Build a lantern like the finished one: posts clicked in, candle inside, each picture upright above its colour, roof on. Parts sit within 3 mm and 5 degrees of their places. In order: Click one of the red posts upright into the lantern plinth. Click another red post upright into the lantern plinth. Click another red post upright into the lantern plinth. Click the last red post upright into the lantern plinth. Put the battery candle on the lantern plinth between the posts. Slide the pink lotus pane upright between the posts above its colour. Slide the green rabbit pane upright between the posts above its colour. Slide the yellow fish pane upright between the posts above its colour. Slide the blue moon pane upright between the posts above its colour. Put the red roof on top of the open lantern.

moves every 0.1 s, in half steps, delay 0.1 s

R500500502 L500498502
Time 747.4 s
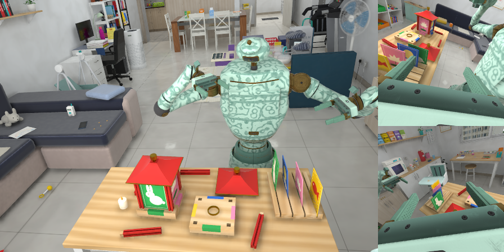C527 R518613546554519418417499445110e442655608 L626645525405531502500494600110e697670581

R502510502506498502500 L494490504498502504500
R504526506514496503500 L485476511495506512500
R507550512528490504500 L470448522490514525500
R510576523545484507500 L457416535485522541500
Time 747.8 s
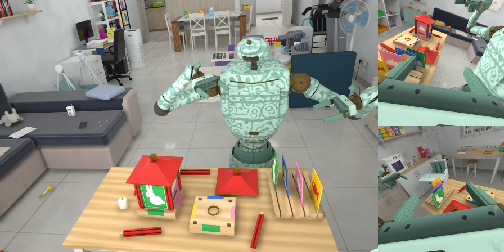C527 R519619547556529423419503442110e441654609 L623640527403523505505498600110e694673578

R513590537555478508500 L452392548482528554500
R514590551559474508500 L454378556481530560500
R513580565560470503500 L462370559479530566500e398548432
R510566575562468501500 L474368558479528568500e384540429
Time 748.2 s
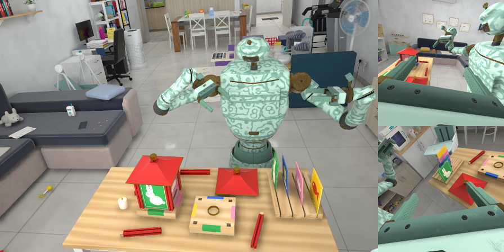C527 R522637557566558452429525434110e441654612 L613616538404485524522517596110e679682566

R508548584560466497500 L486368553483526571500e377530433
R507530590558464494500 L498370548487524571500
R503512594557464488500e506518498 L509372537494522575500
R499494592557464484500 L518374525500520576500
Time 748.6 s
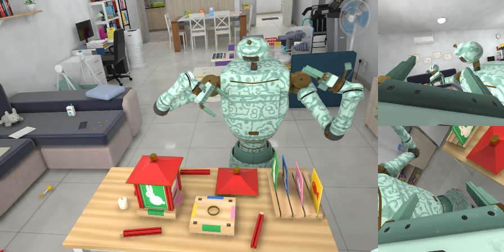C527 R523644572574566491445552435110e441655612 L611592547423450541524537590110e660685556

R497476589552464478500 L524382504510514575500
R493456585552462474500 L531388488520510573500
R486438579550464468500 L529400462531506570500
R479426570547464464500 L523418434541502565500
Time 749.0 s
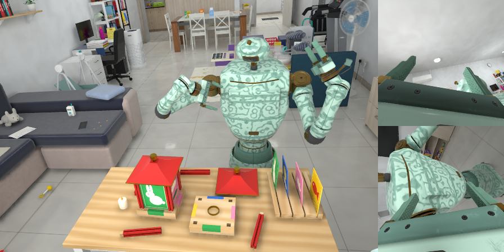C527 R522637590581549534472582450110e442660612 L616568546462417541512539591110e633683548

R470414558543466459500 L511440407550496556500
R461404545541470455500 L502462390560490548500
R452396534540472451500 L488486377567486537500
R444392522538474447500 L474510370570482527500
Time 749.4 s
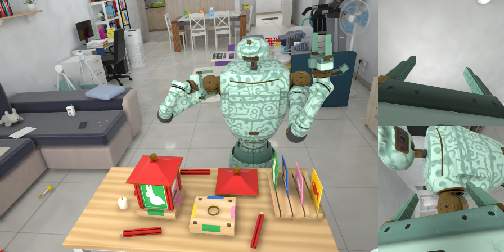C527 R514619601578509561508596475110e445666610 L617557527496400505499505600110e610679549

R435390511534478445500 L464530368571480517500
R424392502532482443500 L454550373571478509500
R415394493529484440500 L447570382572478500500
R404398483529486438500 L437586390571476490500
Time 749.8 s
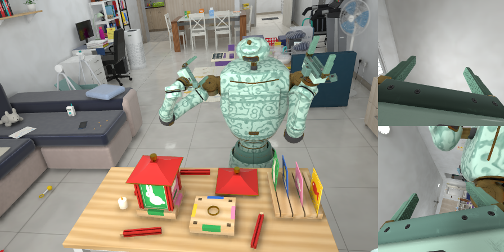C527 R500597603563465569547588502110e447670609 L609565501508410458486457589110e608681551

R396406478527488436500 L430600403571476481500
R388414473527492434500e510512493 L425610415570478473500e487510513
R383422467525494434500e509510491 L421616434565480465500e477512518
R381428463525498434500 L416620450561484459500
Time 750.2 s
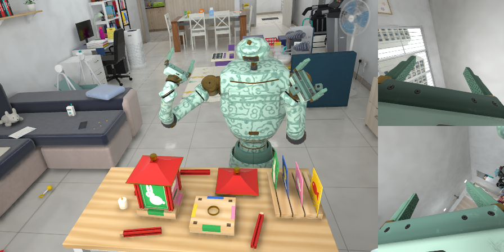C527 R478578598534430563580557520110e449673607 L594586482507439421464425555110e612683552

R380436459527500436500 L415620468554488452500
R380440455529502436500 L410618483550494446500
R384440447533502437500 L402614500542502441500
R389440436538502443500 L395606514533512437500
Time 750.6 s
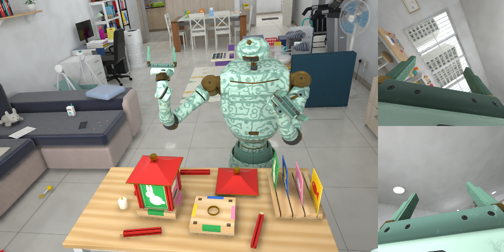C527 R450564587493411546596506526110e453674600 L573614477496474404429433521110e607687557

R410434421548498452500e515480457 L390598531523522436500
R439426406558492465500e511468457 L387590543515530439500
R472440424547490482500 L415564537509526455500
R493468462524494494500 L459530519504514480500
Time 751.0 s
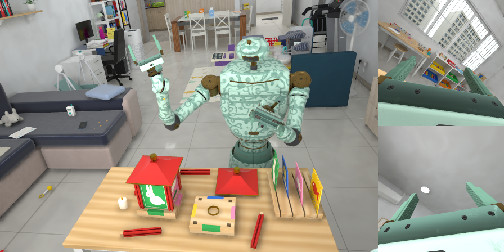C527 R436552571470406517593474526110e455670593 L554632483474492404411462527110e609690559

hold
L500498502
hold
hold
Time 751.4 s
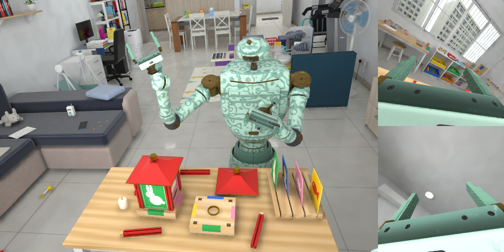C527 R436550569468406510592472526110e456668591 L551634484471494405411466529110e610691559

hold
R502498504 L502496500
hold
L502496502
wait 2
R527466462523490510500 L454532530502520480500
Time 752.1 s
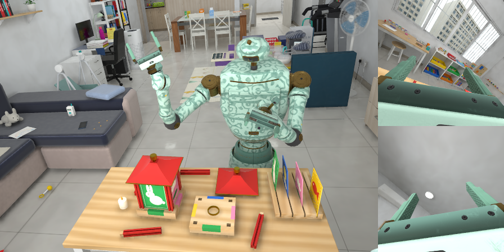C527 R436550569468406510592472526110e456668591 L551634484471494405411466529110e610691559

R558438421544480521500 L410566559503538460500
R591434411551476532500 L396584582502548452500
R612450419547476542500 L401586592502552454500e526510498
R627470430544478551500 L410586603503554458500e526508498
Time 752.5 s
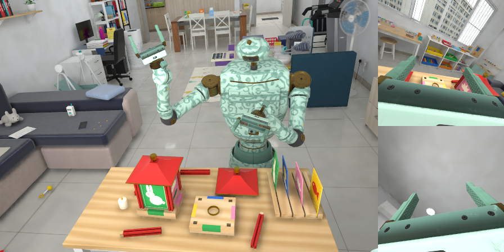C527 R446540556481403486593477530110e450659594 L537645494451504413413485547110e614692559

R636488439542482555500 L420586610503556462500e528504494
R639508449541486557500 L433584618506558467500e531500492
R635526457537488559500 L445584625508558469500e531496490
R627546462535492562500 L460582631510560471500e531494490
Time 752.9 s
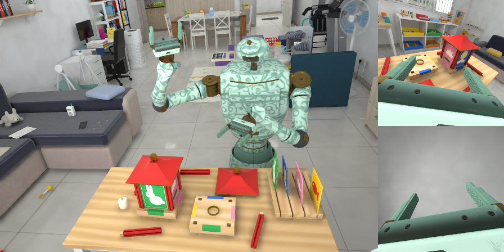C527 R473537543519411458592502539110e441644605 L521663516426523437436504577110e619693558

R620560465533496562500 L474580632512558473500e529494488
R606576468531498562500 L488572627512554477500e527494490
R594588469531500564500 L499560614513548481500e523494490
R578604470529504566500 L505544588513536487500e517496493
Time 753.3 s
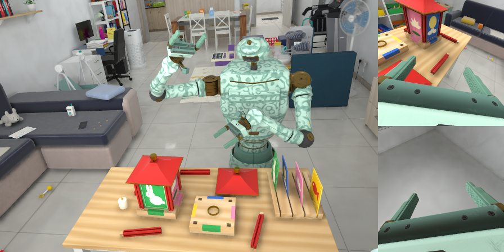C527 R498548536554438443584531546110e439632612 L515680542414542472472506596110e625693557

R562610471527508564500 L506528556509522491500e512496495
R544620471527510564500 L504512530506512494500e506496496
R528624474527510564500 L503502512502506498500
R508628477527510564500e502484504 Le504500498
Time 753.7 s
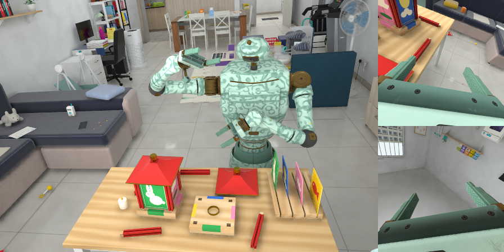C527 R512571530570480432566556551110e439625615 L516686556414550491490501600110e628692556

R496628480527512564500e502484502 L500500500
R481628485527512562500e504486500
R469630490527510562500
R454630498527510562500
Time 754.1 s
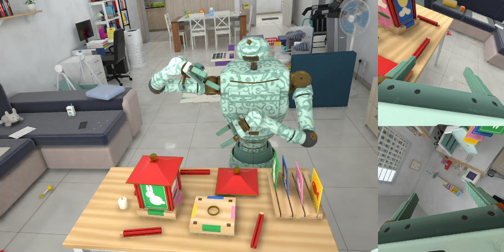C527 R511598525564524427541570558110e439622616 L516686556414550492491500600110e628692556

R442628504529508562500
R429624514531508562500
R421620520533506562500
R414614529535504558500e501498508
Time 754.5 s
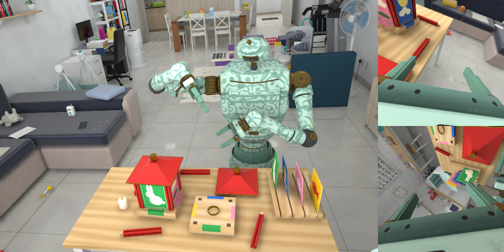C527 R500625526540561432513570571110e439623616 L516686556414550492491500600110e628692556

R411608537536502555500
R409600545536500551500
R410596551538498547500
R410594561541496543500
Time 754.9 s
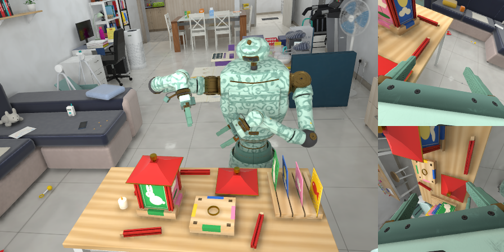C527 R479650534506588453487547587110e438625619 L516686556414550492491500600110e628692556

R413588567543494541500
R417582571543492535500
R431570568538492527500
R450552556532494520500
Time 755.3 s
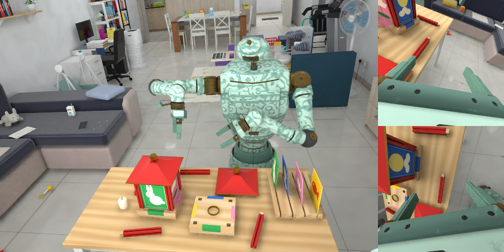C527 R463666546485596477475519595110e437628621 L516686556414550492491500600110e628692556

R469532539521496512500
R485516519510498505500
hold
R500500502
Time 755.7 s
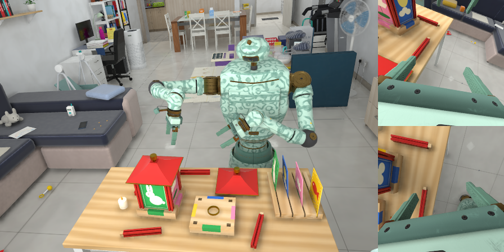C527 R455675554476597492470501596110e437630624 L516686556414550492491500600110e628692556

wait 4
R500498498 L500500502
hold
hold
hold
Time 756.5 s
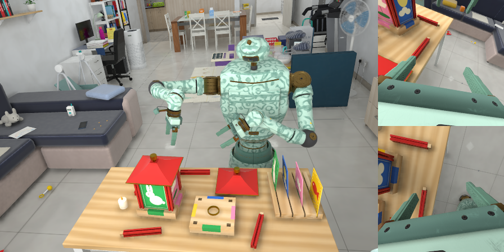C527 R455675554476597492470501596110e437630623 L516686556414550492491500600110e628692556

R500496502 L500496500
R500488502e502490500 L500488502e505472486
R500478502e502482502 L500478504e512446477
R502468504e504474502 L500468504e514428479
R502458504e504466502 L500460504e515420483
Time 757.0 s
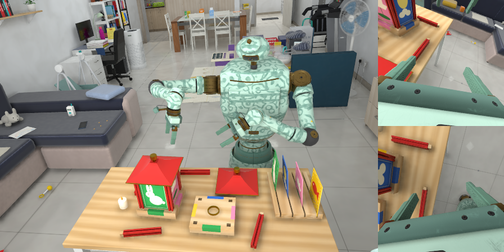C527 R455672554476597492470501596110e437628624 L516684556414550492491500600110e629687553

R500450502e504460502 L500452504e513414485
R500444502e506458502 L500444504498502500500e509410485
R500448502e506458502 L500448502e509418491
R502456502e504460504 L500456502e508428497
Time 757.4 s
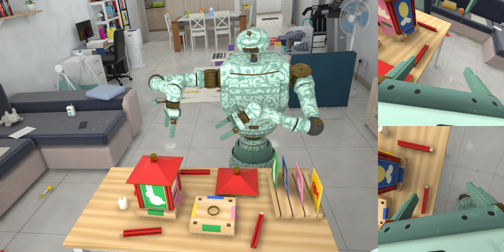C527 R455662554476597492470501596110e438620624 L516674556413549492491501600110e631669550

R500458500e504460504 L500458502e506432502
R500456500e504460504 L500456502e506432502
R500458500e504460504 L500458502e506434504
R502458502e504460504 L500458502e506434504
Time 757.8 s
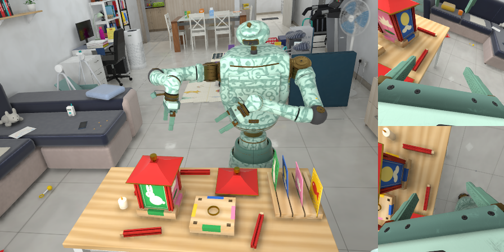C527 R455653554476597492470501596110e439612624 L516665556413549492491501600110e633654550

R502456500e504458504 L500456500e506432504
R500454500e504456504 L502456502e504432504
R500460502e504460504 L502460502e504438506
R500458502e504460504 L500458502e502436504
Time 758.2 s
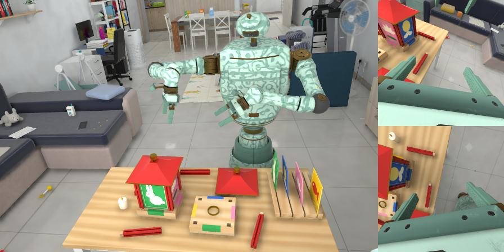C527 R455644554476597492470501596110e440603625 L516656556413549491491501600110e634640551

R500458500e504460502 L500458500e502436504
R500456500e504460502 L500458502e502436504
R500456500e504460502 L500456502e502436504
R502460502e504460502 L500460502502500498500e500438504
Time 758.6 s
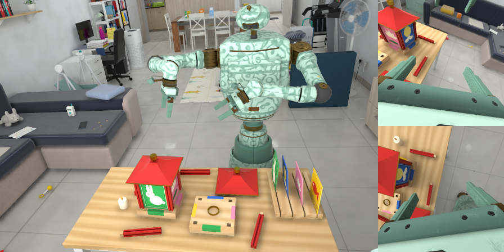C527 R455635554476597492470501596110e441595625 L516647556413549491491501600110e635627551

R502462502e504460502 L500460500e502440504
R500462500e504462502 L500462502500502500500e502440504
R500460500e504464500 L500460502e502438504
R500456500e504462500 L500456502500500500500e500434504
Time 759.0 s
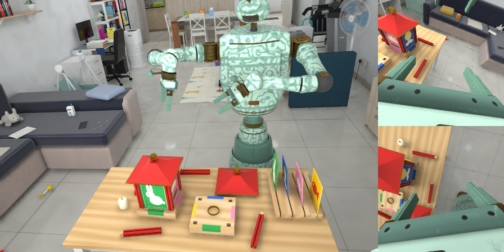C527 R455627554476597492470501596110e442586625 L516639556414550492491501600110e635614552

R500456500e504458500 L500456502e500430504
R500458500e504458500 L500458500e500428504
R500464500e504462502 L500466500e500432504
R500474500e504470500 L500474502e498440502
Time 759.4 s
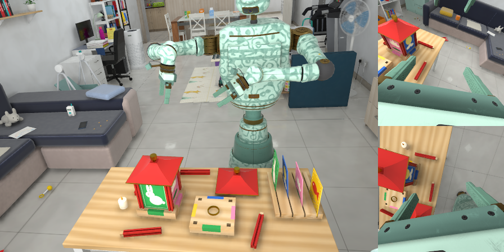C527 R455619554476597492470501596110e443578626 L516630556414550492491501600110e635600553

R500484500 L500486502502500500500e498454500
Le498472498
hold
hold
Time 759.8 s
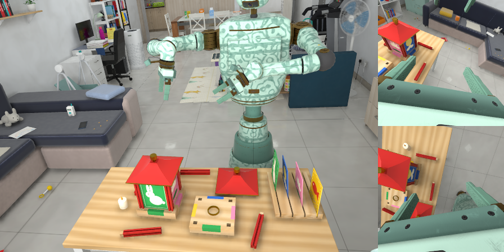C527 R455615554476597492471501596110e443573626 L516627556414550492491500600110e635590553

hold
hold
hold
B502498505
B505495512
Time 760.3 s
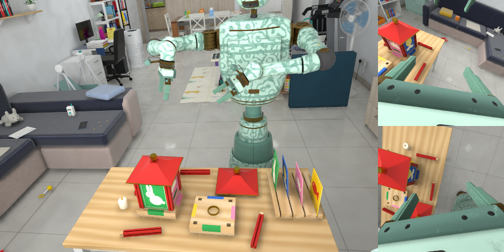C527 R455615554476597492470501596110e443574626 L516627556414550492491500600110e635590553

B509491521
R500500498502500500500 B512488529
B515485537
R500500500 B519483545
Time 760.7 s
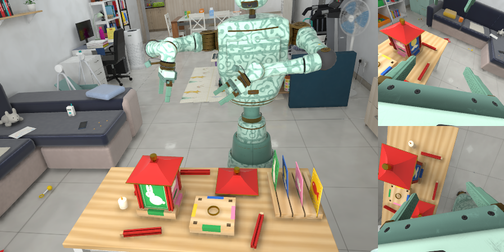C527 R457615545476597491465500594110e441574616 L518627550414550487485500599110e636590554

B522480551
B524478557
B526476562
B528475566
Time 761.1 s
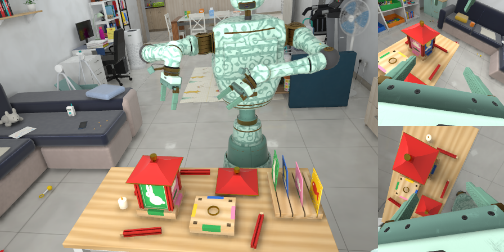C527 R464615521478597488452500588110e439574589 L523627535417550475471500596110e640590556

B529474568
B531473571
B531473572
B531473573
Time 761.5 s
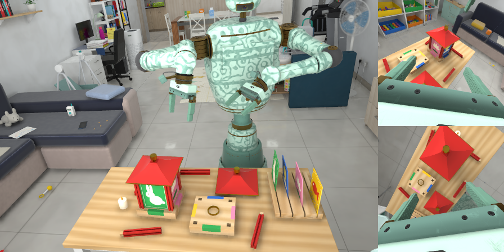C527 R479615491480597484436500577110e441574552 L535627516423550459453500588110e645590559

B530473571
B530473569
B528475565
B526477561
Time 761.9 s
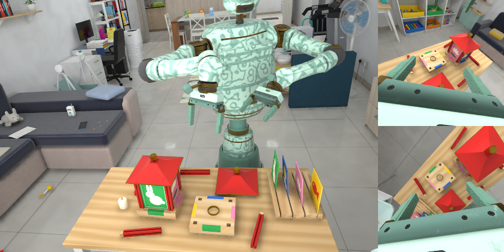C527 R501615463484597480421500562110e452573515 L551627499434550444436500577110e650590564

B524478556
B521480550
B519483544
B516486537
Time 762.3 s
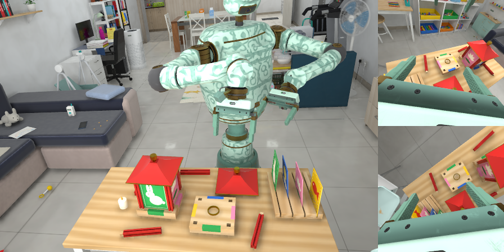C527 R523615444488597478412500548110e465573487 L566627488444550434424500565110e653590568

B512488529
B508492521
B505495512
hold
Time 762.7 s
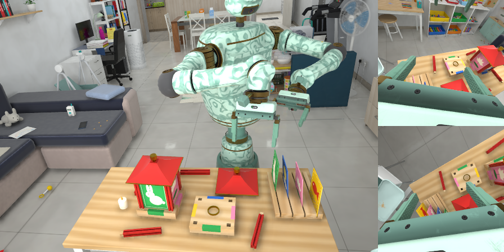C527 R536615435490597477408500540110e475573474 L575627482450550429419500558110e654590571

hold
hold
hold
hold
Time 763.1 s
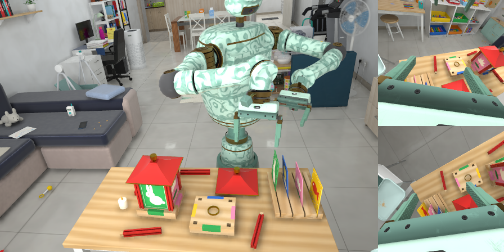C527 R537615435490597477408500539110e475573472 L575627482450550429418500557110e654590571

R500518500504500498460
R500540500508500497460
R500572498514500495460
R502600496517500491466
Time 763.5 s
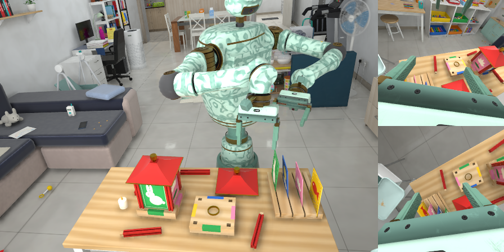C527 R537621434491598480408500539070e475577472 L575627482450550429418500557110e654590571

R502620496521500488500
R502624496523500488500
R504626496523500488500
R504628496521500488500
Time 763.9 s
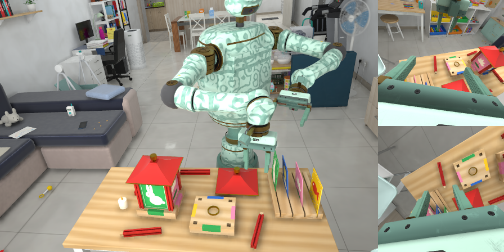C527 R538642434498600494408500540046e476584473 L575627482450550429418500557110e654590571

R502628496521500490500
R502626498521500490500
R504628500521500488500
R504628502519500490500
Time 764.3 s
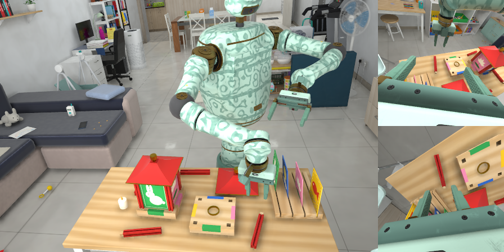C527 R538672433506599513408500540046e485599473 L575627482450550429418500557110e654590571

R504620504513500493500
R507610508510500493500
R505586510506500496500
R505560510
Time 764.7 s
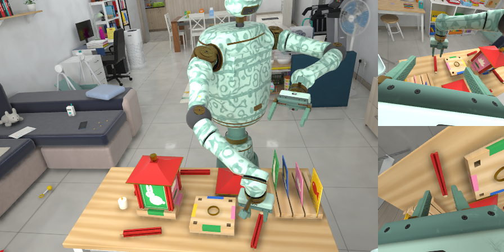C527 R539697433511597523408501540046e499612476 L575627482450550429418500557110e654590571

R502530504
hold
hold
hold
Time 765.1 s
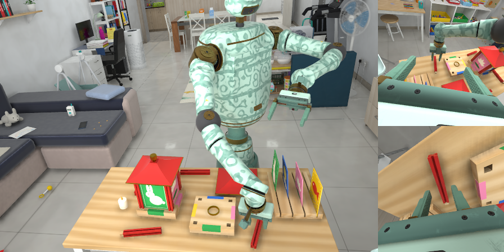C527 R540702434511597523408501540046e502615477 L575627482450550429418500557110e654590571

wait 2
R502512506
R505528512
R505538514
R503536512500498502500
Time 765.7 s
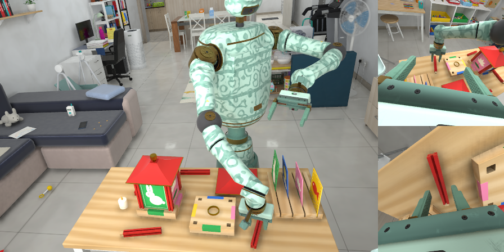C527 R540705435511597523408501540046e504616478 L575627482450550429418500557110e654590571

R503532510
R503526508500500500500
R502514504
hold
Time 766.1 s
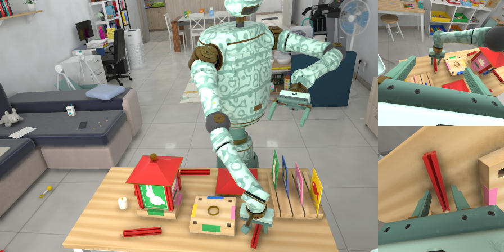C527 R541712437511597524408501539046e513620481 L576627482450550429418500557110e654590571

hold
R498500500500500500460
R498500500500500500460
R500498502500500500460
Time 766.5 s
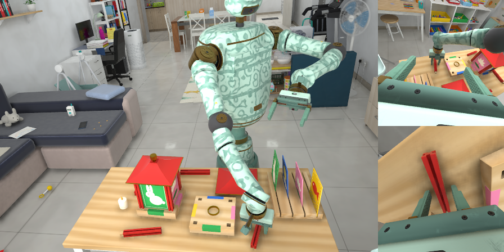C527 R541713437511597524408501539045e514620481 L575627482450550429418500557110e654590571

R500498502500500500481
hold
hold
hold
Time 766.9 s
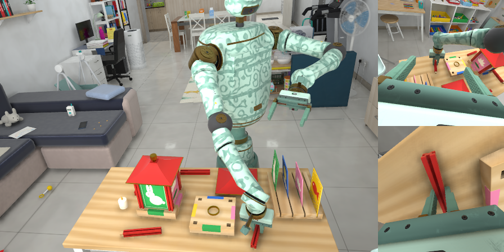C527 R541713437511597524408501539019e513620481 L575627482450550429418500557110e654590571

R500472498500502502500
R498444500501506508500e423462470
R485412509501512518500
R470394522504520530500
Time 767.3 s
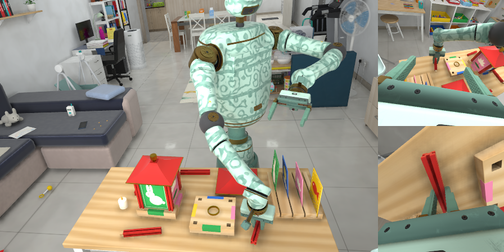C527 R540703438506597523410495543019e500613476 L575627482450550429418500557110e654590571

R454400534503528542500
R441422543502534552500
R433450547500536556500
R432464549496538558500
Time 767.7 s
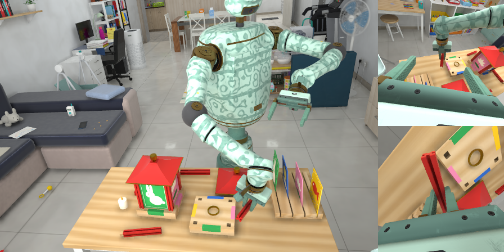C527 R531688444483595525425471559019e491604473 L575627482450550429418500557110e654590571

R430474552491536559500
R432476549486534557500
R432476549482532558500
R434476549480530558500
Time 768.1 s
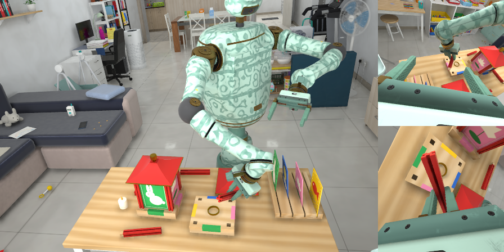C527 R516682455453584526459453578019e488599472 L575627482450550429418500557110e654590571

R433476547476528558500e515482493
R435474547472526558500
R435474547468522557500
R437476547468518557500
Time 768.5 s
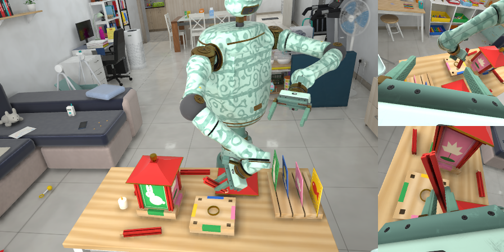C527 R501677466424561523497461592019e491595470 L575627482450550429418500557110e654590571

R439480547466516555500
R441488545464514555500
R451502536465508547500e534526503
R464518527471504538500e533542510
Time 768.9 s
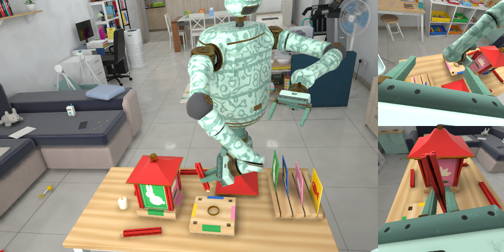C527 R490675474410538520515484598019e496595470 L575627482450550429418500557110e654590571

R479534516480502524500
R490538507489502513500
R498526502
hold
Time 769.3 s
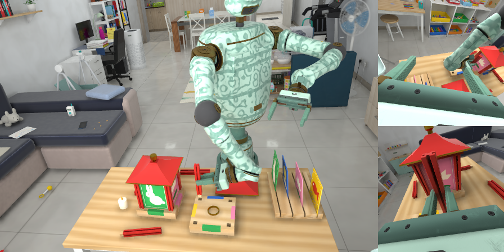C527 R486681477405525518518499598019e502604472 L575627482450550429418500557110e654590571

hold
hold
R500502500e496506502
R498506500e496510502
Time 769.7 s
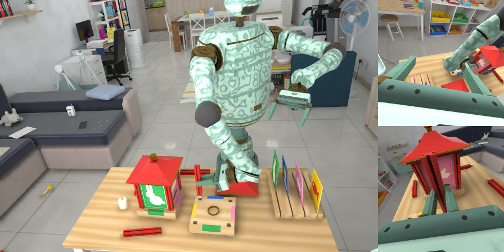C527 R486682477405526518518499598019e503605473 L575627482450550429418500557110e654590571

R498510500500498502500e500512504
R498510500
R500510500
R500510500
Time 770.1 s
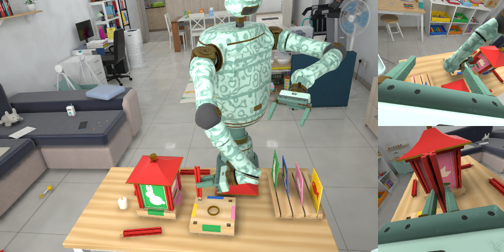C527 R486684476405525517517499598019e503607473 L575627482450550429418500557110e654590571

R500512500
R500512500498500498500
R500512502
R500510502
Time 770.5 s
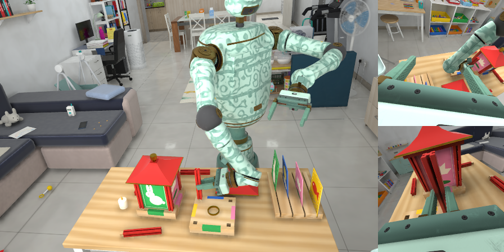C527 R486686476405525517517500599019e503609474 L575627482450550429418500557110e654590571

R500510502
R500510500
R500512502
R498516502
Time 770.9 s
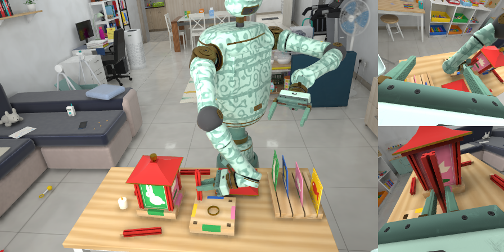C527 R486688476405525517517500599019e504611475 L576627483450550429418500557110e654590571

R500520502
R500498500500500498500
hold
hold
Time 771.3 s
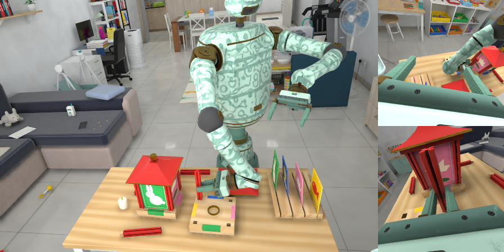C527 R486689476405525517517499599020e505612476 L575627482450550429418500557110e654590571

hold
hold
hold
R500496502
R500494502
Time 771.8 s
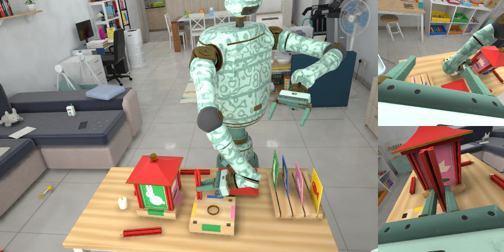C527 R486688476405525517517499599019e504611475 L575627482450550429418500557110e654590571

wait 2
R502496500
hold
R500498500496500498527
hold
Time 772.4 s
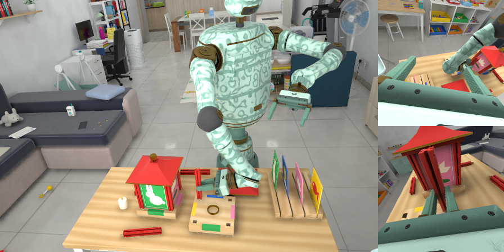C527 R486688476405525517517499599019e504611475 L575627482450550429418500557110e654590571

R504498500
R524490498492504499500
R543480491482506497500
R546474476467510494500
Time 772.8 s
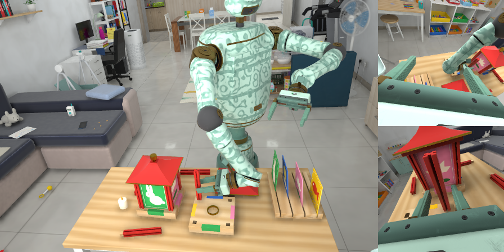C527 R488687476405526517518502598046e505610475 L575627482450550429418500557110e654590571

R531478463457516491500e491474489
R506484449447522490500e467476490
R483492437441524489500
R467496432439528489500
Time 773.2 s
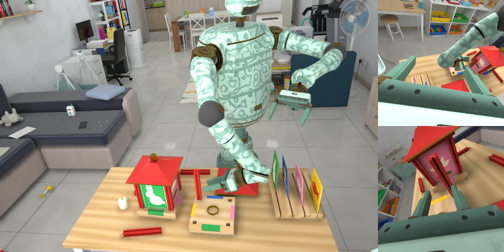C527 R495683469409536518529529591046e504604472 L576627482450550429418500557110e654590571

R459500431439530489500
R453502431439532489500
R449502432441536489492
R445502438443538488500
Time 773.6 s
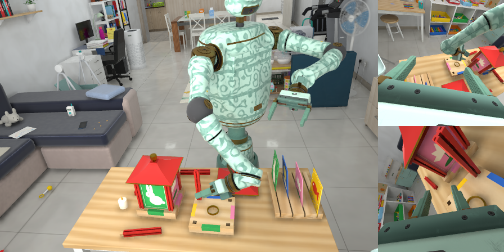C527 R487683454416551518550560562046e494599471 L576627482450550429418500557110e654590571

R446504444445540488500
R446504452447542488500
R447504460449542488500
R447504468449546488500
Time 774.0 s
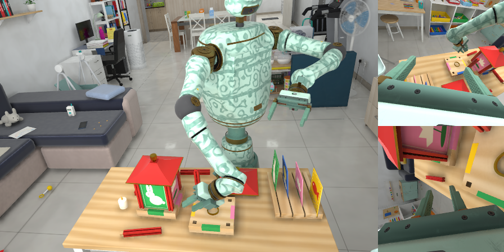C527 R476684442426565518567572518038e485596472 L575627482450550429418500557110e654590571

R446504474451548488500
R446504482453550488500
R447504490457550485500
R448504496459552487500
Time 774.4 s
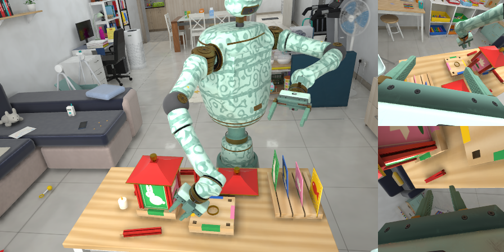C527 R465685436438577517571563468038e474593475 L575627482450550429418500557110e654590571

R446504502461556487500
R448506506463556487500
R447510510465558485500
R449516512469560484500
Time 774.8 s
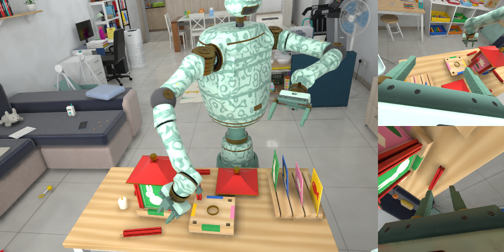C527 R452686436454588514551539423038e461589481 L575627482450550429418500557110e654590571

R447524514471560486500
R451540518475558488500
R458552521479552488500
R471556520485538491500
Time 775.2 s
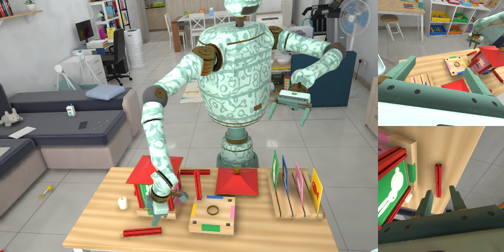C527 R442693440469594513515518403038e457591484 L575627482450550429418500557110e654590571

R485548517492520495500
R497530510496508496500
hold
R500500500500500500500
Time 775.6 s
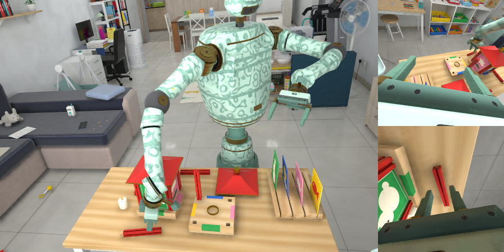C527 R439702442475596511502512401038e458595484 L575627482450550429418500557110e654590571

hold
hold
R496512502
R490526505
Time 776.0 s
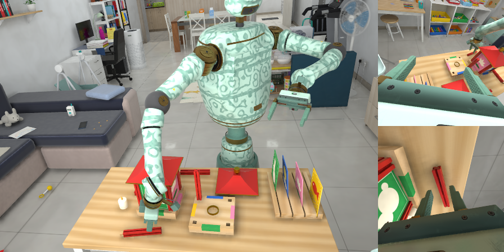C527 R439702442475596512502513401038e458595484 L575627482450550429418500557110e654590571

R488536505
R490538505
R492532505
R492524503
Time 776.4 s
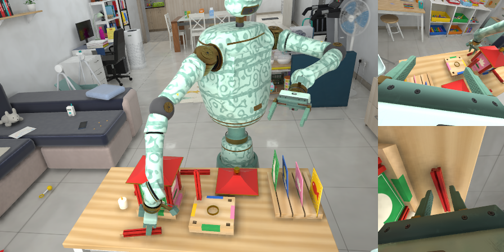C527 R437710443475596512502513401038e463604484 L575627482450550429418500557110e654590571

R494512502
R498504502
R500500500
R500500500500500500462
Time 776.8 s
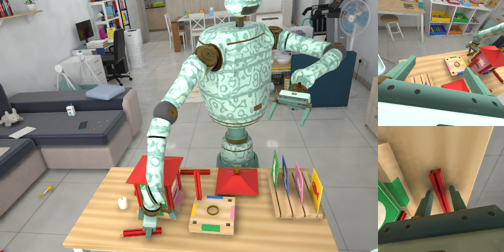C527 R436712443475596512502513401038e464606484 L575627482450550429418500557110e654590571

hold
hold
hold
hold
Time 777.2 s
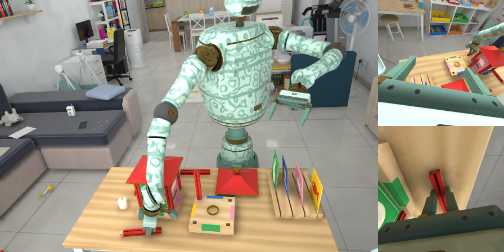C527 R436712443475596512502513401019e464606485 L575627482450550429418500557110e654590571

hold
R501474492502496502500e497476490
R501448482504488502500e489454487
R504418470508476505500
R511400461515466509500
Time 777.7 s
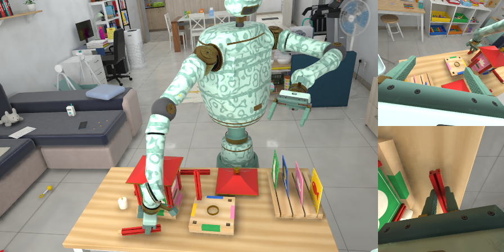C527 R436705441473596512508515401019e463601483 L575627482450550429418500557110e654590571

R521400456519454513500
R525412458525446512500
R531428461529442514500
R533440465531442514500
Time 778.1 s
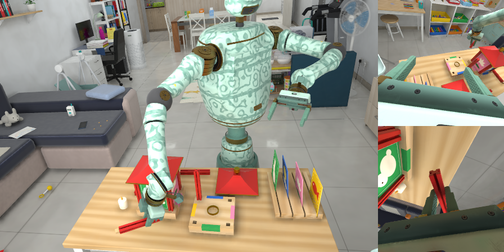C527 R440686432461591514539530413019e461591481 L575627482450550429418500557110e654590571

R534452469533444513500
R534458471535446513500
R536464475535448513500
R537466479537448513500
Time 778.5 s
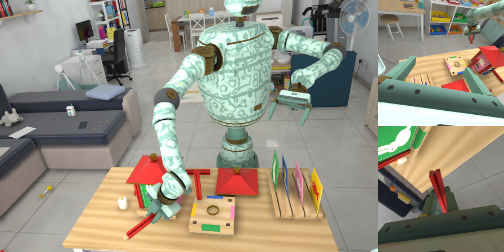C527 R449675425445582517566555449019e470590476 L575627482450550429418500557110e654590571

R537470487541450511500
R538472495543452511500e543500483
R536476501545454511500
R537478507545454511500
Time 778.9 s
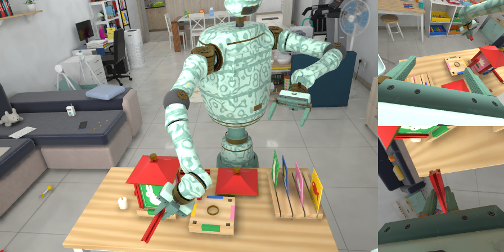C527 R456669423433572518572569493019e478591473 L575627482450550429418500557110e654590571

R537480513547458512500
R538482519549458512500
R538488525551462510500
R539490531553464510500
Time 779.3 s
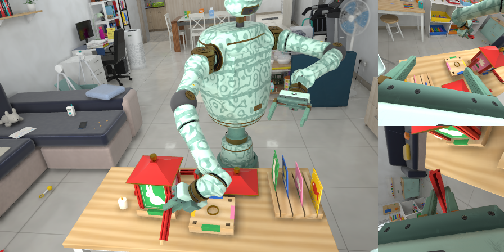C527 R464666427422560519562568539019e484592471 L575627482450550429418500557110e654590571

R539492537555464510500
R539492541555466510500
R539496541555470510500
R539500543557472510500
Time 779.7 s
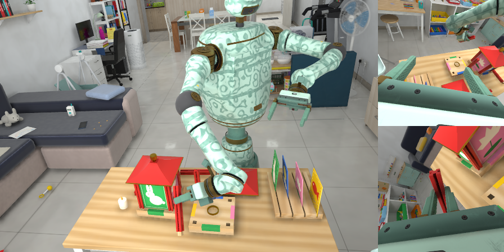C527 R471665433414548519545552572019e487592471 L575627482450550429418500557110e654590571

R539504543559474511500
R535510539557478512500
R531520536553482510500
R524530528547484506500
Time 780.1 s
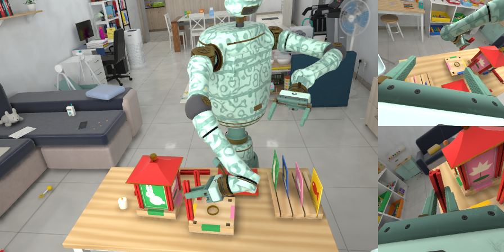C527 R479666442408533520527519594019e495597470 L575627482450550429418500557110e654590571

R515538517532490504500
R507540508518494503500
R500526502508498501500
hold
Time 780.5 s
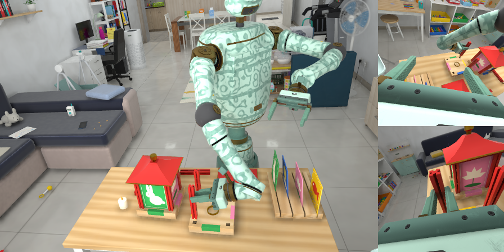C527 R482674445405525519520499598019e502606473 L575627482450550429418500557110e654590571

hold
hold
R500502502
R498506502
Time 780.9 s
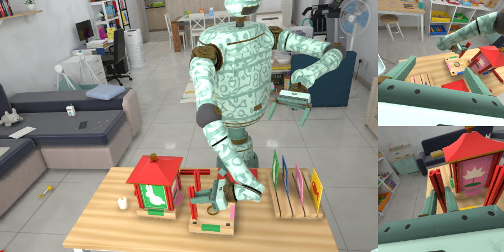C527 R482674445405526520520499598019e503608474 L575627482450550429418500557110e654590571

R496508502
R496510502
R498512502
R500512502
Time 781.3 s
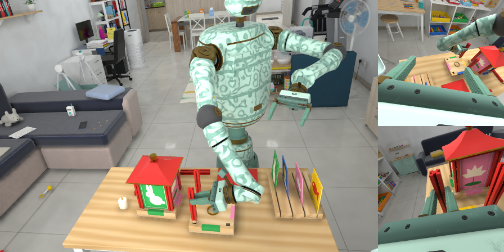C527 R481677445405526520520499598019e504609474 L575627482450550429418500557110e654590571

R500510500
R498510502
R498510502
R500512502
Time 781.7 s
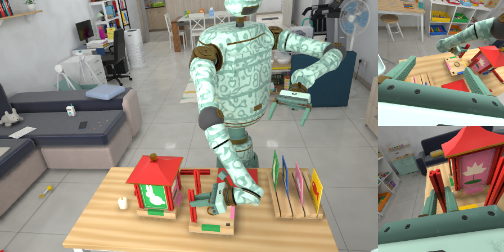C527 R481679445405526520520499598019e505612476 L575627482450550429418500557110e654590571

R500512502
R500510502
R500512502
R500518500
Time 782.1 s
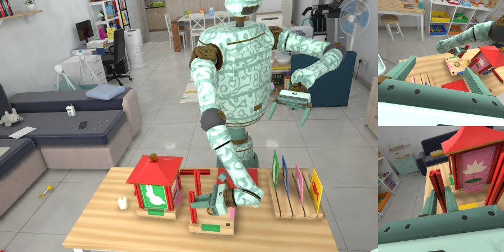C527 R481680445405525519520499598019e507614477 L576627483450550429418500557110e654590571

R498522500
R500500500500500498500
R500494500
hold
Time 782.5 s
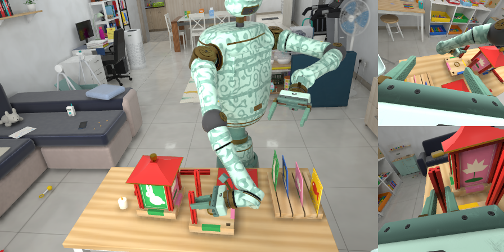C527 R481681445405525519519499598020e508616478 L575627482450550429418500557110e654590571

hold
hold
hold
R500496502502500498500
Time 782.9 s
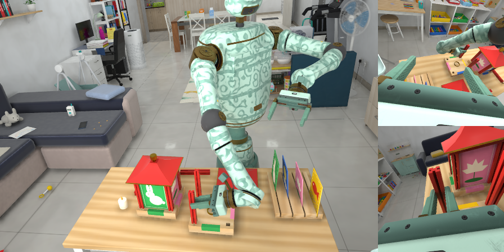C527 R481681445405525519520500598019e507615477 L575627482450550429418500557110e654590571

R500492502
hold
hold
hold
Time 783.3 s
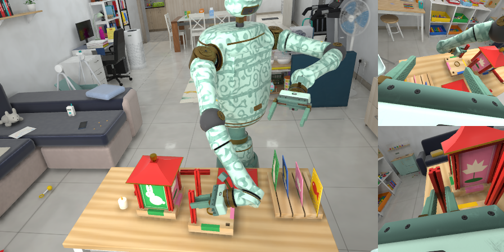C527 R481681445405525519520500598019e506614477 L575627482450550429418500557110e654590571

R500498502500500500527 L517504507504496502500
R502496502 L537508513510492501500
R524488498 L568516521520484502500
R543476491 L592522527529478506500
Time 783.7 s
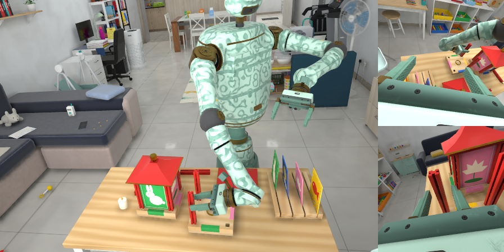C527 R481680445405525519520500598046e506614477 L581628484453553429416497554110e656589573

R553456480 L611528534533474506500
R546434470 L619530537533470506500e538468555
R509416459500498500500 L621530537533468506500
R468406450 L621532539533466506500
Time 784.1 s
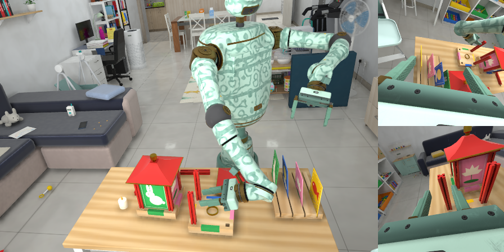C527 R491667439405526519519500598046e510606473 L607635492465568435407481530110e666581586

R440402446 L621530537530466504500
R436402447500500500500 L621530537530464502500
R438408451500498500500 L623528537528462502500
R446420456 L621528537526462500500
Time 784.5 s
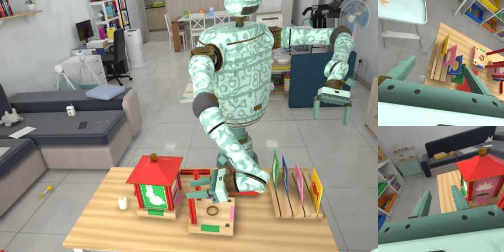C527 R480649429405526518519500598046e501595469 L629640499477578442403475504110e669577593

R461442469 L611526536522466500500
R474462480 L599522531520468498500
R487482491 L572516523514476499500
L547510514510484499500
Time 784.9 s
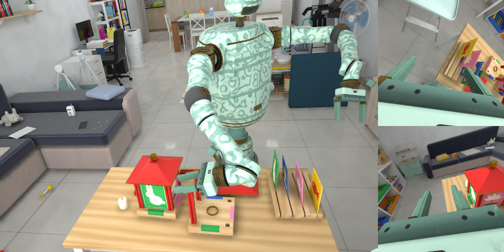C527 R472638423405526518518500598046e494588469 L653645507491587451406476475110e672575601

L521504506
hold
hold
hold
B499498498
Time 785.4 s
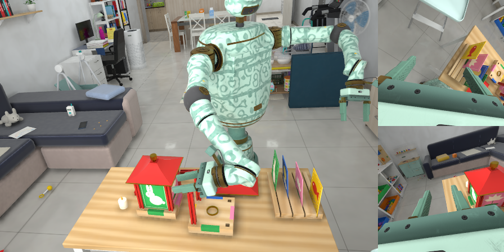C527 R472638423405526518518500598046e494588469 L655646508492588453407476472110e672575601

B496494491
R498500500 B491487481
B485480471
B480474462
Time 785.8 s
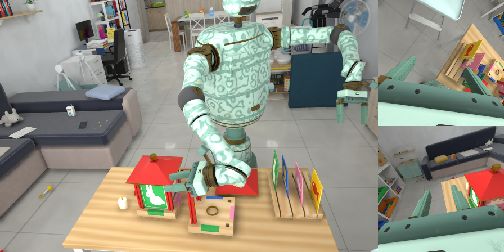C527 R463638425406525521522500598046e488588470 L649646504490588453406476475110e669575598

B477469455
B474466450
B473464447
B472463445
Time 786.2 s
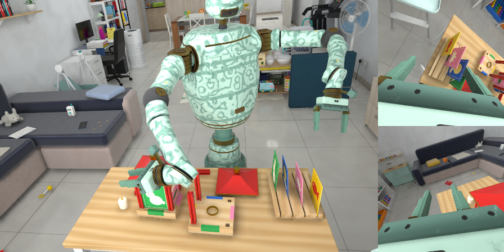C527 R424639437409526533534500594046e458588477 L619646490484588455404476488110e654575582

B472463445
B474466450
B477470455
B481474462
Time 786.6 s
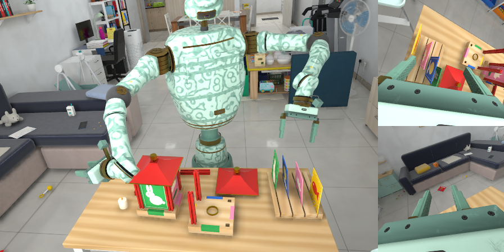C527 R383639457415526547548500588046e422588492 L583646480478588458403477503110e632575565

B485479469
B490485479
B495493489
hold
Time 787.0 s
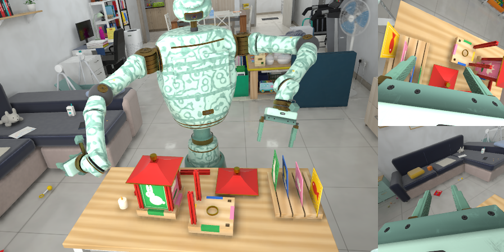C527 R363639470420526553555499583046e403588503 L564645476475588460403477511110e618575556

hold
hold
hold
hold
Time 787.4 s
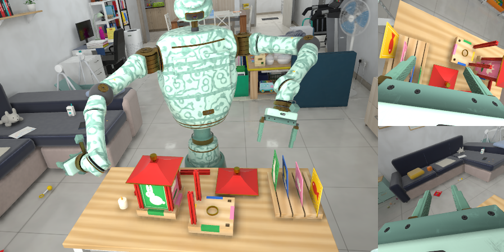C527 R364638470419526553555500583046e402588503 L565646476474588460403476511110e617575556

hold
hold
R511512509494506496492
R520528523485514489500
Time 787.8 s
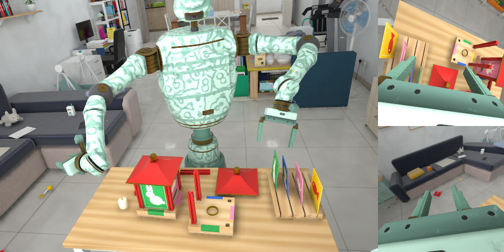C527 R363639470420526554556500583044e402588503 L565646476474588460403476511110e617575556

R535550539475526482500
R552568550466536475500
R563580559462546471500
R567584561462550471500
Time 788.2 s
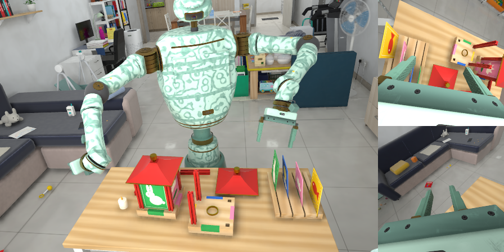C527 R374652480441551562575506566038e395587507 L565646476474588460403476511110e617575556

R569588563464554471500
R571586561465554469500
R573586561469558468500
R575586560471558468500
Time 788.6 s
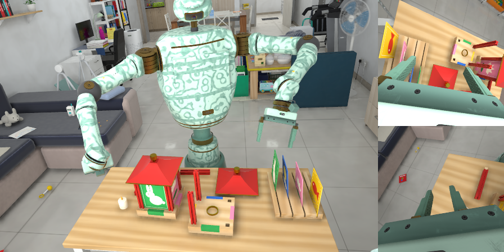C527 R386668491473573563593502537038e387588514 L565646476474588460403476511110e617575556

R579590558476558470500
R581594556480556469500
R578596548484546473500
R571592539488534481500
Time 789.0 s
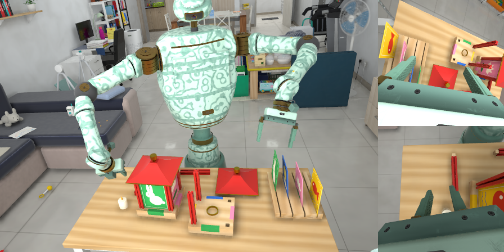C527 R403687503513583554599485498038e379592523 L565646476474588460403476511110e617575556

R554574526493520488500
R537552517495510492500
R519526507
hold
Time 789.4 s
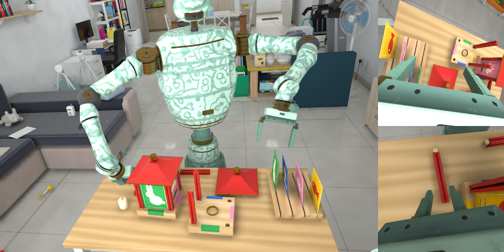C527 R413701508526584548597478487038e380598524 L565646476474588460403477511110e617575556

hold
hold
hold
R503512508
R507526513
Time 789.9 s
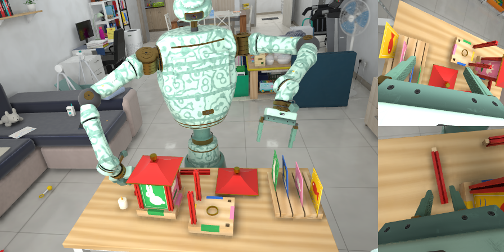C527 R413702508526584547596477487038e381600524 L565646476474588460403477511110e617575556

R509534517
R509532517
R509528517
R507520513
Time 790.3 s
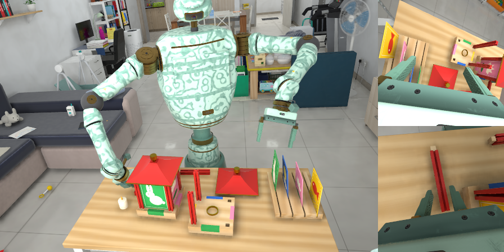C527 R415708511526584548596477487038e383603524 L565646476474588460403477511110e617575556

R505512508
hold
hold
R500498502500502500462
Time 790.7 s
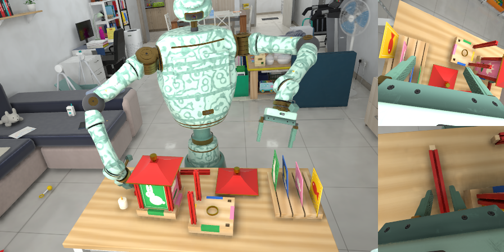C527 R416711512526584548596477487038e384605524 L565646476474588460403477511110e617575556

hold
R500498500500500500500
R500500500
hold
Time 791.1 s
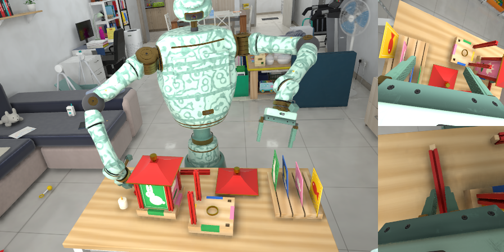C527 R416710512527584547596477486019e383604524 L565646476474588460403477511110e617575556

hold
R494472502
R486442501498500500500
R480408502496500500500
R478384502496500500500
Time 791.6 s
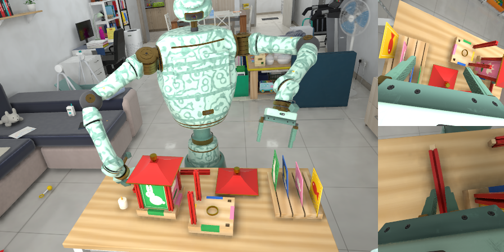C527 R414703513526585546597477487019e377597528 L565646476474588460403477511110e617575556

R478372502496502500500
R482366499494502502500
R488366495492500503500
R495368490492500503500
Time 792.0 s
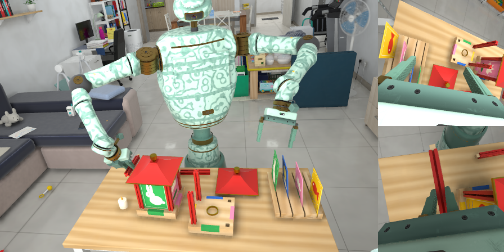C527 R410680512526587542597478487019e369585538 L565646476474588460403476511110e617575556

R505368484490502503500
R514368479486502503500
R526372472482502503500e489486533
R539380465478502504500e495496510
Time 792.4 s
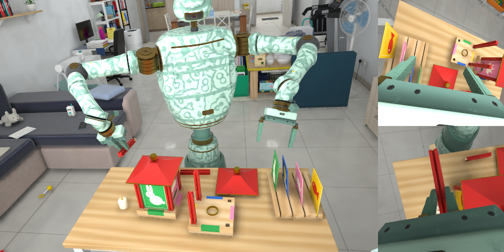C527 R411652509524591534597479488019e364576550 L565646476474588460403477511110e617575556

R557390456474504506500
R574398446470504506500
R588414439469504508500
R599426434467504509500
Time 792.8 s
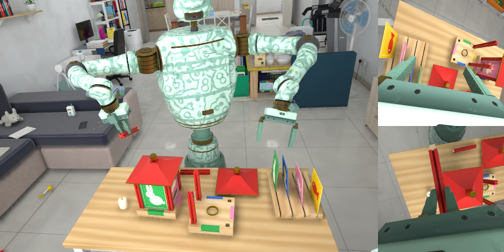C527 R421629501520597516598481489019e365576548 L565646476474588460403477511110e617575556

R607438430464504507500
R609448427460504507500
R611456427461504509500e570488394
R613464427461504509500e582484397
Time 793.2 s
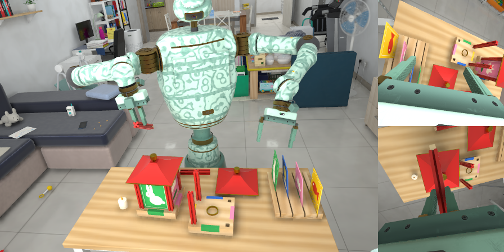C527 R442616486514599491598486490019e374576528 L565646476474588460403477511110e617575556

R615472427459504509500e597486402
R617482425457504511500e609488407
R617494425459504511500
R615502425459504511500
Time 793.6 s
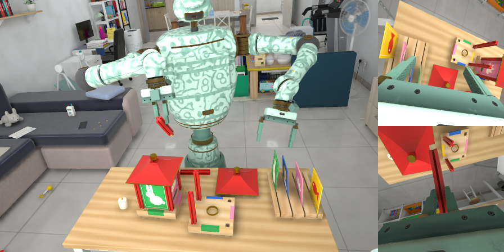C527 R466610471505593463599491491019e393573508 L565646476474588460403477511110e617575556

R615514427457504509500
R611526429457504511500
R605544434461504511500
R598560438463504511500
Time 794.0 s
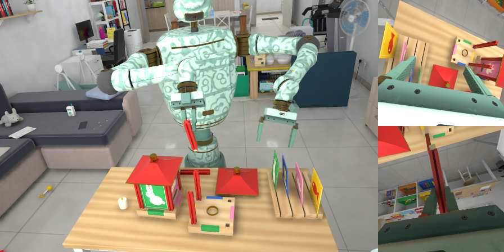C527 R492614454495576435599497488019e425576494 L565646476474588460403477511110e617576556

R586582447467502511500
R571598456471502508500
R552612468476502506500
R538624477482500505500e564570519
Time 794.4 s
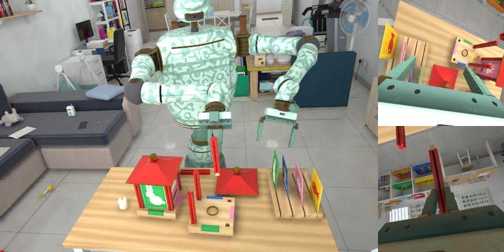C527 R507628444489561422599500486019e441586493 L565646476474588460403477511110e617576556

R523632486486500505500e554566524
R512634493e544566527
R502632498496498502500e536566527
R498622500496498502500e534560529
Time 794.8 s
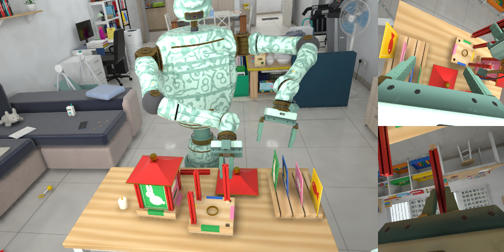C527 R514657440486553416599501485019e456603499 L565646476474588460403477511110e617575556

R496598502e530548528
R496566502
R494536502
R496514502
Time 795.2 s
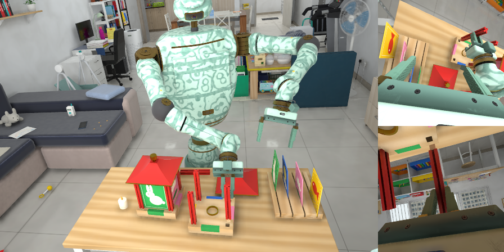C527 R514674440486551415599501485019e460610503 L565646476474588460403477511110e617575556

hold
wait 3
R498500500
hold
hold
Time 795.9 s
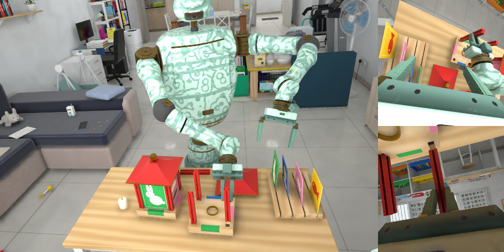C527 R513676440486551415599502485019e460611503 L565646476474588460403477511110e617575556

R498500502
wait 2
R498500498500504500500
R496504496500510500500
R496508496500510500500
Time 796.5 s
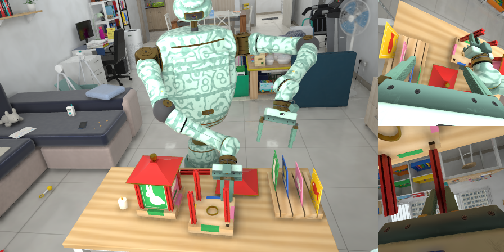C527 R513676440484551416598502482019e461612504 L565646476474588460403477511110e617575556

R498510500
R498510500
R500510502
R500510502
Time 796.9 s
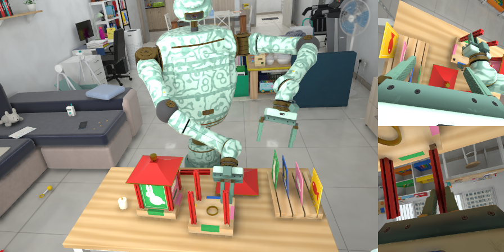C527 R512679439482551416598501480019e463613506 L565646476474588460403477511110e617575556

R500512502
R500512502
R500510502
R498510500
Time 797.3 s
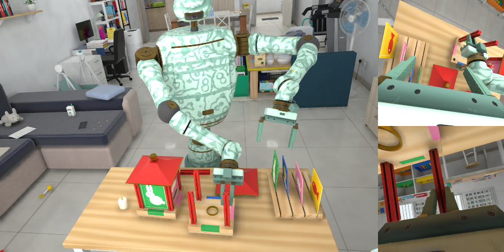C527 R513681440482551416598502480019e464614507 L565646476474588460403477511110e617575556

R498512500
R498516500500502500500
R498522500
R498524502
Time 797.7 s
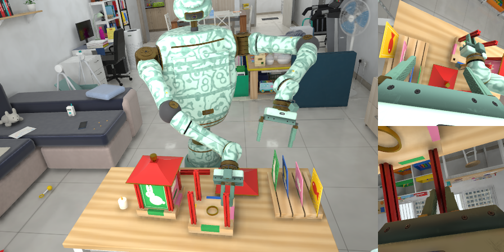C527 R513681439481549415598501479019e466616508 L565646477474588460403477511110e617575556

R498530502506500500500
R500500498502500500500
R498492500502500500500
hold
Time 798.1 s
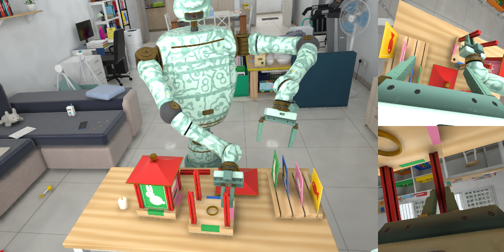C527 R513683439482549415598501480020e466616509 L565646476474588460403477511110e617575556

hold
R500494504500500502500
hold
R500496500
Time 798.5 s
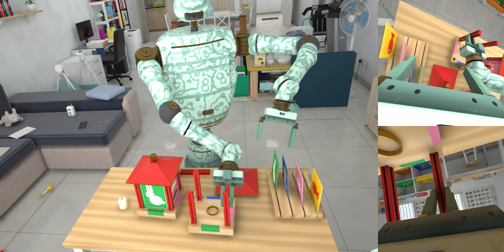C527 R513682439482550415598501480019e465616508 L565646476474588460403477511110e617575556

R500496502502500502500
R498492504502500502500
R498492504502500502500
hold
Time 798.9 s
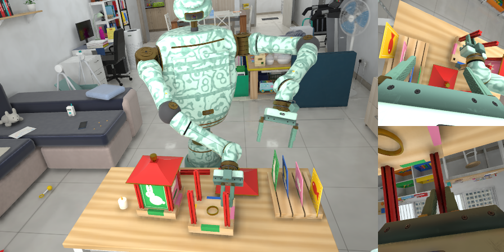C527 R512682440482551416598501479019e465615507 L565646476474588460403477511110e617575556

hold
R500496500500500502527
R500494504
R504486522502498502500
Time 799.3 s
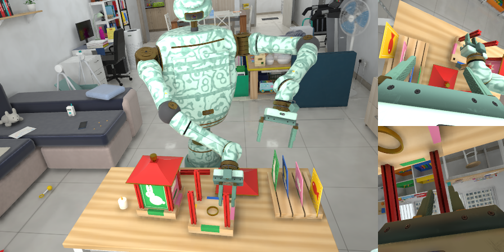C527 R513681440482551416598501479046e465615507 L565646476474588460403477511110e617575556

R505470538504494504500 L498502502500498500460
R494450547509490507500e448474470 L485508511504492504460
R473436546513484511500e425460462 L470518526513486509460
R442430533519476515500e396446456 L445536546521472518476
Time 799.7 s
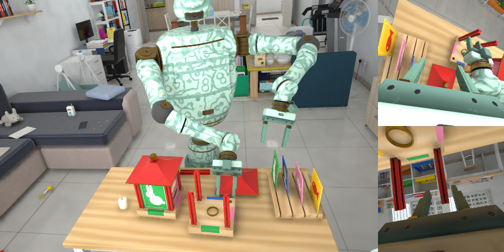C527 R512674447484554417599506485046e458613504 L563647478474588460404475507057e617575555

R417432514521470518500e377434459 L423552562530460524500
R402438500521468518500e369426472 L409560573536452525500
R395442490521468518500e369422488 L406564577540450525500
R395444488521468516500 L406562577540448523500
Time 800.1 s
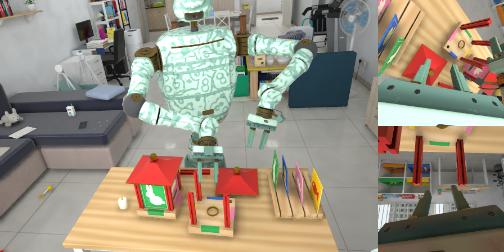C527 R495660450495564423598518508046e434600496 L547658490470591471412462472046e613578551

R395444486521466516500 L406564579542448521500
R395444486521462516500 L406564581542448519500
R395446486519460515500 L406562579541450515500
R395446488517460513500 L406562577541450513500
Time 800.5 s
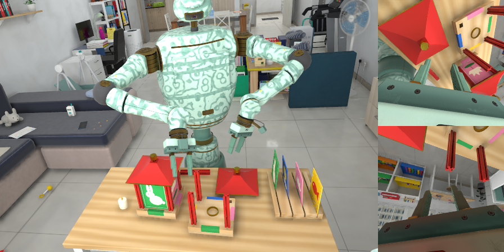C527 R471647446507576435588527540046e402582503 L525673508465593487439466428046e603589543

R395446488517460513500e405450564 L406564577541450511500
R395444488517456513500 L408568575541452509500
R399444488515456511500 L413572569539454507500
R407450489513458509500 L424582556533460506500
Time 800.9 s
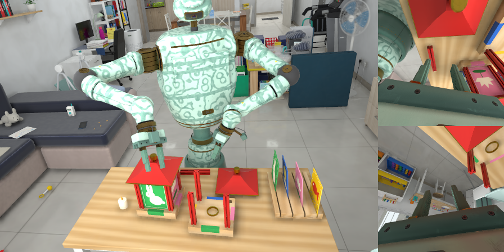C527 R452637444517583446572527564046e387575513 L508686522462592498466484407046e593600540

R419456490511464507500 L437584543526468504500
R441468492506472506500 L458572525518478503500
R461478495504482504500 L477554510510488501500
R482490499 L492530501
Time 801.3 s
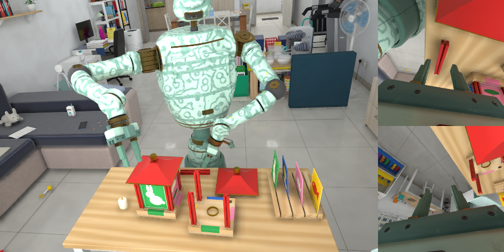C527 R436629442525586457553525581046e378573523 L496703530459591506487501401046e579617542

R496496500500498502500 L498510500
hold
hold
L492510501
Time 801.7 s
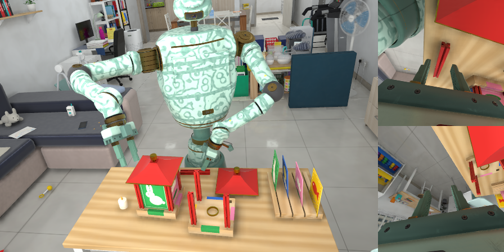C527 R436628442525587457552525581046e378573523 L496705530459591506487501401046e578618542

L484524501
L482532501
L484532501
L486528503
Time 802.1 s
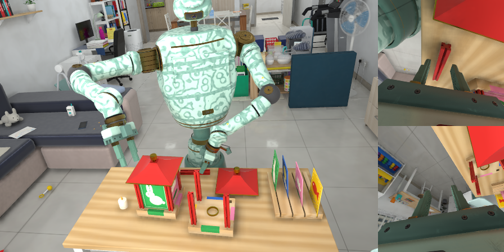C527 R435629442525587457552525581046e378573523 L493710530459591506487501401046e575621543

L490524503
L494514500
hold
hold
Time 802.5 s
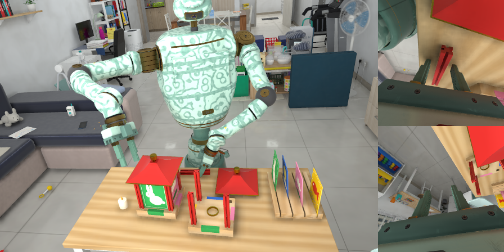C527 R436629442525587457552525581046e378573523 L491714530459591506487501401046e571624544

L500498502500500500460
L500498502500500500460
L500500500500500498471
hold
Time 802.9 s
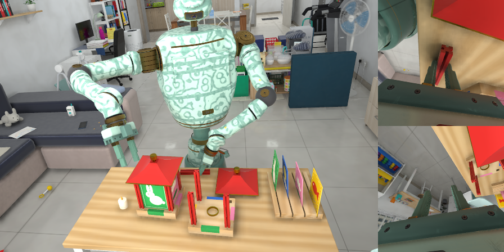C527 R436629442525587457552525581046e378573523 L491714530459591506487501401019e571624544

hold
L502500500500498500500
hold
hold
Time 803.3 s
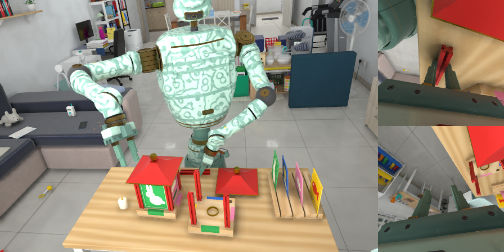C527 R436629442525587457552525581046e378573523 L491714530459591506488501401019e571624544

hold
L500476500498502500500
L500448498492506501500
L505416490482514499500e532448471
L512396477472520498500e538434467
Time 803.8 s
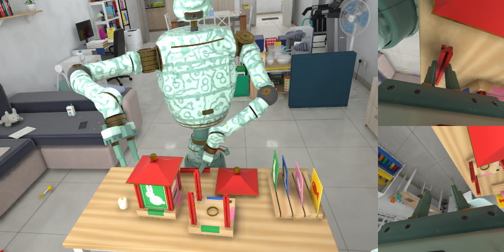C527 R436629442525587457552525581046e378573523 L491709530460591504486498401019e573622543

L521402460462528497500e538434473
L526416446452534496500
L529438438447536492500
L531456433447534488500
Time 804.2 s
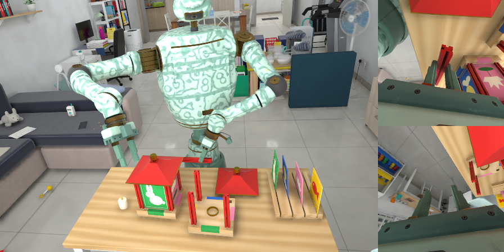C527 R436629442525587457552525581046e378573523 L495688520461591485464469412019e582607537

L531468433449534484500
L531472431448534482500
L531472431448532478500
L533472433448532476500
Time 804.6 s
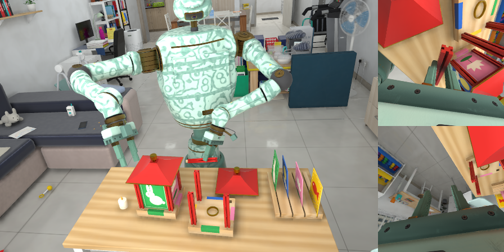C527 R436629442525587457552525581046e378573523 L501682508464586465443450435019e585602536

L533472433448530472500
L533472435450528470500
L533472435451526468500e495476490
L533472435453524465500e493474488
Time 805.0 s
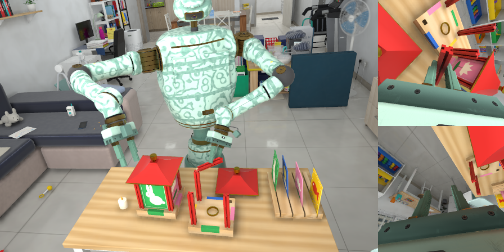C527 R436629442525587457552525581046e378573523 L508676494470576442421446471019e586598536

L533472435455522461500e489478489
L531474439457520459500
L531480439457518457500
L530486442457516457500e490518501
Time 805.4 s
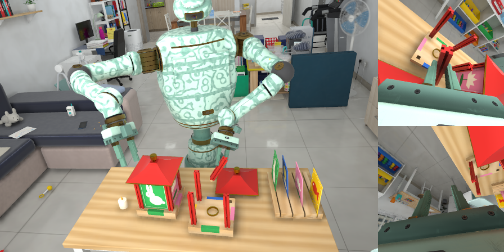C527 R436629442525587457552525581046e378573523 L515670480477562425406466501019e584594533

L524502450463512461500e493538509
L521518462471508468500e495550514
L513532481482506479500e491548513
L506538496491502489500
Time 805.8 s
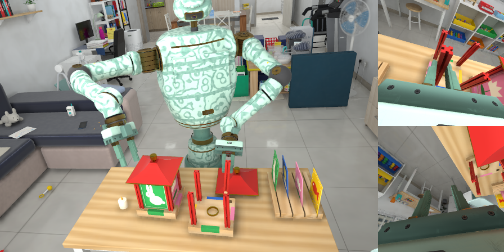C527 R436629442525587457552525581046e378573523 L520670469484546413401496516019e582599534

L500528502496500494500
hold
hold
hold
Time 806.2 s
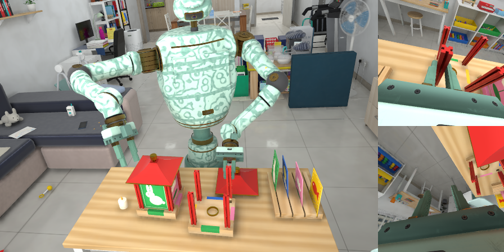C527 R436629442525587457552525581046e378573523 L521675468486543411401503517019e580605536

L500500500
L500506498500502502500
L500510498500504502500e502510506
L500510498e505514508
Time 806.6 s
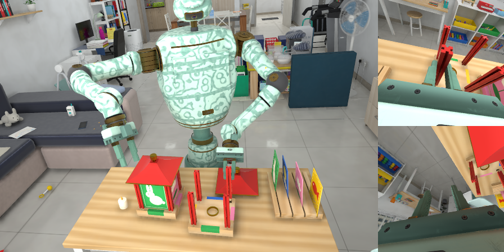C527 R436629442525587457552525581046e378573523 L521676468484543411402502518019e580606536

L502510500e502514506
L500512500e500514506
L500510500e498512506
L500510502e496512504
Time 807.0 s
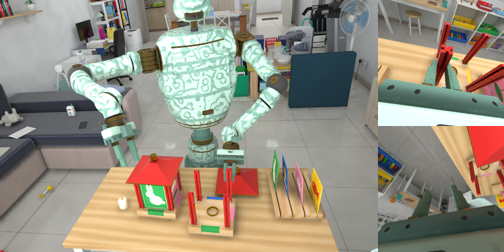C527 R436629442525587457552525581046e378573523 L521678468484543411402502519019e581608537

L500512502500500500500
L500512500500500498500
L500512500
L500510500
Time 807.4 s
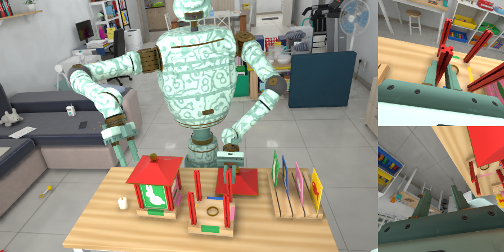C527 R436629442525587457552525581046e378573523 L521681468484543411402503519019e579610538

L500512502
L500518500
L500522500
L500526502
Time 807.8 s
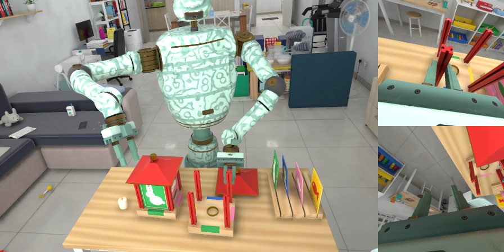C527 R436628442525587457552525581046e378573523 L521682468484541410402503519019e579612538

L500500500504500500500
hold
hold
hold
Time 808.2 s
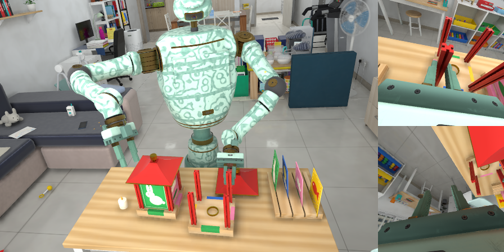C527 R436629441525587457552525581046e378573523 L521682468484542411402503519019e579611538

hold
hold
L500494502502500500500
hold
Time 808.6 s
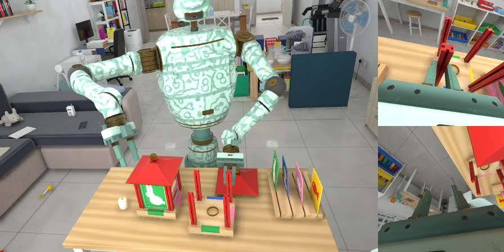C527 R436629441525587457552525581046e378573523 L521682468485543411402503518019e579611538

L500494502
hold
hold
L500498502
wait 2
L500498502
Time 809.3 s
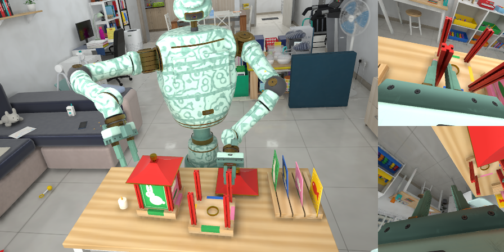C527 R436629441525587457552525581046e378573523 L521682467485543411402503518019e579611538

R496504504500498502518 L500498502500500500527
R489514515502494504500
R478532528505486508500 L503492512500500502500
R461558545509474513500 L506478532503498508500
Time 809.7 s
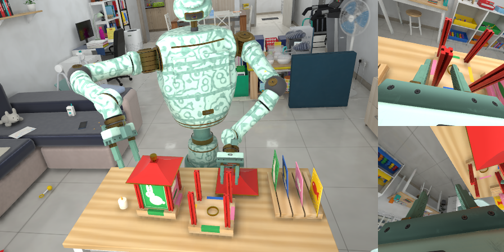C527 R434631443525588459549525583064e377574523 L521681468485543411402503518046e579611538

R448576558513466517500 L515456543507492517500
R439586569515460519500 L533430544516484531500
R437590573515458519500 L548410530521478544500
R437590573515458517500 L557404508526474550500e584434526
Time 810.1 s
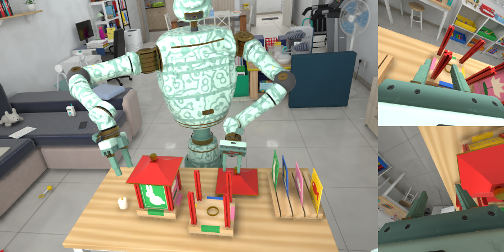C527 R422649457522594475520521596064e372578531 L527668476484549414402481508046e594605542

R435590571515458515500 L563402489528470554500e574426524
R437590569517460513500 L564404475528468552500
R437592569517460511500 L564408469530466552500
R443594569515460509500 L565412463530464550500
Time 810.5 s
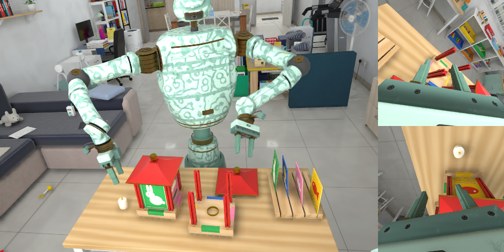C527 R410666470518598490493511599064e371580534 L538651473483557420415451483046e605593546

R452596558513464507500 L563422463530464548500
R467600545512472505500 L563434465530462548500
R480594530508480503500e525526462 L563446465530460546500
R493574517504488502500 L563456465529458544500
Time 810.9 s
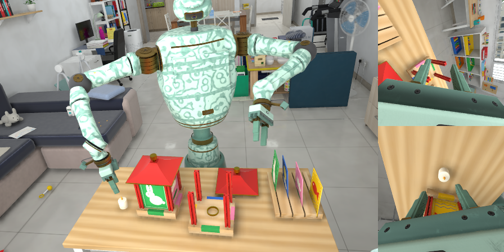C527 R401687481515599503470501595064e372584532 L551636466482567428446432450046e613580551

R500546504 L562466465529456544500
R500522502 L560474467531454542500
R500504502500500500500 L558484469531454540500
L558492469531452538500
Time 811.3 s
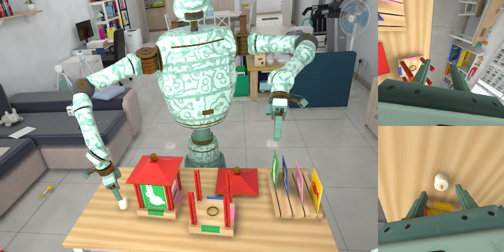C527 R401696482515599505466500594064e376588527 L564629459481576437488435425046e614573552

L558500469531452536500
L560502467531450536500
L558504469529450534500
L552504472526452530500
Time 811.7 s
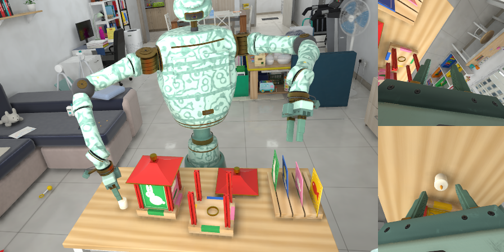C527 R401695482515599505466500594064e376588527 L578629452481584449537458417046e610573548

L544504479524458524500
L533502483517470515500
L519500490511480509500
L510500495
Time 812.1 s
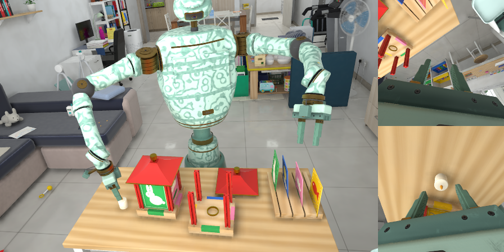C527 R401695482515599505466500594064e376588527 L585630448481587455559474424046e606574544

hold
hold
hold
R502520502 L500498502
R504540502
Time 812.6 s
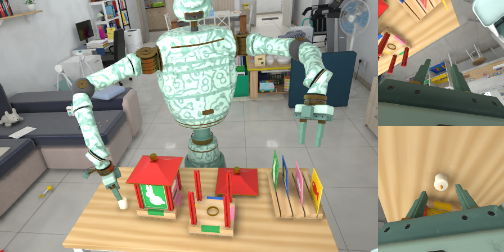C527 R401696482515599505466500594064e376589526 L585630448481588456561475425046e605574544

R506550504
R506548504
R506544504500500500500
R506536502
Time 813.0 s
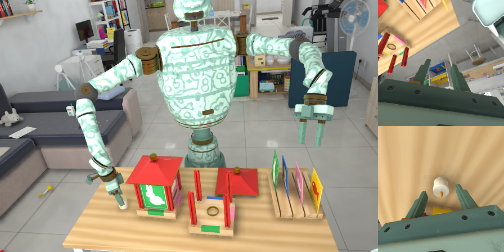C527 R402705483515599505466500594064e380593523 L585630448481588456561475425046e605574544

R504520500
hold
hold
R500498502500500500460
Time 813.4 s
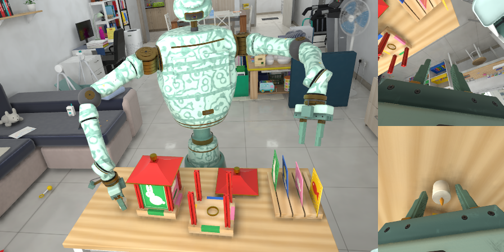C527 R403710483515599505466500594064e382597522 L585630448481587456561475425046e605574544

R500498502500500500460
R500498502500500500460
R500500500500500500490
R498500500500500500490
R500500500500500500490
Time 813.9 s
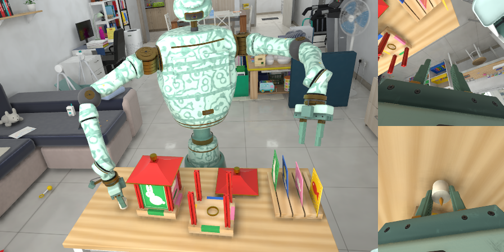C527 R403710483515599505466500594037e382597522 L585630448481587455561475425046e605574544

hold
hold
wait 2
R500474502
R500444502
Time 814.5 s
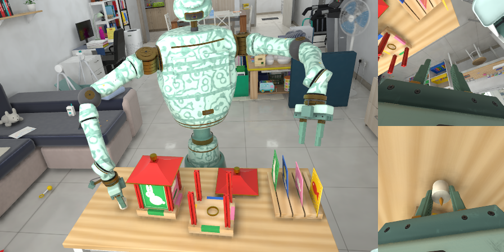C527 R403708483515599505466500594037e381596522 L585630448481588456561475425046e605574544

R500412500e466444525
R502390500500502500500
R504376500
R506374500502502500500
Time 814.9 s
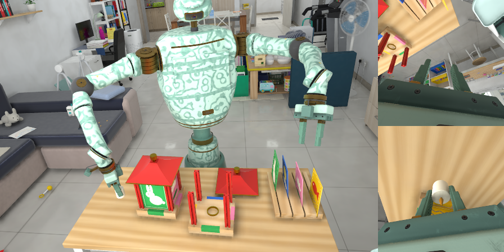C527 R403687483515599504467501594037e373584530 L585630448481587456561475425046e605574544

R512372497502504500500
R520372496
R528376494500504500500
R535378491500506500500
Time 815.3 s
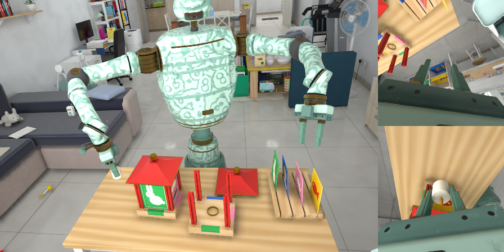C527 R406664482515599504469500595037e368580538 L585630448481587456561475425046e605574544

R549384486502508498500
R565394483502510498500
R585412477502512500500
R602434472502514500500e533476431
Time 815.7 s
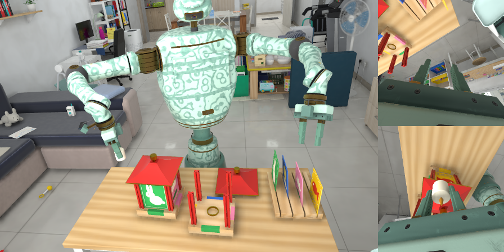C527 R417641479515599503475501597037e368577539 L585630448481587455561475425046e605574544

R616458469500516500500
R622476467500518500500
R624496468500518498500
R624506468500518498500
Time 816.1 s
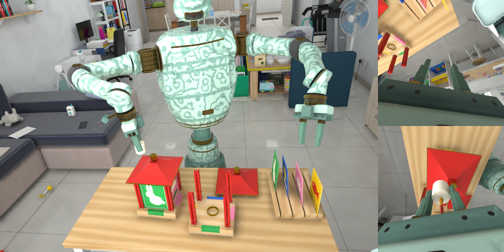C527 R441633473515599502487499599037e378573523 L585630448481588455561475425046e605574544

R622518469498518498500e581490426
R620528467498518498500e589496429
R618538469500516498500e595506434 Le498492496
R614546469500516498500e600516442
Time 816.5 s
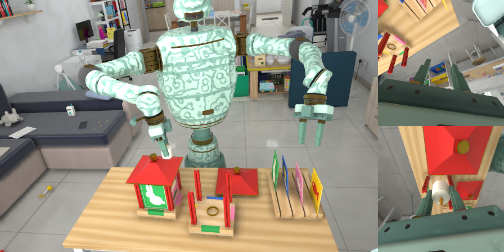C527 R466638466515599500500500600037e395571507 L585630448481588456561475425046e605574544

R612552469498518498500 L498496500500500500500
R608560472498518498500
R600562474498516498500
R589560477498514500500
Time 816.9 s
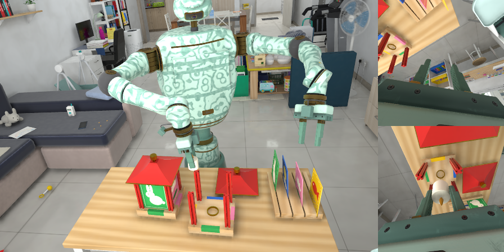C527 R491651459515599499514499599037e422577494 L585630448481588456561475425046e605573543

R561552483498510500500
R533542491498506498500
R512526497
hold
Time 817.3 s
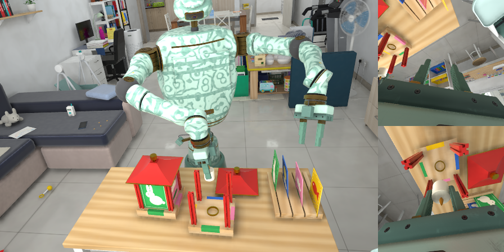C527 R500659457515599497519500598037e432582493 L585630448481588456561475425046e605573543

R500500500500500500500
hold
hold
R498516502
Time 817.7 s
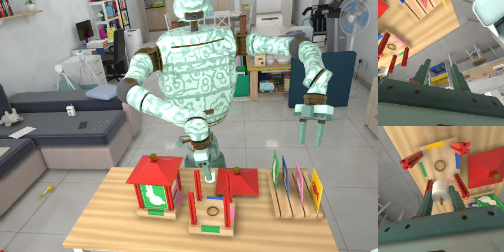C527 R500660457515599497519500598037e432583493 L585630448481588456561475425046e605573543

R500536504
R500562504
R500578502500500500500
R500590500e527550506
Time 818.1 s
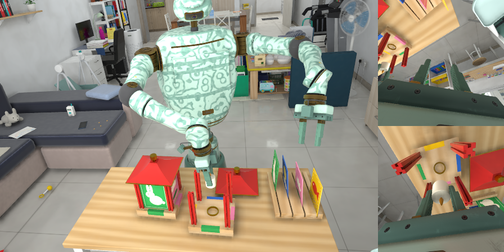C527 R500671457515599498519500598037e435590494 L585630448481588456561475425046e605573543

R500592500500500500500
R498592502
R498584502
R498566502
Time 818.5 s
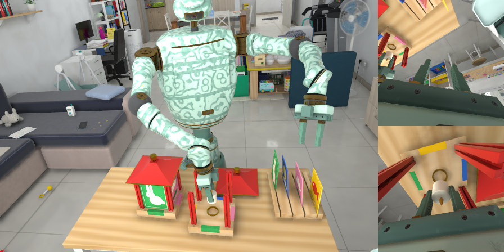C527 R501688457515599498518499598037e439599496 L585630448481588456561475425046e605573543

R498546500
R500524500
hold
hold
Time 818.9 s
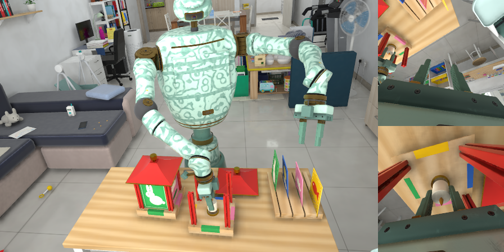C527 R501697457515599498518500598037e444606498 L585630448481588456561475425046e605573543

hold
R498498500
hold
hold
R500496500
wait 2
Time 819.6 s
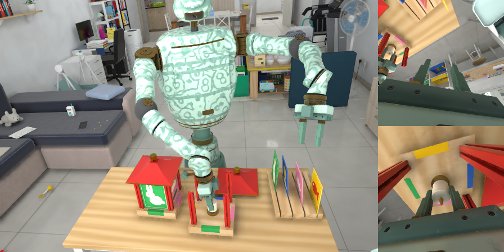C527 R500696457515599497519500598037e443606498 L585630448481588456561475425046e605573543

hold
R500504502
R500508502
R500512500
R498514500
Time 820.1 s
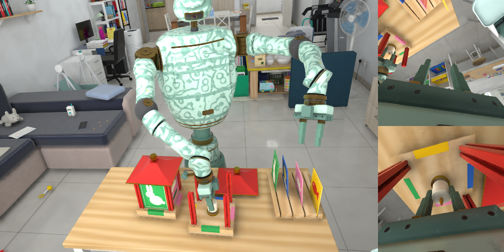C527 R500698457515599498518500598037e444607499 L585630448481588456561475425046e605573543

R498514500
R500512500
R500508502
hold
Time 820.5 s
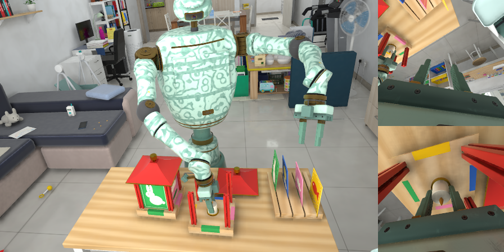C527 R500700457515599498519500598037e445609500 L585630448481588456561475425046e605573543

hold
hold
R500500500500500500528 L500502506498508494478
R500496500 L503508512497518488500
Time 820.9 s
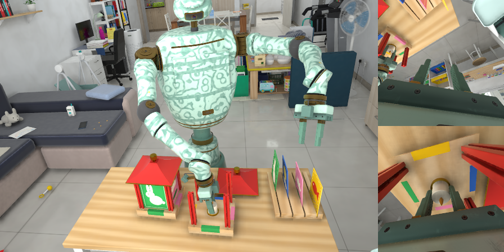C527 R500701457515599497519500598037e445609500 L585630448481588456561475425046e605573543

R500476500498498500500 L504514522494532480500
R500446500498496502500 L504520530490542473500
R500414500496492502500e466438477 L505522536490550469500
R500392500496490500500e462424475 L505522538489552467500
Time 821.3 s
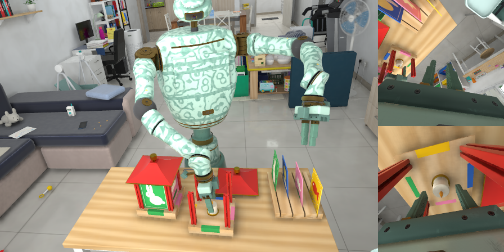C527 R500694457514599497517501599065e443606498 L586633453484588456536463414024e608574546

R498382500496490500500e460422479 L505524538491554465500
R494384502496488500500e461428485 L505526538491554465500
R474392506490474503500 L505526538493554466500
R449404510484458505500 L505526538493554466500
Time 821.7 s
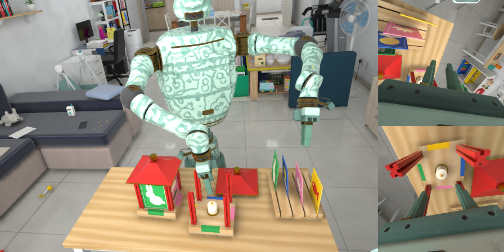C527 R498668457514599493504507600065e431587494 L588640461489589456484455412024e615576553

R429420516481448510500 L503524538493554466500
R419434518479442512500 L503524540493554466500
R417446518477440514500 L505524540495554466500
R415454519477440514500 L507528540495554466500
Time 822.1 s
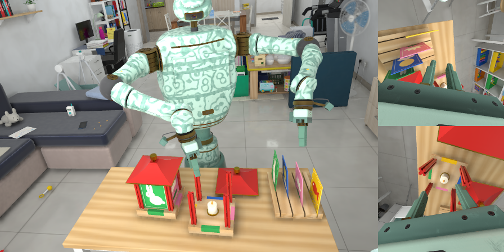C527 R485655460512598484470519593065e417579496 L588644468493590457446460426024e618577557

R415460519477442516500 L505528538497554466500
R417466516477442518500 L505528540497556466500e514500519
R419474516478442522500 L505528540497556466500
R419482516478442524500e432492549 L505530538500554468500
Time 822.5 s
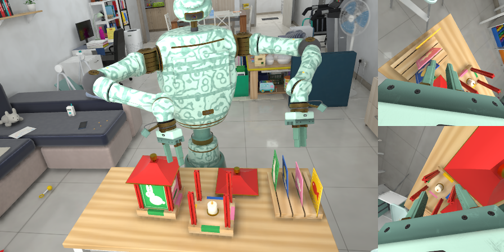C527 R466646464510595471428527564065e395576506 L590651477498590457411479460024e622579562

R421488518480442526500 L507538536500554468500
R423492518480444526500 L506548532500554468500
R423496516480446528500 L504562522500550470500
R425498516480448528500 L503568510502542474500
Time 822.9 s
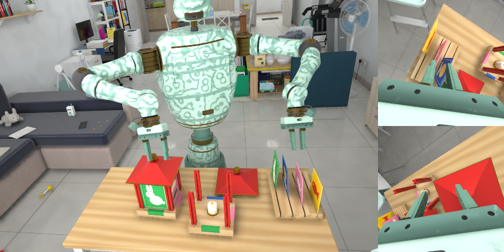C527 R451644467508592461407521530065e384575515 L591659483501591458400498493024e623581564

R431498515482452527500 L502564500501528482500
R439498513484456525500 L500550494499516492500
R455498510488468521500 L502528496
R472498506493480513500 L500508498
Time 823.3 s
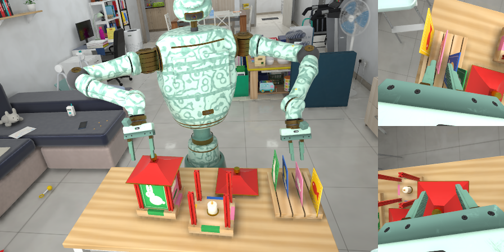C527 R438644470506588452400505496065e374577529 L591671483503591458401509512024e621587562

R486500505496490506500 L500500500500500500500
hold
hold
L500498500
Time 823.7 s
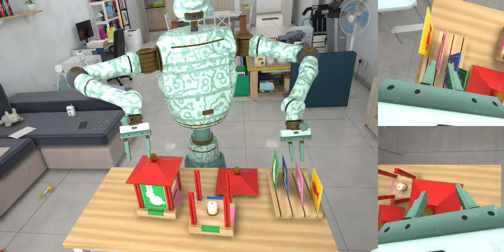C527 R435644470506587450401500489065e371578533 L591672483503591458401509512024e620588562

hold
hold
hold
R502500500
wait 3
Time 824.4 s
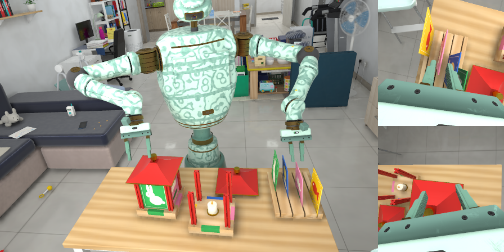C527 R435644470506587450401500489065e371578533 L591672483503591458401509512024e620588562

L500514494
L499528486
L499536482
L501534482
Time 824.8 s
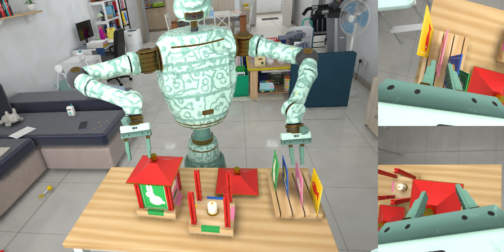C527 R435644470506587450401500489065e371578533 L591676481503591458401509512024e619590560

L501532486
L501524490
L500514494
L500504498
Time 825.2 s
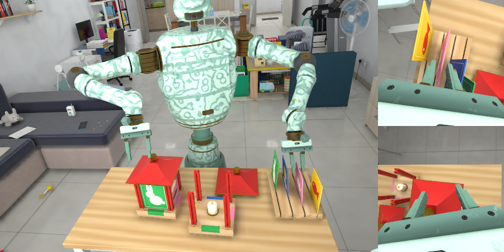C527 R435644470506587450401500489065e371578533 L591682478503591458401509512024e616594557

hold
L500498502500498500476
hold
L500498500500500500500
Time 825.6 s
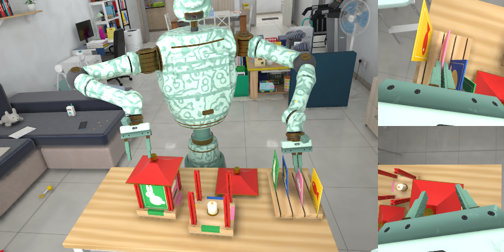C527 R435644470506587450401500489065e371578533 L591682478504591458401509511002e615594557

hold
hold
hold
L500474500
L500444500
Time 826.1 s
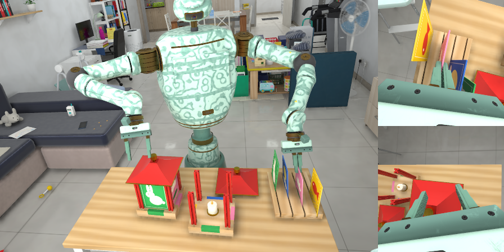C527 R435644470506587450401500489065e371578533 L591682478503591458401509511002e615594557

L502412500
L500388502
L498376502
L494372500e513428511
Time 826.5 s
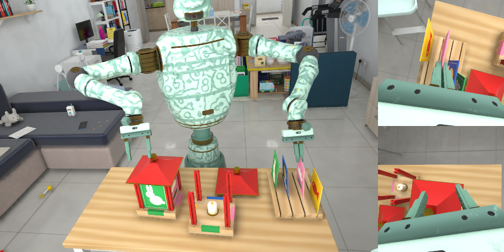C527 R435644470506587450401500489065e371578533 L591662478503591458401509511002e620582560

L484374497
L473376492500502500500
L455382487
L434394483500502502500
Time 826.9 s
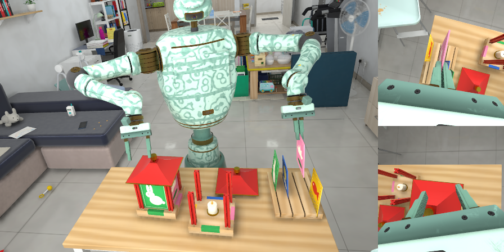C527 R435644470506587450401500489065e371578533 L588640477503591458401508511002e621572561

L412418477502502502500
L394444472500504502500e444456444
L383466467500504502500
L379480467500504504500
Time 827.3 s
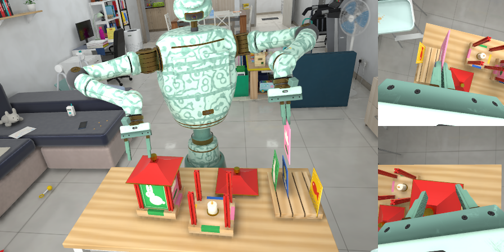C527 R435644470506587450401500489065e371578533 L571622472501591458401507513002e613562553

L377498467500504504500
L375508466498504504500
L375520466498502504500
L381528467500502504500e406518449
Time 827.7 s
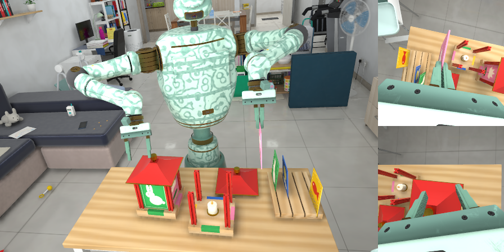C527 R435644470506587450401500489065e371578532 L546621464498591459401505516002e596560539

L391538470500502504500e409524459
L406544475498504504500
L436544483
L467542490
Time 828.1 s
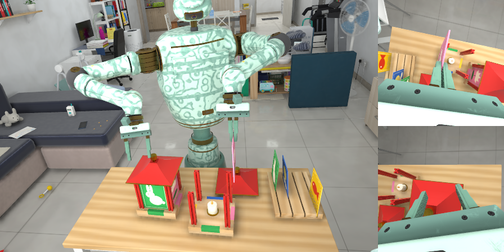C527 R435644470506587450401500489065e371578532 L523628458495591459402503517002e576565530

L490524497
L500508500
hold
hold
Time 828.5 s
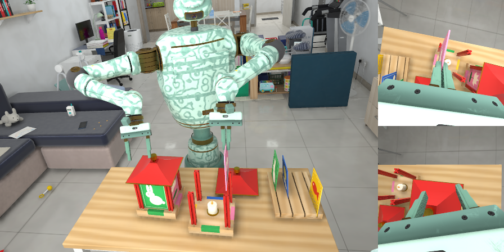C527 R435644470506587450401500489065e371578532 L519634456495591458402503518002e572569528

L500508502
L500516502
L500516502
L500512500
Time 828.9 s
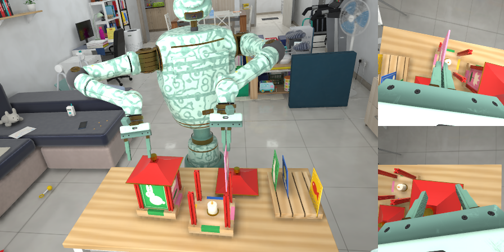C527 R435644470506587450401500489065e371578532 L519636456495591458402503518002e572570528

L500512500
L500514502
hold
L500502502
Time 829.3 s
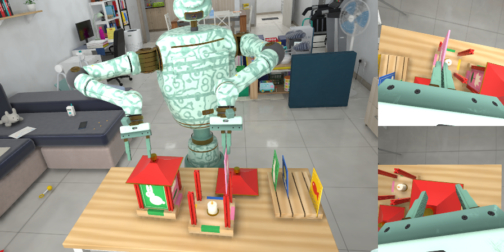C527 R435644470506587450401500489065e371578532 L518639456495591458402503518002e572572528

hold
hold
L500514500
L500532500
L500554502
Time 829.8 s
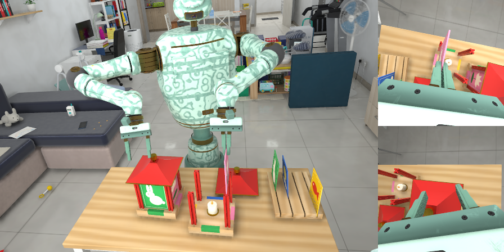C527 R435644470506587450401500489065e371578532 L518641456495591458402503518002e572575528

L500568502
L500582502e488546499
L500590500e484550501
L500586500e482552503
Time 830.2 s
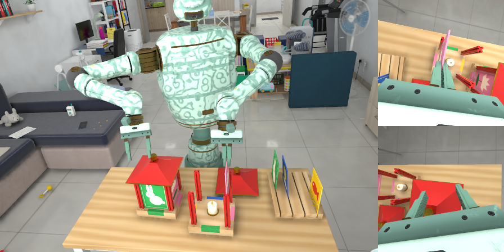C527 R435644470506587450401500489065e371578533 L519656457495591458402503518002e569584528

L500578502e482550505
L500558502498500502500e486538503
L500542502
L500526500
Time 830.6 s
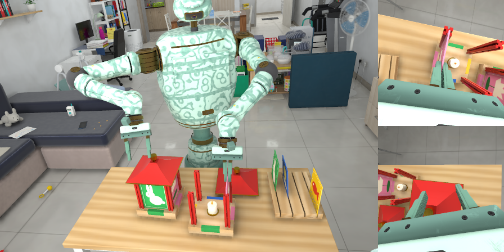C527 R435644470506587450401500489065e371578533 L519670456495591458402502518002e566592528

L500520500
L500512500
hold
hold
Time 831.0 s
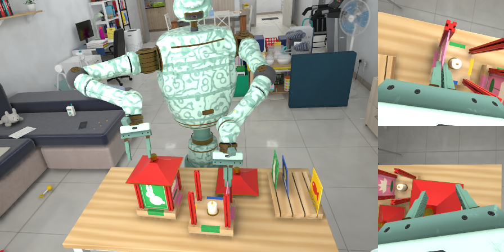C527 R435644470506587450401500489065e371578533 L519675456494591458402502518002e565595529

L500500502500500500521
hold
hold
hold
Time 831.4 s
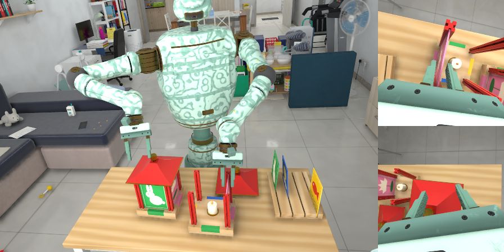C527 R435644470506587450401500489065e371578533 L519675457494591458402502518023e565595529

L500486504500496502500
L503462508502488506500
L509440517503478512500
L516434529503464518500
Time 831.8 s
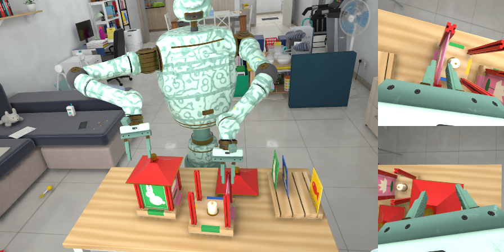C527 R435644470506587450401500489065e371578533 L519670457494591458401499512023e567593529

L527444536506452522500
L537458539506444526500
L543474543506440530500e561470515
L547484542508438529500
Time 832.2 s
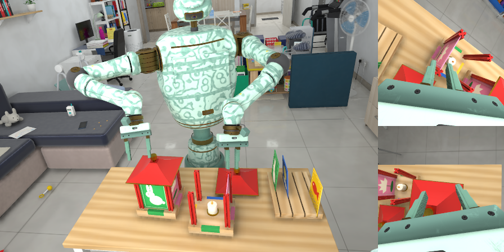C527 R435644470506587450401500489065e371578533 L526659466494590458406481472023e582582531

L550492544508438529500
L550496544508438529500
L549498542508438529500
L549498542508438529500
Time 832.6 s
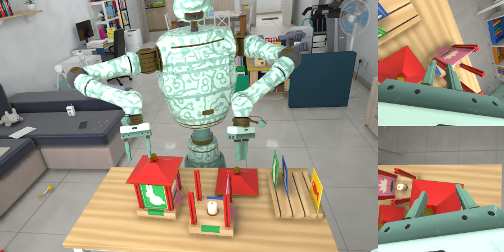C527 R435644470506587450401500489065e371578533 L536658475493591459433465434023e594581536

L549500542508438527495
L547500542508440527500
L547500540508440527500
L549500540506438530500
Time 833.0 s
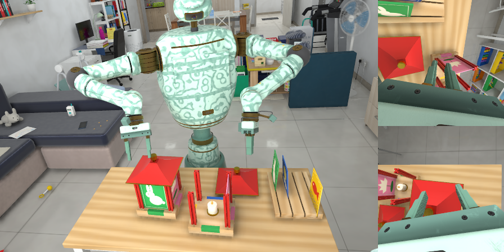C527 R435644470506587450401500489065e371578533 L545658483493591459470459414018e603581542

L547498540506438530500e545504543
L547498540508438527500e546498545
L547500540508438527500
L547500540508438527500
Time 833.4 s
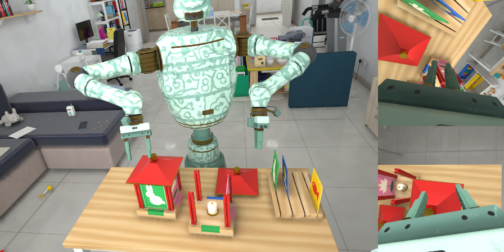C527 R435644470506587450401500489065e371578533 L556658492493591459525462411018e615583554

L547500540508438529500
L547500538508440529500
L547502538506440528500
L545504539508438527500
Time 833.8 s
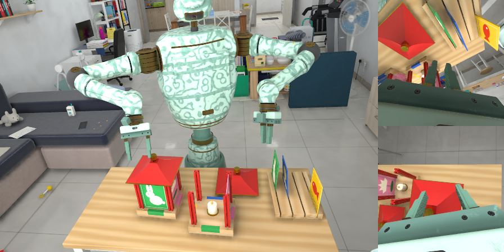C527 R435644470506587450401500489065e371578533 L564658500492591460563474427018e621584562

L543508535508438527500
L542516531508440527500
L538528525506442528500
L529542518506446526500e508516527
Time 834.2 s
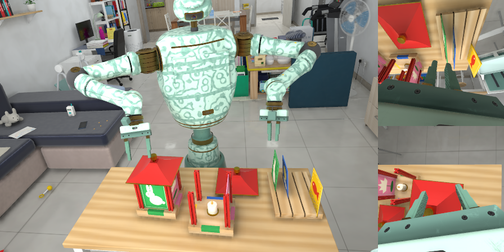C527 R435644470506587450401500489065e371578533 L574662507491591460594494466018e628587576

L519550509506458520500
L508550497505474512500
L500538494502486506500
L498518496
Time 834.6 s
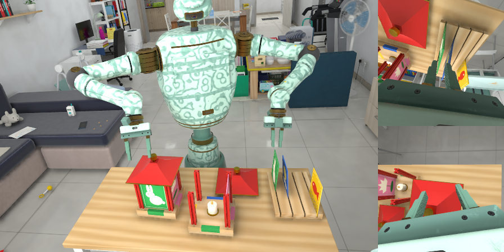C527 R435644470506587450401500489065e371578533 L577671508491592461599504487018e628591577

hold
L500498500500500500500
hold
hold
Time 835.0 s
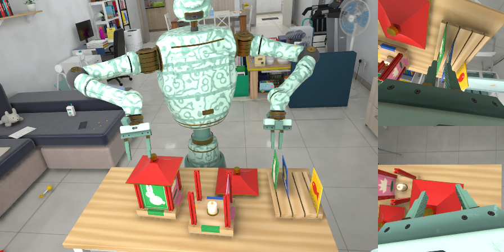C527 R435644470506587450401500489065e371578533 L577672508491592461599505489018e627592576

L498514494
L495528486
L495536482
L495536484
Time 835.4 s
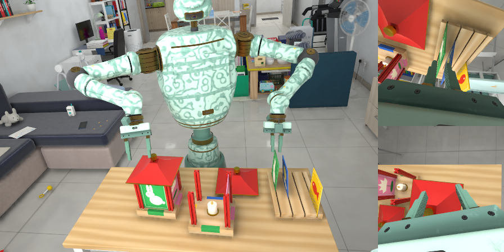C527 R435644470506587450401500489065e371578533 L576676506491592461599504489018e626594575

L497530486
L497524490
L500514494
hold
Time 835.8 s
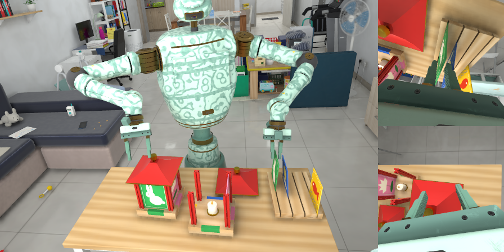C527 R435644470506587450401500489065e371578533 L575682503492592461599504489018e623598571

hold
L498498502498500500481
hold
hold
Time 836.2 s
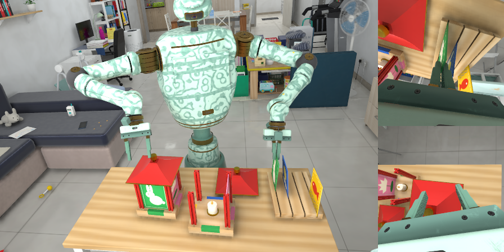C527 R435644470506587450401500489065e371578533 L575682503492591460599504489002e623598571

hold
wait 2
R510494493500496500500 L500474500
R525486482502490500500 L502446500
R550474466502480500500 L502422500
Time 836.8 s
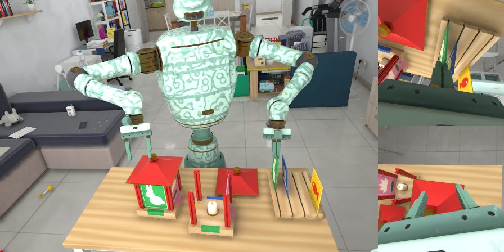C527 R437643469507587451401500486065e372577531 L575677503491591460599504489002e625596572

R569464453500472500500 L502416502
R584458443500466500500 L500430500
R588456439500464500500e553474436 L500454500e506470502
R582458444500466500500 L500478500
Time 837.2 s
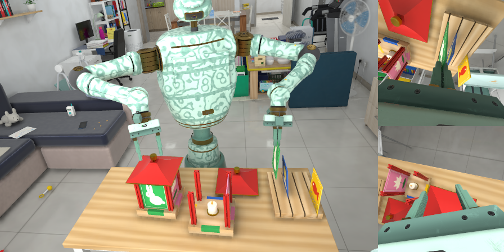C527 R451637459516587454405500467065e379575522 L575664503491591460599505489002e627590574

R568462451498470498500 L500492500
R550474466498478498500
R531482480498486498500
R513490491
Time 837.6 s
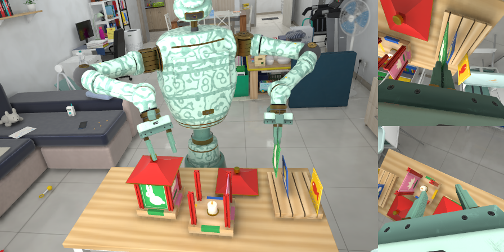C527 R464630450525587457413500450065e388571512 L575662503491591460599505489002e627587574

hold
hold
R500500502500500500500
B500500499
B500503494
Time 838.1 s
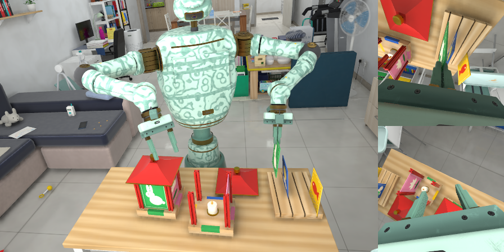C527 R465629449526587457414501448065e390571511 L575662503491591460599505489002e627587574

B501508483
B502515470
B503520459
B503525449
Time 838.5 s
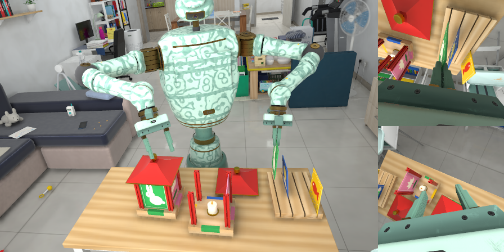C527 R459629453523587456411501455065e389571520 L573662497488591461598505481002e630587564

B504530439
B505534431
B505536425
B506537422
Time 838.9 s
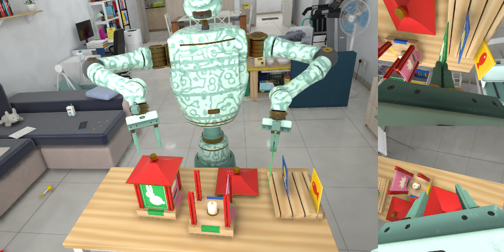C527 R447629462515587452404501471065e389571537 L567662487482591463594504465002e634587547

B506539420
B506539420
B506538423
B506536426
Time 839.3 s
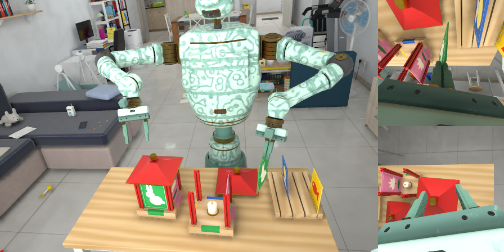C527 R434629478504587450400501493065e394571564 L556662475474591469583505445002e635587518

B505533433
R498500500 B504528441
B503523451
B502518462
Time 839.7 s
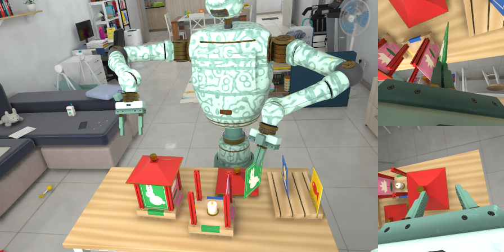C527 R425629494494587450401501514065e405571589 L544662466468591475570505429002e629587489

B501513473
B501507486
hold
hold
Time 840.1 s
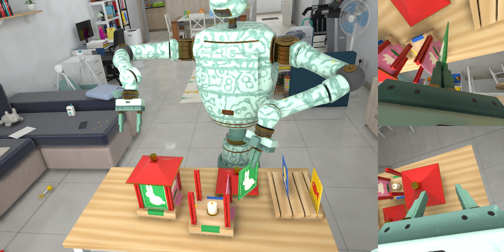C527 R424629498491587451402500519065e408571595 L541662465467591476566505425002e627587483

hold
hold
hold
L500474500
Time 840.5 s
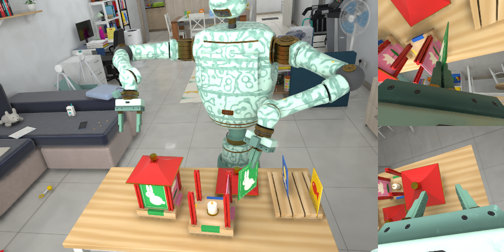C527 R423629498491587451402501519065e408571594 L541662465467591476566505425002e627587483

L500444500
L500410500500502500500
L496388498500504500500
L489376493498508498500
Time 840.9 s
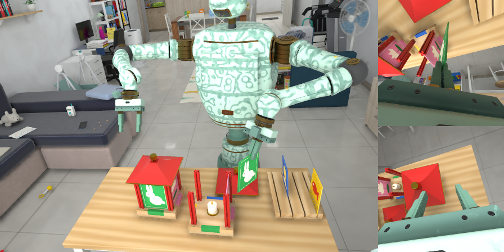C527 R423629498491587451402501519065e408571594 L541649465466591476566505425002e629583484

L479376486498514498500
L460384475498528498500
L441402464498540498500
L418432450498552498500
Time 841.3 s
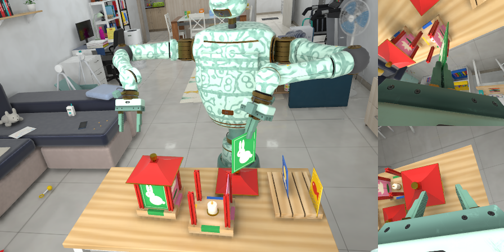C527 R423629498491587451402500519065e408571594 L535625461464591481554504416002e627572483

L405466441496560500500
L399502436494564500500
L401530435494562500500
L409552441494556500500
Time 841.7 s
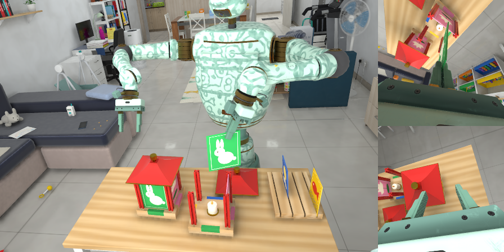C527 R423629498491587451402500519065e408571594 L513621447460592499508502400002e601573476

L424564452494548500500
L454562469496532500500
L479554486496518500500
L496532494
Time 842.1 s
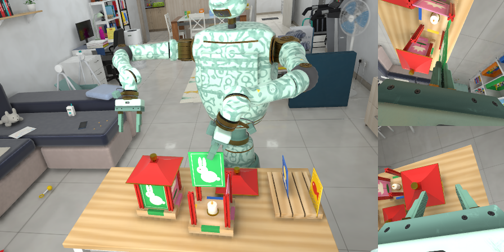C527 R423629498491587451402501519065e408571594 L502632440461592508482501402002e583582476

L502512498498502500500
hold
hold
L498508502
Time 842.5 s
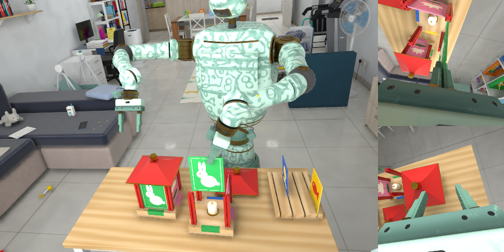C527 R423629498491587451402501519065e408571594 L502634439461592508481500402002e583583477

L498514502
L498516502
L500512500
L500514502
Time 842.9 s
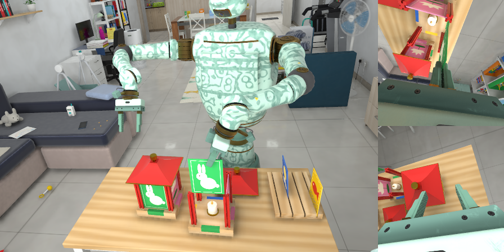C527 R423629498491587451402501519065e408571594 L501637440461592508481500402002e582584477

L500514502
L500510502
hold
hold
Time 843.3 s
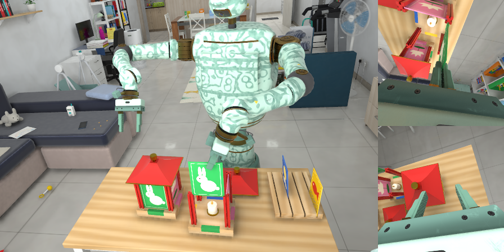C527 R423629498491587451402501519065e408571594 L501639440461592508481500402002e582586477

hold
L502514500e500500500
L502532500
L502552500
L502568500500500502500
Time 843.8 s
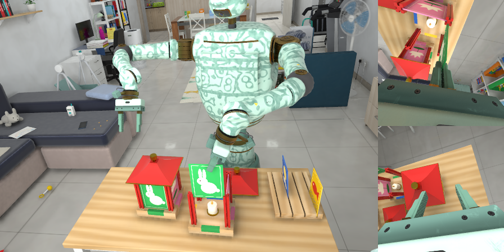C527 R423629498491587451402501519065e408571594 L501642439461592508481500402002e582586477

L500582500
L500590500
L500586502
L502580502
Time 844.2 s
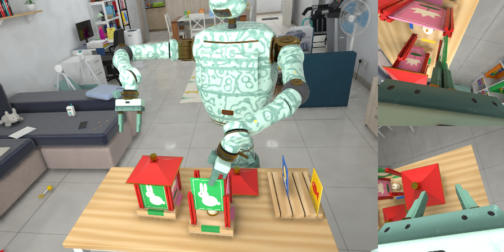C527 R423629498491587451402501519065e408571594 L501659439460591508481500402002e579596479

L500560500
L500542500
L500528500
L502522502
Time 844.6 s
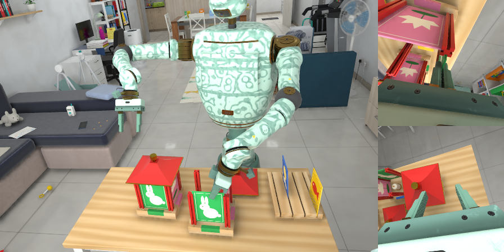C527 R423629498491587451402501519065e408571594 L501672440460591508481500402002e575603483

L500512502
hold
L502502500
hold
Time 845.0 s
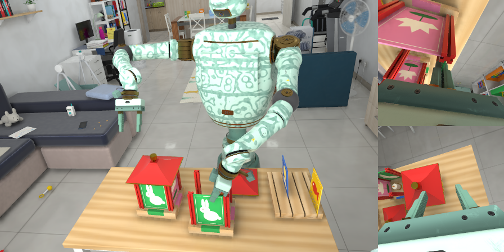C527 R423629498491587451402501519065e408571594 L501675440460591508481500402002e573604484

L500500500
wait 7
L500498500500500500521
hold
hold
hold
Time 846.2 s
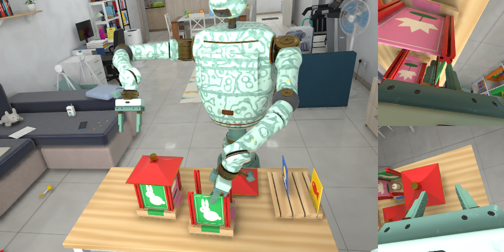C527 R423629498491587451402501519065e408571594 L501675440460591508481500402023e573604483

hold
L504486500498502500500
L510464499496504498500
L528444500492512497500
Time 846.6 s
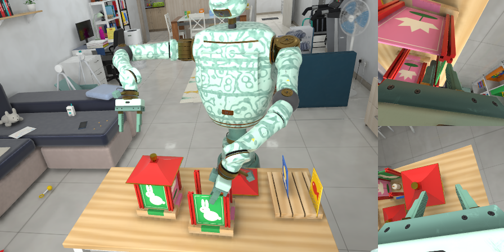C527 R423629498491587451402501519065e408571594 L502673439460591507480499402023e576603482

L549432506486520495500
L577438514481528493500
L602454524477538492500
L617474531475542490500
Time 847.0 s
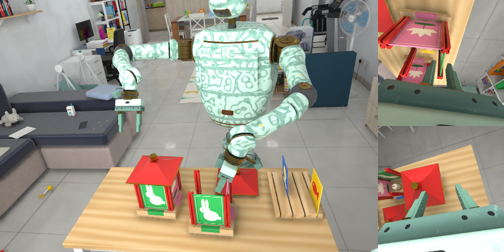C527 R423629498491587451402501519065e408571594 L513661441465594503465490407023e596596478

L623486535473544488500e623476509
L623496537475544488500e616478519
L623498537477544486500
L623500535479544486500
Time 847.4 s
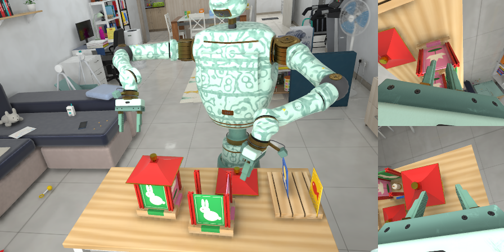C527 R423629498491587451402501519065e408571594 L535658447471596496440479423023e615593480

L625500534479544484500
L625500534479546482500
L625500536479546482500
L625500536480546479500
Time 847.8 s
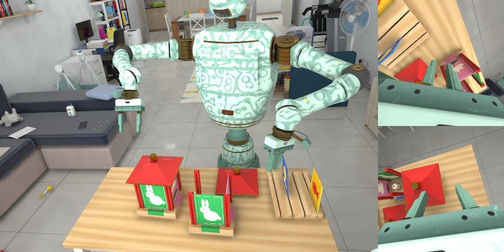C527 R423629498491587451402501519065e408571594 L563658456481597488415477453023e641588492

L625500534480546479500
L623506533482546477500
L623514531484548475500
L604532526486544477500
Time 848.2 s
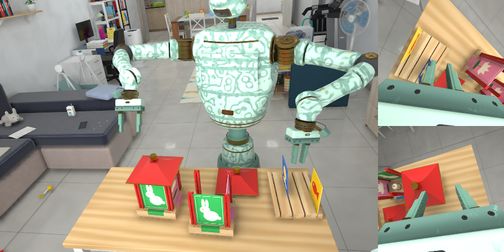C527 R423629498491587451402501519065e408571594 L589659463490598480402487486023e657582507

L581552516488536481500
L551560506493526487500
L522554498495514492500
L504536496498506496500
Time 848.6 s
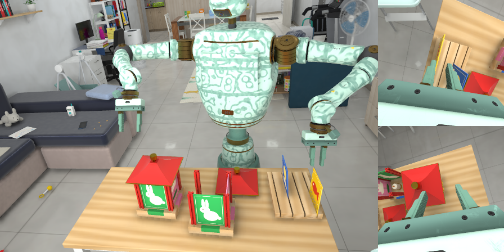C527 R423629499491587451402501519065e408571595 L603667466496597476400498509023e661581512

L500514498
hold
hold
L500502500
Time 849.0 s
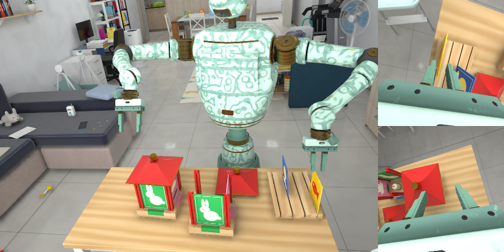C527 R423629498491587451402501519065e408571594 L604672465497597475401500512023e660583511

L498514496
L497528492
L497538490
L497540490
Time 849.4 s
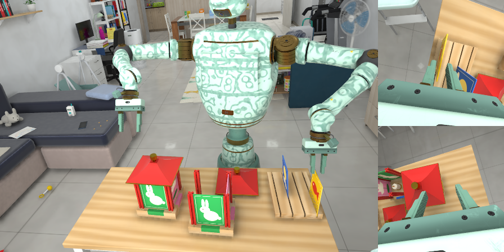C527 R423629498491587451402501519065e408571594 L604675465497597475401500512023e659584510

L497534492
L500526494
L500514498
hold
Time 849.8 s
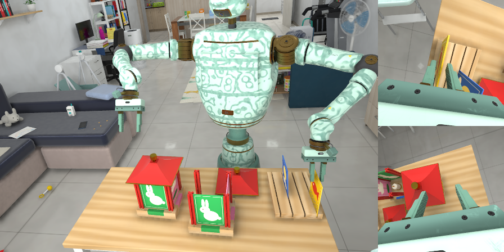C527 R423629498491587451402501519065e408571594 L604683463497597475401500512023e656588507

hold
L500498500500500500477
hold
hold
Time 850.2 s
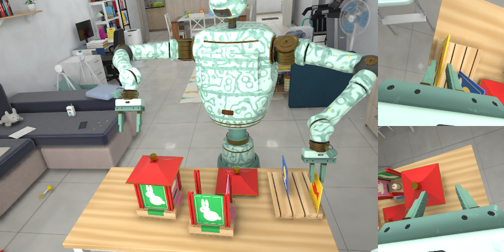C527 R423629498491587451402501519065e408571594 L603683463497597475401500512006e656588506

hold
hold
hold
L500472500
L498444500
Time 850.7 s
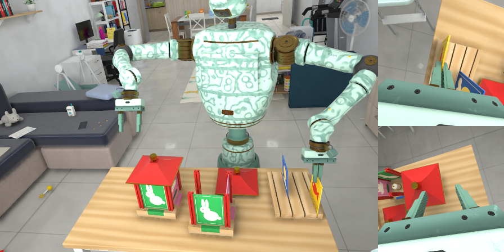C527 R423629498491587451402501519065e408571594 L603683463497597475401500512002e656588506

L477418494
L451408488
L424408480
L406418473500502500500e454502445
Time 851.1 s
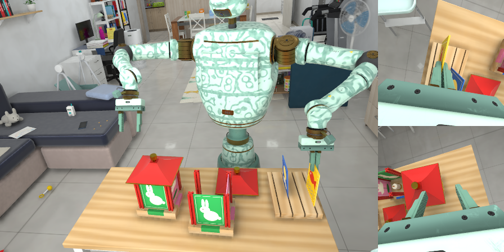C527 R423629498491587451402500519065e408571594 L594663460497597475401499512002e655585505

L397426470e441500434
L391430468
L389436470500502498500
L387438471
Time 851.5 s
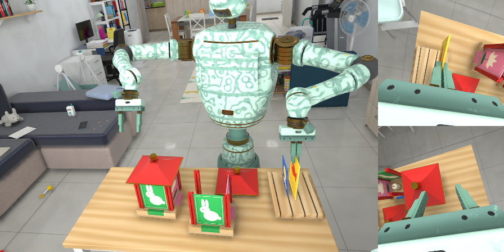C527 R423629498491587451402500519065e408571594 L572649453497597475401500513002e640585491

L386442473
L382442477498502500500
L380446481
L379450487
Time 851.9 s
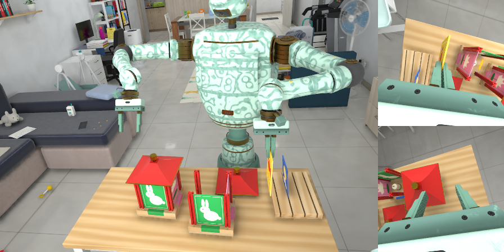C527 R423629498491587451402500519065e408571594 L548637447498597475401501514002e619582479

L375458496500502500500
L376464504500504500500
L375472516
L374480526
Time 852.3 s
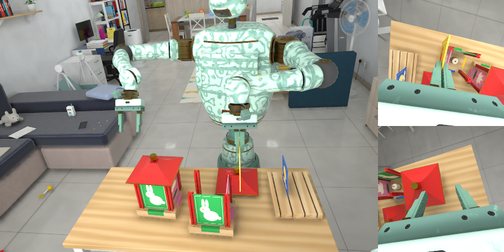C527 R423629498491587451402500519065e408571594 L525630447498597475401502516002e600578476

L375492538498502500500
L377502544498504500500
L387510545
L401518540
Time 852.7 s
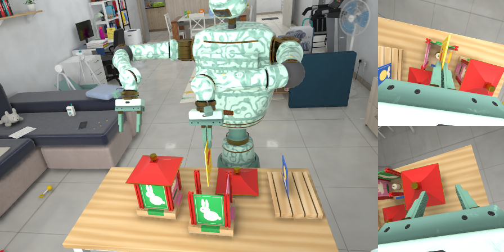C527 R423629498491587451402500519065e408571594 L496629455498597474402503517002e568577480

L432528527498502500500
L463534515
L488524505
hold
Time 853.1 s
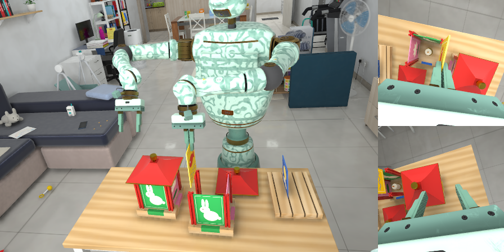C527 R423629498491587451402501519065e408571594 L486634459498596473402503518002e558580484

hold
hold
L500508502
L500516502
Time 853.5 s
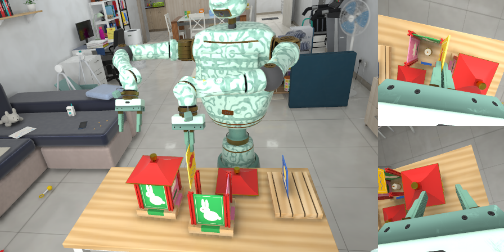C527 R423629498491587451402501519065e408571594 L486635459498596473402503518002e558580484

L500518502e500504500
L500512500
L500512500
L500514502
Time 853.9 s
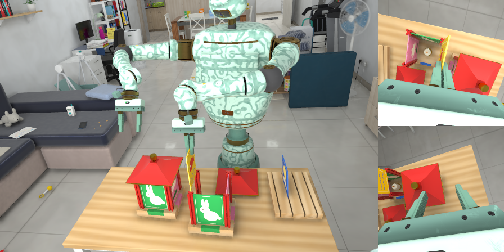C527 R423629498491587451402501519065e408571594 L486638459498596473402503518002e558581484

hold
L502502500
hold
hold
L500514500502500502500
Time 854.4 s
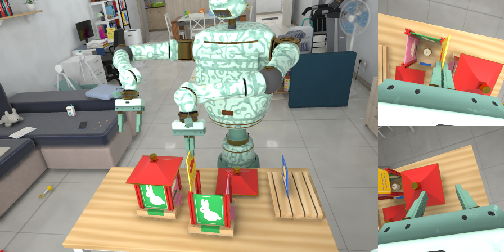C527 R423629498491587451402501519065e408571594 L486640459498596473402503518002e558583484

L502532500
L502552500
L500568500
L498582502
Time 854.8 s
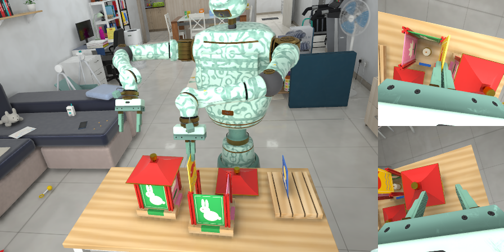C527 R423629498491587451402501519065e408571594 L486646459497597474402502518002e558586485

L500590500
L500586500
L500576502
L500560502
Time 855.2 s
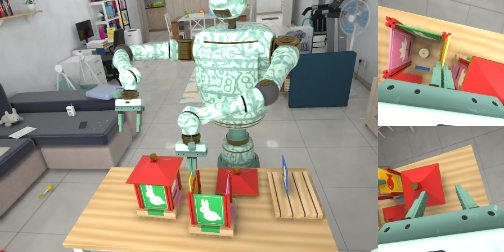C527 R423629498491587451402501519065e408571594 L486666459497597474402502518002e556599489

L500542502
L500528502
L500520500
L500512500
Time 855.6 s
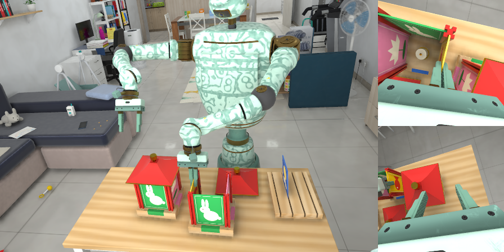C527 R423629498491587451402501519065e408571594 L486675459497597474402502519002e555602491

L500504502
hold
hold
L500500502500500500521
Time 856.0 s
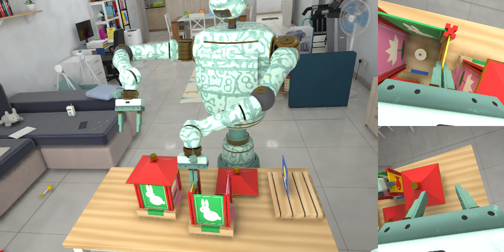C527 R423629498491587451402501519065e408571594 L486676459497596474402502519002e554603492

hold
hold
hold
L502494500
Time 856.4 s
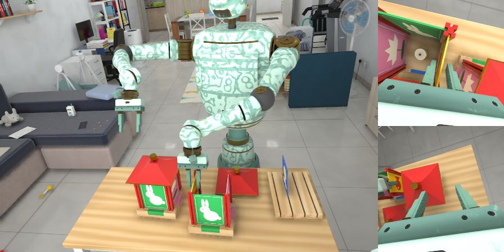C527 R423629498491587451402501519065e408571594 L486676459497596474402502519023e554603492

L502474504502500500500e505480492
L507450508504500500500
L525432512506498500500
L550428518510498497500
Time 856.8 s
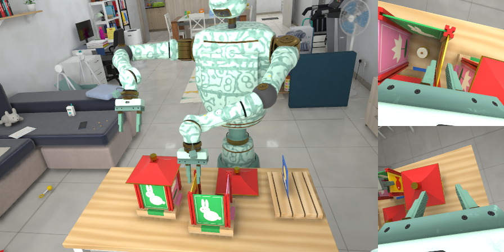C527 R423629498491587451402501519065e408571594 L488668461497597476402502518023e558598488

L584440524516498495500
L610460528518498495500
L626480526520496494500
L630492526520496494500
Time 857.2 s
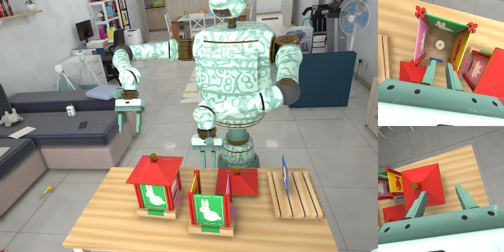C527 R423629498491587451402501519065e408571594 L504659465500599485402502517023e572593480

L633498528519496492500e615484483
L633498528519498492500
L631498528521498492500
L630498526521496492500
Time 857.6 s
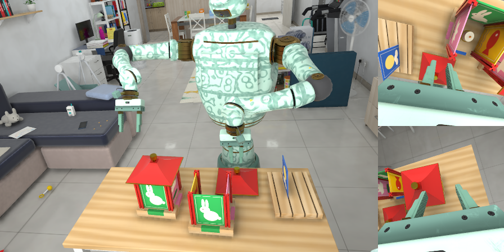C527 R423629498491587451402501519065e408571595 L535658472504600500401504515023e603590477

L631498528519496492500
L631498528519498492500
L633506528519498492500
L627518528519496492500
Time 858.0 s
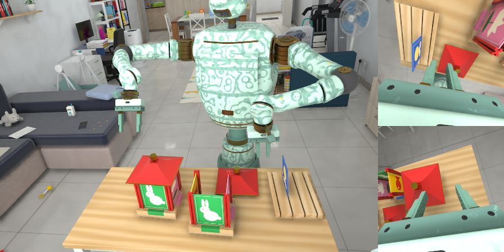C527 R423629498491587451402501519065e408571595 L561658478508599514401506513023e626588483

L608540528517496493500
L584556526516498495500
L550560518510500495500
L521550510506500498500
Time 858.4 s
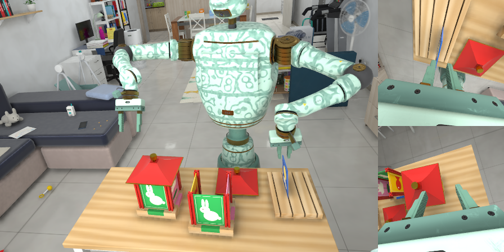C527 R423629498491587451402501519065e408571595 L578666483511597524401508512023e637590489

L504530506
hold
hold
hold
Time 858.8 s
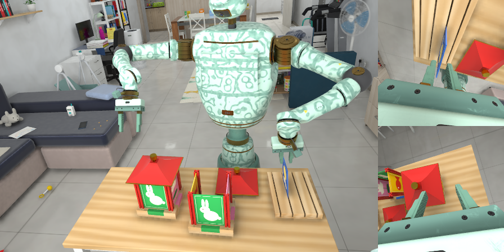C527 R423629498491587451402501519065e408571594 L580672484511596526401508512023e637593490

L500514506
L503530510
L505538512
L505538510
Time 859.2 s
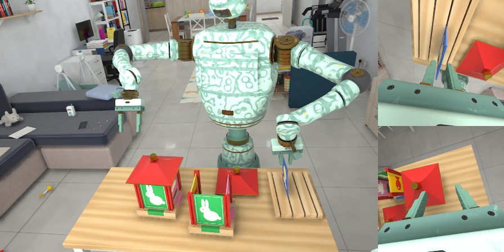C527 R423629498491587451402501519065e408571594 L580677485512596526401509513023e637595490

L503534508
L503526508
L502514506
hold
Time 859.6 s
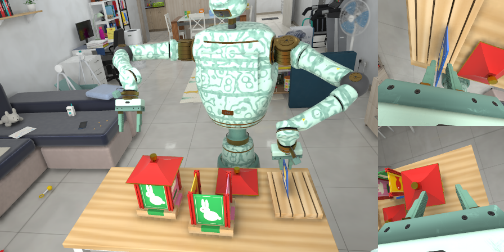C527 R423629498491587451402501519065e408571594 L581682487512596526401509513023e636597491

hold
L500498500498500500476
hold
L500500500
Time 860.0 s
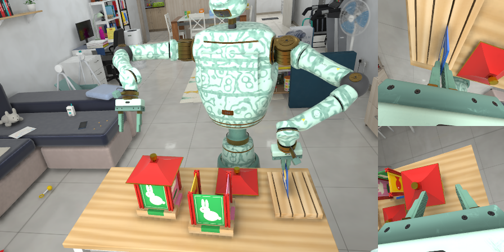C527 R423629498491587451402501519065e408571594 L581683487512596525401509512002e636597491

hold
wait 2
L500472500
L498440500500498500500
L482408497500488500500
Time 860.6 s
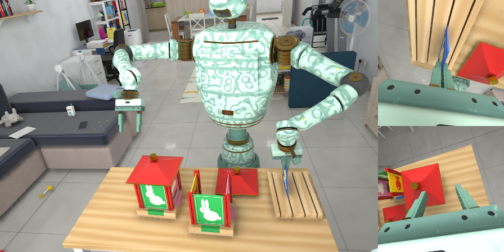C527 R423629498491587451402501519065e408571594 L581681487512596525401509513002e637597491

L461390495502476500500e497452486
L437384491502464502500e480450477
L421392488502456502500
L409398485500450502500
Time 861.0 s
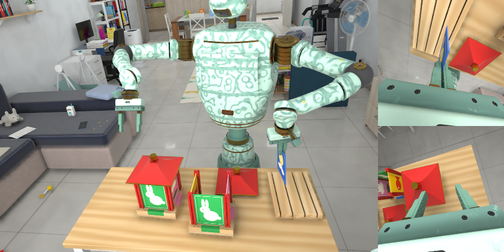C527 R423629498491587451402501519065e408571594 L571657485505596526401507493002e634585487

L404404483500446504500
L396412482498440504500
L388420481498436504500
L382434479498434504500
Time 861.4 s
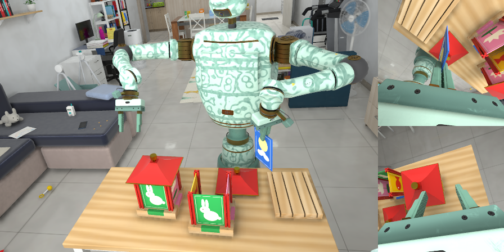C527 R423629498491587451402500519065e408571594 L550638481493597524411505454002e622577481

L376450477498432504500
L374470476498430502500
L376488475498430502500e405474485
L384504477496434502500
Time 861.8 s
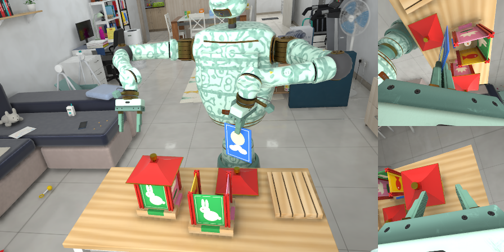C527 R423629498491587451402500519065e408571594 L527629476483597517439503421002e608573477

L396516478496440502500
L429528483496456502500
L461534491498472502500
L488524497498486502500
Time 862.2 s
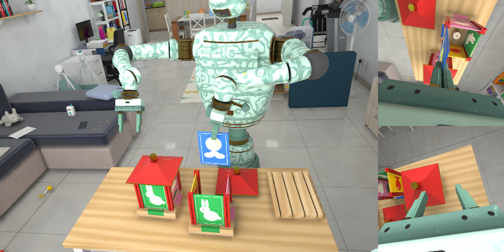C527 R423629498491587451402501519065e408571594 L506633471478597505478500402002e589571476

L498510498
L502502500
hold
hold
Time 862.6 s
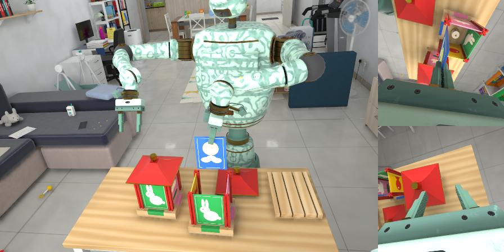C527 R423629498491587451402501519065e408571594 L505635471477597504482500402002e589572476

hold
L502500500
L502500500
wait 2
L500508502
L500516502
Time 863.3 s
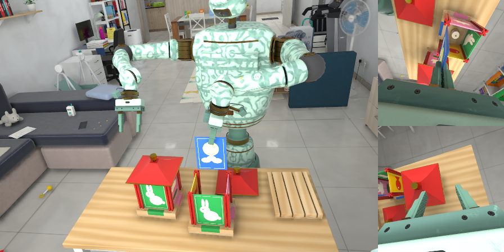C527 R423629498491587451402501519065e408571594 L505635471477597504482500402002e589572476

L500516502
L500512502
L500512502
L500514502
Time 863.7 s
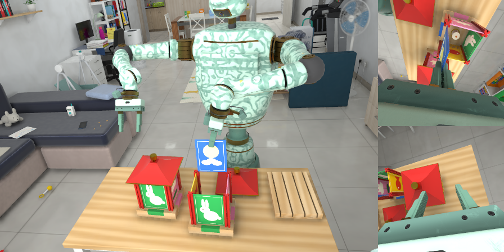C527 R423629498491587451402501519065e408571594 L505639471477597504482500402002e588574476

L500510500
hold
hold
hold
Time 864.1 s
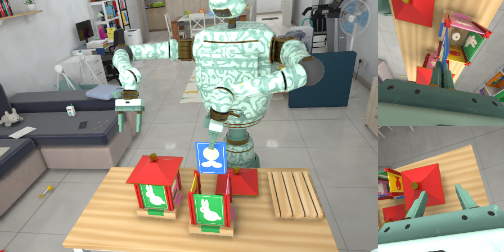C527 R423629498491587451402501519065e408571594 L505641471477597504482500402002e588575476

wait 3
L500496500
hold
L500498502
hold
L500502502
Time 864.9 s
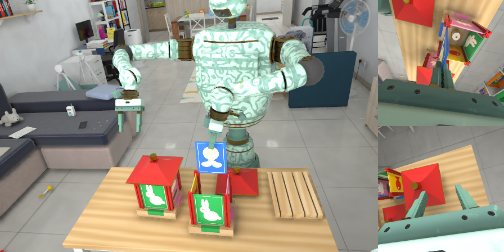C527 R423629498491587451402501519065e408571594 L505640471477597504482500402002e588575476

L500514500
L500530500
L500552500
L500568500
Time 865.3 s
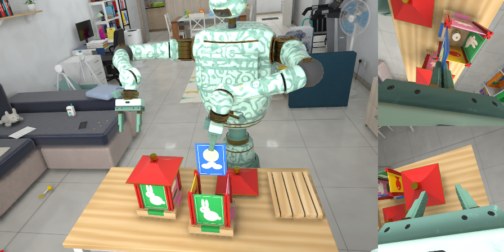C527 R423629498491587451402501519065e408571594 L505644471477597504482500402002e588577476

L500582500
L500590500
L500586500
L500576502
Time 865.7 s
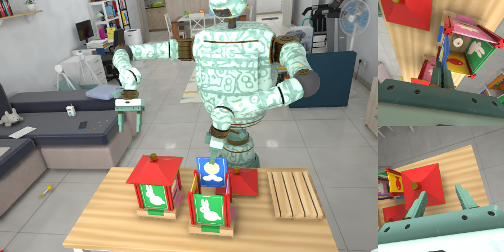C527 R423629498491587451402501519065e408571594 L505660471477597504482500402002e586587477

L500558502
L500540500e492520505
L500528500e494512502
L500520500e496510502
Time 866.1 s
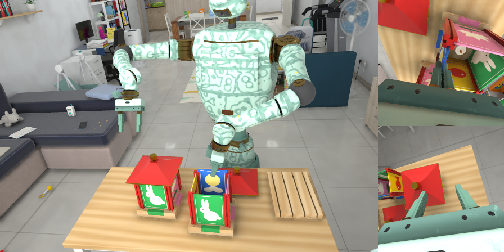C527 R423629498491587451402501519065e408571594 L505674471477597504481500402002e584595478

L500512500e498506502
hold
hold
hold
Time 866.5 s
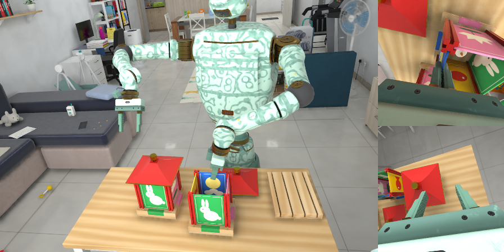C527 R423629498491587451402501519065e408571594 L505676471477597504481500402002e584596479

L500500500500500500521
hold
hold
L500500502
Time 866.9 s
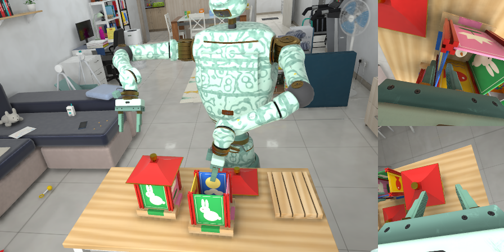C527 R423629498491587451402501519065e408571594 L505676471477597504481500402023e584596479

L500496502
L504474502
L510448501500502502500
L521432508502504504500
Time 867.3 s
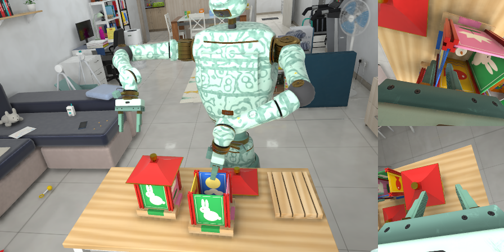C527 R423629498491587451402501519065e408571594 L505673471477597504481500402023e584595478

L536434523502506504532
L556466548502510506500
L573504569505514510500
L585530582507518512500
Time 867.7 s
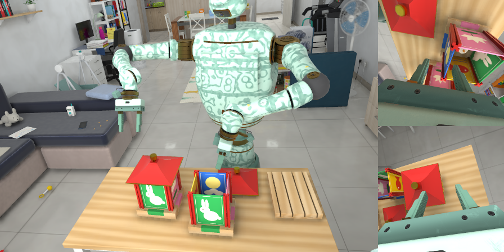C527 R423629498491587451402501519065e408571594 L514664478473596507476500403055e595589476

L587540586505518512500
L587548590505518512500e590530527
L579554584505516512500e577530530
L556570572503514510500
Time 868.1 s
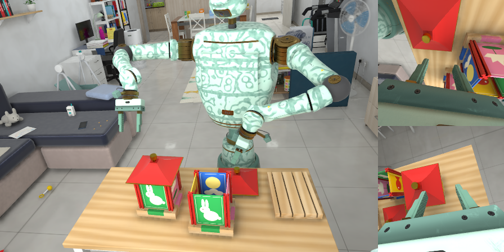C527 R423629498491587451402501519065e408571594 L533674497466593515463501407055e618596482

L530582556503510508500
L506574532
L495556514502502502500
L492530505
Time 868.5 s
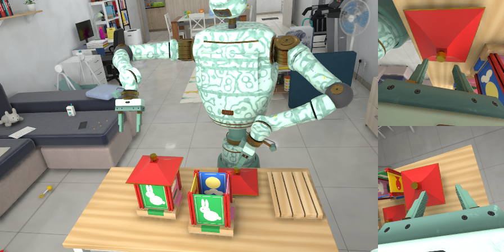C527 R423629498491587451402501519065e408571594 L537688505463591518458501409055e621604485

hold
hold
hold
L494510502
L486524505
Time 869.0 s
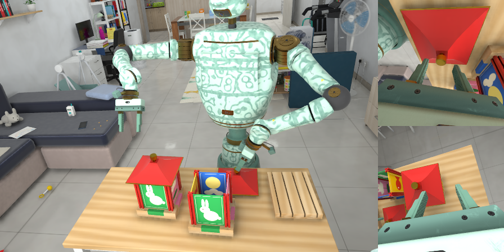C527 R423629498491587451402501519065e408571594 L536690506463591518458501409055e619606486

L483532507
L485532507
L488528507
L490522507
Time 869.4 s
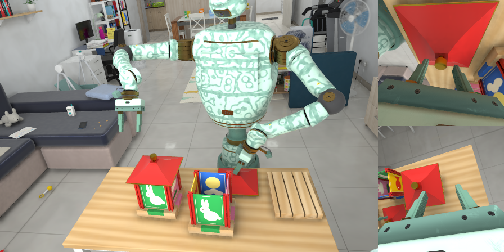C527 R423629498491587451402501519065e408571594 L533696507463591518458501409055e615610486

hold
L498504502
hold
L500500500500500500460
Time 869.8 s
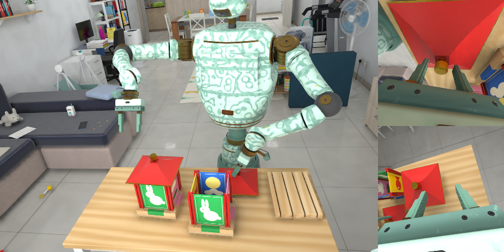C527 R423629498491587451402501519065e408571594 L532699508463591518458501409055e613613487

L500498500500500500460
L500498500500500500460
L500500500500500500473
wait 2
L502472500
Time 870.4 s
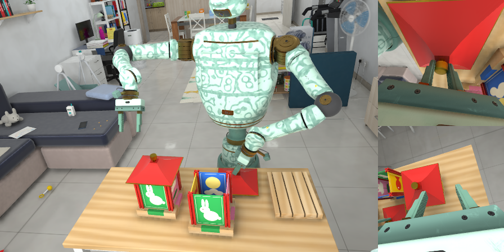C527 R423629498491587451402501519065e408571594 L532699508463591518458501409027e613613487

L502442500
L500406500
L500384500
L500370500
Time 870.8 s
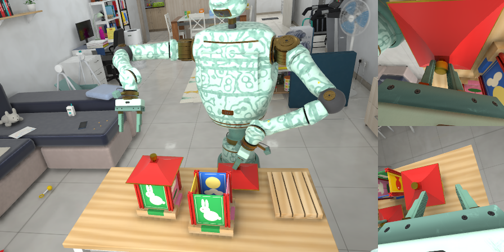C527 R423629498491587451402501519065e408571594 L532686507463591518458501409027e617604484

L500366498500502500500
L498370494
L493370488
L489370483
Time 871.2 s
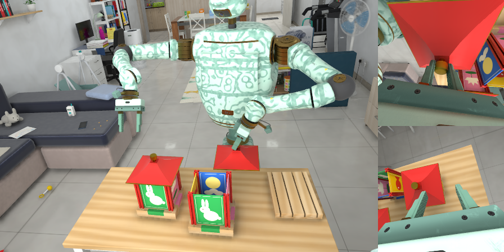C527 R423629498491587451402501519065e408571594 L531658506463591518458501409027e620589481

L484372475e495414490
L475380462500502500500e485422491
L464394445
L450426424
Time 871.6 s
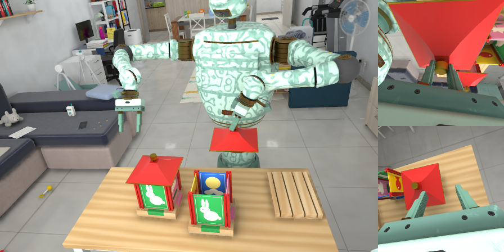C527 R423629498491587451402500519065e408572595 L527633499463591518457501410027e617574479

L438458404
L434494395
L431520391
L432544395498500502500
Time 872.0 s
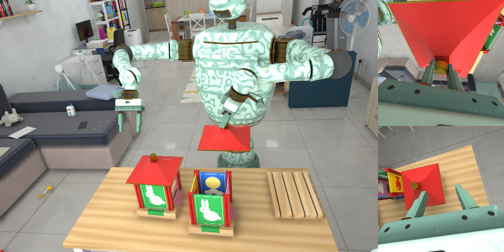C527 R423629498491587451402500519065e408572595 L514626480463591519457502410027e604574476

L436562401
L447576414
L456580429
L473574456e451540510
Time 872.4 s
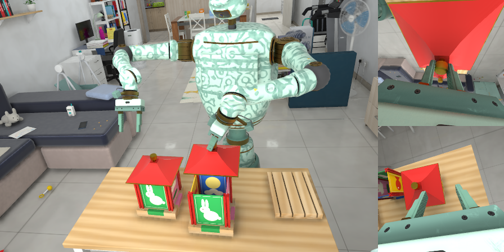C527 R423629498491587451402500519065e408572594 L502639460463591520456502410027e588584476

L488558481e475528508
L500532496
hold
hold
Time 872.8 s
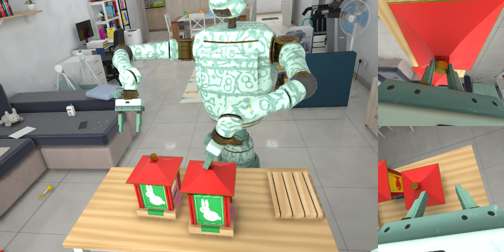C527 R423629498491587451402501519065e408571594 L500649456463591519456501410027e585588477

hold
L500508502500500498500
L500516502
L500518502
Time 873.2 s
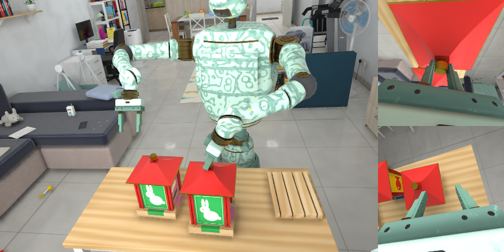C527 R423629498491587451402501519065e408571594 L500651456464591519456501410027e584588477

L500514500
L500512500
L500512500
L502510502
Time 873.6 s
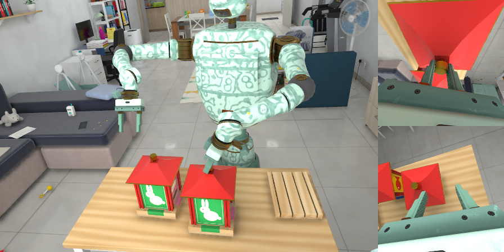C527 R423629498491587451402501519065e408571594 L500654456464591519456501410027e583590477

L502508502
L502504500
hold
hold
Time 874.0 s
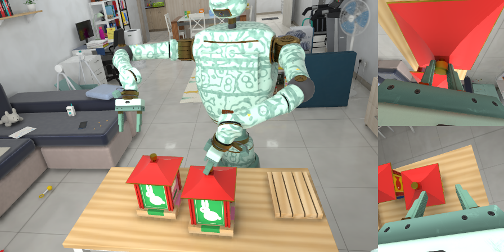C527 R423629499491587451402501519065e408571594 L500655456464591519456501410027e583591478

hold
L500498500
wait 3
L502500502500500500529
hold
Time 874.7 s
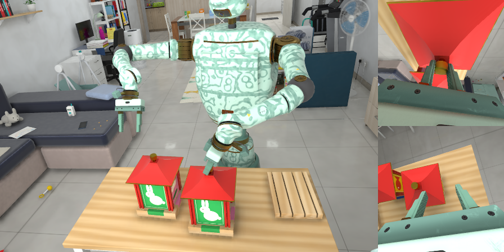C527 R423629498491587451402501519065e408571594 L500655456464591519456501410027e583591478

hold
L500498500
L502490500
L508468497
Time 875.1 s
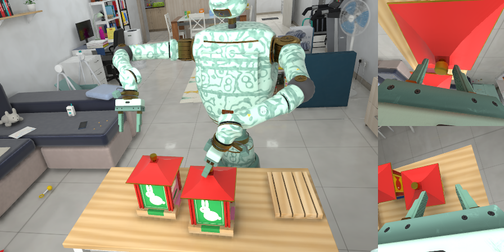C527 R423629498491587451402501519065e408571594 L500655456464591519456501410056e583591478

L519440490498500498500
L541414481
L564408471
L589424459
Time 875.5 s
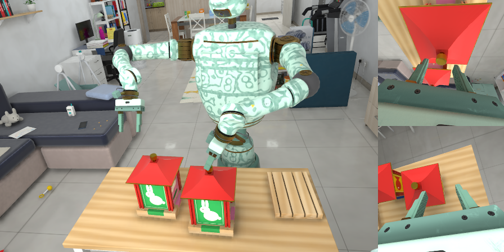C527 R423629498491587451402501519065e408571594 L504644454464592518456500410056e588585476

L605444452e576468500
L606458450
L591466459502500498500
L562476471
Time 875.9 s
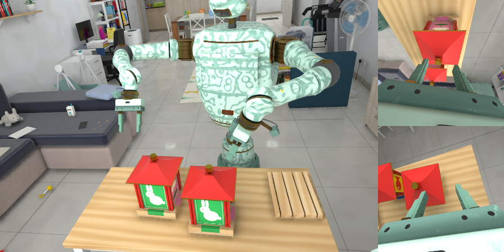C527 R423629498491587451402501519065e408571594 L523631445464592518457501410056e603578476

L537486483
L515494493
hold
hold
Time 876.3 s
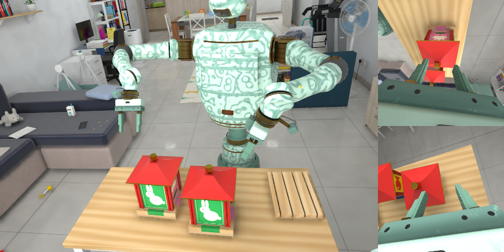C527 R423629498491587451402501519065e408571594 L533628441465592519457502410056e608577477

hold
hold
hold
hold
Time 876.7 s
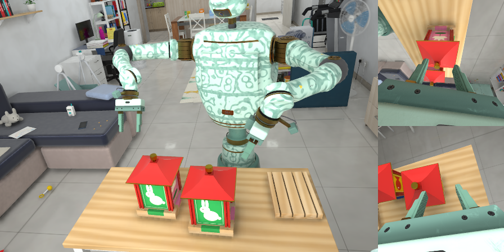C527 R423629498491587451402501519065e408571594 L533628441465592519457502410056e608577477

hold
hold
hold
hold
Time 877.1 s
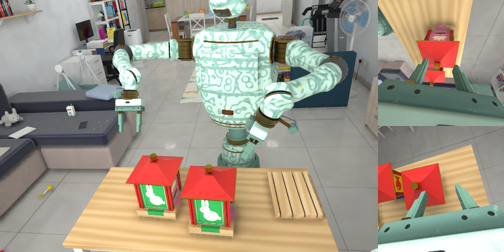C527 R423629498491587451402501519065e408571594 L533628441465592519457502410056e608577477

done
